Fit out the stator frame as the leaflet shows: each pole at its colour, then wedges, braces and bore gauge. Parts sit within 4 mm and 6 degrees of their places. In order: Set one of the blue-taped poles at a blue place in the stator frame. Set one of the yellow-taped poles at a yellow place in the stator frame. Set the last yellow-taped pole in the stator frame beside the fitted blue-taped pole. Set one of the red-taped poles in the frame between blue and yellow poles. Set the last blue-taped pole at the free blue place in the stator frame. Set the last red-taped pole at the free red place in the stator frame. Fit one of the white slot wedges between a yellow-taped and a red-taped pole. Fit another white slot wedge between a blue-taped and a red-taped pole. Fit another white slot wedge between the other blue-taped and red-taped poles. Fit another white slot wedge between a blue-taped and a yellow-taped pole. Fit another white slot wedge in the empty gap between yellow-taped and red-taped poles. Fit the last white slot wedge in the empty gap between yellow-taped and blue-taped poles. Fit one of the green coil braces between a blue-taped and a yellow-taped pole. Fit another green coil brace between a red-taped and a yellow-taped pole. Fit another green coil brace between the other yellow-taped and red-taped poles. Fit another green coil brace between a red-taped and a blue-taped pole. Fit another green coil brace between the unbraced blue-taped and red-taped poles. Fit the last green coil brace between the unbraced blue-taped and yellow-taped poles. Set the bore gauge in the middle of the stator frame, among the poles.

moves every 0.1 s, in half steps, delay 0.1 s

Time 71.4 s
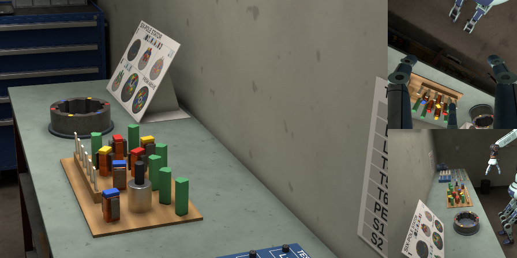C521 R369624604500600499467501594142t500418647i571541647m429541647e297526571

hold
B503502500
B511506500
B522512500
B532518499
B541523499
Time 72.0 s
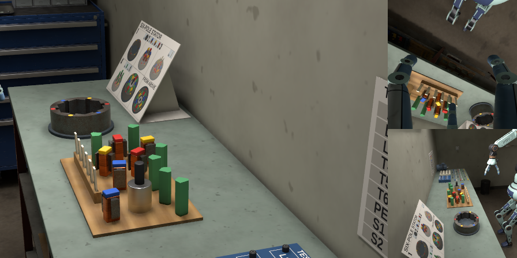C521 R374624609500600500467501594142t500418647i571541647m429541647e301526575

B548527499
B554529499
B556531499
B556531499
B555531499
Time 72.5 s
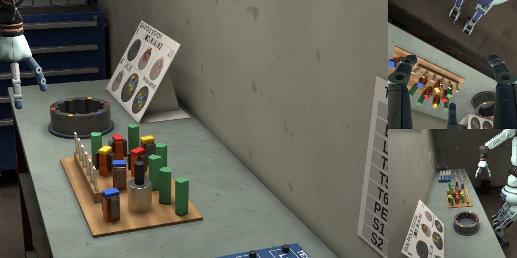C521 R395624632500600499467501594142t500418647i571541647m429541647e321526597

B551528500
B544525500
B537521499
B528516499
B518510500
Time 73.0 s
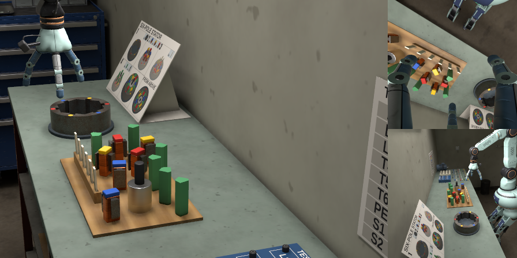C521 R414624654500600499467501595142t500418647i571541647m429541647e341526619

B507503500
hold
hold
hold
hold
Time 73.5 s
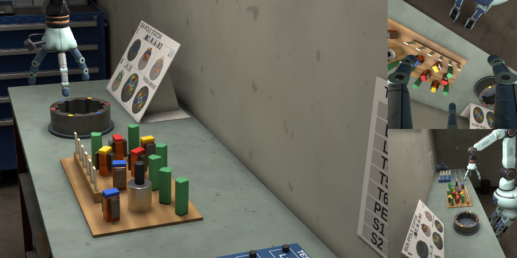C521 R416624655500600499467501595142t500418647i571541647m429541647e344526623

hold
hold
hold
hold
hold
R522498486500502500500t500512500i490494500m510494500
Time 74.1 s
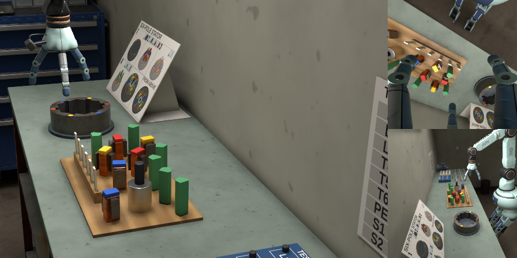C521 R416624656500600499467501595142t500418647i571541647m429541647e344526623

R547498469500504500500
R573498455500506500500t500510499i491495499m509495499
R591500442500510500500t500507499i491495499m509495499
R601508435500512500500t500506500i490495500m510495500
R603520434499512498500t500505500i490494500m510494500
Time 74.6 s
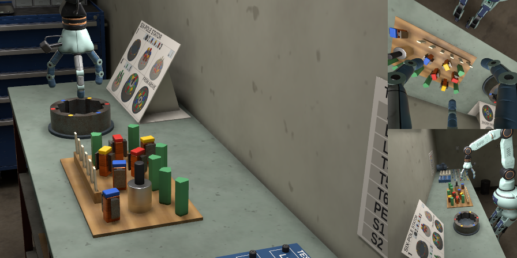C521 R430623646500600500472500596119t500432646i558534647m442534647e353528625

R593546441499512498500t500506500i489494500m511494500
R578574452499514498500t500507500i490494500m510494500
R557600463499512498500t500508500i490494500m510494500
R539612476499510498500t500508500i496497500m504497500
R522614486499508498500t500509500i496497500m504497500
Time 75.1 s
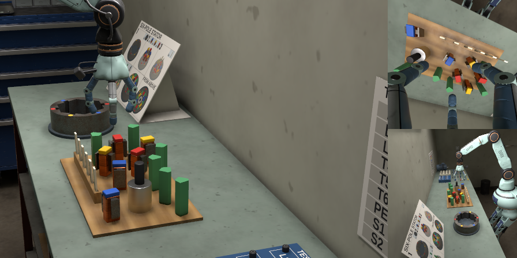C521 R452638632499600500483500599088t500442647i543525647m457525647e376536626

R512608493t500509500i497498500m503498500
R505586497501502497500t500505500i499500500m501500500
R502562499t500508499i486492497m514492497
R500532500t500504500i499499500m501500500
R498510501t500512498i487493497m513493497
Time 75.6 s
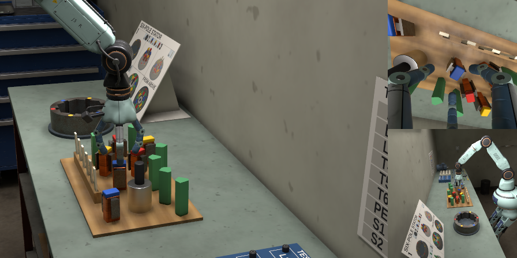C521 R456663629500600500487500599071t500454646i537521646m463521646e390545626

Rt500500501i505503501m495503501
hold
Rt500495501
hold
R500502500t500507500i495497500m505497500
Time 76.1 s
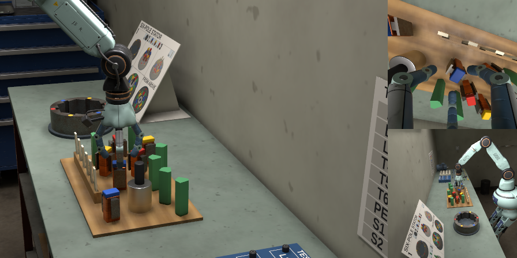C521 R456665629500600500487500599068t500457647i536521646m464521646e390545626

R497512499t500512500i490494500m510494500
R496522497t500512500i490494500m510494500
R499526498t500513500i490494500m510494500
R500524500t500511500i490494500m510494500
Rt500506498i492496498m508496498
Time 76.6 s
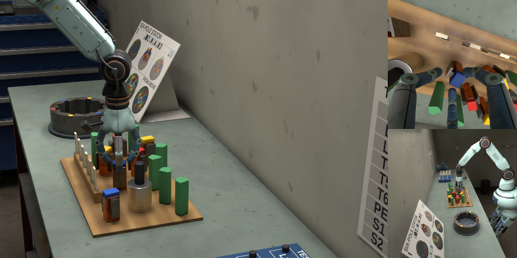C521 R456668629500600500487500599045t500470647i527515646m473515646e392547626

Rt500511494i484491492m517491492
R500498500t500517491i474486485m526486485
Rt500517492i473487484m528486484
Rt500509495
R500496500t500505497m527492485
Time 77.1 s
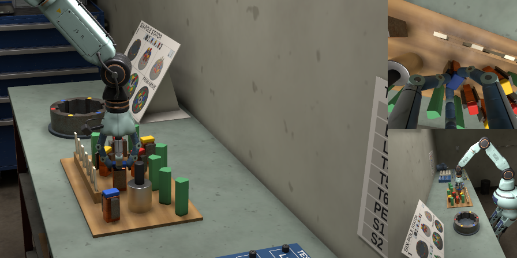C521 R456670629500600500487500599023t500489640i523506645m477506645e393547626

hold
hold
Rt500505498
hold
R500496500
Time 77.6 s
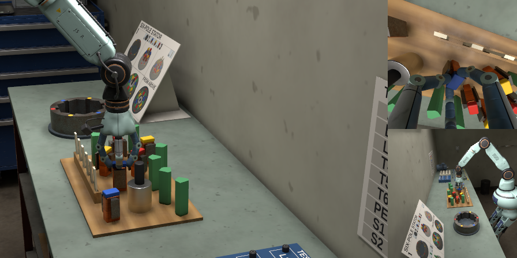C521 R456670629500600500487500599023t500489640i523506645m477506645e393547626

hold
R500496500t500505497
hold
hold
R498470501m528493485
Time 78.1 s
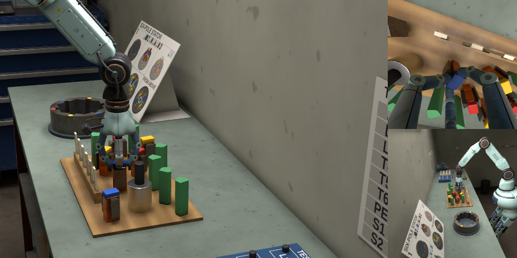C521 R456670629500600500487500599023t500489640i523506645m477506645e393547626

R497440506
R488412523500496500500i473493485
R479400544498490501500
R468410570498488501500
R459428591501486502500
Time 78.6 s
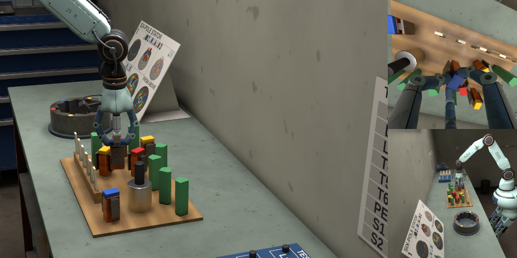C521 R453653634500600500483500599023t500489640i523506644m477507645e383540627

R453452604501482502500
R449468611501480502500
R449482613501482502500
R448490616503480501500i472494486
R449496613503480501500
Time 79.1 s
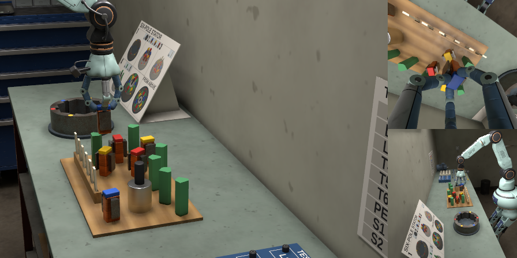C521 R441641662500600499468501595023t500489640i523506644m477507645e372535634

R449498613501480502500
R448500616501480502500m528493485
R446500617502478499500
R448498616502478499500
R448500616503478501500i472494485
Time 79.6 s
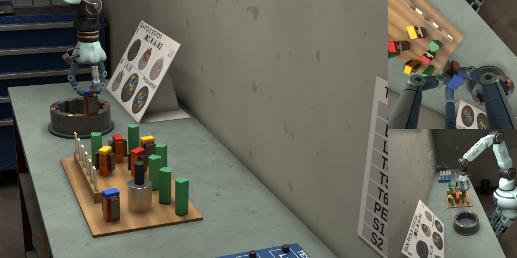C521 R428641693500600499450501587023t500489640i523506645m477507645e369537645

R447502614501480502500
R448502616501480502500t500504498
R448504616503480501500
R448506616503480501500m529494485
R449510613503482501500
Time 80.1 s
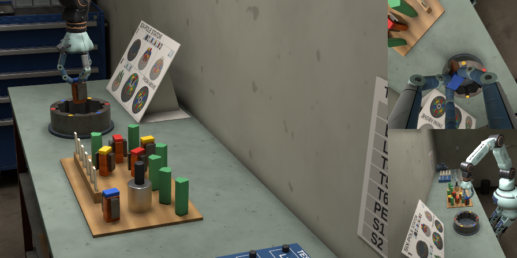C521 R414642725500600499435501576023t500489640i523506644m477507645e369543660

R449514611503484501500
R453522604500486500500
R458528592500488500500
R472532561503492501500
R487530530
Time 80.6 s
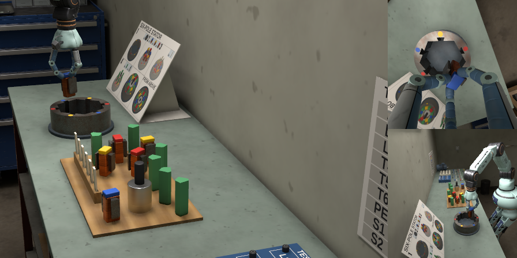C521 R402647754500600499424501565023t500489640i523506644m477507645e367557680

R495518512
R499504503
hold
hold
hold
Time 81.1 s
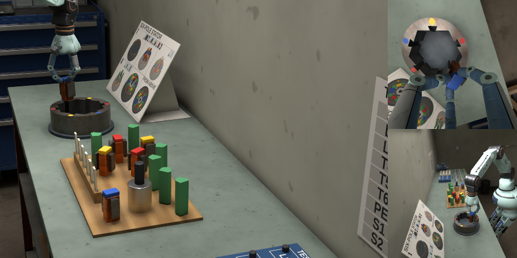C521 R400652758500600500423500564023t500489640i523506644m477507645e367560683

hold
R500500500
Ri471495485
hold
hold
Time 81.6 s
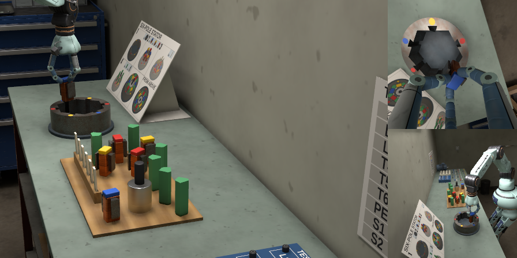C521 R400652758500600500423500564023t500489640i523506645m477507645e368560683

R506508499500502500500m529494485
R510520501
R507528501
R503530501501500502500
R503536496505500504500
R505542497506500506500
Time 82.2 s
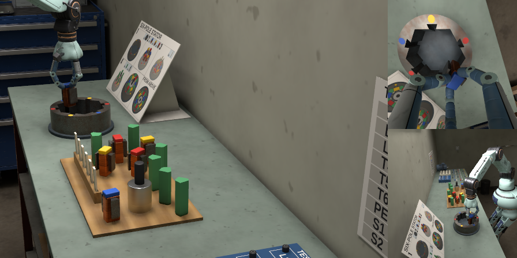C521 R401658759499600500424500565023t500489640i523506645m477507645e369563685

R503542498503500505500
R500542500
R500534500
R499522498
R500508500
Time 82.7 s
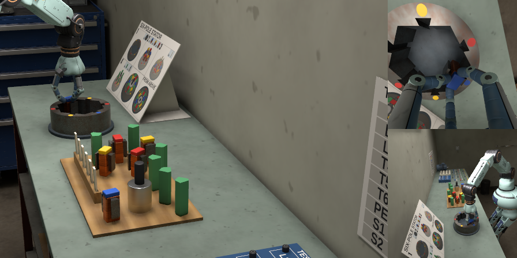C521 R402670758496600502424496565023t500489640i523506645m477507645e372567687

hold
hold
R498506501t500502499i485495494m515495494
Rt500500501i499500500m501500500
Rt500498500i502501500m498501500
Rt500496500i503503500m497503500
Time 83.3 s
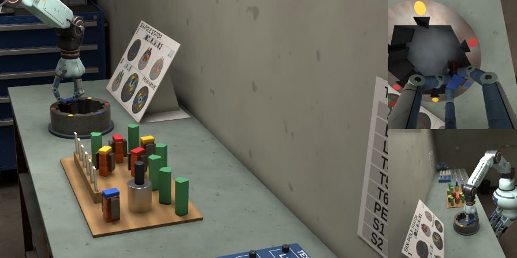C521 R402670758496600503424495565024t500488640i523506645m476506645e372568687

R500506500t500485503i508508501m492508501
R500500500t500470505i517514501m483514501
R499480498t500464505i512512501m489512501
R502462495t500473504i506508501
R509456479t500494502m499504501
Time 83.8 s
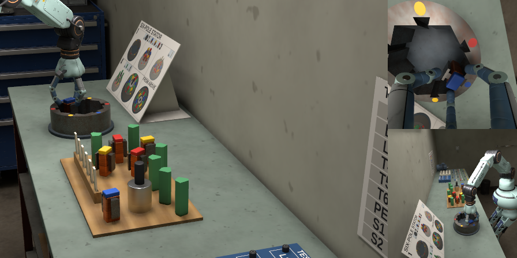C521 R402669758496600502424496565065t500461645i537517646m463518646e372567687

R520468454500498500500t500504501
R535478423500494500500i500501500
R546484401500492500500t500503500
R551488389499490498500
R550494385499490498500
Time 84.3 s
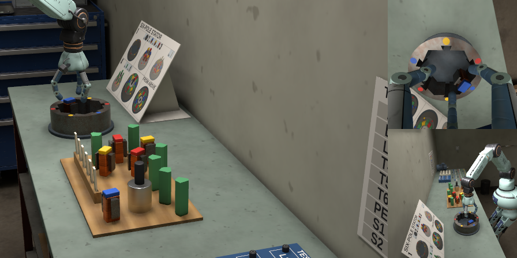C521 R408661743496600503422495562072t500456647i538522647m462522647e373556676

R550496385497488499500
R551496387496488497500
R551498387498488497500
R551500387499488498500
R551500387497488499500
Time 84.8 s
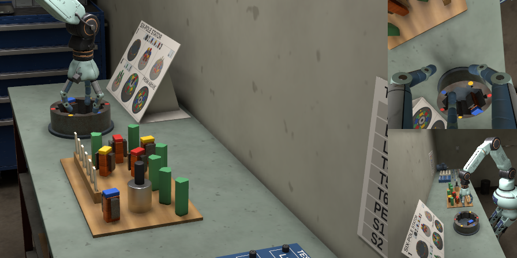C521 R421660712498600502415497553071t500456647i538522647m462522647e376546659

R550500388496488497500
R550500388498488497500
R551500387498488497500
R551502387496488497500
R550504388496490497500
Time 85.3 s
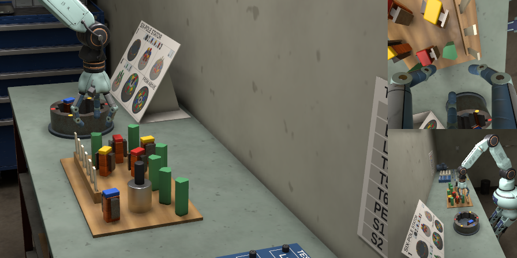C521 R434660681499600501410498543071t500456647i538522647m462522647e379542645

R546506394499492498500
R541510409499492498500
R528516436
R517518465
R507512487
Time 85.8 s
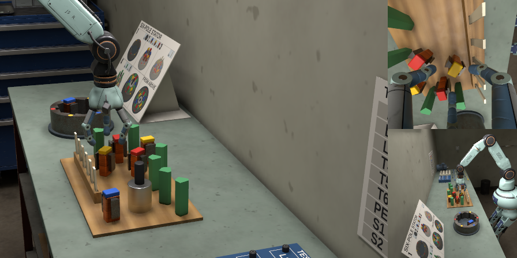C521 R445663655500600501407499536071t500456647i538522647m462522647e384542636

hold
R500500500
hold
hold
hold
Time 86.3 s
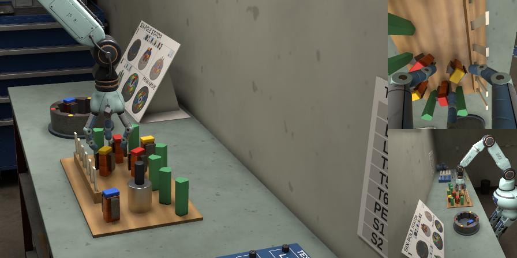C521 R446664653500600500407500536071t500456647i538522647m462522647e385543635

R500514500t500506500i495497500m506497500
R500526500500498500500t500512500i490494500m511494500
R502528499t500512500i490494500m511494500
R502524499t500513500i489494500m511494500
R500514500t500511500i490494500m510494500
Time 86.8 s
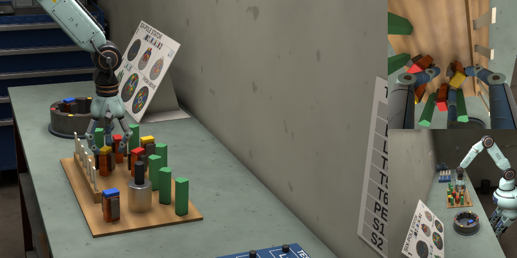C521 R446668653500600500406500535052t500467647i530517647m471517647e387545636

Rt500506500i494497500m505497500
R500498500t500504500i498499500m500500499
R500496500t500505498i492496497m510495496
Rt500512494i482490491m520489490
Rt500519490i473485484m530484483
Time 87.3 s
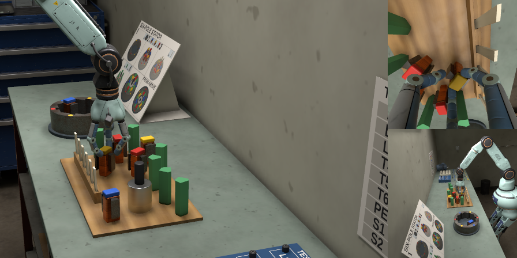C521 R446670653500600500406500535036t500478646i524513647m475513647e388545636

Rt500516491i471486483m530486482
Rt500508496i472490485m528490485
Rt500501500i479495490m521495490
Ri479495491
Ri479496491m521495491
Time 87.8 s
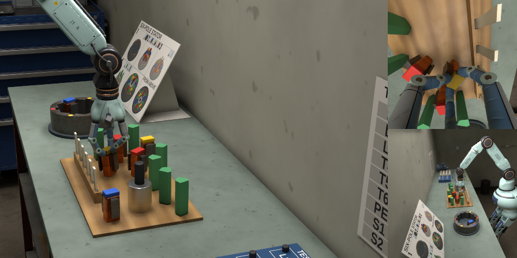C521 R446670653500600500406500535023t500489641i523507645m477506645e388545636

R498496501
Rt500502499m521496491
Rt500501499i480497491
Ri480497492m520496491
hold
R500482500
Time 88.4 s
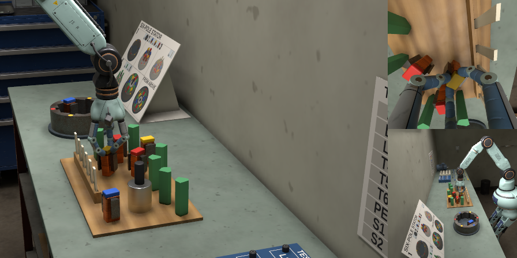C521 R446670653500600500406500535024t500488641i524507645m477506646e388545636

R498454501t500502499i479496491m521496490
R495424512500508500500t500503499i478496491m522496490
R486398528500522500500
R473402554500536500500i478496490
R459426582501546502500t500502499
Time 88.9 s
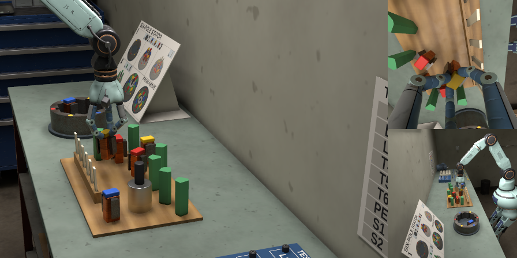C521 R445655656501600500409501542024t500488641i524507646m477506645e379539635

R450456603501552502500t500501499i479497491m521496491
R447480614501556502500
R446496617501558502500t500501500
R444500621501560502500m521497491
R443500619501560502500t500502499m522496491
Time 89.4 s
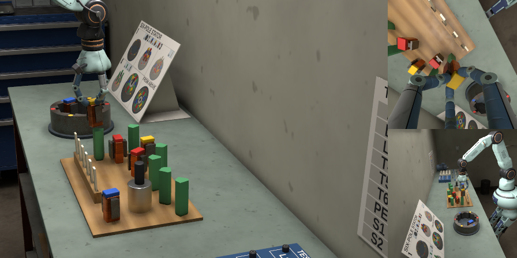C521 R432644683501600499440501580024t500488641i524507646m477506646e371537642

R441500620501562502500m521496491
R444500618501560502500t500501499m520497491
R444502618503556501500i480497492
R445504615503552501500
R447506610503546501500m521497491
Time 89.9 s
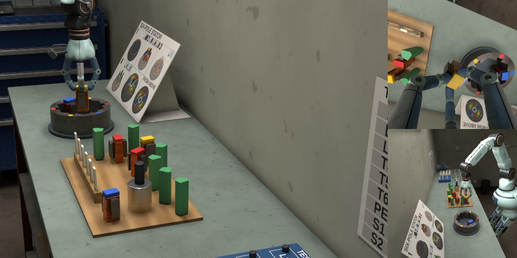C521 R418645715501600499490501600024t500488641i523507646m477506646e370541656

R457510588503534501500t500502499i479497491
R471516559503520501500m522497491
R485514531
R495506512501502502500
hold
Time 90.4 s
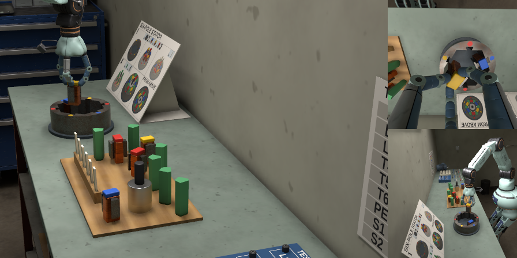C521 R408648736501600500517500599024t500488641i524507646m477507646e369548668

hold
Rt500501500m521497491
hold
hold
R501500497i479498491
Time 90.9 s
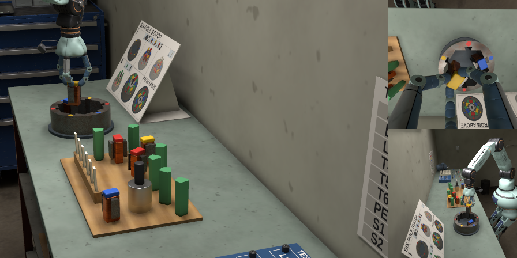C521 R408648736500600500517500599024t500488642i523507646m477507646e369548669

Ri480498492m520497492
hold
Rt500499500i481498493m520498492
Rm519498492
R500500500i482499493
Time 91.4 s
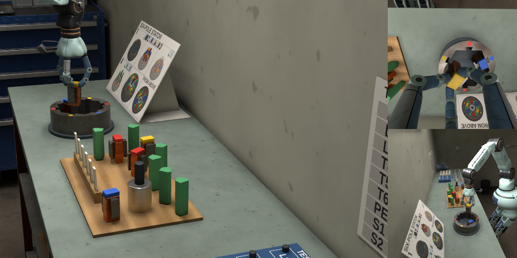C521 R408649736500600500517500599024t500488642i523508646m477507646e369548669

R501514497500498500500t500501499i482496492m518496492
R500528496500494500500t500502499i481495491m519495491
R501532497t500503499i480494491m520495491
R499530498t500504499i479494491m522494490
R499530498t500504498i478495490
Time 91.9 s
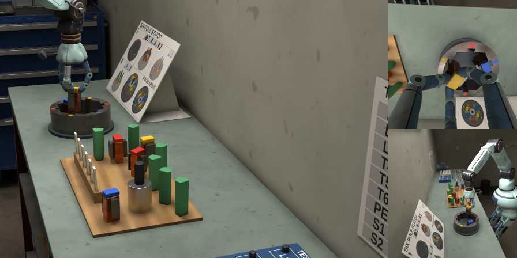C521 R409654736500600500514500599024t500488641i524507645m477506646e370550670

R499530498502500499500t500503498m522495490
R499534498503500498500t500502499i480496491m520496491
R500538496504500500500t500501500i481496492
R501540497504500500500
R501534497502500499500
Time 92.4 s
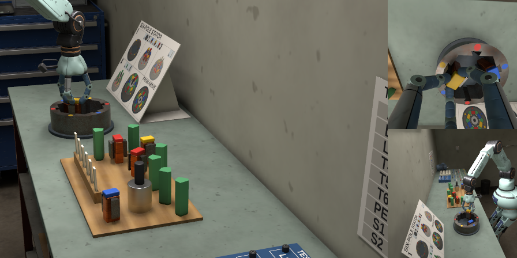C521 R408664735500600501514499599024t500488642i524507646m477506646e372553672

R499526498i481497492m519497492
R500518500t500501499i482497493m518497493
Rt500500499i483498493
Ri483499494m517498494
R499504498t500502499i481497492m519497492
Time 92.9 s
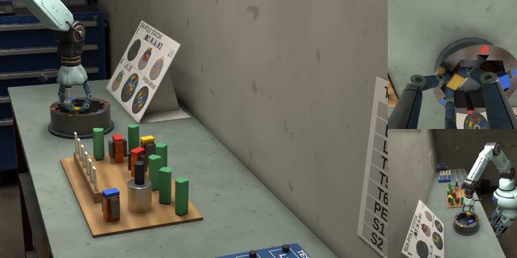C521 R408670735501600502514498599024t500488642i524507645m477506645e374555674

Rt500505498i477495490m522495490
R500506500t500504498i483494492m517494492
Rt500501499i494499498m506498498
Rt500498500i501501500m499501500
Rt500496501i503502501m497502501
Rt500494501i504503501m496503501
Rt500476504i514512501m486512501
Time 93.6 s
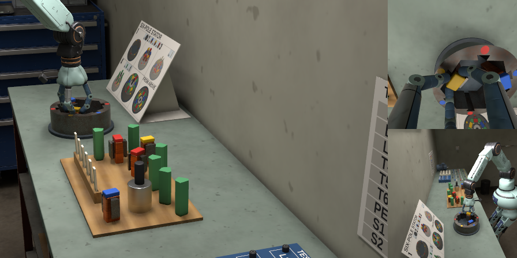C521 R408671735501600502514498599028t500487641i526507645m475507646e374555674

R499500498t500467505i514514501m487514501
R499480498t500464504i509510500
R502462495t500469503i503505500m496506500
R520458482500496500500t500491501i500502500
R540466464500492500500t500506501m500501500
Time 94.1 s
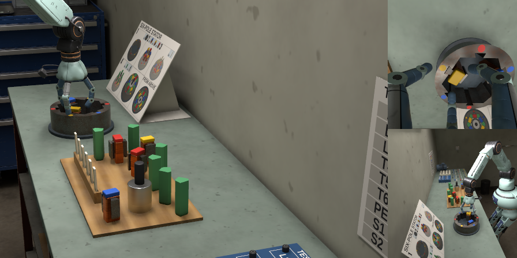C521 R409665734501600502514498599078t500445646i538521646m462521647e373553672

R564478442500486500500t500511501
R580486426500478500500t500508500
R588492416498474501500
R590494415497472499500
R594498413499470498500
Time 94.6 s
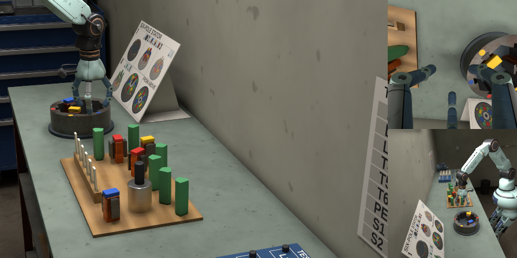C521 R428661716500600502496498600071t500456647i538521646m462521647e378550663

R592500414499470498500
R592500414497470499500
R590500415497470499500
R592502414499470498500
R589506414499472498500
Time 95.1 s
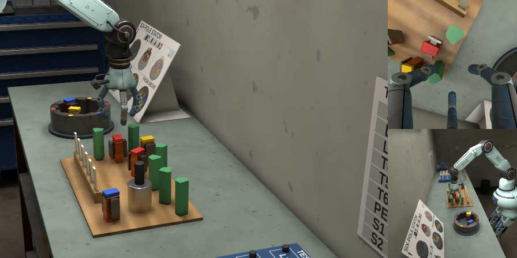C521 R452660692499600501468499595071t500456647i538521646m462521647e389552653

R583508419498476497500
R576510428498480497500
R554514449499488498500
R530518472
R510512490499498498500
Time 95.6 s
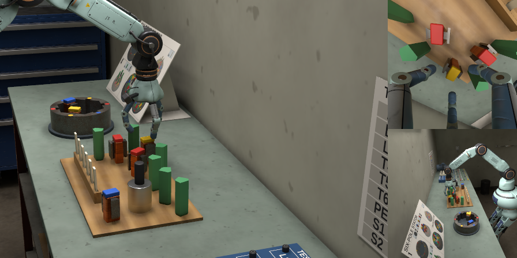C521 R471663674499600501452499588071t500456647i538521646m462521647e400559646

R503504498
hold
hold
R502512499t500506500i495498500m505497500
R502524499t500512500i489495500m511494500
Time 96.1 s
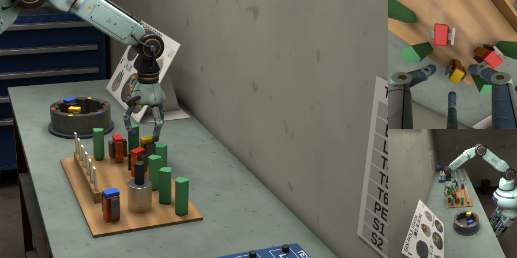C521 R472665673500600500451500587071t500456647i538521646m462521647e401560646

R502530499t500512500i490494500m511494500
R500526500t500512500i490494500m511494500
Rt500512500i490494500m510494500
Rt500503499i496498499m504498499
R500498500t500508496i488493495m513493494
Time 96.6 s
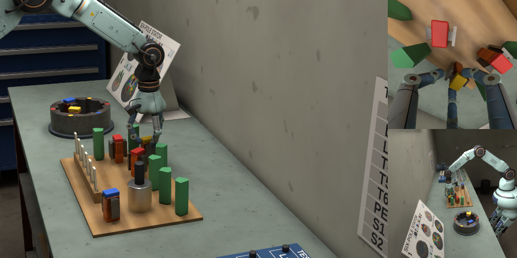C521 R472670673500600500451500587038t500475647i525514647m476513647e403563646

R500498500t500514493i479488489m522488488
Rt500519491i472485484m529485483
R500496500t500513494i473488485
Rt500506497
Rt500504498
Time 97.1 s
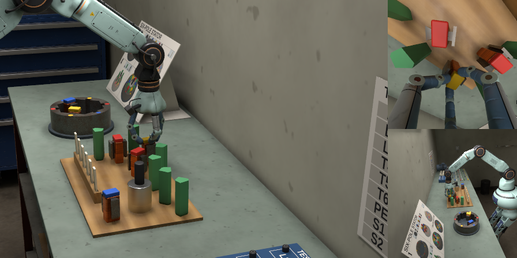C521 R472670673500600500451500587024t500488640i524507645m478506645e403563646

Ri473492485m527492485
hold
R500496500
R500494500
Ri473493486
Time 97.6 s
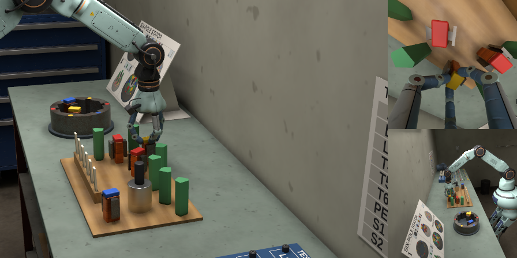C521 R472670673500600500451500587024t500488640i523506645m478506645e403563646

Rm527493485
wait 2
R497470499
R498440501
R497406504m528493485
R493396508499502503500i472493486
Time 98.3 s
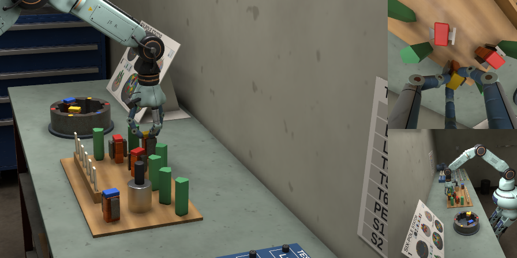C521 R472664673501600500451500587024t500488640i523507645m478506645e401560645

R478410531499508503500
R460440556500512500500
R444468584500516500500
R432488600500520500500i472494486
R428498604501524502500
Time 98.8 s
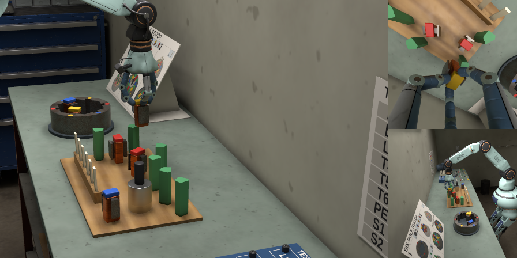C521 R465644684500600500459500591024t500488640i523507645m478506645e392552648

R426498605501524502500m528494485
R426498605501524502500
R428498604500526500500
R428498604500526500500
R428498604503526501500
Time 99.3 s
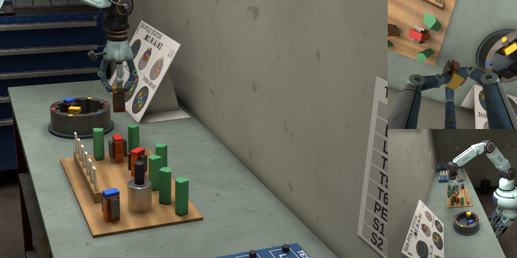C521 R445645713500600499481501598024t500488640i523507645m478506645e384552660

R428498604503526501500
R426498605501526502500
R429500606501524502500
R428502604500522500500m529494485
R433504597500520500500i472494485
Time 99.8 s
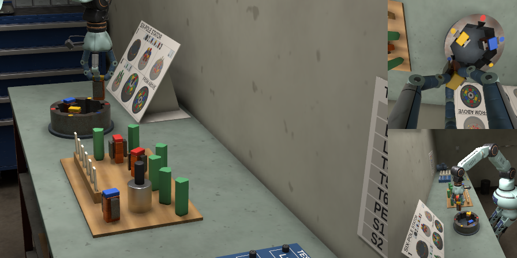C521 R426645742500600499505501600024t500488640i523507645m478506645e378558674

R439506587503516501500
R457512563503510501500
R473514538
R490508515
R497500504
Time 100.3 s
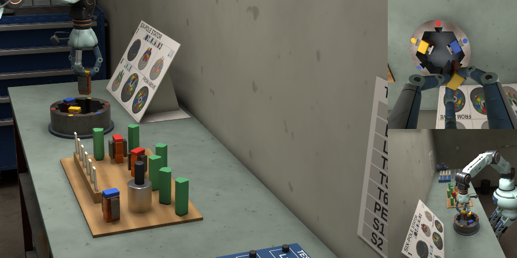C521 R413648762500600499517500599024t500488640i523507645m478506645e373569687

Rm529495484
hold
Rt500504498
Ri471495485
R502498499
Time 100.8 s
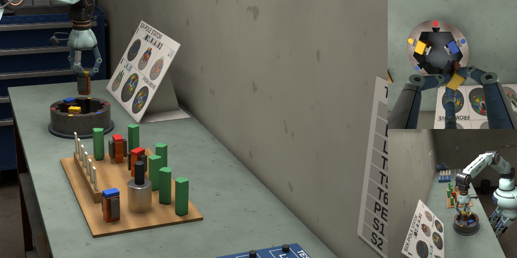C521 R413648763500600500517500599024t500488640i523507645m478506645e373569687

R502500499
hold
Ri471494485
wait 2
R502514499
R504530500500498500500
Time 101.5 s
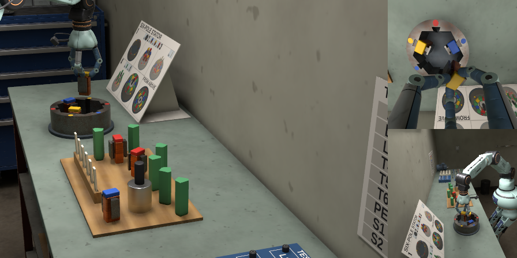C521 R413649763500600500517500599024t500488640i523507645m478506645e373569687

R504536500t500503499
R503532501m530495484
R500530500
R499530498502500499500
R499534498504500500500
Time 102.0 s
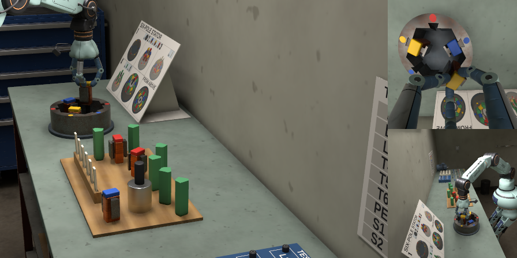C521 R414658763500600500516500599024t500488641i523507645m478506645e375572689

R499540498506500499500
R499540498
R500534500
R500528500
R500520500
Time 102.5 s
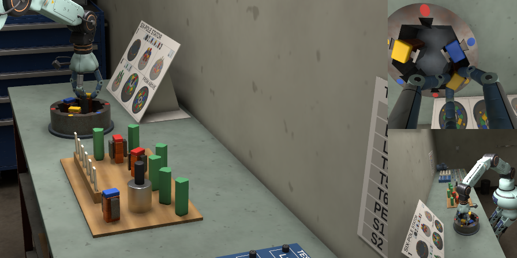C521 R413668763501600503516497599024t500488641i523507645m478506645e376574689

hold
R500504500i470495485
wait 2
R500506500t500502499i479492490m522492489
Rt500501499i492499497m509499497
Rt500499500i501501500m499501500
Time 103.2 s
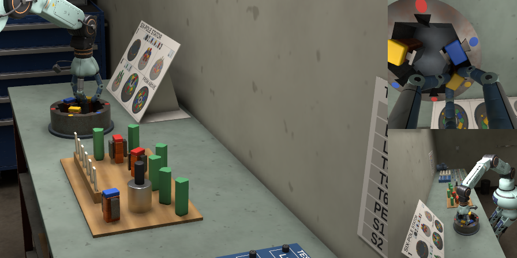C521 R414671763501600503516497599025t500487641i524506645m477505645e376575690

Rt500497500i502502500m498502500
Rt500495500i504503500m496503500
R500502500t500476504i514512501m486512501
R500480500t500467506i515515502m485515502
R502460495t500464505i509511501m490511501
R510456476t500487502m496507500
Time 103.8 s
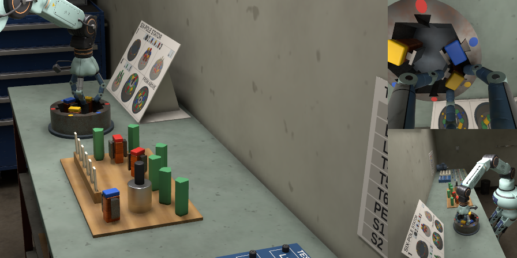C521 R414670763501600503516497599057t500466644i535516646m466515646e376575690

R523468451t500501501i499501500m500502500
R539478421
R549484399t500504500
R554490387498498501500
R557494384t500501500
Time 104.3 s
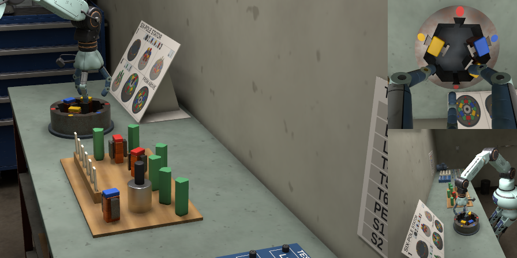C521 R421662747501600503516497599071t500456647i538521646m462521646e378562679

R557496384
R555496385
R554498387497498499500
R556500386
R556500386
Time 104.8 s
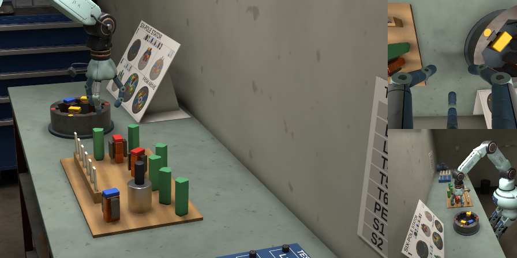C521 R435660715500600503514497599070t500457646i537521646m462521646e383552662

R555500385496500500500
R556500386
R555502385
R556502386497498499500
R556504386
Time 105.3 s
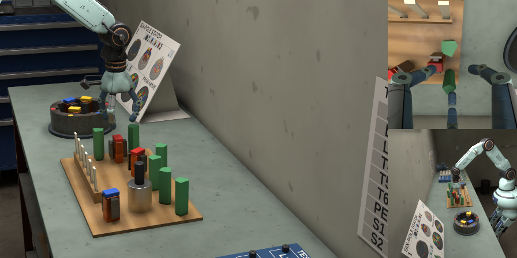C521 R450661684500600501514499599070t500457646i537521646m462521646e388549648

R553508390
R547510403
R533514431
R519516460
R509512483
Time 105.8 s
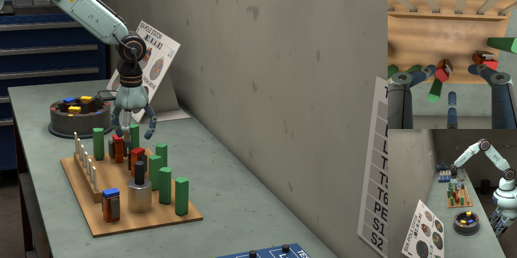C521 R462663657500600501513499599070t500457646i537521646m462521646e394550638

hold
hold
hold
hold
hold
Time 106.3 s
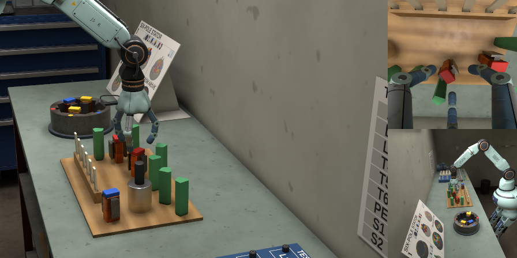C521 R463664655500600500513500599070t500457646i537521646m462521646e395551637

R498500501
hold
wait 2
R500514500t500512500i490494500m510494500
R500526500
R500530500t500512500i490494500m510494500
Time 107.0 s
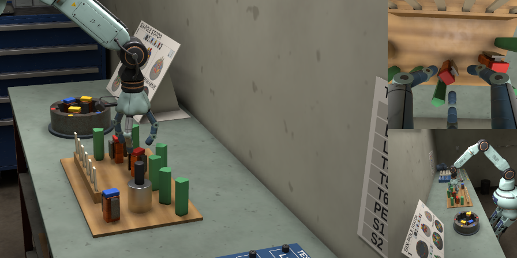C521 R463666655500600500513500599060t500463647i533519646m467519646e395551637

R500524500t500512500i490495500m510494500
Rt500503500i498499500m502499500
Rt500506498i492496497m508496497
R500498500t500514493i483490491m518489491
Rt500523489i474485485m528484484
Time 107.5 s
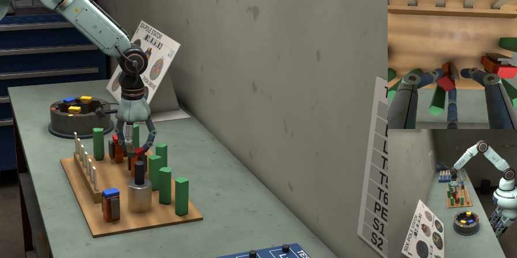C521 R463670655500600500513500599037t500473646i522512645m476515646e397553638

Rm525482485
Rt500523490i488493494m522478486
R500496500i492496497m519476486
Rm518475486
R500494500i492496495m518473485
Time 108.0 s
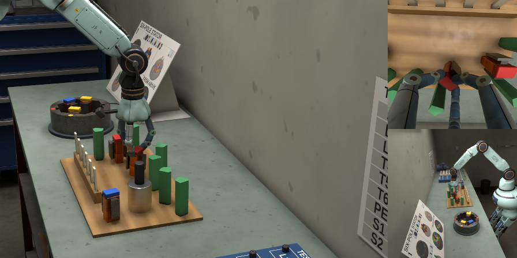C521 R463670655500600500513500599022t500476646i506504638m483518645e397553638

R498472501
R497444506500502500500
R485418522500516500500t500523489i493497496m519473484
R471404542500534500500
R452414566500548500500m518472484
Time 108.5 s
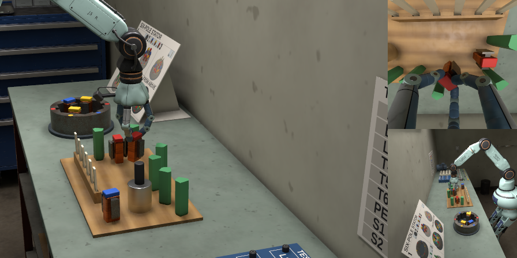C521 R461657658500600500521500598022t500475646i506503638m481516645e392549637

R439436584501558502500
R434464594501564502500
R431480598501568502500i494498497m518471483
R431492598501570502500
R432496595501570502500
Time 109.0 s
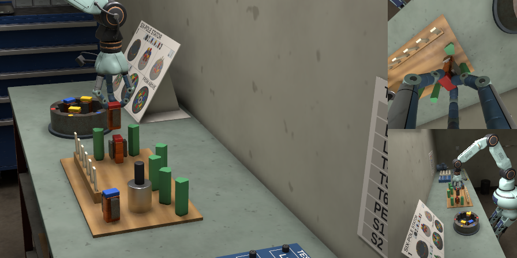C521 R444645682500600500571500571022t500475646i505503638m480515646e379541643

R432498595501570502500
R435498593501570502500
R434500592501570502500i496498498m520471483
R434500594501570502500
R434498594500570500500
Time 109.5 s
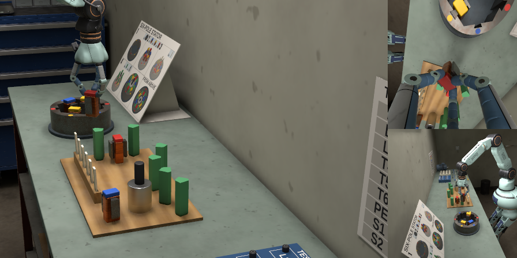C521 R427645708500600500599500513022t500475646i504504638m478514646e374541652

R430500596500570500500
R428500602501570502500i498498498m522471482
R430502601501566502500
R434504594501558502500
R439506584503548501500
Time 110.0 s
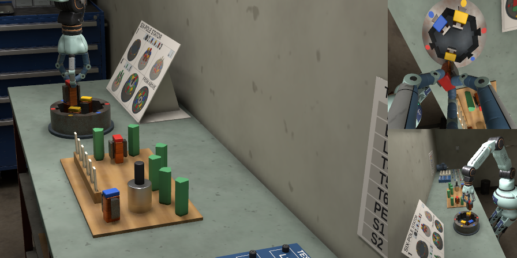C521 R409646735501600499588499452022t500475646i503503638m476513647e369546666

R456510561502530499500
R474514535500514500500i499499499m523473481
R488510516501506502500
hold
Ri500499500
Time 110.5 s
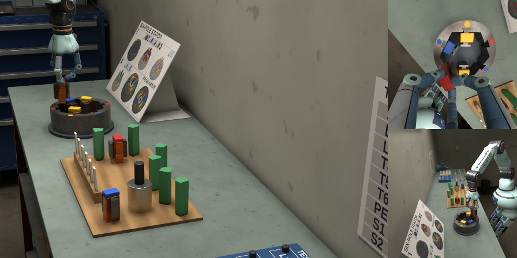C521 R400649747501600500577499436022t500475646i503503638m476513647e367552675

hold
R502500499
R502508499500496500500
R503520498500494500500
R503528498
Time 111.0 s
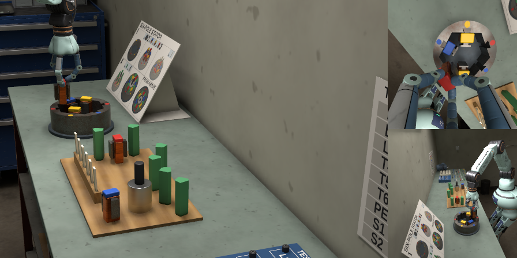C521 R401650747501600500578500437022t500475646i504503638m476513647e367552675

R502532499t499523489i501498500m524473481
R500530500
R500530500
R499536503497500499500
R499542503495500498500
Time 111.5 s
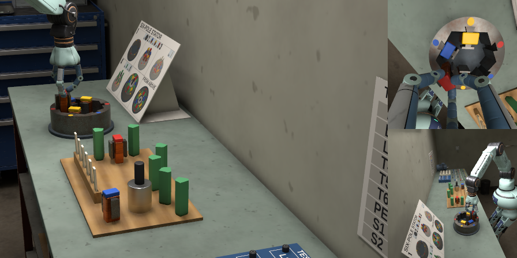C521 R401660747501600500578500438023t500475646i505502638m476513647e368555677

R499542503
R500536500
R499528498t499523489i500501500
R499520498
hold
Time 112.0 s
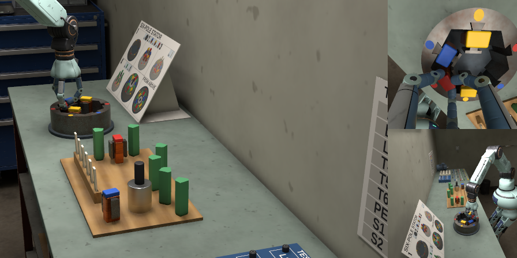C521 R401670747501600498578498438023t500475646i505502638m476513647e370560682

R499504498498500501500
hold
hold
R499506498t499517492m522482486
R499508498t500506498m507492497
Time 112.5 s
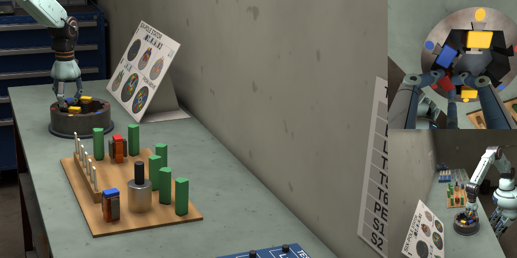C521 R401670747501600497578498438023t500475646i505503638m476513647e370561682

Rt500499500i501501500m499500500
Rt500497500i503502500m497500500
Rt500495500i505503501m495501500
R499500498t500483500i523513506m485507500
R500476500t500479500i526515507m485509500
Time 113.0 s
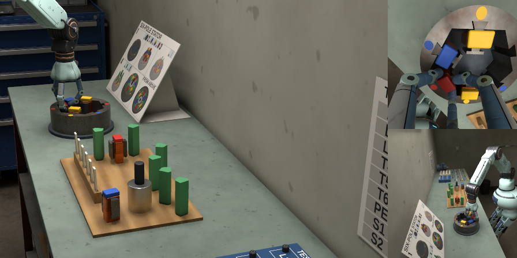C521 R401671747501600497578498438032t500470646i509505639m473515647e370561683

R503456496t500489500i523513506m491506500
R509458472t500498500i514508503m498502500
R521470443500502500500
R532480414500504500500i504502500
R540488391500506500500t500501500i502501500
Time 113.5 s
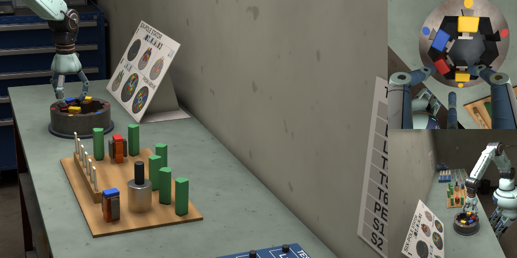C521 R404662739501600498578498437071t500456646i536521647m462522647e370555676

R543492380500508500500
R545494376500508500500
R545496376500508500500
R545496376498510501500
R545496379498510501500
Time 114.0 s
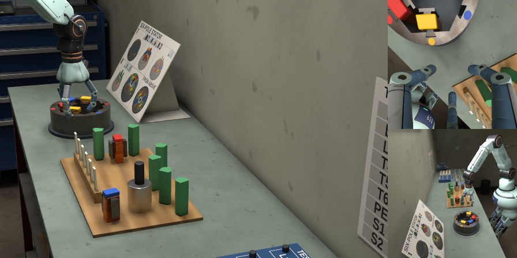C521 R415661706501600499573499432071t500456646i537521646m462522647e372543657

R545498376500508500500
R545500376499508498500
R545500379497510499500
R544500377498510501500
R545500379500510500500
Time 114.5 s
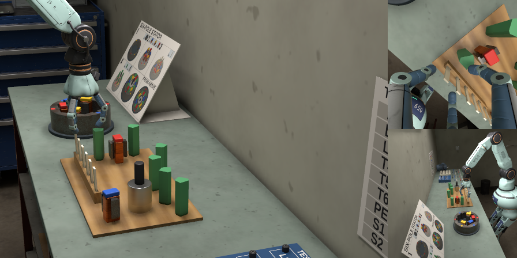C521 R426660672500600499567499426071t500456646i537521646m462522647e373538642

R546500378499510498500
R547500375499510498500
R545500376497510499500
R545500376497510499500
R545500379500508500500
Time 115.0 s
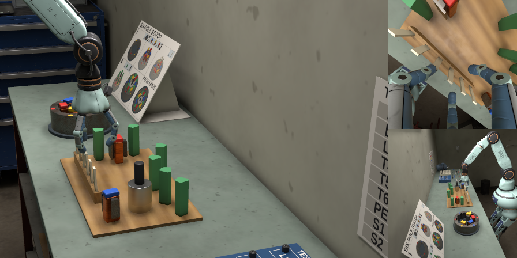C521 R438660639500600500560500420071t500456646i537521646m462522647e376537630

R545500376500508500500
R547502375497508499500
R545502376497508499500
R542502387498506501500
R538504399500506500500
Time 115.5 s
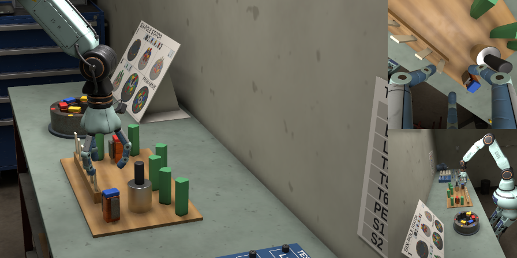C521 R449660606500600501553501415071t500456646i537521646m462522647e384540618

R527516430
R515526464497502499500
R506520490
hold
hold
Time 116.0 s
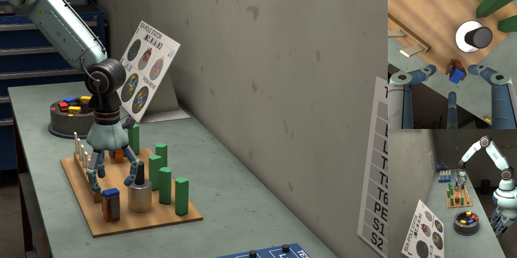C521 R454664593500600500551500414071t500456646i537521646m462522647e390545611

hold
R498514501t500506500i495497500m505497500
R498526501t500512500i490494500m511494500
R498528501t500512500i490494500m511494500
R500524500t500512500i490494500m511494500
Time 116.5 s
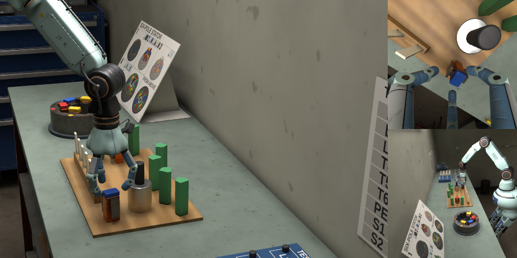C521 R453668593500600500551500414056t500465646i531518647m468518647e392546611

Rt500511500i490494500m511494500
Rt500505499i493496498m508495498
R500496500t500511495i483491492m516491492
Rt500517491i474486485m526486484
Rt500517491i472486483m528486483
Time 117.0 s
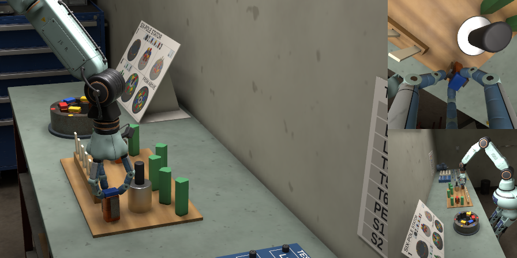C521 R453670593500600500551500414031t500480643i524510646m477510646e393548611

Rt500509495i473490485m527490485
Rt500504498
hold
hold
R500496500
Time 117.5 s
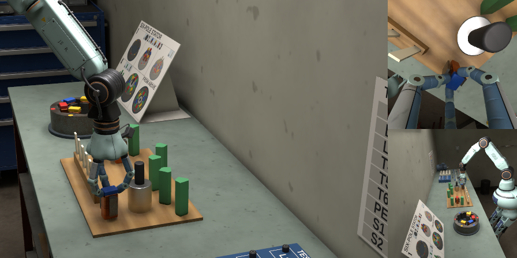C521 R453670593500600500551500414024t500488640i523506644m477506644e393548611

R500494500
hold
R500496500
Ri473493486
Rm527493486
hold
R500480500
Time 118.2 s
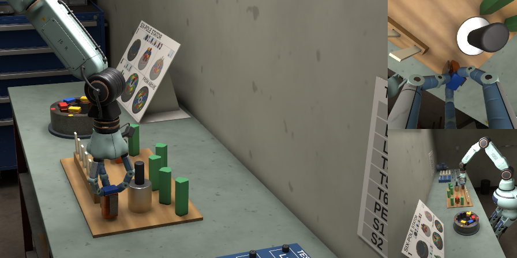C521 R453670593500600500551500414024t500488640i523506644m477506644e393548611

R498452501
R496420514
R492396534500496500500
R484398566500494500500
R476428596500494500500
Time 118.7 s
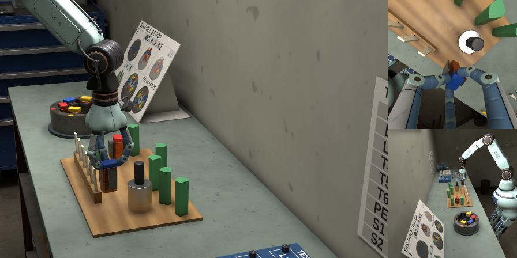C521 R452651598500600500553500415024t500488640i523506644m477506644e384541614

R471460617500492500500
R469482629501492502500
R468494632501492502500
R468498632503490501500
R469500634502490499500i472494486m528494486
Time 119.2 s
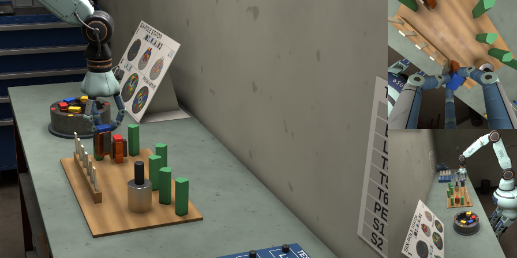C521 R445644631500600499559499419024t500488640i523506644m477506644e373534625

R468500632502492499500
R468498635501490502500
R469498634501490502500
R468500632503490501500
R470500631503492501500
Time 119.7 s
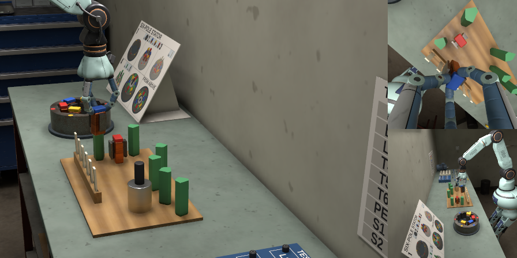C521 R437644667501600499566499425024t500488640i523506644m477506644e370535635

R468500632503492501500
R468500635502490499500
R468500635502490499500
R468502632501492502500m528494485
R468502632501492502500
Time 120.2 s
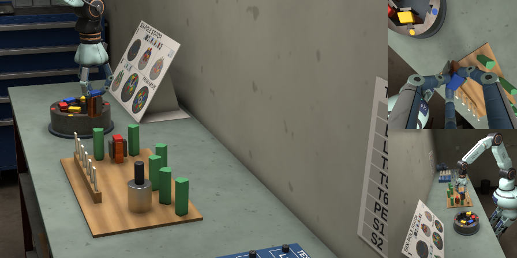C521 R429644702501600499572498430024t500488640i523506644m477506644e373540649

R470504631503492501500
R470504627502492499500
R472506619502494499500
R477508595503496501500
R484514562
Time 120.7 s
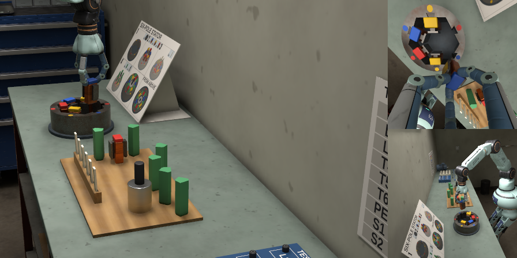C521 R421646736501600499576499435024t500488640i523506644m477506644e375551668

R492512532502498499500
R498504513
hold
hold
Rm528495485
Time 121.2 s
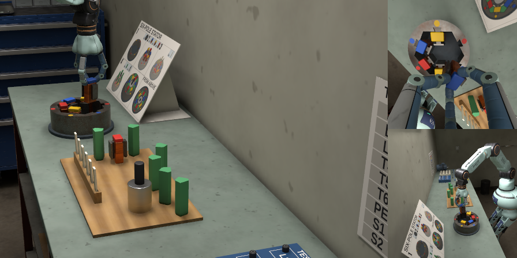C521 R420648743501600500577499436024t500488640i523506644m477506644e375556674

hold
hold
R501500497
R501502497
R500500500
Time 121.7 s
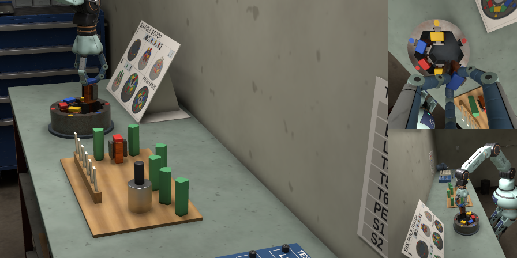C521 R420648742501600500577499436024t500488640i523506644m478506644e375556674

Ri471495485
hold
R499498498i471495486
R501508497500502500500t500504499
R502520495m529495485
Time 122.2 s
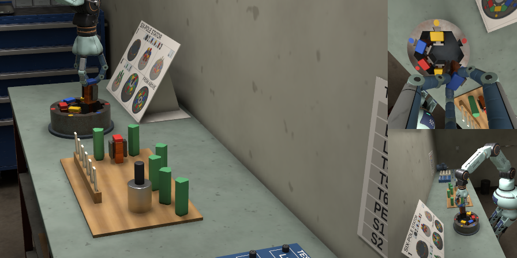C521 R420649742501600500577499436024t500488640i523506644m477506644e375556674

R503530496
R501532497t500504498i471494485
R499534498
R500534500499500498500
R498536501496500493500
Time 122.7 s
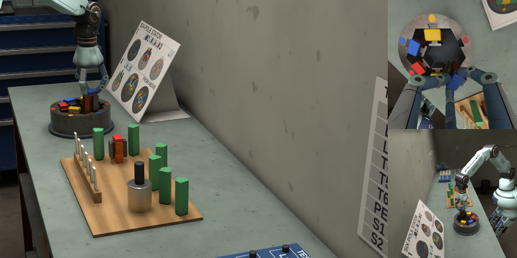C521 R420658742501600500576499435023t500488640i523507645m478506645e377559676

R495544503493500492500
R497544502494500494500
R500542500
R501532497
R501522497
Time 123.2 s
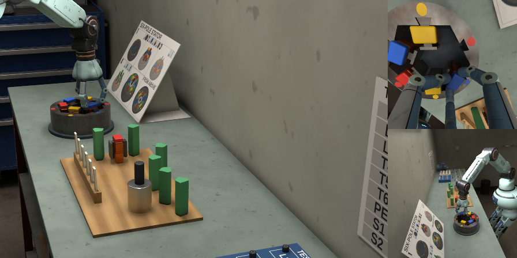C521 R420669742505600496576493435023t500488640i523507645m478506644e377564680

R500510500
Rt500503498
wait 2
R502506499t500502499i485495494m515495494
R502508499t500500501i500500501m501500500
Rt500498500i502501500m498501500
R500508500t500496500i503503500m497503500
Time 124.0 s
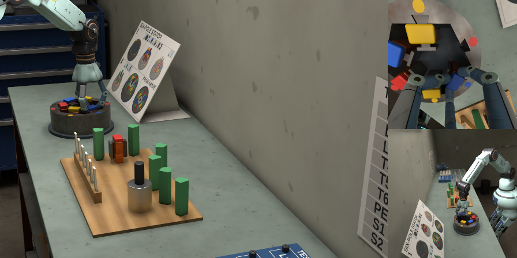C521 R420671742506600496576493435025t500488640i524506645m476506645e378565681

Rt500484504i508508501m492508501
R502502499t500468507i517514501m483514501
R500480500t500461507i511512501m488512501
R500462496500500500500t500462505i507509501m492509501
R510456476500494500500t500491502i503507501m497507501
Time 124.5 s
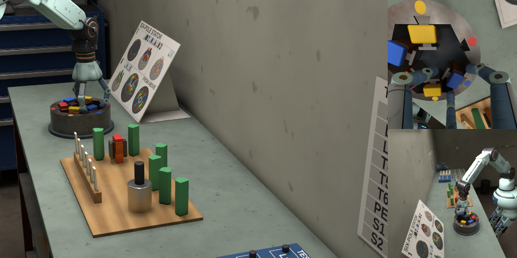C521 R420668742505600496576493435070t500455645i537519646m463519646e378564680

R520462450501484502500t500505501i500502501m500502501
R532474422501470502500t500510501
R541482401501456502500t500506500
R546490390501448502500
R548494384500444504500
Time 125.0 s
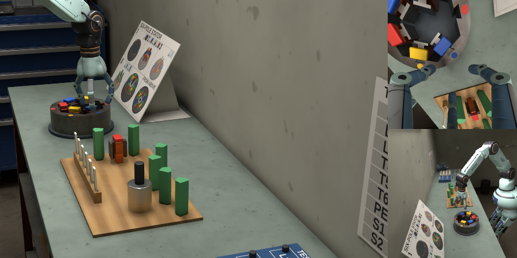C521 R428661723505600499591495458072t500456647i538522647m462522647e378554669

R546498385500442504500
R547500387499440503500
R547500387498442501500
R544500391497446504500
R543500396497452504500
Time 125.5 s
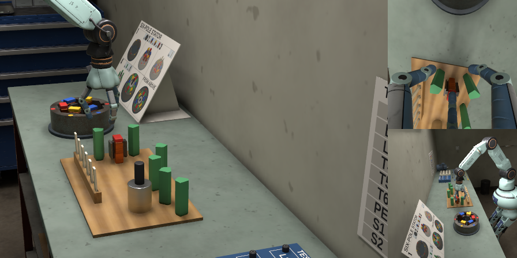C521 R439660692502600501599498510072t500456647i538522647m462522647e382546652

R536506413498460501500
R524518441497474499500
R511524471497488499500
R504518491
R501508497500498500500
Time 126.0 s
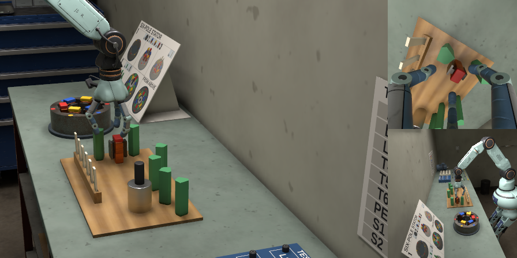C521 R446664675500600500594500535072t500456647i538522647m462522647e386546645

hold
hold
R501512502t500506500i494497500m505497500
R502524503t500512500i489494500m511494500
R502530503t500512500i489494500m511494500
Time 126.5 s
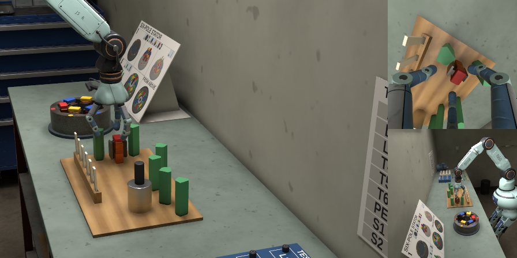C521 R446666675500600500594500535066t500459647i535520647m464521647e387547645

R500524500t500512500i489493500m511494500
R499514498t500512500i490494500m511494500
R500502500t500506498i491495497m508495497
R500498500t500512494i482490491m517490491
R500498500t500517491i473485484m527485484
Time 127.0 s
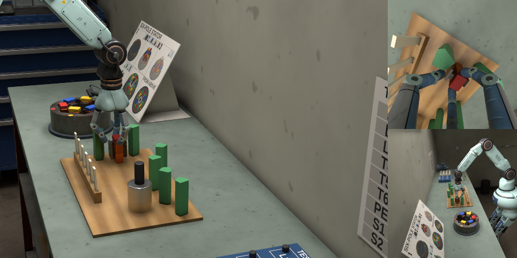C521 R446670676500600500594500535036t500477646i524512647m476512647e389549646

Rt500517492i471486483m528486484
Rt500509496i472490484
R500496500t500505498m528492485
hold
hold
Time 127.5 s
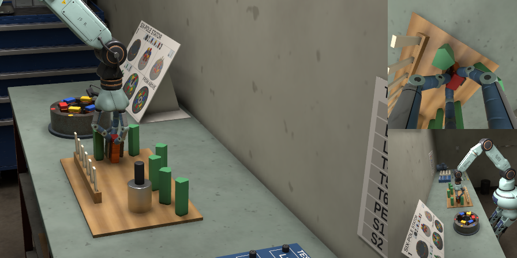C521 R446670676500600500594500535023t500488640i523505645m477506645e389549646

Ri472493485
R500496500
hold
R498496501
Rm528493485
hold
Rt500505497
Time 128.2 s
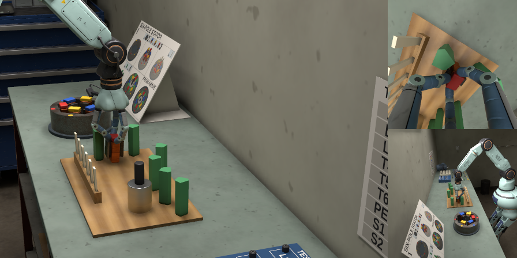C521 R446670676500600500594500535023t500488640i523505645m477506645e389549646

R500482500
R500456500
R500426500
R499402498
R497400504i471494484
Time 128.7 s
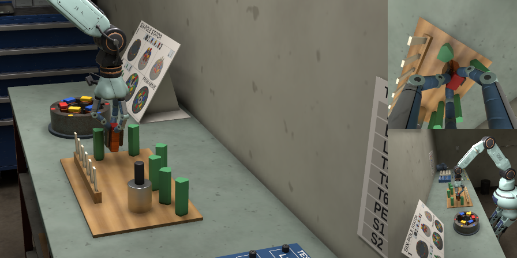C521 R446659676500600500594500535023t500488640i523505645m477506645e385545644

R495420512
R489446538m529493485
R478464572i471494485
R469478600
R463488614
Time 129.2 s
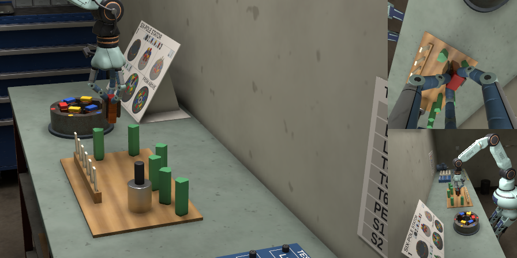C521 R443642687500600500594500535023t500488640i522506645m477506645e378541644

R462492620m529494485
R462494620
R460498621500502500500
R462500620
R461502623
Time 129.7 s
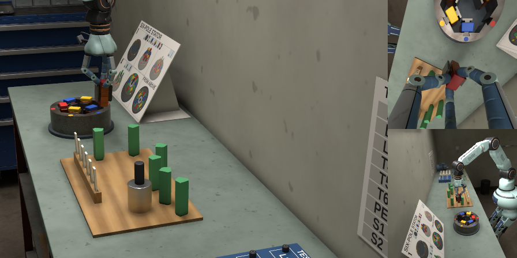C521 R433641719500600499594500534023t500488640i523506645m477506645e377547658

R461504623
R461508615
R465514606
R473522584
R484528550
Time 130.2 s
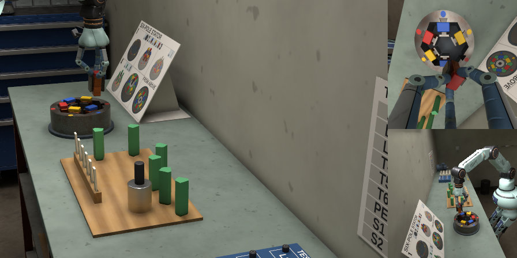C521 R424644750500600499594500534023t500488640i523506645m477506645e377561678

R494522522
R498508505i470495485m530494485
Ri470495484
Rt500504498
Rm530494484
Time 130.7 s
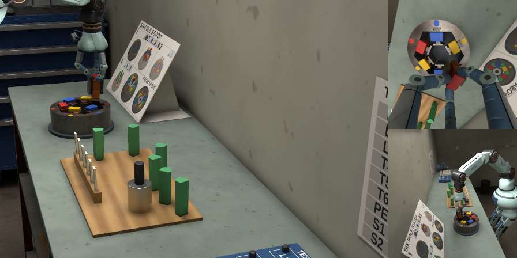C521 R422648755500600500594500534023t500488640i522506645m477506645e377567683

R500498500
hold
R500500500
hold
hold
hold
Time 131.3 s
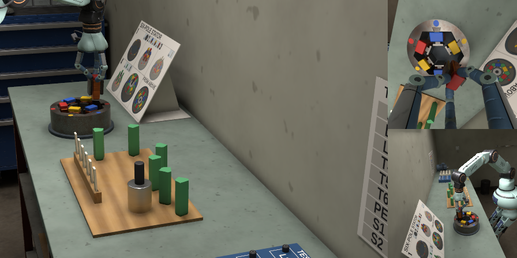C521 R422649755500600500594500534023t500488640i522506645m477506645e377567683

R503508501
R504520500500502500500
R504530500
R502534499
R499534498m531494484
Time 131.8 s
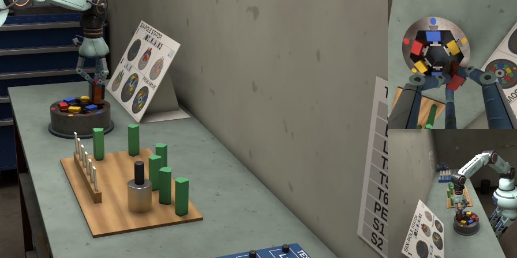C521 R423654755500600500594500533023t500488640i522506645m477507645e378569684

R499532498501500497500
R496536497504500491500
R494540497505500488500t500503499
R495540498
R497540499503500496500i469495484
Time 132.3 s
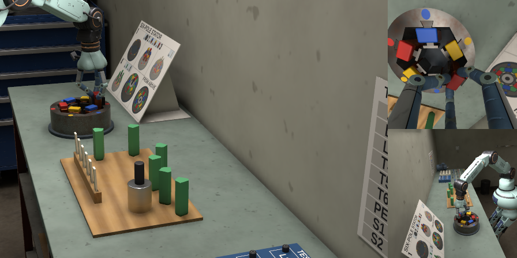C521 R422665755506600502594494533023t500488640i522506645m477507645e378569684

R500532500
R502522499
R502510499m531494483
Ri470496484
hold
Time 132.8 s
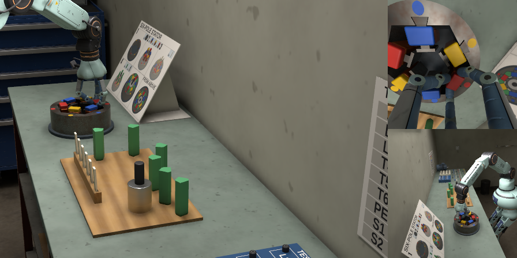C521 R422671755507600503594492533023t500488640i523506645m477506645e378571686

Rm531495484
R501506497498500501500t500502499i478493489m522492489
Rt500501499i491499497m509498497
R501508497t500499500i501501500m499501500
R499508498t500497500i502502500m497502500
Rt500495501i503503500m496503500
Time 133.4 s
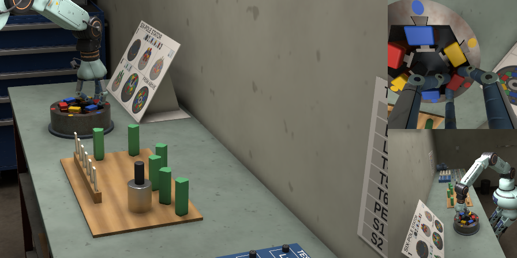C521 R423671755507600502594493533026t500488640i525506645m476507645e378571686

Rt500481505i507509501m491509501
R502500499t500474507i507511501m494509501
R499480498t500470508i504508502m497507502
R498460492t500474506i501505501m500504501
R499450469500496500500t500497502m500502501
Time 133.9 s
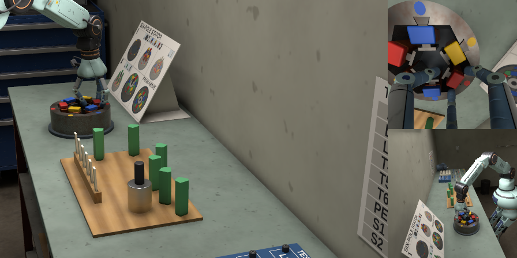C521 R423668754507600502594493533058t500460646i532517647m469516646e378571685

R501456436501490502500t500507500
R501468403499484503500t500509499
R500480381497480504500
R498488373497476504500
R499492370497472504500
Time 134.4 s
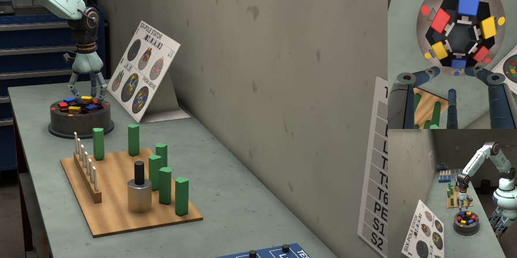C521 R422659732505600503589495546056t500464647i531518647m469518647e376554671

R499496370497472502500
R499500368497472502500
R500500369495472503500
R500500372495474503500
R498500377495476503500
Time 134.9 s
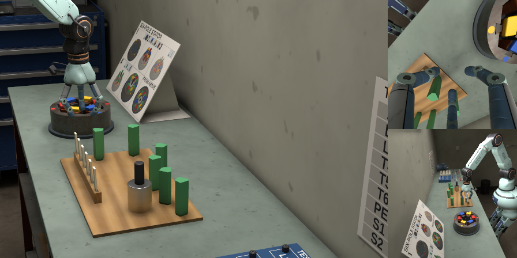C521 R421659697502600502574497567056t500464646i531518647m469518647e373541651

R498502386497480502500
R501506419497488502500
R502510451498494501500
R502508478
hold
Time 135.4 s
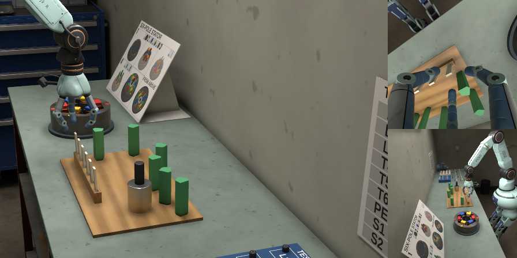C521 R420660674500600501565499576056t500464646i531518647m469518647e370536640

hold
R500500500498500501500
R500500500
hold
R500502500t500505500i495497500m505498500
R501512502500498500500
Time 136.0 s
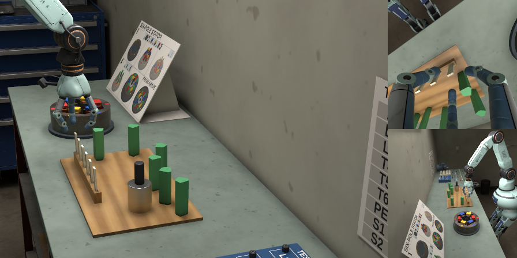C521 R420660674500600500565500576056t500464646i531518647m469518647e370536640

R502524503500496500500t500505500m505498500
R502528503t500505500i495497500m505497500
R500526500t500505500i495497500m504497500
Rt500505500m505497500
R497506499t500505500i495497500m505497500
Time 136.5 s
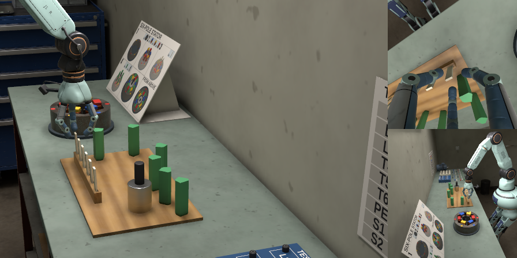C521 R420666674500600500563500577039t500472646i524514647m476514647e373538642

Rt500505500i495497500m505497500
R501500502t500505500i495497500m505497500
Rt500505500i495497500m505497500
Rt500505500i495497500m505497500
Rt500505500i495497500m505497500
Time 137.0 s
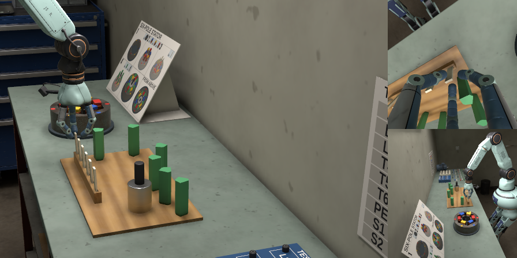C521 R420666674500600500563500577024t500480646i517510647m483510647e373538643

Rt500505500i495497500m505497500
Rt500505500i495497500m505497500
Rt500505500i495497499m505497499
Rt500505500i495497499m505497499
Rt500505500i495497500m505497500
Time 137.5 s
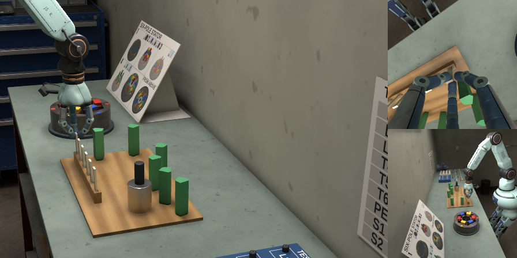C521 R420666674500600500563500577007t500488647i510506647m490506647e373538643

Rt500499500m500499500
Rt500502498i497499498m503498497
Rt500505497i495497496m506496495
Ri497498497m506497497
Rt500504498i498499498m504498498
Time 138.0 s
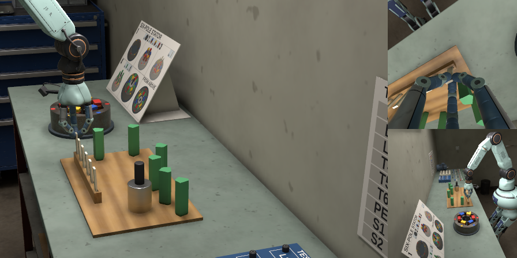C521 R420666674500600500563500577003t500489646i507504646m492505646e373538643

Rt500503499m504497498
R500496500
R500474500
R499446503
R494426515500496500500
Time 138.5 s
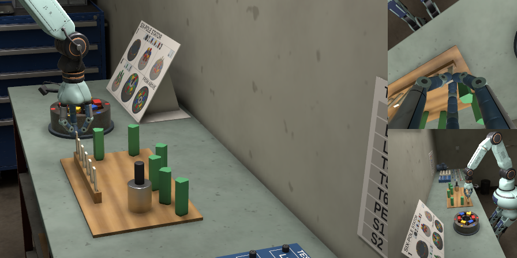C521 R420664674500600500563500577003t500490647i507504646m492505646e372537642

R491418533500492500500
R482430567498484501500t500504498i497498498m504496497
R475450599497478502500i496498498m505496497
R471472617497472502500
R470484622498470501500
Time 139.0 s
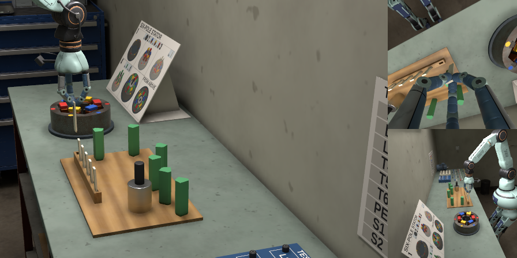C521 R417646688500600499555501584002t500490646i507504646m492505646e364534641

R470492622498468501500
R470498622498468501500
R470502622498468501500
R468502623498468501500
R469502613498474501500
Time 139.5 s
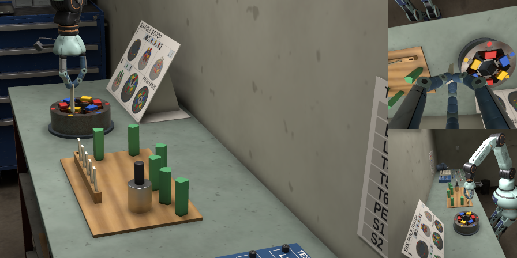C521 R409643721500600495528505596002t500490646i507504646m492505646e367542659

R475504599500478500500
R483506572500486500500
R489508545500492500500
R496506521
R498502505
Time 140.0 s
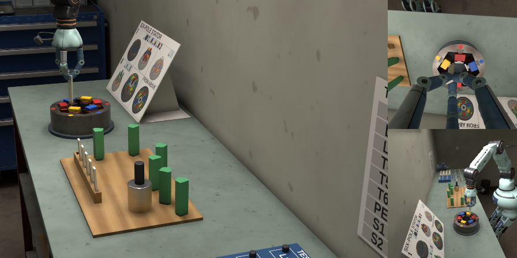C521 R404645744501600493511507599002t500490646i507504646m492505646e368553675

hold
hold
R503510501499508503500t500504498m505495497
R503520501496514505500
R501522497
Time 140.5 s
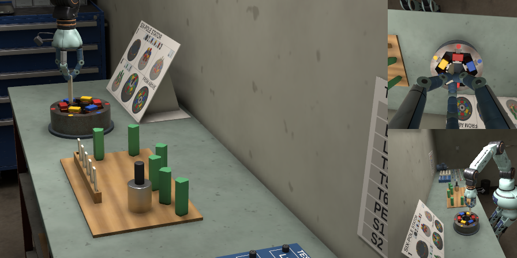C521 R404646745500600493513507599002t500490646i507504646m492505646e368553676

R496520493498504501500
R496518493
R498522497
R498532497504500495500
R496542497508500493500
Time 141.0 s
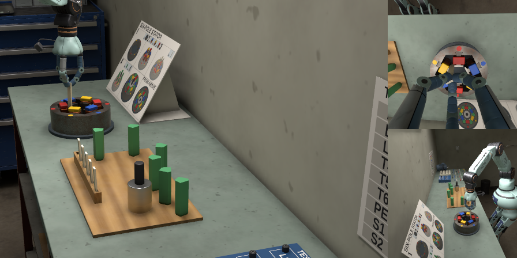C521 R403651744498600492517509598002t500490646i507504646m492505646e369555678

R496550497506500494500
R499554498503502498500
R502546499
R502532499t500505498i497498499
R500516500
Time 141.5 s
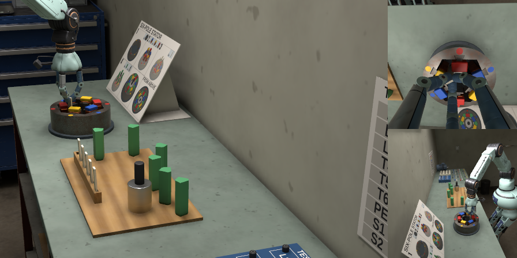C521 R403664744502600496518504598002t500490646i507504646m492505646e370557679

hold
hold
hold
Rt500502499i499499499m503497498
R500502500t500500499i499500500m501500500
Rt500498500i502501500m498501500
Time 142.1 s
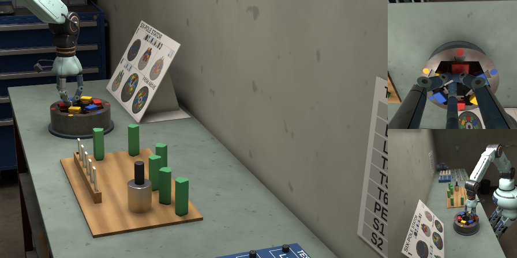C521 R403666744502600496518504598002t500490647i507504646m492505646e370558680

Rt500496500i504502500m496502500
Rt500490500i511506500m491505500
R500498500t500486500i517510501m487507500
R500480500t500490500i517510501m490506500
R502462495i513508500m494503500
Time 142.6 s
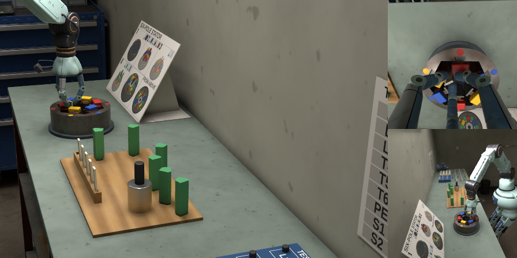C521 R403666744502600496518504598021t500480647i515508646m484509646e370558680

R509464467500504500500i502502500
R518478437500510500500i497499500
R528488407500516500500
R535494382501520502500i497498500
R536496372503524501500
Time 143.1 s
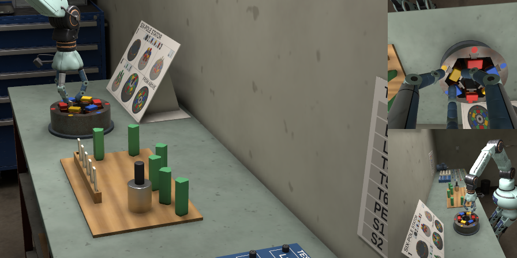C521 R406659731501600496525503597035t500475647i523514646m478512647e370550670

R537498369502526499500
R537498369500528500500
R538500371501528502500
R538500371501528502500
R537500369500526500500
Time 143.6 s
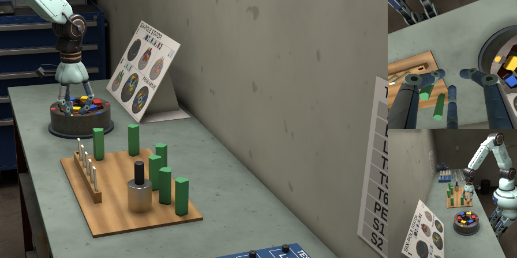C521 R416659696500600499547501588034t500475647i522513646m478512647e370539650

R537500377499524498500
R532502386499520498500
R525506417500514500500
R516508450
R508508477
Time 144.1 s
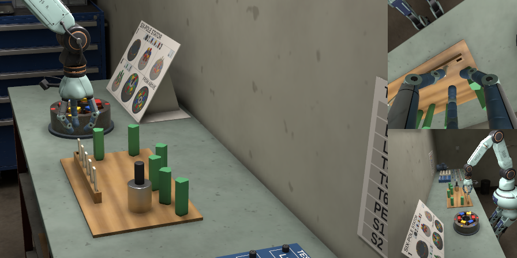C521 R424659665500600501564500577034t500475647i521513646m478512647e370535637

hold
hold
hold
R501512502t500505500i497498500m504498500
R501524502499498498500
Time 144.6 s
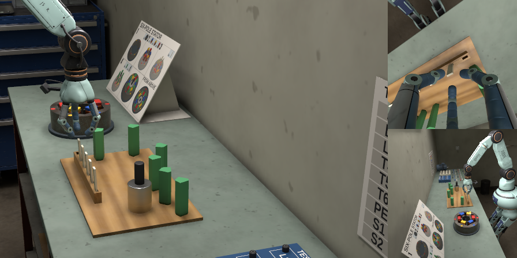C521 R424660662500600500564500577034t500475647i521513646m478512647e371535636

R501528502t500505500i497498500m504498500
R501524502t500505500i497498500m504498500
R498516501t500505500i497498500m504498500
Rt500505500i497498500m504498500
Rt500505500i497498500m504497500
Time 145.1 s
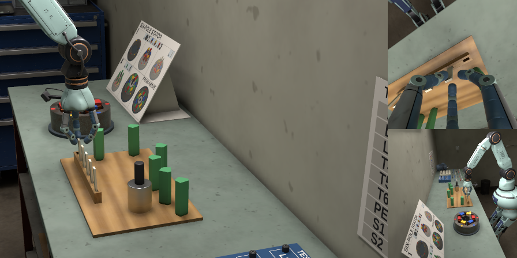C521 R425666663500600500564500577021t500483647i517510646m484509647e374537638

Rt500505500i497498500m504497500
Rt500505500i496498500m504497500
Rt500505500m505498500
Rt500505500i496498500m505498500
Rt500501500m501500500
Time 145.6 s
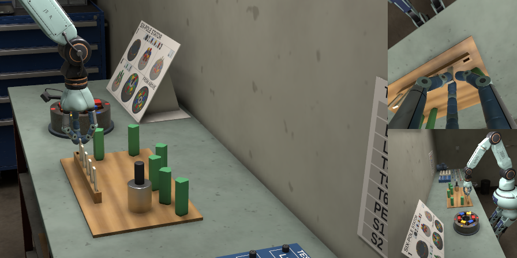C521 R424666663500600500563500577008t500490647i513507646m489506647e374537638

Ri496498500
Rt500499499i496498500m500499499
R500496500i496498500
R500472500i496498500
R501444502i498499500
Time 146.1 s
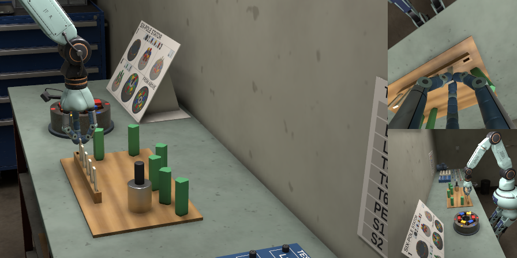C521 R424666663500600500563500577005t500490647i508505647m490506647e374537638

R498420517500502500500t500504498i496498497m505497497
R496408539500506500500m506497497
R494420572500512500500
R493442602500518500500m505497498
R492462621498520501500t500504498i496498498
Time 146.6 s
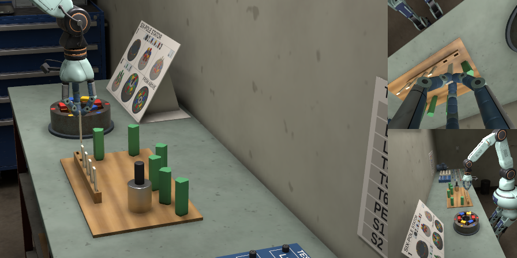C521 R424646671501600500567499574002t500491646i506504646m491506646e364532635

R491478628499522498500i496497498m505496497
R491488628499524498500
R490494629499526498500
R490500629500526500500
R490502629500526500500
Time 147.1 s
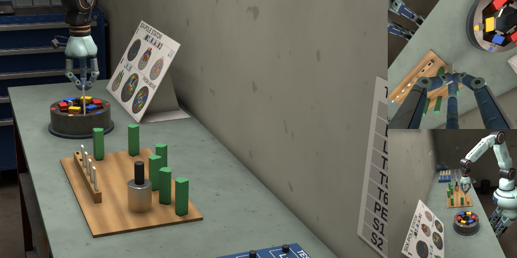C521 R422640705502600497582500558002t500491646i506503646m491505646e368538650

R490502627501524497500
R491502628501522497500
R491502619499520498500
R493504602500516500500
R494506576502510499500
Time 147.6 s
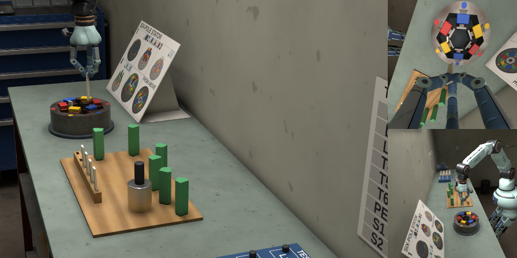C521 R420640739503600495592499539002t500491646i506503646m491505646e373553672

R497508548
R498504522502502499500
hold
R502500499
hold
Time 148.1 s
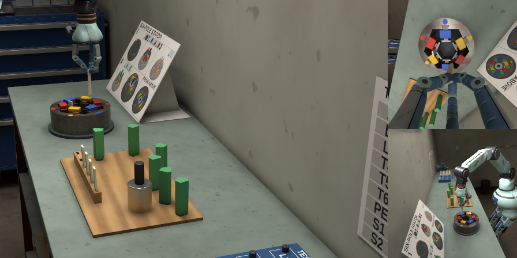C521 R420641751503600495594499534002t500491646i506503646m491505646e374562680

R500502500i496499498
R500508500501498497500
R500514500502498495500
R498516501
R497516499501500497500
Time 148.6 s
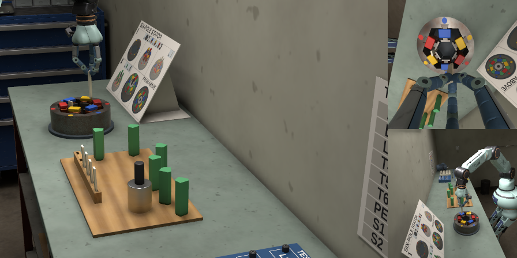C521 R420643751505600496594497535002t500491646i506504646m491506646e374561680

R500520500
R500522500499500498500
R504522500499500498500
R508518498
R506518499
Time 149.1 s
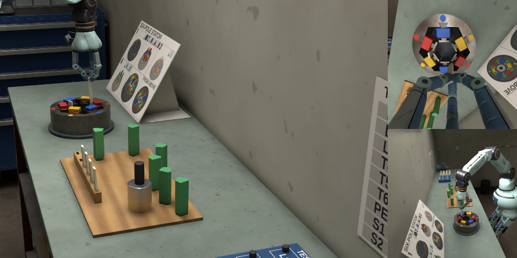C521 R420648751507600496594495535002t500491646i506504646m491506646e374562681

R504522500
R504532500500500504500
R506542499501500511500i497498499m506496497
R504552500
R502556499
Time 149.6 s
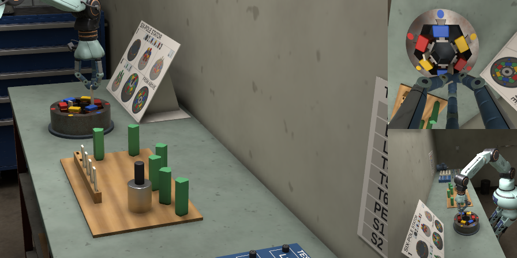C521 R421656750503600496594498535002t500491646i506504646m491506646e377566682

R499546498
R499530498
R500516500
hold
hold
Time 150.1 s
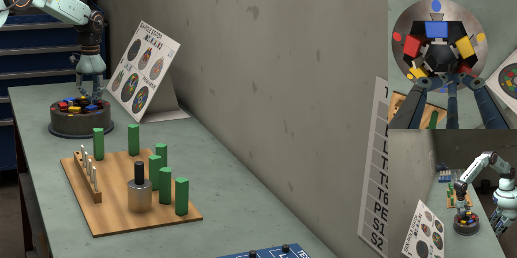C521 R421666750502600496594499535002t500491646i506503646m491505647e379570684

hold
Rt500502499i499499499m503498498
R500502500t500499500i500499500m501500500
Rt500498500i502501500m498501500
Rt500496500i504502500m496502500
Rt500490500i512507500m491505500
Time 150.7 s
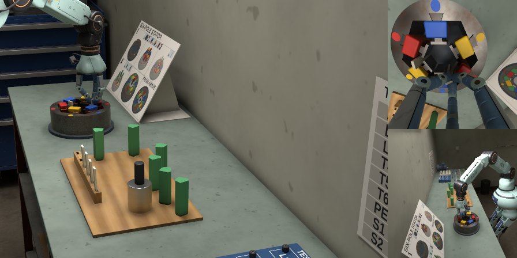C521 R421666750502600496594499535004t500489646i507503646m490506647e379570684

R500498500t500486500i518511500m489506500
R500480500i519511500
R501462493i511507501
R504464466500496500500i502501501
R506480433501492502500i497498501
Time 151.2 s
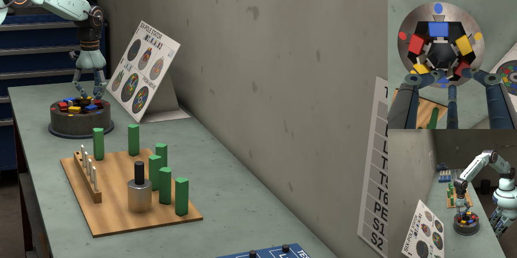C521 R422661749503600497594499535037t500475646i526515646m479512647e378567683

R510490398501488502500
R512492374500484500500
R514494364500480500500
R514496364501478502500i499500500
R513500367501478502500
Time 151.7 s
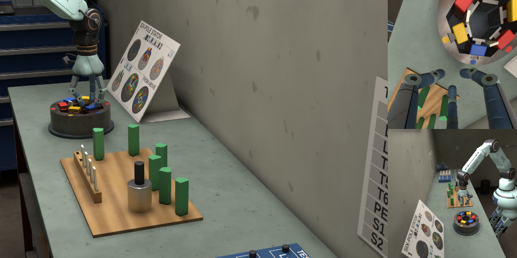C521 R424659719502600498588499548034t500475646i522513647m478512647e377550665

R513500367498478501500
R513500367498476501500
R513500367499476503500
R515500366499478503500
R515500366500480500500
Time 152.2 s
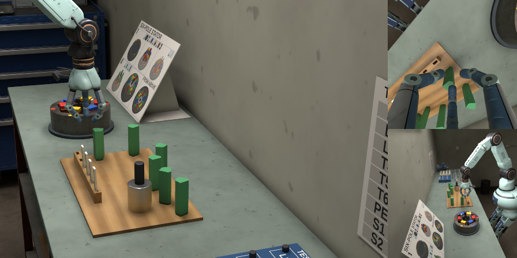C521 R426659682501600500575500566034t500475646i522513647m478512647e374539646

R513500371500482500500
R512502381498484501500
R509506413498490501500
R507508446497494499500
R504506475
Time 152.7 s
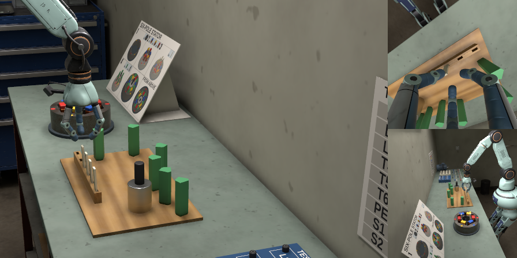C521 R428660653500600501565499576034t500475646i522513647m478512647e371535633

hold
hold
hold
R501514502500498500500t500504500i496497500m504497500
R501526502
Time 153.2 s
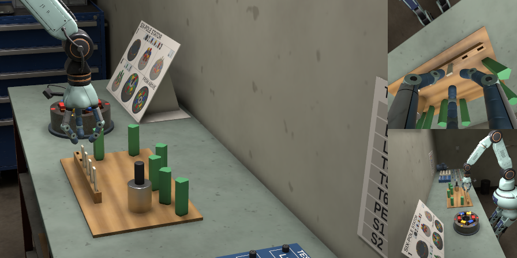C521 R429660651500600500564500577034t500475646i522513647m478512647e372535632

R501530502500498500500t500504501i496497500m505497500
R500524500t500504501i495498500m505498500
R499514498t500504500i495498500m505498500
Rt500506500i495498500m505497500
R500500500t500506500i495497500m505497500
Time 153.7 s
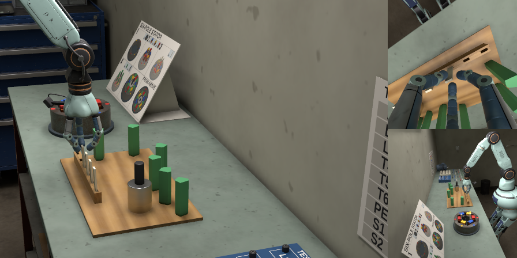C521 R429666651500600500563500577019t500482647i515509647m486509647e376537634

Rt500505500i495497500m505497500
Rt500506500i495497500m505497500
Rt500506500i495497500m505497500
Rt500506500i495497500m505497500
Rt500500499i495497499m501499499
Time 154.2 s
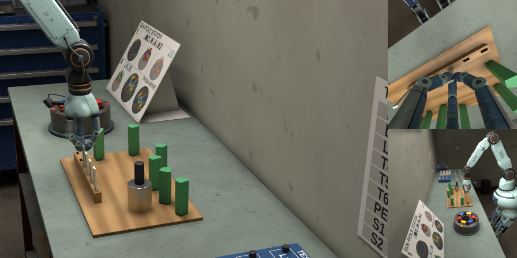C521 R429666651500600500563500577004t500490648i508505647m491505648e376537634

Rt500504497i495497497m506496496
Rt500506496i494496495m508495494
R500496500t500505498i497498497m506496497
R500472500
R500444504
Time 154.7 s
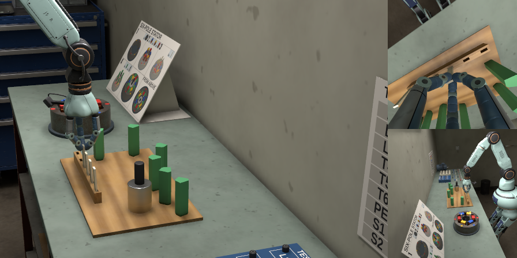C521 R429665651500600500563500577002t500490647i507504647m492505647e375537634

R495420519500502500500
R488412541499504503500
R479424573499510503500
R472446602498514501500t500505498i496498498
R466462620498518501500i495498497m506495496
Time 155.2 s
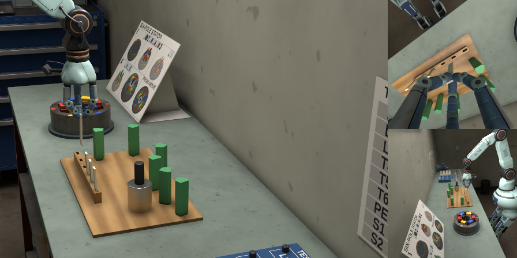C521 R426645663500600499568501574002t500490647i507504647m492505647e364532632

R464478625499520503500
R464486628499520503500i495497497
R465492627499520503500
R464498628501522502500
R464502628501522502500
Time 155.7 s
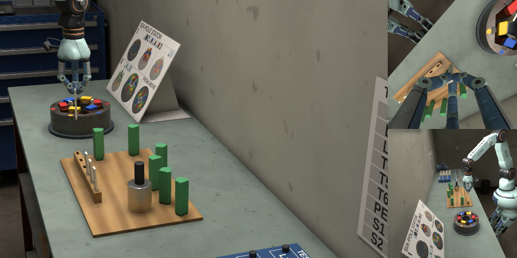C521 R417640696499600497580503560002t500490647i507504646m492505647e364534643

R465502630501522502500
R465502627499522503500
R465504627499520503500
R465504627501518502500
R467504621501518502500
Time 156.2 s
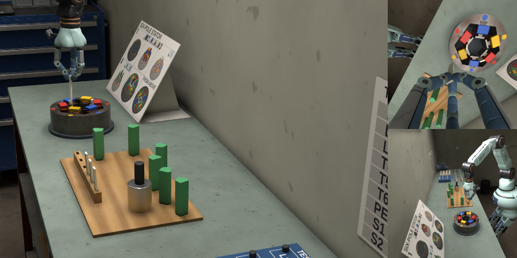C521 R408640731497600496590504543002t500490647i507504646m492505647e368544662

R468504612501516502500
R477508582500510500500
R485508554
R493506524
R499502507503500501500t500506497i496498498m506494496
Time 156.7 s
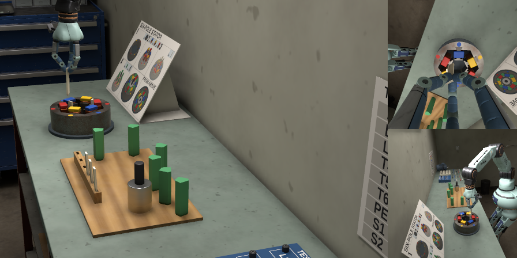C521 R402641754497600495594505534002t500490647i507504646m492505647e368557680

R502500499
hold
R500502500
R502512499501502502500
R505526497502504503500
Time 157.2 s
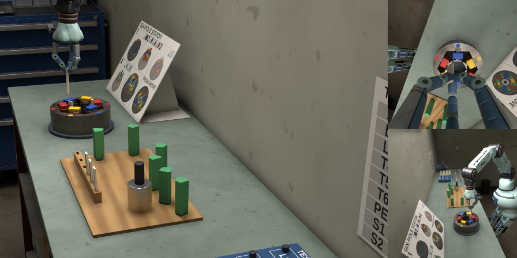C521 R402642754496600497594505534002t500491647i507504646m492505647e368557680

R506530499
R503526501
R496522500498500501500
R491518500
R492518502
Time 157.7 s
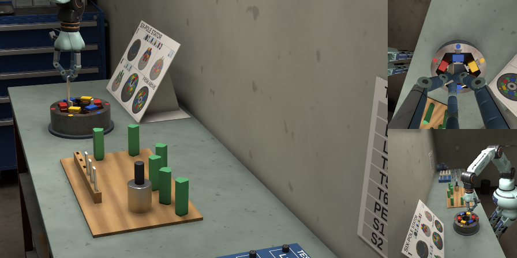C521 R402649754494600497594507532002t500491647i507504646m492505647e370559681

R497522502
R496534500500500496500
R496542500499500489500
R496552500
R499556498
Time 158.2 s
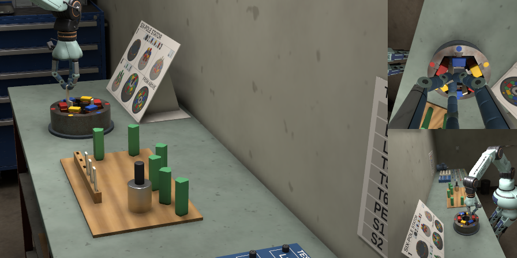C521 R401657754499600496594503533002t500491647i507504646m492505647e369561683

R502546499
R502530499
R500514500
hold
hold
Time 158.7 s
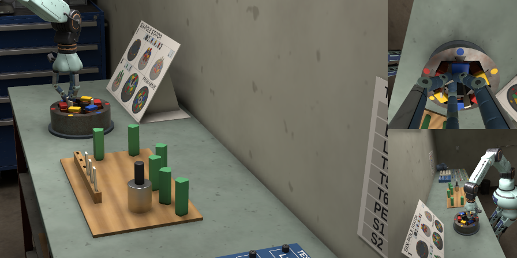C521 R401666754499600496595502533002t500491647i507504646m492505647e370564686

R500502500t500503499i498499499m503497498
R500504500t500499500i500499500m501500500
Rt500498500i502501500m498501500
Rt500496500i504502500m496502500
Rt500490499i510506500m490505499
R500498500t500486499i518510501m487507499
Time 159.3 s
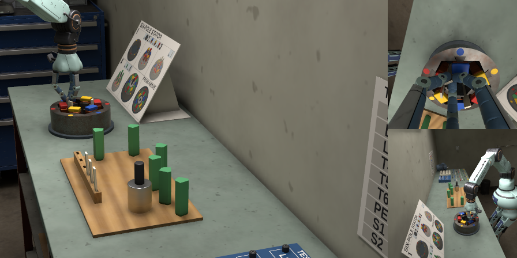C521 R401666754499600496595502533005t500488647i507504645m490506647e370564686

R500480500i519511501
R503464496t500495500i516509501m494503500
R508466473500498500500i503502500m498501500
R517480445500496500500i497498500
R526488415502492499500
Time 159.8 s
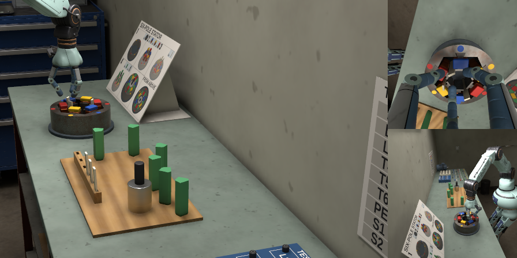C521 R402661751499600496594502533038t500475646i527516646m478512646e370561683

R534492392502488499500i496498500
R536494379500484500500
R536496379500482500500
R537498377500482500500
R537498378500482500500
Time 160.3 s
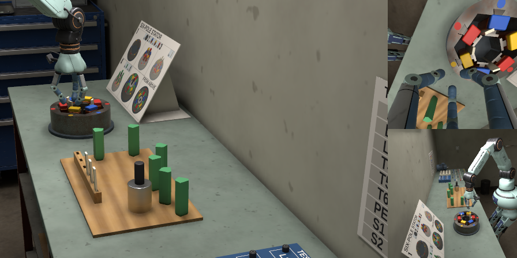C521 R410659723500600498590501544034t500475647i522513646m478512646e371547665

R537500378500482500500
R536500379499480498500
R536500379499480498500
R539500377500480500500
R539500377500482500500
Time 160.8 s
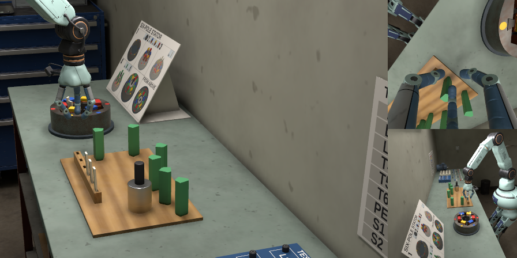C521 R419659690500600499580500560034t500475647i521513646m478512646e371538647

R537500378499482498500
R536500379499482498500
R537500381498484501500
R537500386498486501500
R533502395500488500500
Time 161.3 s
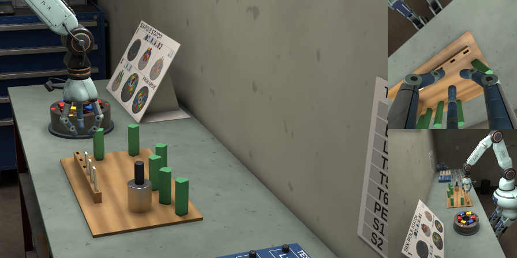C521 R428659657500600500569500572034t500475647i521513646m478512646e371535634

R523506423499492498500
R516510455497496499500
R508508482
hold
R500500500
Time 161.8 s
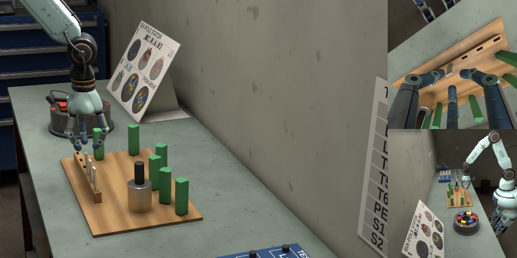C521 R433660639500600500564500577034t500475647i521513646m478512646e374535629

hold
R500502500t500505500i497498500m504498500
R501512502500498500500
R501524502t500505500m504498500
R500528500500498500500t500505500i497498500m504498500
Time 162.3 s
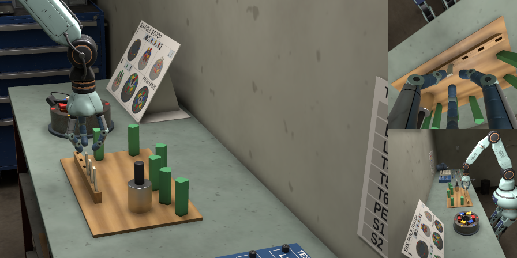C521 R433662639500600500564500577027t500479647i519511646m481511646e374536629

R500524500t500505500i497498500m504498500
R500514500t500505500m504498500
Rt500505500i497498500m504498500
Rt500505500i497498500m504498500
Rt500505500i497498501m504497500
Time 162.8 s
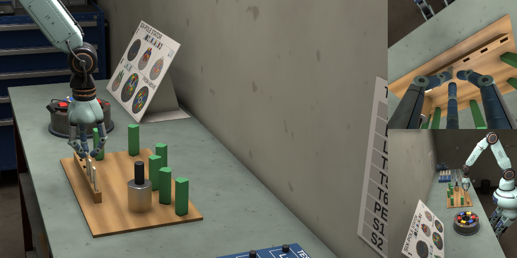C521 R433666639500600500563500577015t500487647i515509646m486508647e378538630

Rt500505500i497498500m504497500
Rt500505500i496498500m504497500
Rt500501500i495497500m501500500
hold
Rt500499499i496498500
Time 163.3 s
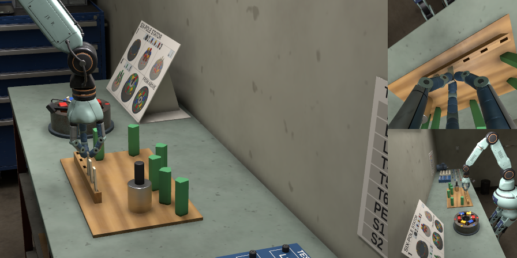C521 R433666639500600500563500577006t500491647i510506647m490507647e378538630

Ri495497500
R500496500i495497500
R500474500t500502499i498499498m503498498
R499446503t500504498i497498497m505496497
R495422519500494500500
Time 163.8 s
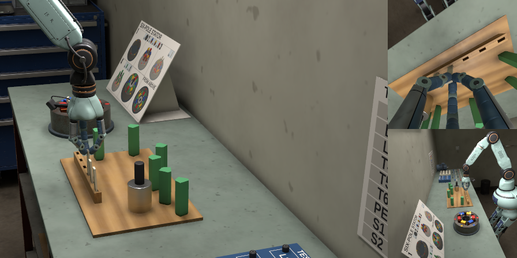C521 R433662639500600500563500577003t500491646i506503647m490506647e376537629

R490410540500486500500i497498498
R484424573498472501500t500503499m504497498
R479442601498458501500
R475462619498448501500m505497498
R473476625498444501500t500504498i496498498
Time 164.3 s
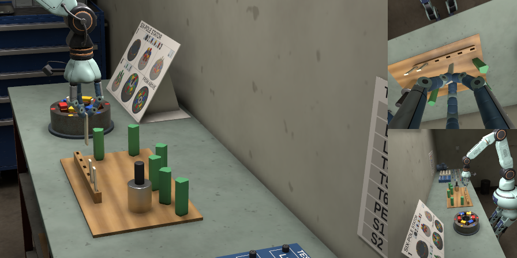C521 R430643657500600499542501591002t500491646i506503646m491506646e364531630

R473486627498440501500m505496497
R472492626500438500500
R471496628500436500500m505496497
R471500628500436500500
R473502627500438500500
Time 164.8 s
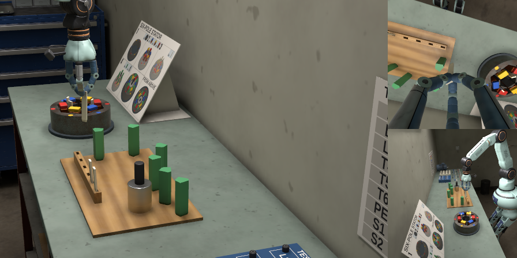C521 R423640691502600496487504599001t500492646i506503646m491506646e365534641

R471502628500438500500
R472502626502440499500
R472502626501444497500
R473502620501450497500
R476504612502458499500
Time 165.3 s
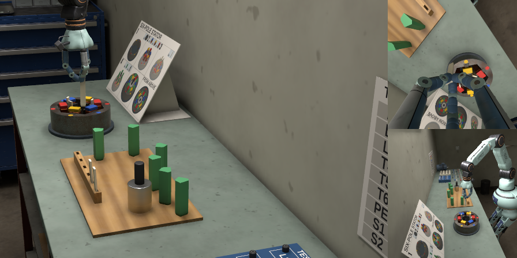C521 R416640726505600497437506577001t500492646i506503646m491506646e369542659

R483506580502472499500
R489508550502486499500
R495506524
R499502507501498502500t500504498i497499498
hold
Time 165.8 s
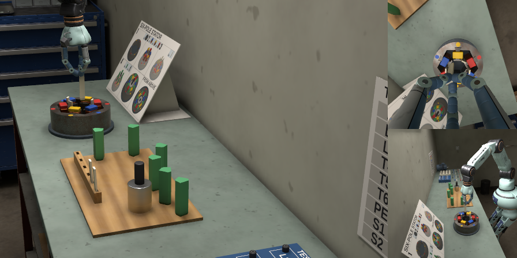C521 R413641742506600498424506564001t500492646i506503646m491506646e369550671

hold
R496514497501508497500
R494526497502516495500
R495528498
R498526501499504498500
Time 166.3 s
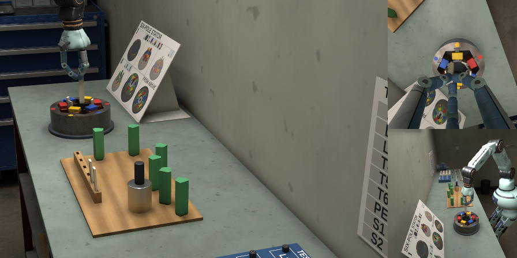C521 R412645741507600498428507569001t500492646i506503646m491506646e369550672

R503522496
R504518491
R502518492
R503522496
R503532496505500502500
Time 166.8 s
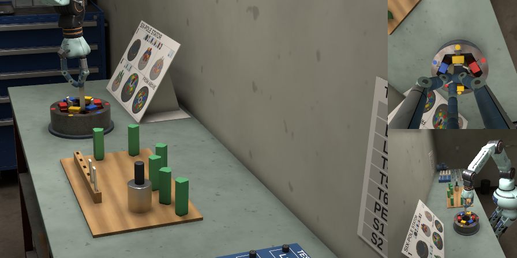C521 R412651740508600498428507569001t500492646i506503646m491506646e370552673

R502542495509500504500
R503552496508496502500
R502556499503494501500
R500546500500496500500
R500530500500498500500
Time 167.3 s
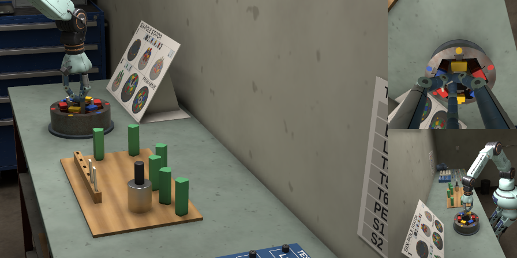C521 R413663740506600502426503568001t500492646i506503646m491506646e372554674

R500514500
hold
R500500500i497499499m506496497
hold
Ri498499499m505497497
R500502500t500501499i499500499m501499499
Rt500499500i501500500m499500500
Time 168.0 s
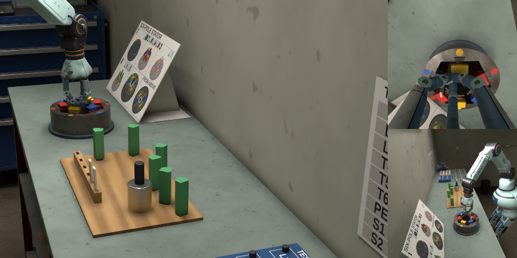C521 R413666740506600502426503567001t500492646i506503646m492506646e373556675

Rt500496500i503502500m497501500
Rt500495500i505503500m495502500
Rt500484500i515509500m486507500
R500498500t500487501i516510501m489505500
R500480500i516509501m493504500
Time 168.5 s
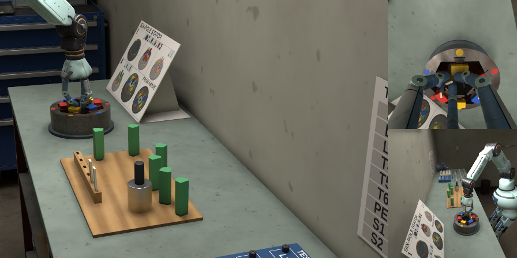C521 R413666740506600502426503567021t500481646i514508645m483510646e373556675

R500464496i512507501m498501500
R506466474500506500500t500499500i502501500
R513480449500514500500i497498500
R521490419501524502500
R526494394499536503500
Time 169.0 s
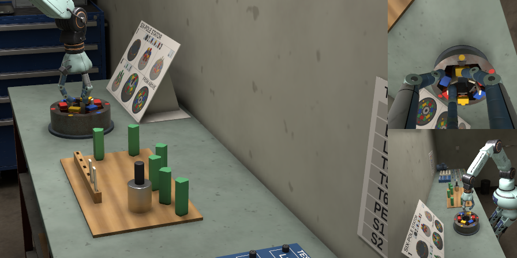C521 R414660732506600502431502572035t500475647i524514646m479512646e372551670

R529494383499544503500
R530496380498548501500
R530498380497550502500
R530498380497552504500
R530500380499554503500
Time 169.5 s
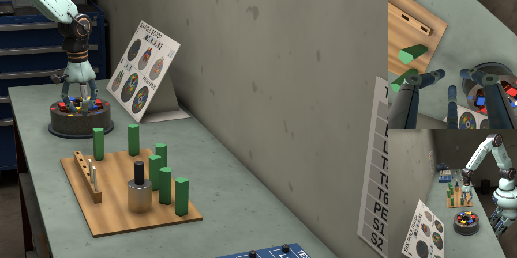C521 R421659700504600500467501594034t500475647i522513646m479512646e372542654

R530500380499556503500
R530500380499556503500
R531500380499556503500
R530500380498554501500
R530500380498552501500
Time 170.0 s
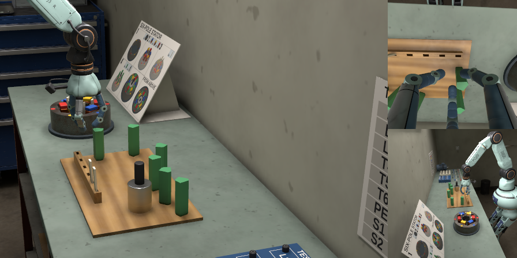C521 R429659667501600500519500598034t500475647i522513646m479512646e372537639

R528500381499550503500
R530500380501546502500
R528502386500542500500
R525502397498536501500
R519506428498522501500
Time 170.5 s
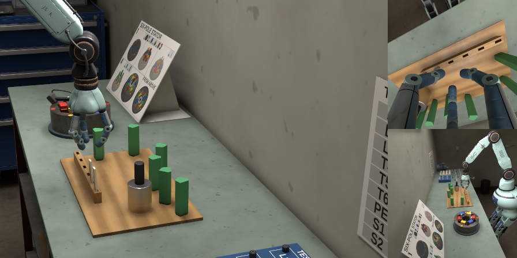C521 R436659636500600501559499581034t500475647i522513646m479512646e374535628

R512508459497510499500
R505506481
hold
hold
hold
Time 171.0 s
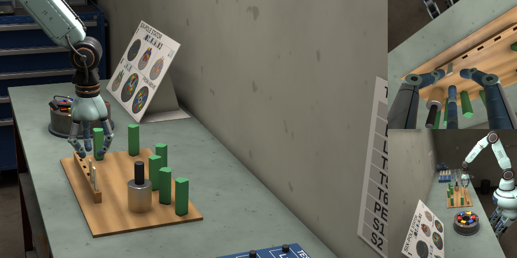C521 R438660627500600500565500576034t500475647i522513646m479512646e376536625

R499514503500498500500t500505500i497498500m504498500
R498526501500496500500
R500530500t500505500i497498500m504498500
R500524500t500505500i497498500m504497500
R500516500t500505500i497498500m504497500
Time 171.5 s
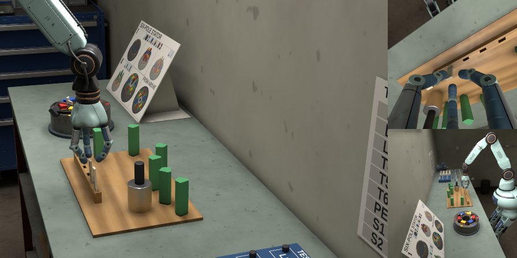C521 R437665628500600500563500577025t500481647i519511646m483510646e379538625

Rt500505500i497498500m504497500
Rt500505500i496498500m504498500
Rt500505500m504498500
Rt500505500i496498500m504498500
Rt500505500i496498500m504498500
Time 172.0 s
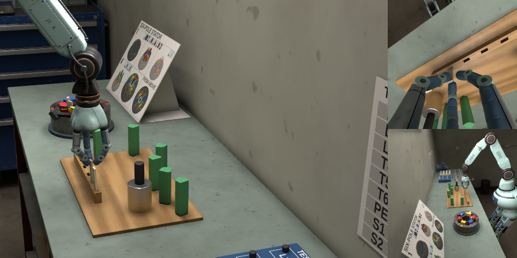C521 R437666628500600500563500577012t500489647i515508646m488507647e380539626

Rt500505500i496498500m504497500
Rt500500499i496498500m500499500
Rt500499499i496498500
Ri496498500m500500499
R500496500i496498500
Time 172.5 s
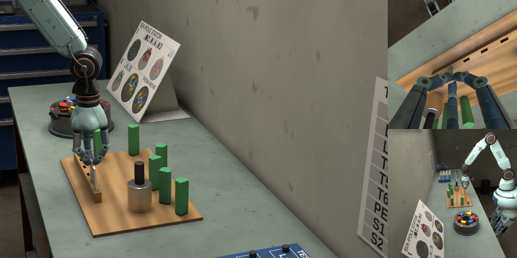C521 R437666628500600500563500577006t500490647i509505646m489506647e380538625

R500472500i496498500
R500444504i499499499m501499499
R496424521500498500500t500503498i496498497m505497497
R491416542500496500500t500503499
R485428575500492500500i497498498m504497498
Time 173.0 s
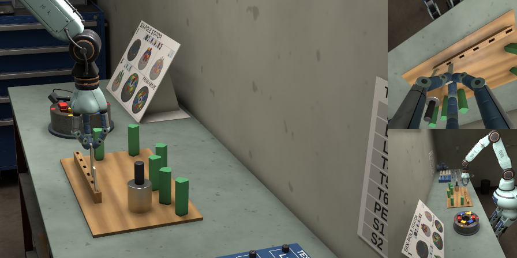C521 R437654631500600500563500578002t500491646i506504646m490506646e373535625

R481446605500488500500t500503499m504497498
R479464622500486500500i497498498m505497498
R478474625500486500500t500504498i496498498
R475484628500484500500
R475490628502484499500
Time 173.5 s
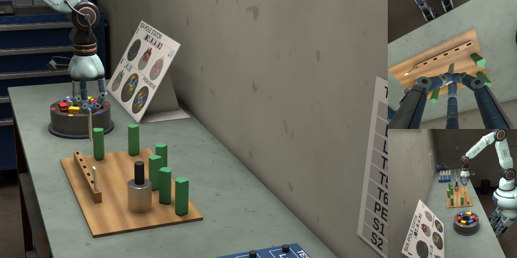C521 R432641660501600498553501585002t500491646i506503646m491506646e364532631

R476494630502484499500
R475496628502482499500
R475500628502482499500
R475502628502482499500
R475502628502482499500
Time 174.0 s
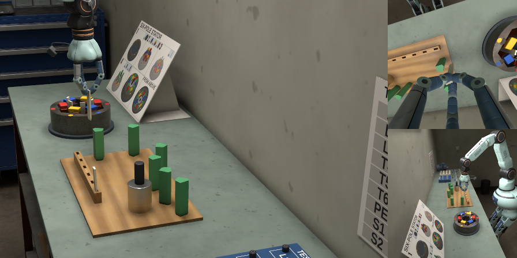C521 R426640694503600498539501592002t500491646i506503646m491506646e367535643

R475502628502482499500
R477502627502484499500
R476502630502484499500
R477502627502484499500
R474502627502484499500
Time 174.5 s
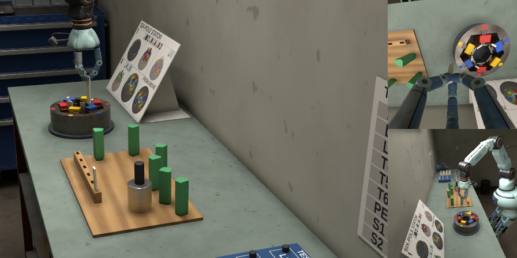C521 R420640729505600499524500597002t500491646i506503646m491506646e371545662

R476502621502486499500
R480504607502490499500
R486506581502492499500
R492508551
R497504523
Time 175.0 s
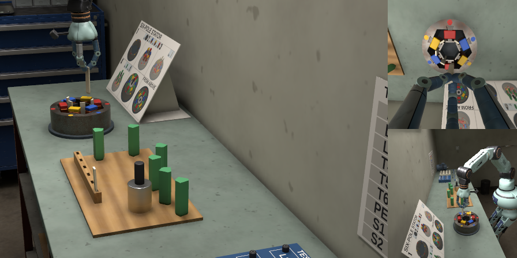C521 R415641757505600499514500599002t500491646i506503646m491506646e372561681

R498502505
hold
hold
R500506500501504497500
R500514500500506496500
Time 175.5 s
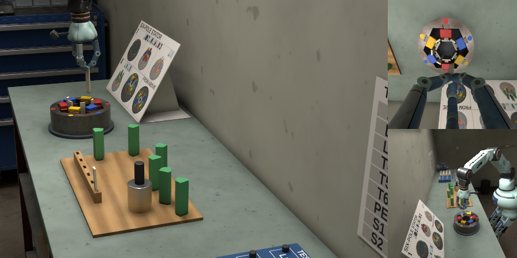C521 R415641759506600500514499599002t500491646i506503646m491506646e372563683

R499516498500504496500
R500516500i497498498
R499520498
R500524500
R504522503
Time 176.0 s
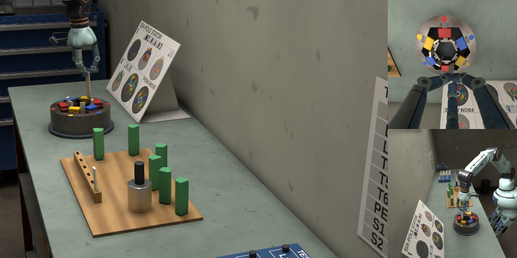C521 R415646758508600500517499599002t500491646i506503646m491506646e372563684

R506518506
R505518504
R502522503
R502534503497500502500
R505542504492500507500
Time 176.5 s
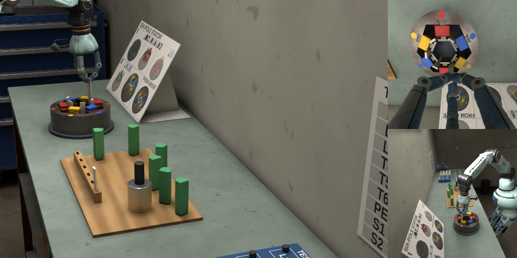C521 R416652759508600499517499599002t500491646i506503646m491506646e373566685

R504552503
R500554500
R499544498
R500532500
R500516500
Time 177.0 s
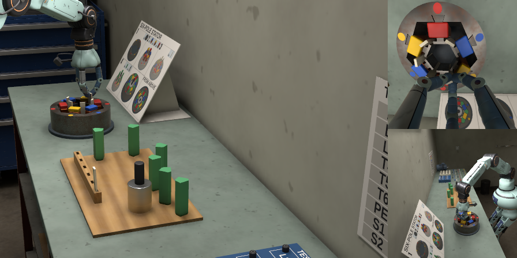C521 R416665760505600496517503599002t500491646i506503646m491506646e375573689

R500504500
Ri498499499m505496497
hold
Rt500503499m504497498
Rt500501500i499500500m501499500
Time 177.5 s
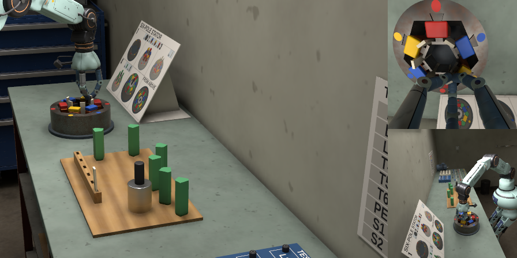C521 R416666760505600496517503599002t500491646i506503646m491506646e375574690

R500502500t500499500i501501500m499501500
Rt500497500i503502500m497502500
Rt500495500i505503500m496503500
Rt500485500i516509501m487507500
R500498500t500487500i519511501m490505500
R500480500i519511501
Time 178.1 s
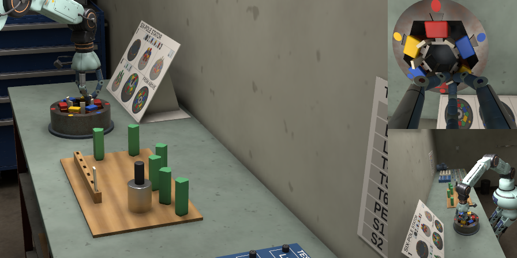C521 R416666760505600496517503599014t500484646i510506645m486509646e375574690

R501464497i514508501
R506466474500502500500i502501501
R512480443500504500500i495497500
R519490411500508500500i494496500
R523494389500510500500
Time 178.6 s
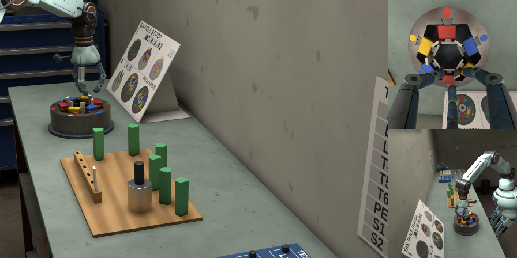C521 R417660754505600496518503598037t500475646i526515646m479512646e375567685

R524494379501512502500
R524496374499514503500
R525498376499514503500
R527498375499514503500
R524498374500514500500
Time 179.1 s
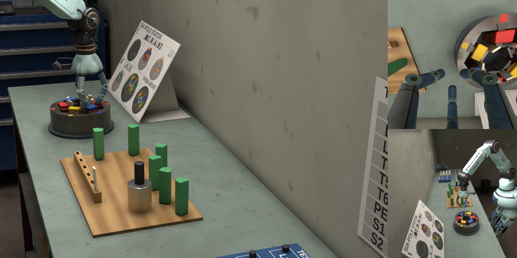C521 R423659722504600497529502596034t500475646i522513646m479512646e376550666

R523498377500514500500
R525498376499516503500
R527500375499516503500
R527500375500516500500
R525500376500516500500
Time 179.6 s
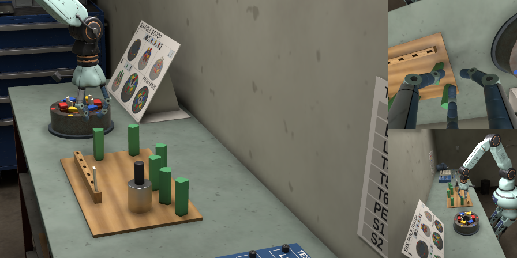C521 R429659688502600498542501591034t500475646i522513646m479512646e376541648

R523500377498514501500
R525500376499514503500
R526500373501514502500
R527500375500514500500
R527500375500514500500
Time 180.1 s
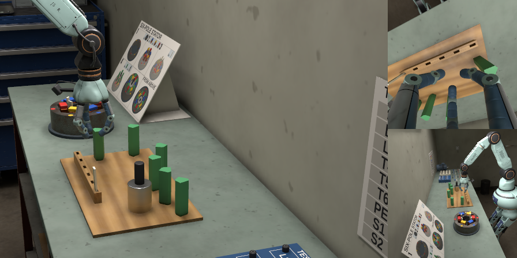C521 R435659654500600500554500584034t500475646i522513646m479512646e375537634

R525500376500512500500
R523502384498512501500
R521502394498510501500
R516506422
R510508453497502499500
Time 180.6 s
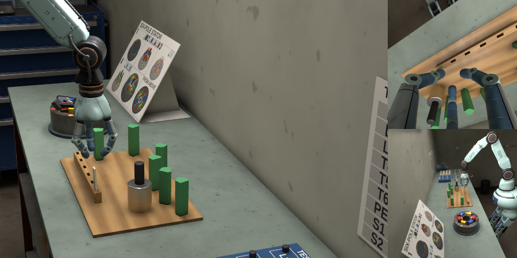C521 R441659622500600501563500577034t500475646i522513646m479512646e378537623

R504506479
R502502495
hold
hold
R500514500t500504500i496498500m504498500
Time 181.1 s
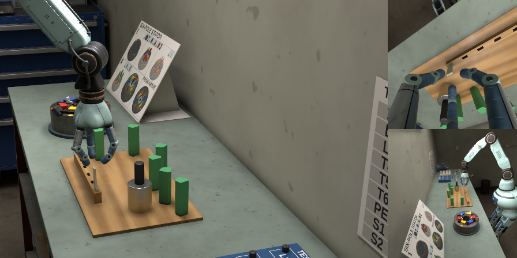C521 R442660616500600500564500577034t500475646i522513646m479512646e379538621

R500526500500498500500
R501530502t500504500m504498500
R501524502t500504500i496498500m504498500
R500514500t500504500m504498500
Rt500504500i496498500m504497500
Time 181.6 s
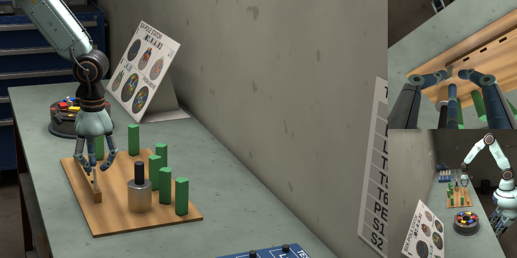C521 R442666616500600500563500577025t500480646i518510646m483510647e383540621

Rt500504500i496498500m504497500
Rt500504500i496498500m504497500
Rt500504500i496498500m504498500
Rt500504500i496498500m505498500
Rt500504500i496498500m505498500
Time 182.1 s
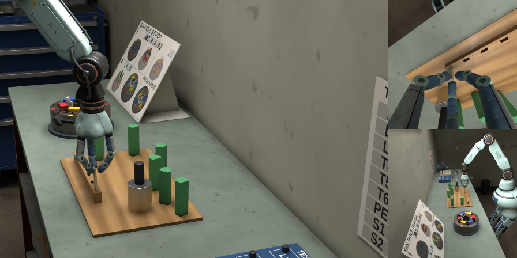C521 R442666616500600500563500577012t500486646i513508646m489506647e383540621

Rt500504500i496498500m505497500
Rt500499500i496497500m501499500
Rt500499500i496497500
R500498500t500502499i499499499m503498498
R500474500t500507497i496498497m508495496
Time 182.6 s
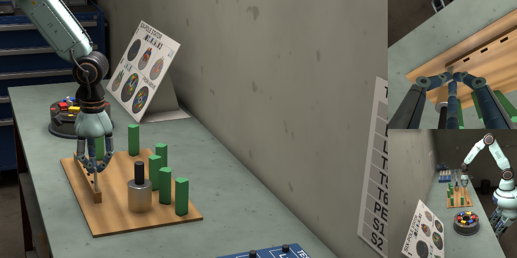C521 R442666616500600500563500577005t500488647i508504647m492505648e383540621

R499446503502498499500t500506498i498499498m506496497
R493424520502496499500
R488418544500492500500
R480430575498482501500i497499498m505495497
R473448604500472500500i496498498
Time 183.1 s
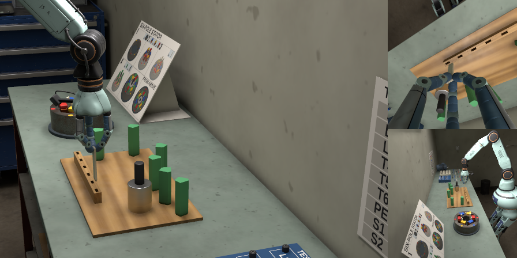C521 R441651620501600500561500579003t500490647i508504646m493505647e373534623

R469464620500464500500t500505498
R466474624500462500500
R465482627500460500500
R465490627502458499500
R465494627502456499500m506494497
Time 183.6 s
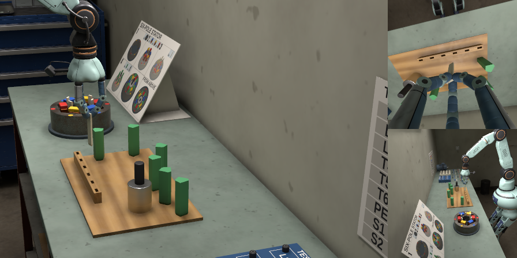C521 R433641651502600499533501594002t500490647i508504646m493505647e363531629

R465494627502454499500
R465498627503454501500
R467500626503454501500
R467502626502454499500
R465502630502454499500
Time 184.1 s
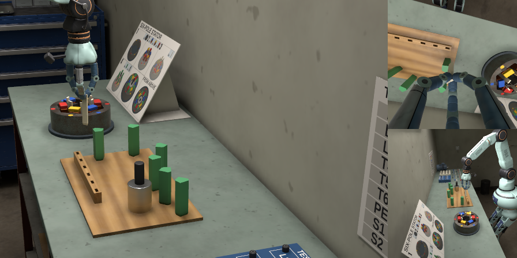C521 R425640685503600500492501600002t500490647i508504646m493505648e364533639

R465502630503454498500
R466502629504454500500
R465502627503456501500
R466502629502458499500
R468504628503460498500m505493495
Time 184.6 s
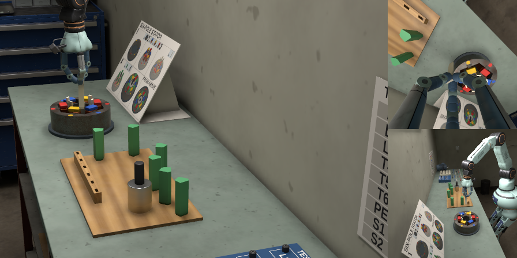C521 R416640720503600501452500588002t500490647i508504646m493505648e367540656

R467504626504462500500
R468502619503466501500
R471502603503472501500
R478506576502482499500
R488508548502492499500
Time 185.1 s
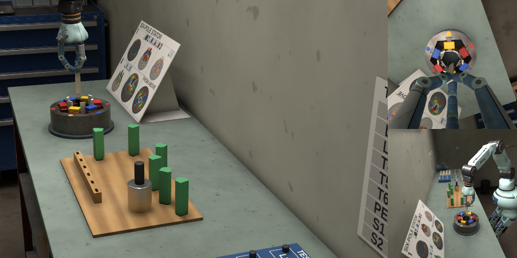C521 R408640752503600503426500567002t500490647i507504646m493504647e368553676

R496506521
R498502505
hold
hold
R503512501500506500500
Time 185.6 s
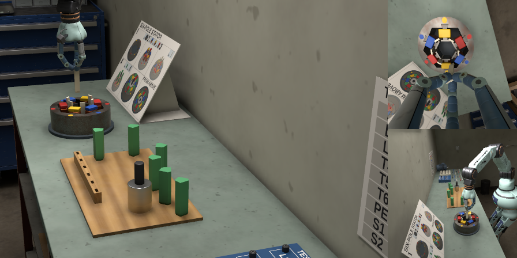C521 R406641759503600504424500564002t500490647i507504646m493504647e368557680

R503524501498510501500
R502528499
R500526500500502500500t500506497i497499499m505494497
R497522504
R495520507
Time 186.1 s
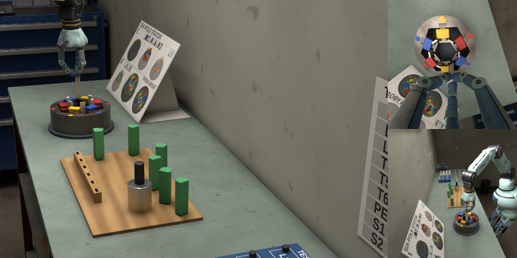C521 R406647759503600504427500568002t500490647i507504646m493505647e369559681

R497520506
R499522503
R499532503495500498500
R498542505491500496500
R500552504494500497500
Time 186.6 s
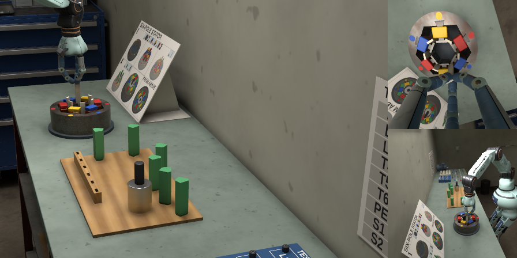C521 R406654760504600501427502568002t500490647i507504646m493505647e370562684

R501556502
R502546499
R502530499
R499516498
hold
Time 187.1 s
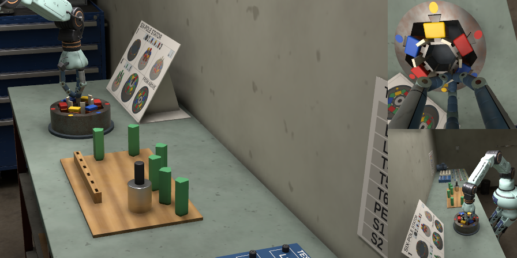C521 R406666760505600499427504568002t500490647i507505646m493505647e371568688

hold
hold
Rt500503498i499500499m503497498
R500502500t500501500i499500500m501500500
Rt500498500i502501500m498501500
Rt500496500i504502500m496502500
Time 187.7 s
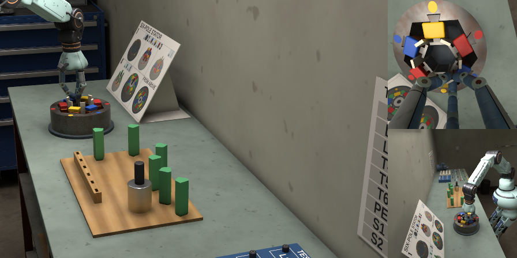C521 R406666760505600499427504568003t500489647i508505646m492506648e371568688

Rt500489500i510505500m489505499
R501498502t500478499i519511500m480511499
R500478500t500480500i524514500m480511500
R503462494i517510500m486508500
R512466468i507504500m494503500
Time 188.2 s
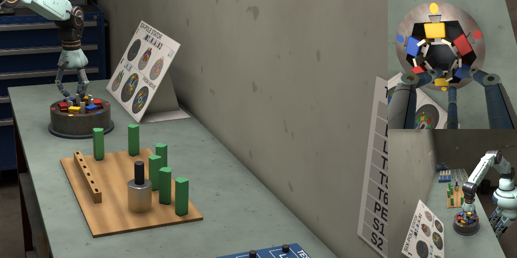C521 R406663760505600499427504568048t500467647i528516646m473516647e370568688

R524482436498498501500
R537490406498496501500
R546494385501494502500
R551496373501494502500
R550498372499494503500
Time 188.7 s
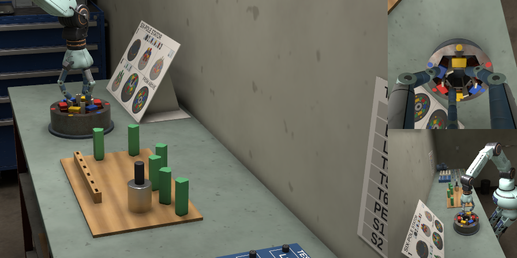C521 R414659738504600500424503565055t500465647i531518646m470517647e373555675

R549498374499494503500
R548500377499492503500
R549500374499492503500
R550500372498494501500
R547500380498494501500
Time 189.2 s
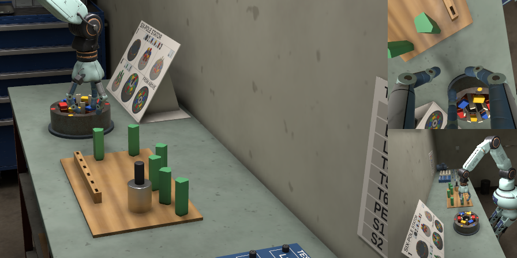C521 R427659703501600501420500560055t500465647i531518646m470517647e376545656

R543502389
R532506418498498501500
R519510448498498501500
R509506479
R503502494
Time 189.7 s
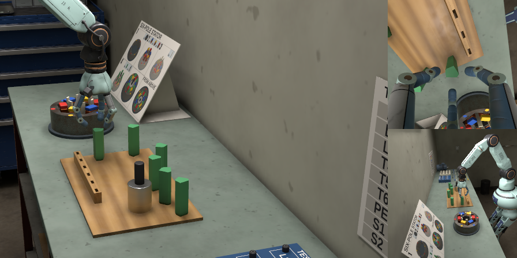C521 R435660680500600501418499558055t500465647i531518646m470517647e379542645

hold
hold
R500512500t500507500i496497501m506497500
R500524500500502500500t500513500i490494501m511494500
R500528500t500513500i490494500m511494500
R500526500t500513500i489493500m511493500
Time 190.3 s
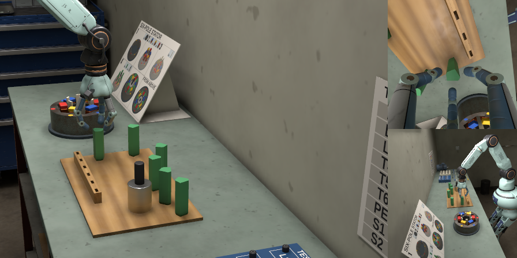C521 R435663680500600500419500558044t500471647i528516647m474515647e380543646

Rt500506500m505497500
R500504500t500505500i495497500m505497500
Rt500503499i498499499m503498499
Rt500509496i491495495m511494495
Rt500514493i483491491m517490490
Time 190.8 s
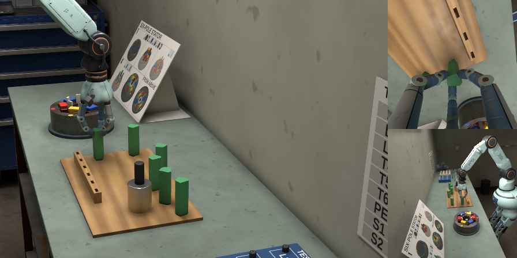C521 R435666680500600500419500558024t500482647i519510647m483510648e382544647

Rt500516492i481489489m519488488
R500496500t500516492i480488488m521487487
R500474500i480488488
R497448504500502500500t500516492
R492420518500508500500
R486404537500516500500
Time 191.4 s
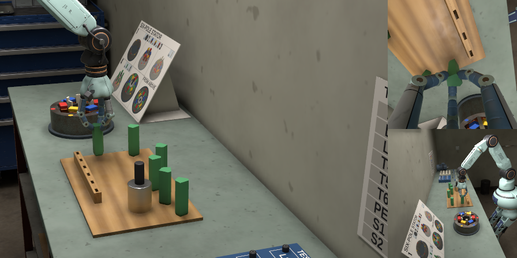C521 R435661680500600500419500559021t500483647i517510646m484509647e379542645

R477410566500526500500
R467430589498532501500
R463458606499536503500
R461480611501536502500
R459492615500536500500
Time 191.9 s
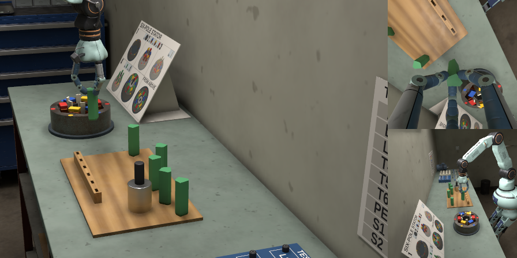C521 R429641699500600499436501577021t500483647i517510646m484509647e371539648

R459498615500536500500
R462502608501532502500
R467502596503526501500
R474506572502518499500
R482508542502510499500
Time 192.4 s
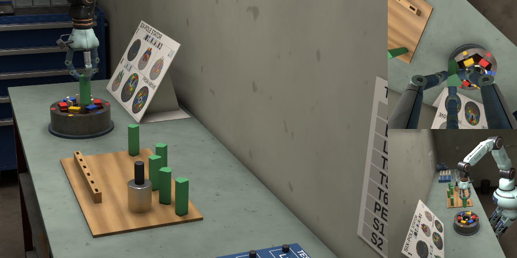C521 R419640729500600499462501592021t500483647i517510646m484509647e372546663

R494504517
R500500504
hold
hold
R500514500501500502500
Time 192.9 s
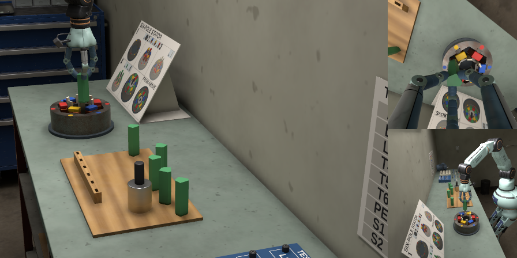C521 R417641735501600500466501594021t500483647i517510646m484509647e372548667

R501528497503502501500
R502536499
R499532503
R498530501
R500530500
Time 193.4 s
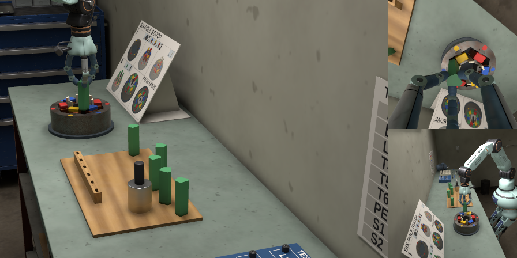C521 R417648735500600501467499594021t500483647i517510646m484509647e373550668

R500538500
R500546500
R500550500
R500550500
R500542500
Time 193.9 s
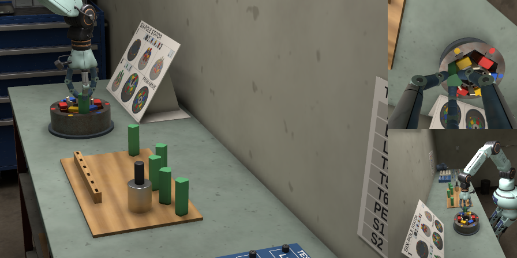C521 R417659735500600501467499594021t500483647i518510646m484509647e375554671

R500530500
R500516500i480490489m520486488
hold
hold
R500500500t500513494i484492492m515490491
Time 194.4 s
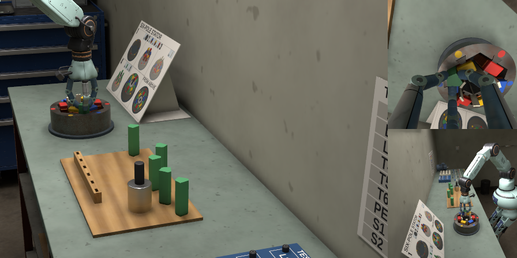C521 R417666735500600501467499594021t500483647i517510646m484509647e376556673

Rt500504498i495497498m506496497
Rt500499500i501500500m499501500
Rt500497500i503501500m498502500
Rt500495500i504502500m496503500
R500498500t500482499i514509499m486508499
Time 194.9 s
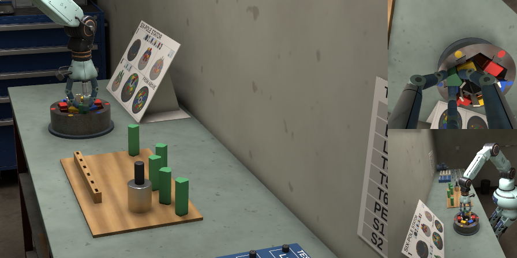C521 R417666735500600501467499594026t500480647i520511647m482510647e376556673

R500480500t500484500i512508500
R504462495t500490500i507505500m491505500
R517466472500502500500t500498500
R532484443498506501500
R550492417500512500500
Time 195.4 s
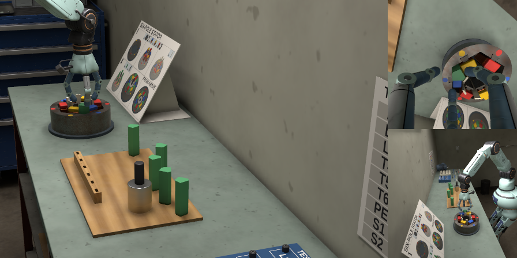C521 R419660731500600501468499595055t500465647i531518646m470518647e376553670

R562494397500518500500
R568496389500520500500
R567498387498520501500
R567498387497522499500
R569498386497524499500
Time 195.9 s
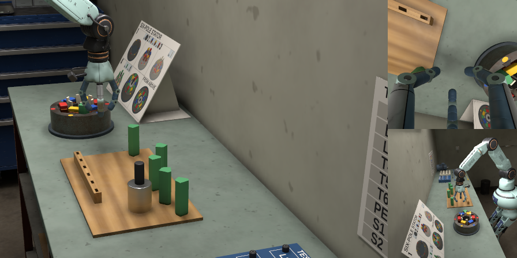C521 R435659702500600501484499599054t500465647i530518646m470518647e380548657

R567498390500524500500
R566500388500524500500
R567500387497524499500
R567500387497524499500
R568500389497524499500
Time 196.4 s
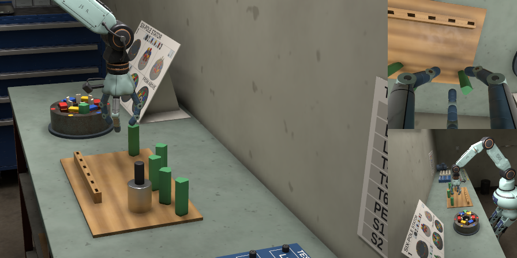C521 R453659671500600501507499600054t500465647i530518646m470518647e387546644

R568500389497524499500
R569502386500524500500
R567502387500524500500
R567500387497522499500
R567500387497520499500
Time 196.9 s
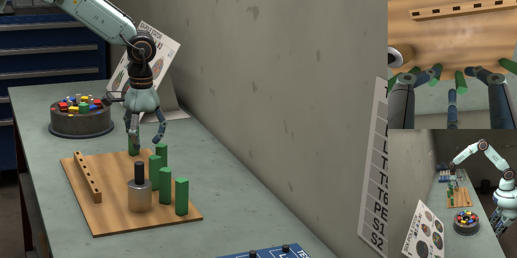C521 R471659640499600501529499596054t500465647i530518646m470518647e396551632

R564502393499518498500
R559504401499516498500
R542506428499510498500
R526510456
R511506482
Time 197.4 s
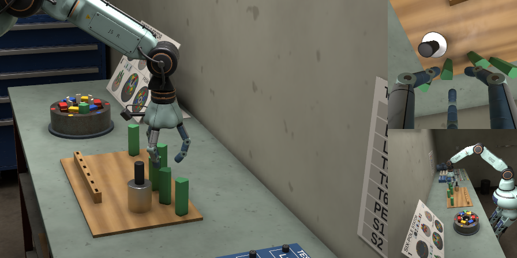C521 R485660615500600500542500591054t500465647i530518646m470518647e406560620

R504502495
R500500500500502500500
hold
hold
R500512500t500506500i495497500m505497500
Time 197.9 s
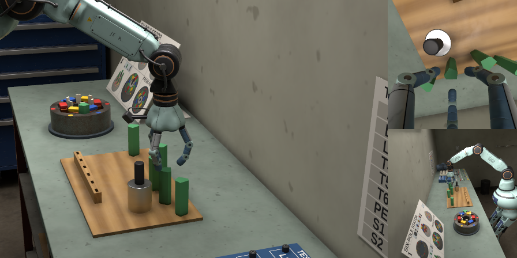C521 R486660614500600500542500591054t500465647i530518646m470518647e407562619

R500524500t500512500i490494500m510494500
R500530500t500512500i490494500m510494500
R500526500t500512500i490494500m511494500
R500514500t500502499i498499499m502499499
Rt500507497i491495496m509495496
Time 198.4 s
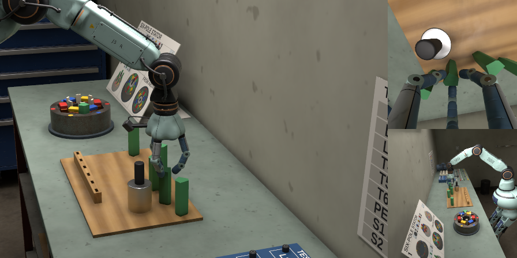C521 R486666614500600500542500591027t500479647i519511647m481511647e409564619

Rt500513494i484491492m516491492
Rt500515494i483490491m518490491
Ri485491493
Ri484491492m516490491
hold
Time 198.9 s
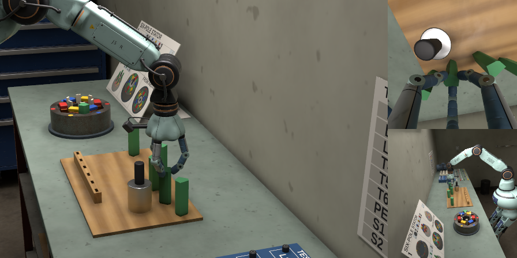C521 R486666614500600500542500591021t500482645i516510645m484510645e409564619

Rt500513494i483490491m517489491
R500484500t500514494
R500456500m518489490
R497424506t500515493i483490490
R490398519500506500500
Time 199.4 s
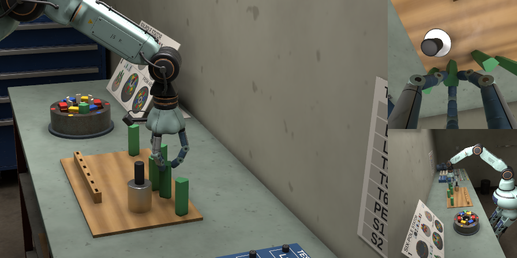C521 R486660614500600500542500591021t500482646i516509645m484509646e408562619

R480398546500512500500
R463422578498520501500
R453456604499524503500
R448480616501526502500
R446494621501530502500
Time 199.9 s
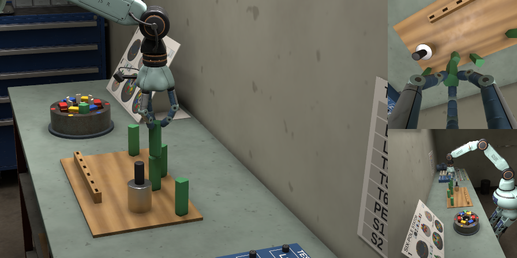C521 R478640633500600500556500583021t500482646i516509645m484509646e397551626

R445498622500532500500
R445500622500532500500
R445500620501532502500
R445500620503534501500
R445500622503536501500
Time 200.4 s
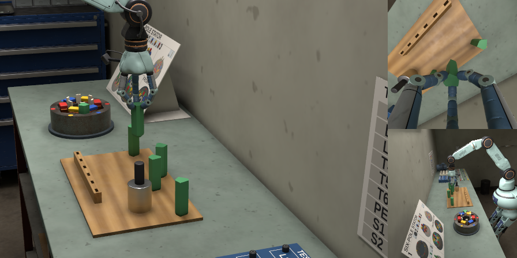C521 R463640666500600499578500563021t500482646i516509645m484509646e388546638

R445498622501534502500
R445500622501534502500
R446500624501536502500
R445500620501536502500
R445498620502534499500
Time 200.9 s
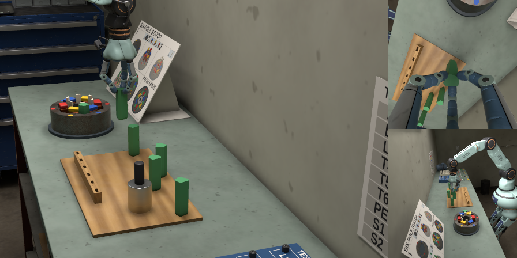C521 R449640699500600499594500534021t500482646i516509645m484509646e383547651

R445500622502534499500
R445500620501532502500
R445500620501530502500
R446500621503530501500
R445502620502528499500
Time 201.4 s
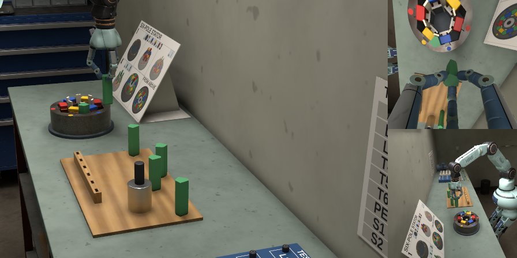C521 R435640733500600499600500504021t500482646i516509645m484509646e381554667

R444502618500526500500
R451502610501524502500
R462502588503518501500
R473506559502508499500
R484504532
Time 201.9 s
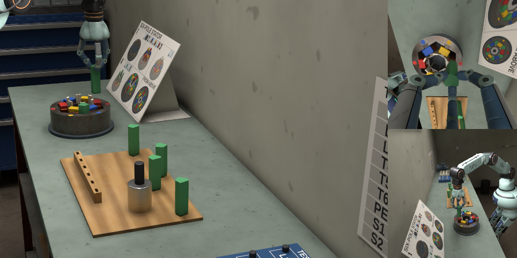C521 R422641761500600499599500483021t500482646i516509645m484509646e378571686

R495502512500502500500
hold
hold
hold
R502514499
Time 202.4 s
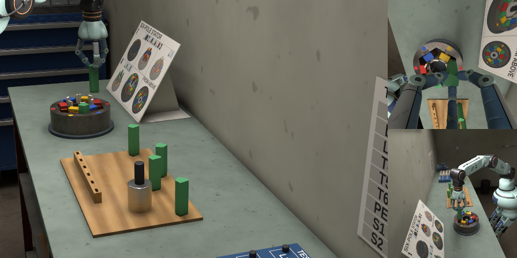C521 R421641763500600499598500482021t500482646i516509645m484509646e377575689

R503528496
R501534497
R499532498
R498532497
R501532497
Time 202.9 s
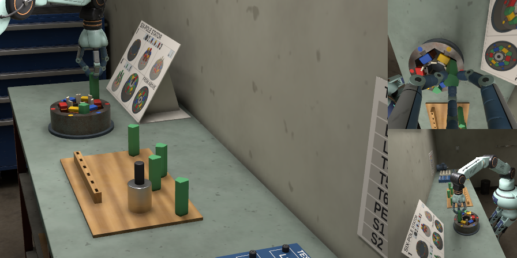C521 R421649763500600499598500482021t500482646i516509645m484509646e378576689

R502540499
R500546500
R500550500
R500550500
R499540498
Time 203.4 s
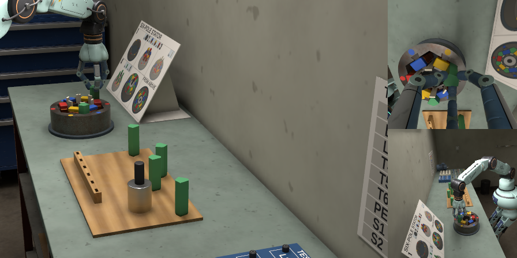C521 R421661763500600499598500483021t500482646i516509645m484509646e379578690

R502528499
R502512499
hold
hold
R500500500t500512494i487492493m514492492
R500502500t500504498i495497498m505497498
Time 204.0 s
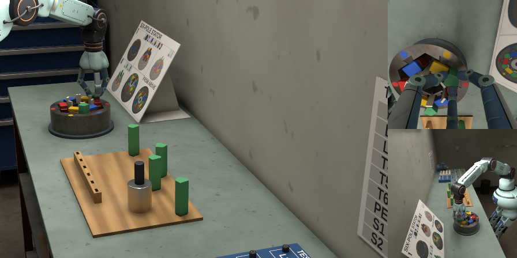C521 R422666763500600499598500483021t500482646i516509645m484509646e379580691

Rt500499500i501500500m499500500
Rt500497500i503502500m497502500
Rt500495500i504503500m496502500
R500498500t500484500i513508500m487508500
R500480500t500483500i512507501m489507501
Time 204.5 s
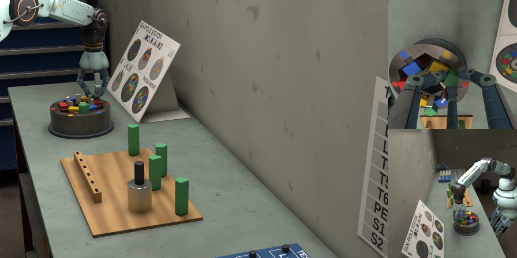C521 R422666763500600499598500483027t500479646i519511645m481511646e379580691

R503462494t500488500i508505501m491505501
R513466470t500498500
R528482439i501500500
R542490410501496502500i501500500
R551492389501494502500
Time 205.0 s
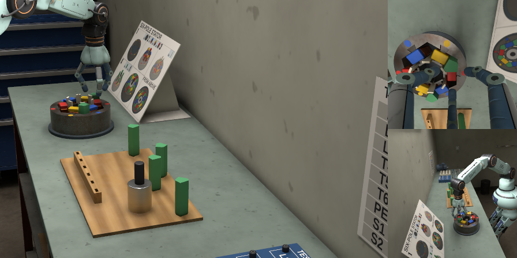C521 R424660756500600499598500483054t500464646i530518646m470517647e380573686

R555494380500494500500
R554496379499494498500
R554498379499494498500
R555498380498494501500
R556500379498492501500
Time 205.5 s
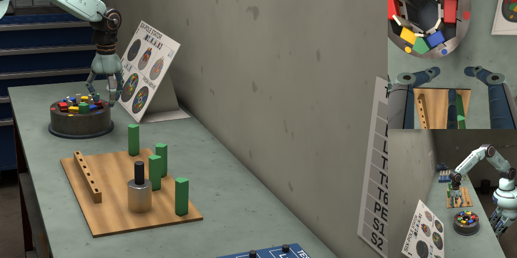C521 R438659724500600500599500488054t500465646i530517646m470517647e385558667

R556500379500492500500
R555500378499492498500
R554500379497492499500
R555498378498492501500
R557500377500494500500
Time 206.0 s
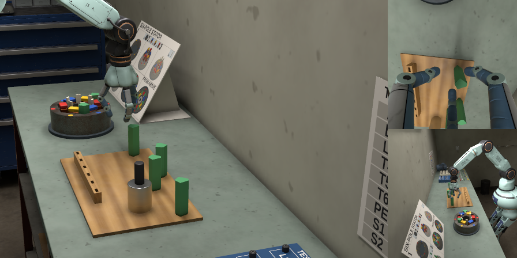C521 R452659691500600500600500496054t500465646i530517646m470517647e389552652

R555500378499494498500
R554500379497492499500
R555500378497492499500
R556502379499494498500
R554502383499496498500
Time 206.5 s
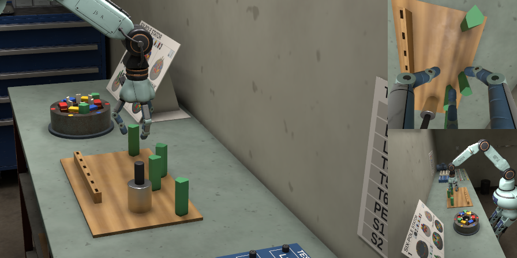C521 R467659658500600500600500503054t500465646i530517646m470517647e395552638

R546502394500496500500
R534506421
R522510453497498499500
R510506481
hold
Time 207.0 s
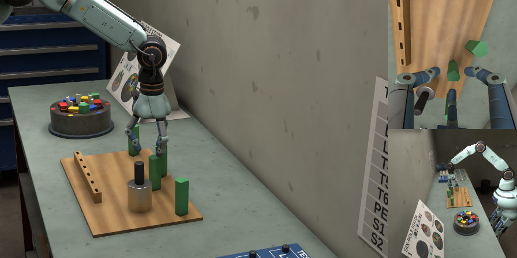C521 R477660633500600501600500506054t500465646i530517646m470517647e401556628

hold
R500500500
R500502500t500505500i495497500m506497500
R500514500t500511500i490494500m511494500
R501524502t500511500i490494500m511494499
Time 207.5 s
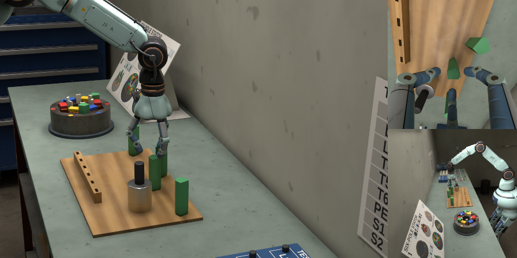C521 R477660633500600500600500506049t500467646i528516646m472516647e402556627

R501528502t500511500i490494500m511493499
R500524500t500510500i491495500m505497500
R500514500t500504500i496498500m504498500
Rt500499500m501500500
Rt500505497i492495495m509495495
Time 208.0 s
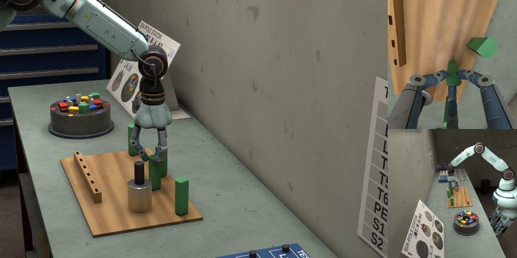C521 R477666633500600500600500506024t500480647i517510647m482510647e404558628

Rt500512494i485491491m516491491
Rt500516493i480489488m521488488
Ri481490489m520489489
R500496500m519489489
R498474501t500514493
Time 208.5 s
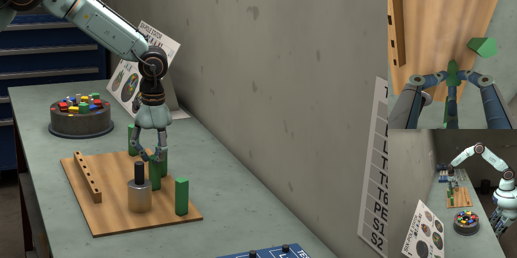C521 R477666633500600500600500506021t500482646i516509646m484509646e404558628

R495448507
R479426528500494500500
R460416552500488500500
R444428572500484500500
R435444584500482500500
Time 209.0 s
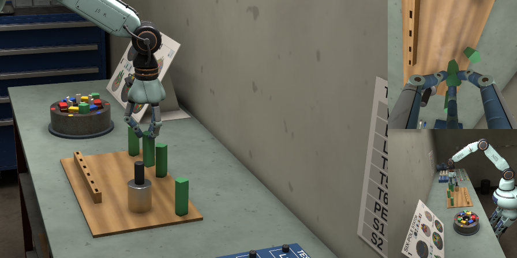C521 R472650641501600500599499512021t500482646i516509646m484509646e396551630

R430460592501480502500
R426470596501478502500
R426480596501478502500
R425486599501476502500
R425492599501476502500
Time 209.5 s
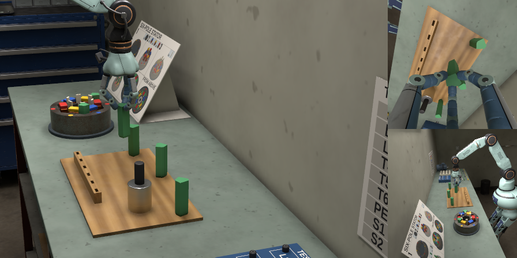C521 R453641666501600500595500531021t500482646i516509646m484509646e381541637

R425494599500476500500
R424496597500474500500
R424498597501474502500
R427500598501476502500
R427500598501476502500
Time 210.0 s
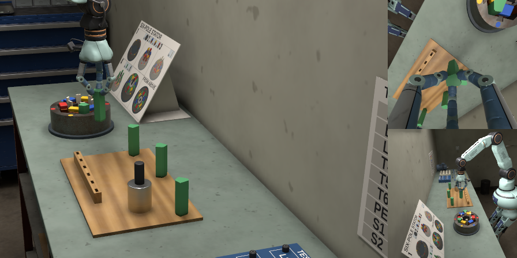C521 R433640693501600499585500553021t500482646i516509646m484509646e372538645

R425500599501476502500
R424500597503476501500
R422500598503478501500
R426500596501480502500
R430500592500482500500
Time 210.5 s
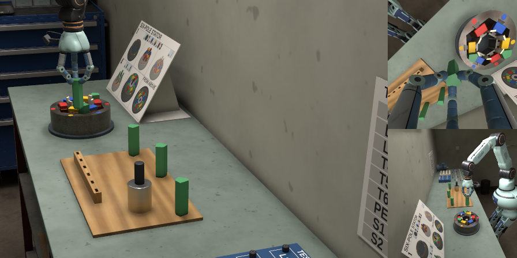C521 R412640720501600500572500570021t500482646i516509646m484509646e367540655

R437502583500484500500
R455504559501490502500
R473506538
R488504516
hold
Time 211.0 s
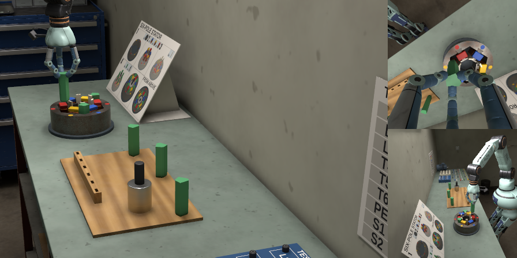C521 R400641737501600499564500576021t500482646i516509646m484509646e365544666

hold
hold
R500500500
R500502500
R501514502500498500500
R501528502
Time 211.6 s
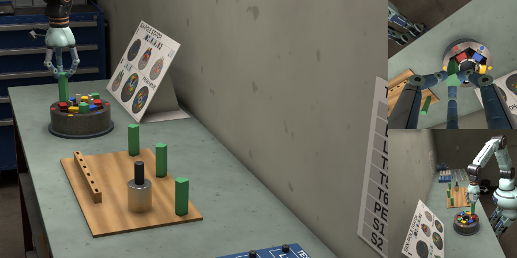C521 R400641737500600499565500576021t500482646i516509646m484509646e364545666

R502534503
R502532503
R503530501
R502532499
R500538500
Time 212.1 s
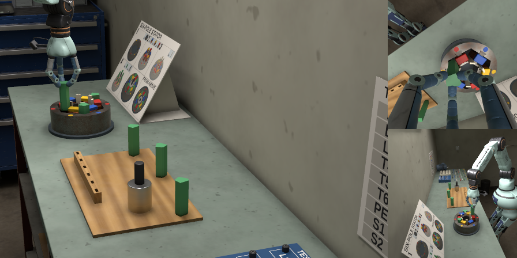C521 R400650738500600499564500577021t500482646i516509646m484509646e366547669

R500546500
R500550500
R500550500
R500540500
R500528500
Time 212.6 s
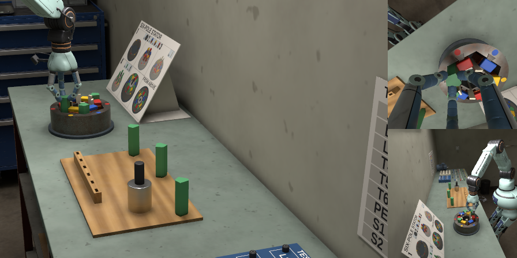C521 R400662738500600499564500577021t500482646i516509646m484509646e369552673

R500514500
hold
Ri481491490m519488489
hold
R500500500t500511495i486493493m515491492
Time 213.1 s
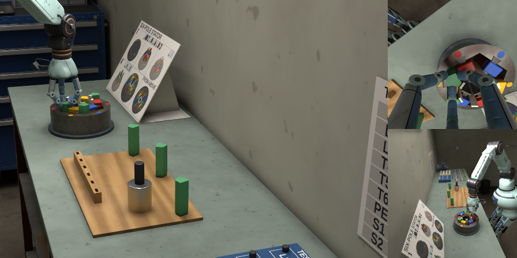C521 R400666738500600499564500577021t500482646i516509646m484509646e369553675

Rt500504499i495497498m505497498
R500502500t500499500i501500500m499501500
Rt500497500i503501500m498502500
Rt500495500i504502500m496502500
Rt500484500i514508500m487507500
R500498500t500487500i514508500m485508500
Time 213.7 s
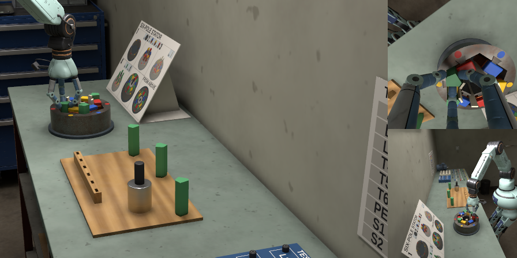C521 R400666738500600500564500577029t500477646i519511646m481511646e369553675

R500480500t500491500i514508500m486508500
R503462494i505503500m494504500
R519466473500502500500i500500501m500500501
R537482447498506501500m503499501
R557492422498510501500i498499500
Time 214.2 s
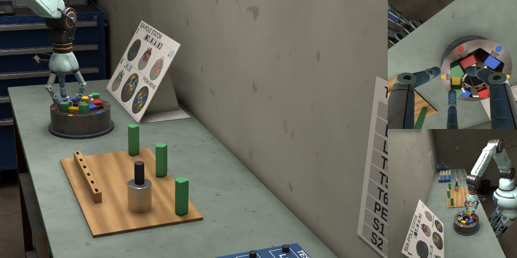C521 R403660734500600499565500576057t500465646i532519647m467519647e369550672

R570494404500512500500m502499500
R576496394500514500500
R575498392500516500500
R578498393500516500500
R579498392499518498500
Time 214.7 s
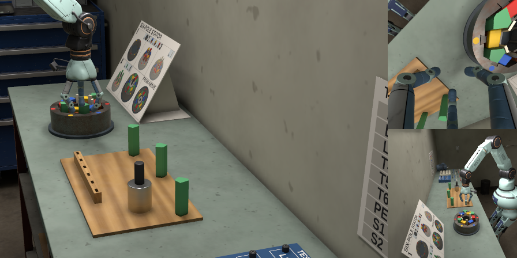C521 R422659707499600500574500567054t500465646i530518646m470518647e374544658

R577498391497518499500
R577500391497518499500
R578500393499518498500
R578500393499520498500
R578500390499520498500
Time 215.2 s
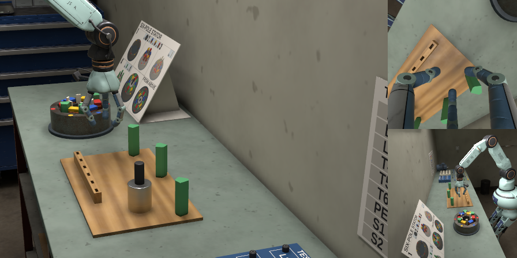C521 R442659677500600500584500554054t500465646i530518646m470518647e381543645

R578500393500520500500
R578500393498520501500
R577500391497518499500
R576502394499518498500
R577502391499518498500
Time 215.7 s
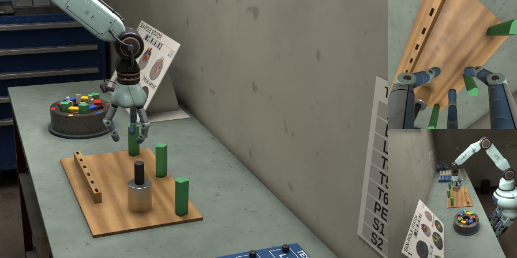C521 R462658648499600500592501538054t500465646i530518646m470518647e391547634

R578502393499518498500
R578500393499518498500
R577500391499516498500
R575502392499514498500
R573502397499514498500
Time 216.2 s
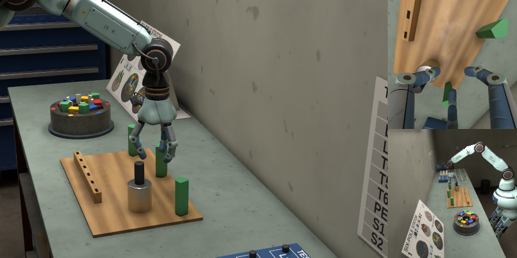C521 R482659618500600501597500523054t500465646i530518646m470518647e403557622

R567502407499512498500
R549506432499508498500
R529510458
R514506483
R504502495
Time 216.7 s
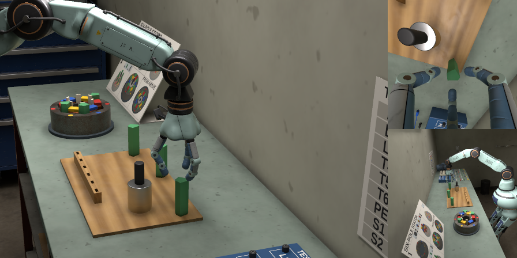C521 R496660599500600501599500515054t500465646i530518646m470518647e413571612

hold
hold
R500512500t500505500i495497500m506497499
R500526500t500511500i490494500m511494499
R500530500t500511500i490494500m510494500
R500524500t500511500i490494500m510494500
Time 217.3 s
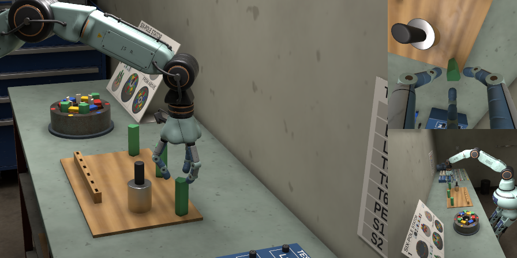C521 R496663599500600500599500515044t500470646i526515646m474515646e414573611

R500514500t500503500i498498500m502499500
Rt500505498i493496497m506496497
Rt500510496i487492494m513492494
Rt500516493i480489489m519489489
Rm518490490
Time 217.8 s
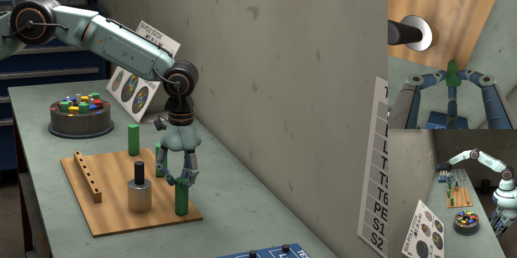C521 R496666599500600500599500515023t500480645i517509645m483510645e415574611

Rm518490490
hold
hold
R500498500
hold
R500498500
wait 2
R496470505
R490442515
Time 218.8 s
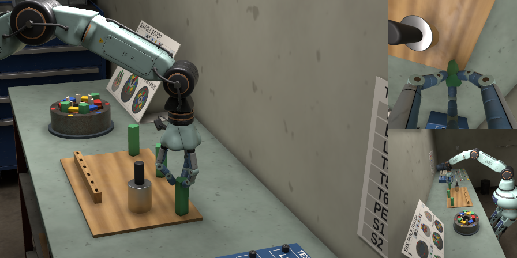C521 R496666599500600500599500515021t500482645i516509645m484509645e415574611

R472424541498502501500
R455424567499504503500
R441432590501506502500
R432450600500506500500
R427462607500506500500
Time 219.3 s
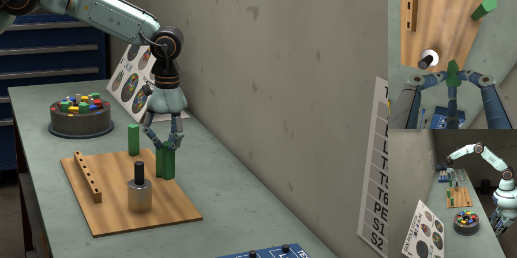C521 R485647615500600500599500512021t500482645i516509645m484509645e405559618

R425472608501506502500
R427480607501506502500
R425484608501508502500
R424488611501508502500
R426490610501508502500
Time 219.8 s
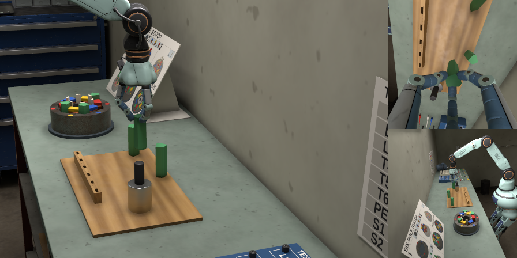C521 R465641645501600499600499506021t500482645i516509645m484509645e388544630

R425494608501508502500
R426496610501506502500
R426496610501506502500
R424498611501508502500
R424500611501508502500
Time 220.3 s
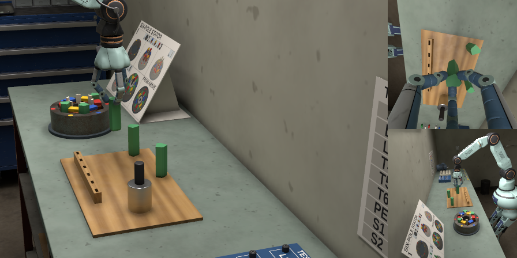C521 R446640675501600499600499499021t500482645i516509645m484509645e377539639

R424500611503508501500
R424498611503508501500
R424498611501508502500
R424500611501506502500
R424502611501506502500
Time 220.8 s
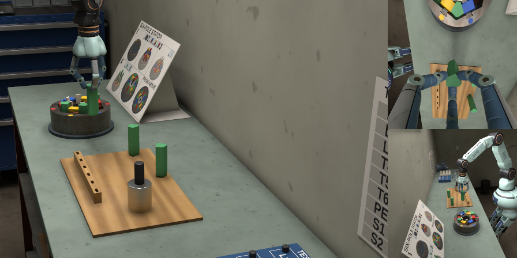C521 R426640705501600499600499492021t500482645i516509645m484509645e371539649

R426500610503506501500
R425500608501506502500
R425500608501506502500
R426500610503506501500
R433500602502506499500
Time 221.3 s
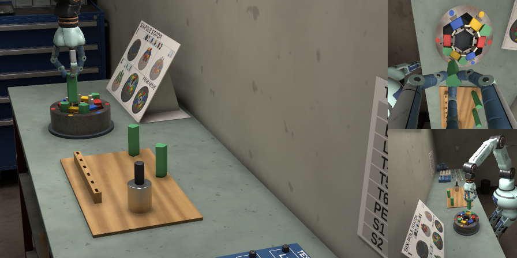C521 R406640735500600499599500486021t500482645i516509645m484509645e367544663

R441502588500504500500
R457506563501502502500
R472506541
R487504518
R496500505
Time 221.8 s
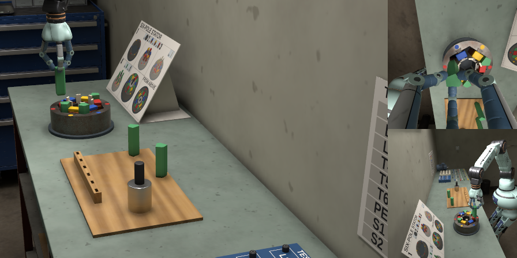C521 R394641753500600499599500483021t500482645i516509645m484509645e364552676

hold
hold
R502516499
R504530500502500499500
R507534501
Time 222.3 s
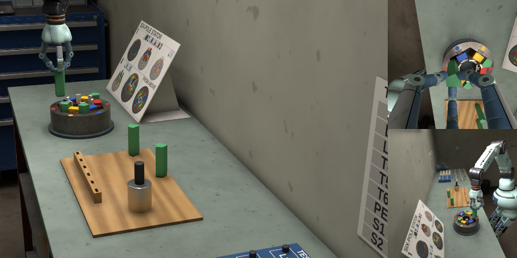C521 R394644753500600500599500483021t500482645i516509645m484509645e364552677

R504530500
R502532499
R502532499
R502538499
R500546500
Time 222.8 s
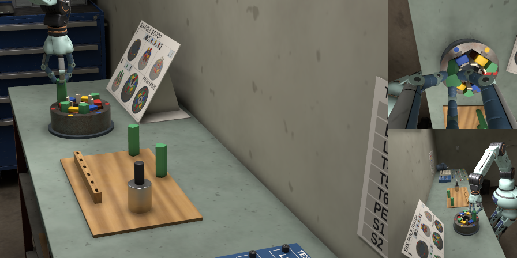C521 R395652753500600500599500483021t500482645i516509645m484509645e365555679

R500552500
R502552499
R502540499
R499526498
R499514498
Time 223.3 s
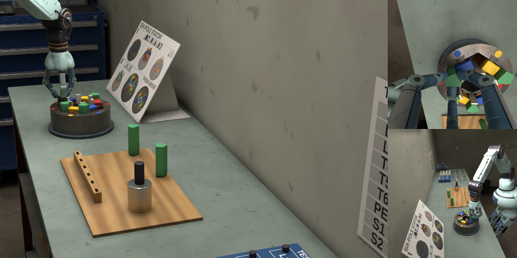C521 R395665753500600500599500483021t500481645i516509645m484509645e367559683

hold
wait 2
R500500500t500507497i491495496m509495496
Rt500499500i499500500m501500500
Rt500498500i502501500m498501500
Rt500496500i503502500m496502500
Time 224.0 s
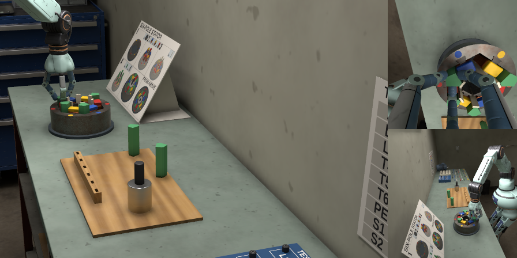C521 R395666753500600501599500483023t500480646i517509646m484510646e367560683

Rt500490500i509506500m490506500
R500498500t500486501i512508501m488507501
R500480500t500490501i510506501
R503464498
R519466480i502501500
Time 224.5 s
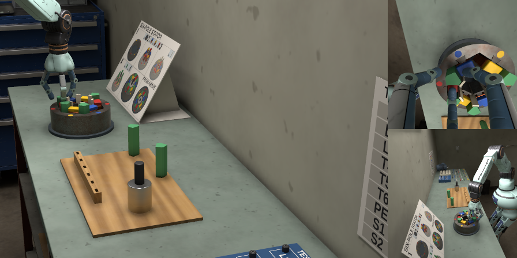C521 R395665753500600500599500483049t500467646i528516646m472516646e367559683

R538480458t500499500
R559490433
R576494414500498500500
R583494406500496500500m499500500
R583496406
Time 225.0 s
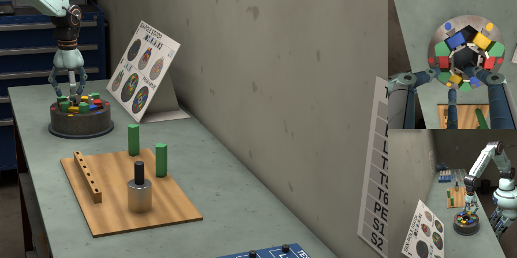C521 R407659739500600501599500484053t500465647i530517646m470517646e371553673

R584498405498496501500
R585500407
R585500407499496498500
R584500405
R583498403497496499500
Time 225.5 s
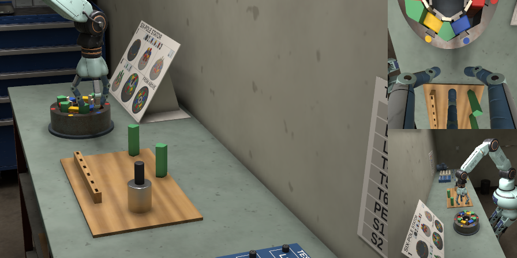C521 R429659714500600501599500487054t500465647i530517646m470517646e379549660

R586498404497496499500
R584500408
R584502405499496498500
R583502406
R584502405500496500500
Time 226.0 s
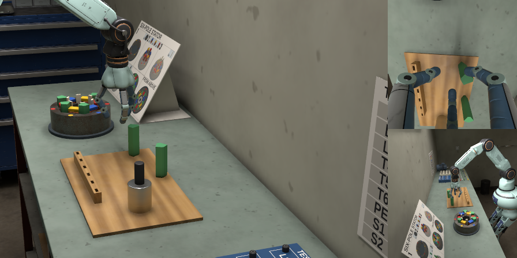C521 R451658688500600500600500491054t500465647i530517646m470517646e388550650

R584500405
R584500408499498498500
R579500412
R572502419497498499500
R552506441
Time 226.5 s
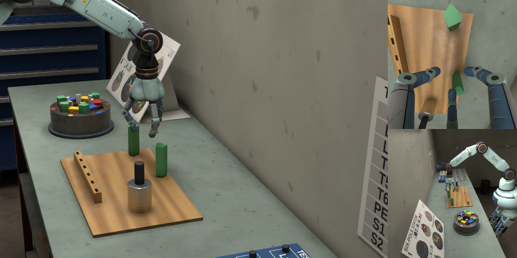C521 R473658662500600501600500493054t500465647i530517646m470517646e400556640

R531510465499498498500
R514506483
hold
hold
hold
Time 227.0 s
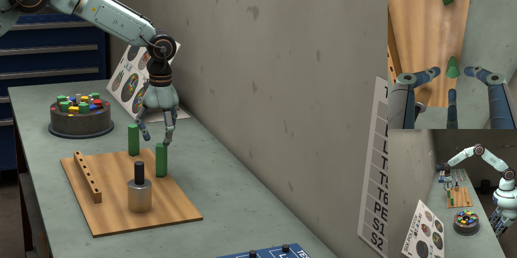C521 R481660653500600500600500495054t500465647i530517646m470517646e404561636

hold
R501514502t500506500i495497500m505497500
R501526502t500512500i490494500m510494500
R501530502t500512500i490494500m510494500
R500524500t500512500i490494500m510494500
R500514500t500502499i498499499m502499499
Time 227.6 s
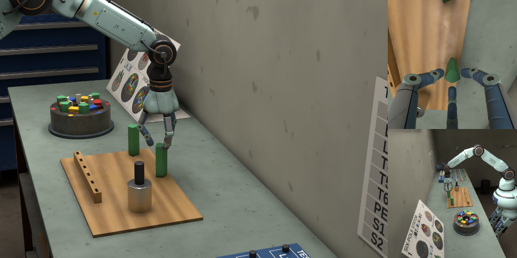C521 R481664653500600500600500495035t500475647i523513647m477513647e406563637

Rt500507497i491495496m509495496
R500500500t500504500i496498500m504498500
Rt500499501i501501501m499501501
Rt500504498i494497497m506497497
Rt500510495i486492492m514492492
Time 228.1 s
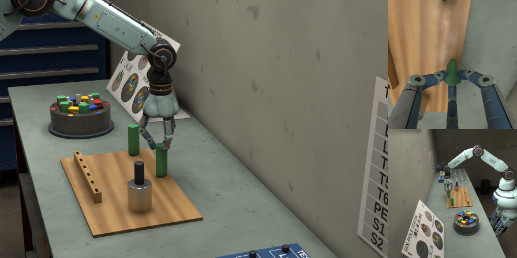C521 R481666653500600500600500495024t500481647i518510647m482510647e406563637

Rt500514493i482489489m519489489
Rm517490490
R498484501
R497458504
R490430519500496500500
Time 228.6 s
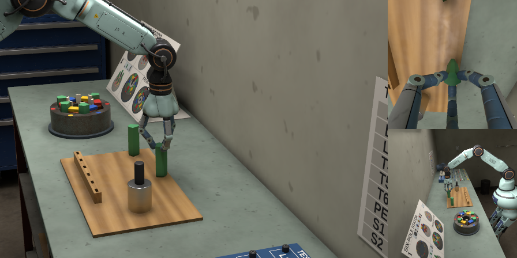C521 R481665653500600500600500495021t500482645i516509645m484509645e406563637

R474412544500488500500
R458414569500480500500
R446432588500474500500
R440452602500470500500
R437468608501468502500
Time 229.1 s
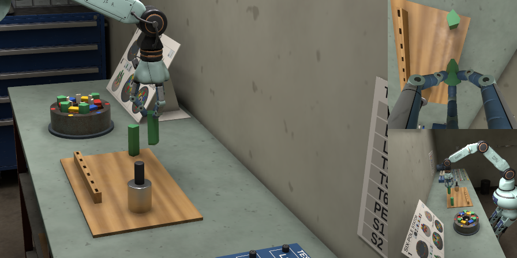C521 R473645667501600500600499508021t500482645i516509645m484509645e396553641

R434480612501466502500
R434486612500464500500
R433492613500464500500
R434496612501466502500
R435500609501466502500
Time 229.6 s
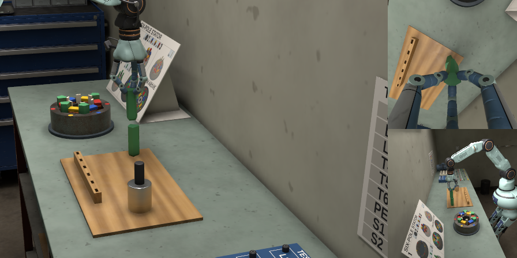C521 R456640697501600499592499539021t500482645i516509645m484509645e387550652

R435500609500466500500
R433500610500466500500
R433500613501468502500
R435500609503472501500
R438500603503474501500
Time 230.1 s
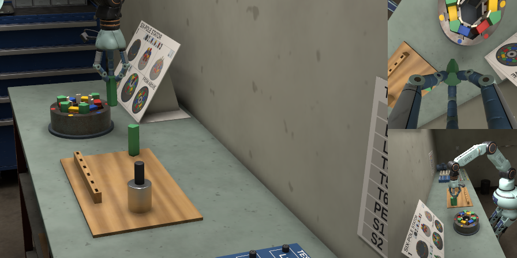C521 R439640727500600499575500566021t500482645i516509645m484509645e382555666

R447502587500480500500
R466506558500488500500
R481508531
R492504511503498501500
R499500503
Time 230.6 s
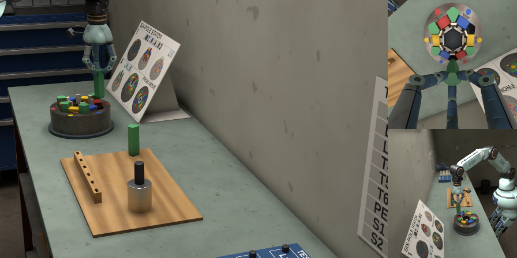C521 R427641747501600499564500576021t500482645i516509645m484509645e379562678

hold
hold
hold
R501510497498502501500
R501520497497502504500
R499526498
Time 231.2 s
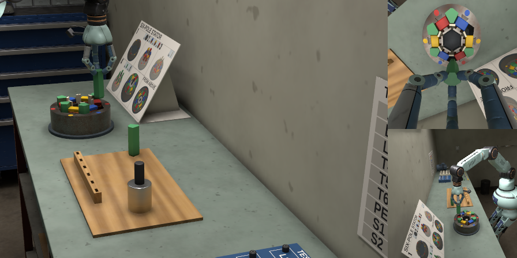C521 R427642747500600500565500576021t500482645i516509645m484509645e379562678

R497528499
R496528500
R496528500
R498530501
R500532500t500513493i484491491m516490491
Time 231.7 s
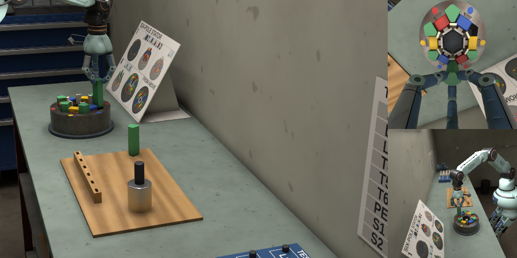C521 R427649747499600499565502576021t500482645i516509645m484509645e380564679

R500538500
R500542500
R500546500
R500544500
R500534500
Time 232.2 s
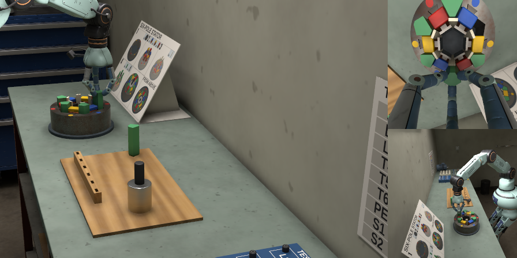C521 R427660747499600499565502576021t500482645i516509645m484509645e381568681

R500522500
R500510500
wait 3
R500500500t500507497i492495496m508495496
R500502500t500500501i499500500m501500500
Rt500498500i502501500m498501500
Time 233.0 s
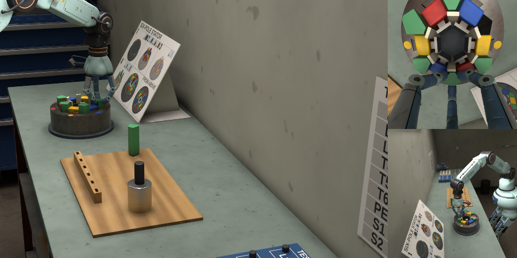C521 R427666747499600499565502576022t500481645i516509645m483509645e382570682

Rt500496500i503502500m497502500
Rt500489499i509505500m491505500
R500498500t500486501i512507501m488507501
R502478499
R503460494
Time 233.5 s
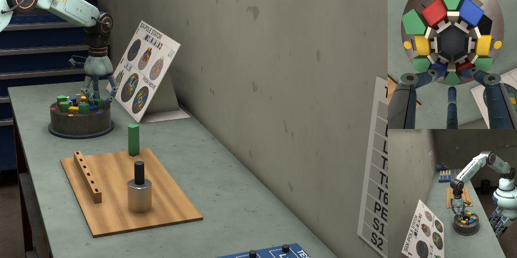C521 R427665747499600499565502576046t500468646i526515646m473515646e382570682

R513464474500506500500
R529482449500512500500
R547490421500520500500
R558494399500526500500
R563496387499532498500
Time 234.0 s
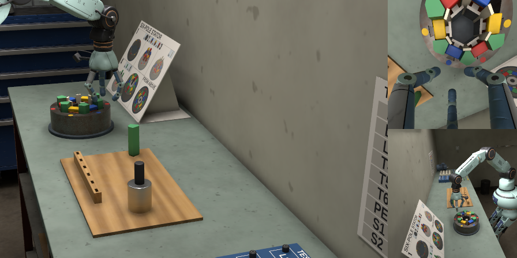C521 R434659734499600500573501569053t500465647i530517646m470517646e383563675

R565498383499536498500
R565500386500536500500
R566500388500534500500
R563500392499530498500
R556502403499526498500
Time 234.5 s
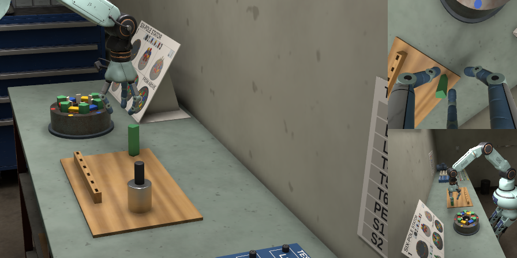C521 R451658703499600501591500542054t500465647i530517646m470517646e389555659

R540506427499518498500
R526510456497510499500
R513508482
hold
hold
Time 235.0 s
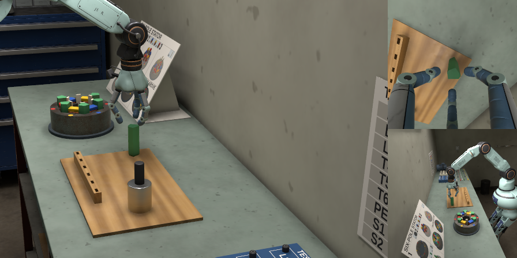C521 R459660689500600500595500531054t500465647i530517646m470517646e393555652

hold
hold
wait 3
R499514503t500512500i490494500m510495500
R501526502
R500530500t500512500i490494500m510494500
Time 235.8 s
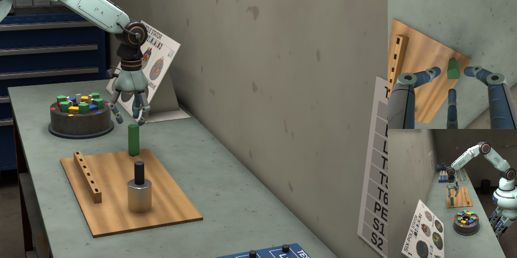C521 R459661689500600500595500531050t500468647i528516646m471516646e393556652

R500526500t500508500i490494500m510494500
R500514500i496498500m504498500
Rt500505500i496498500m504498500
Rt500504498i496498498m505497498
R500502500t500510495i488493493m512493493
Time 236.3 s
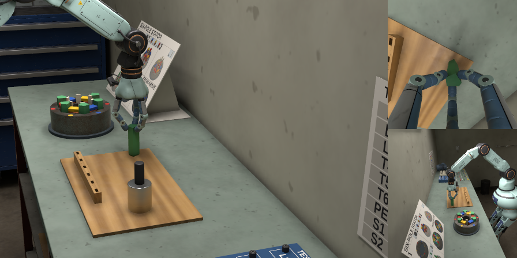C521 R459666689500600500595500531024t500481647i517510647m482511647e395558653

Rt500515492i481488488m519488488
Rt500516492i480488488m520488488
R500496500
R498472501i481489489
R495444507502502499500
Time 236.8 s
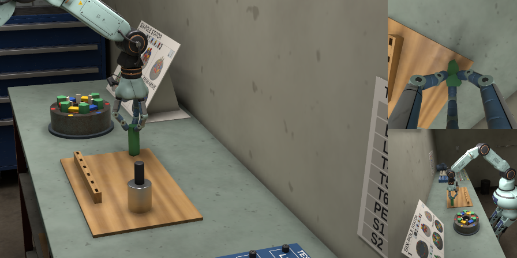C521 R459666689500600499595500531021t500482646i516509646m484510646e395558653

R481418527502516499500
R464408550501532502500
R447420573499544503500
R435440589498554501500
R430462596500560500500
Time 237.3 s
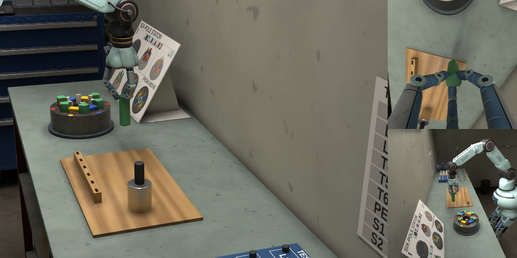C521 R450645702500600500600500506021t500482646i516509646m484510646e386550654

R427474603501564502500
R423486605501566502500
R425494604500566500500
R423498605500568500500
R423500605501568502500
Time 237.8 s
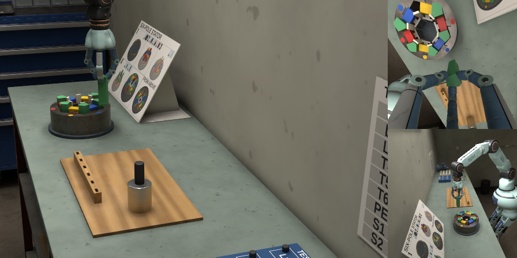C521 R430640730501600499585499448021t500482646i516509646m484510646e378551665

R425500604501564502500
R423500605500562500500
R426500601502554499500
R432502591502546499500
R448504568501532502500
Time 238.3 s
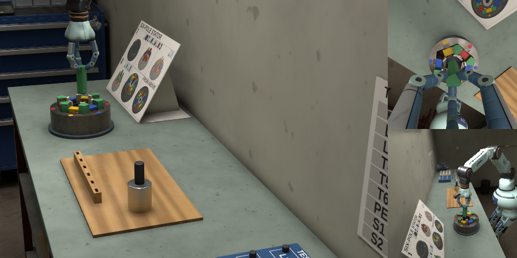C521 R411640758501600499545499411021t500482646i516509646m484510646e372560681

R469508543501516502500
R487504521
R496500505502502499500
hold
hold
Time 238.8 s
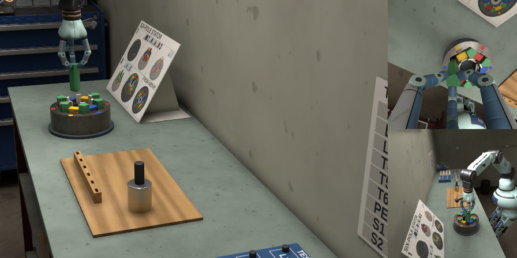C521 R405641766501600500534500406021t500482646i516509646m484510646e369567688

hold
hold
R502500499
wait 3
R503514501501500502500
R504528500
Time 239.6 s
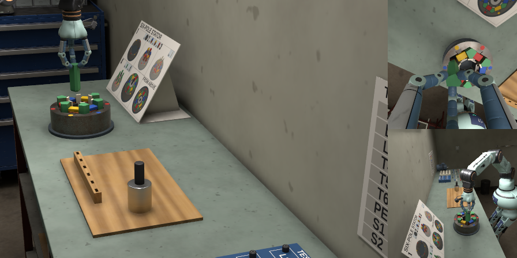C521 R405642766501600500534500406021t500482646i516509646m484510646e369567688

R505532497
R503532498
R501532497
R499532498
R500538500
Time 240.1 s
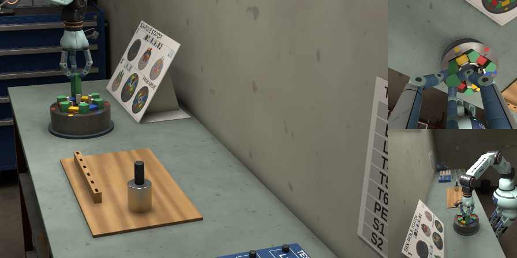C521 R406650766500600500534500406021t500482646i516509646m484510646e370568689

R502548499
R502552499
R500550500
R500540500
R500528500
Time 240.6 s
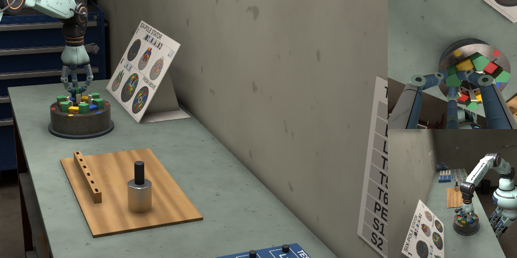C521 R406663766500600500534500406021t500482646i516509646m484510646e371572691

hold
R500502500
hold
R500500500
Rt500512494i485492492m514491492
Rt500504498i495497498m505497498
R500502500t500499500i501500500m499500500
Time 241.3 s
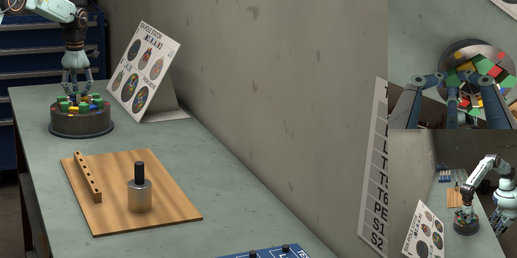C521 R406666766500600500534500406021t500482646i516509646m483510646e372574691

Rt500497500i503501500m498502500
Rt500495500i504502500m496503500
Rt500486500i512507500m488507500
R500496500i514508500m486508500
R501478497t500492500i513508500m487507500
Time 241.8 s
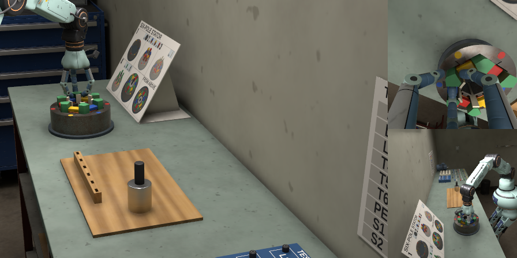C521 R406666766500600500534500406040t500471647i523513646m476514646e372574691

R503458494t500498500i505503500m496502500
R513454470i499500500m501499500
R524464441m503498500
R538474412i497498501
R545480395500498500500m502499501
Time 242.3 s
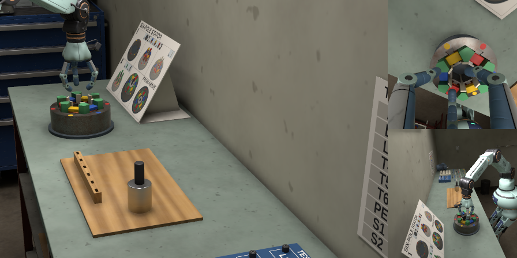C521 R409657757500600501535501406052t500466647i530517646m470517646e372566685

R549486383
R549490383498496501500
R549492386
R550494385497496499500
R549496383499496498500
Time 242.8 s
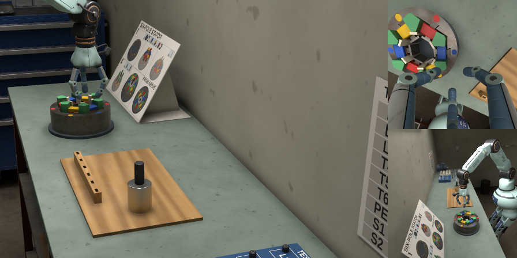C521 R422654725500600501537501407050t500467647i528516647m472516647e375550667

R549496386
R549498386498496501500
R550500385
R551500382497496499500
R548498384499496498500
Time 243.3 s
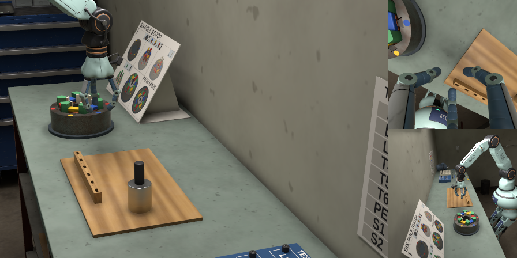C521 R435653694499600501540501408050t500467647i528516647m472516647e378543651

R548498384499496498500
R550500385
R550502385497496499500
R550500385
R549500383498496501500
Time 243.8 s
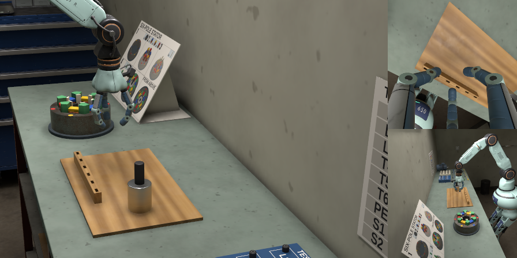C521 R448653662500600501544501410050t500467647i528516647m472516647e380541638

R549500383
R549500383499496498500
R550500385
R549500383497498499500
R547500387497498499500
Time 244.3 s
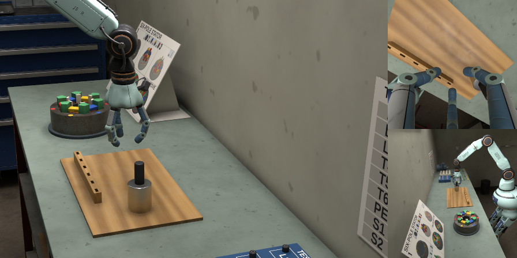C521 R460653630500600501546501411050t500467647i528516647m472516647e387543627

R545500395499496498500
R540502407
R527508434
R515510462
R507506484
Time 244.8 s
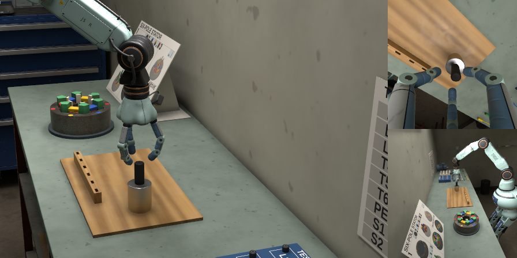C521 R470654606500600501548501412050t500467647i528516647m472516647e395549617

R503502496
hold
hold
R501514502t500512500i489494500m511494500
R500526500
R500528500498498501500t500512500i488493500m512493500
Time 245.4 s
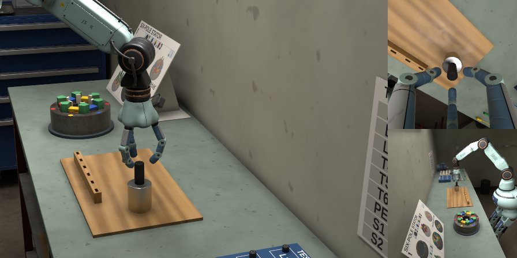C521 R470655605500600500548500412045t500469647i527515647m473515647e396550616

R500524500t500503499i495497498m505497498
R500516500500500500500t500511495i485491492m515491492
Rt500503499i495497498m505497498
Rt500511495i485491492m515491492
Rt500520490i474485483m526485483
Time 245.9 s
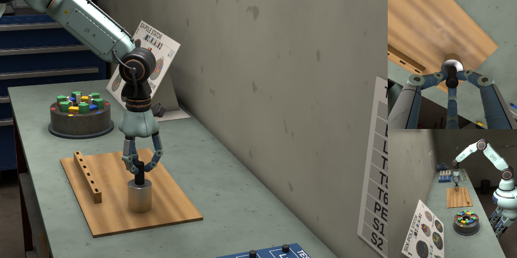C521 R471661605500600500548500412020t500481645i515509645m485508645e398552616

Rt500524486i469483477m530483477
hold
hold
R497470506t500523487
R493440516
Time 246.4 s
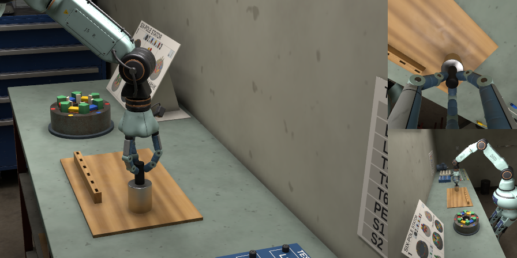C521 R471661605500600500548500412017t500483645i514508645m486508645e398552616

R483418544500498500500
R469412572500496500500
R459424599500496500500
R452444611500496500500
R447460619501494502500
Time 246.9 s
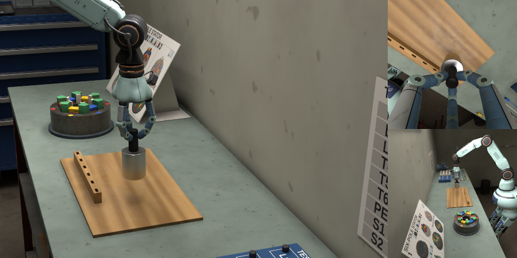C521 R465642619500600499550499413017t500483645i514508645m486508645e386542622

R448470621501492502500
R448478621501492502500
R447482623502494499500
R446488621503494501500
R447490623501494502500
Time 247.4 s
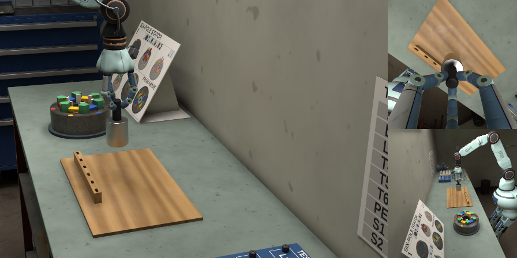C521 R451635652501600499555499417017t500483645i514508645m486508645e375536632

R447494623501492502500
R447494623503492501500
R447496623503492501500
R447496623502494499500
R447498623500494500500
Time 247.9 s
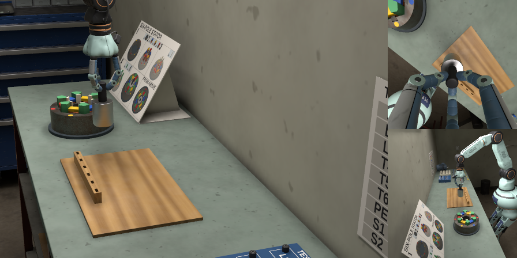C521 R437634686500600499561499421017t500483645i514508645m486508645e371537642

R447498626501492502500
R446498624503492501500
R448498621503494501500
R446498621501494502500
R448498621500494500500
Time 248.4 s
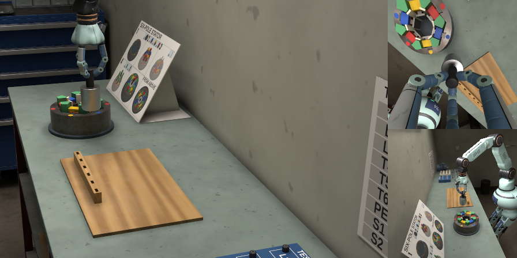C521 R424634719501600499566499425017t500483645i514508645m486508645e371542657

R451498614502494499500
R456500602
R468502575503498501500
R480504546
R491502521
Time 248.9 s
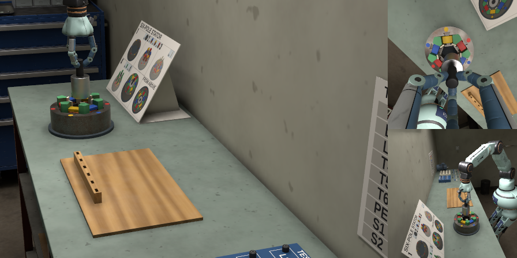C521 R412635748501600499569499427017t500483645i514508645m486508645e370553674

hold
hold
hold
R501514497
R500530496
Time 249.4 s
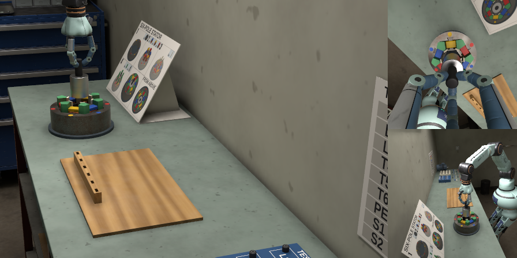C521 R411636751501600500569499428017t500483645i514508645m486508645e370555676

R500536496
R501532497499500498500
R502530499
R500530500
R499536498
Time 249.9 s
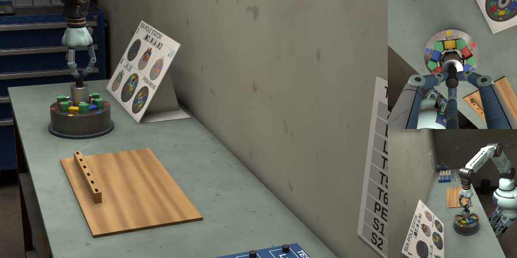C521 R411645750501600499569498428017t500483645i514508645m486508645e371557678

R499542498
R500544500
R500544500
R499536498
R499522498i470482477m530484478
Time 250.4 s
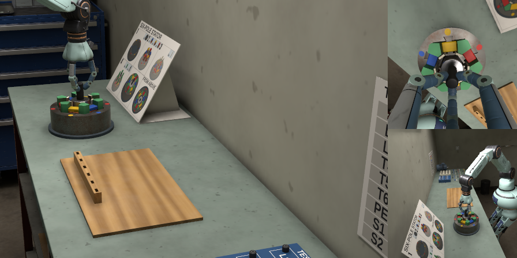C521 R411657750501600499569499428017t500483645i514508645m486508645e373560680

R500508500
hold
hold
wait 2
R499500498t500512495i484490491m517491491
R499502498t500501500i499500500m501500500
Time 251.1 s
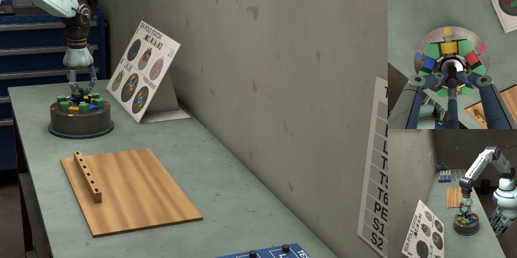C521 R411660750501600499569499428017t500483645i514508645m486508645e373561681

R500502500t500498500i502501500m498501500
Rt500496500i503502500m497502500
Rt500489500i509505500m489505500
R500496500t500476501i522513500m477512500
R500470500t500468501i530517500m471517501
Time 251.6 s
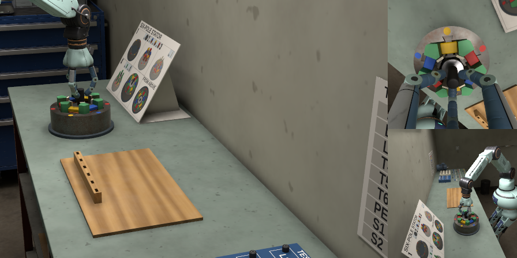C521 R411661750501600499569499428034t500474646i521512646m479512646e373561681

R499438498t500471501i528516500m473516501
R496406493t500482500i517510500m483510500
R491392484501500502500m491505499
R481412467
R473444451
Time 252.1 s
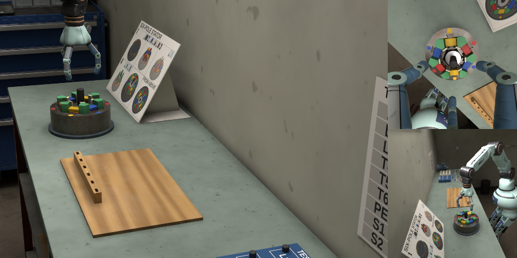C521 R410640748501600500569499428103t500441647i551530647m449530647e370554676

R470476446
R474496453
R485502474499500503500
hold
R500502500
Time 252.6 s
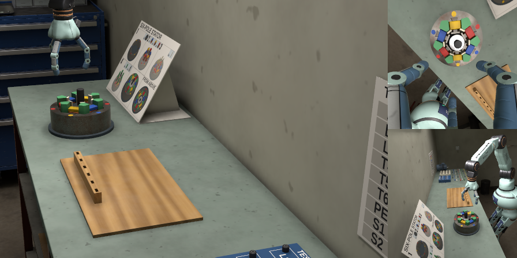C521 R403635737500600500569500428104t500440647i552530647m448530646e365544665

hold
hold
hold
hold
hold
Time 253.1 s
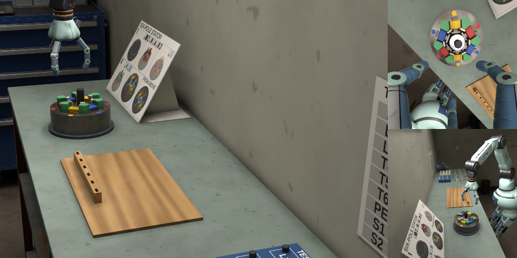C521 R403635737500600500569500428104t500440647i552530647m448530646e365544665

hold
hold
hold
hold
hold
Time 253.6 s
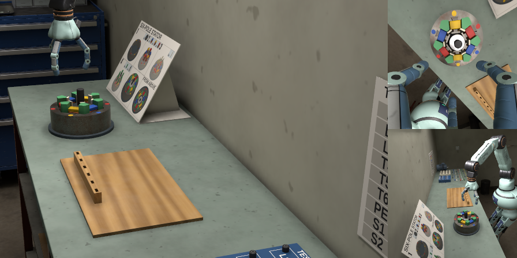C521 R403635737500600500569500428104t500440647i552530647m448530646e365544665

done
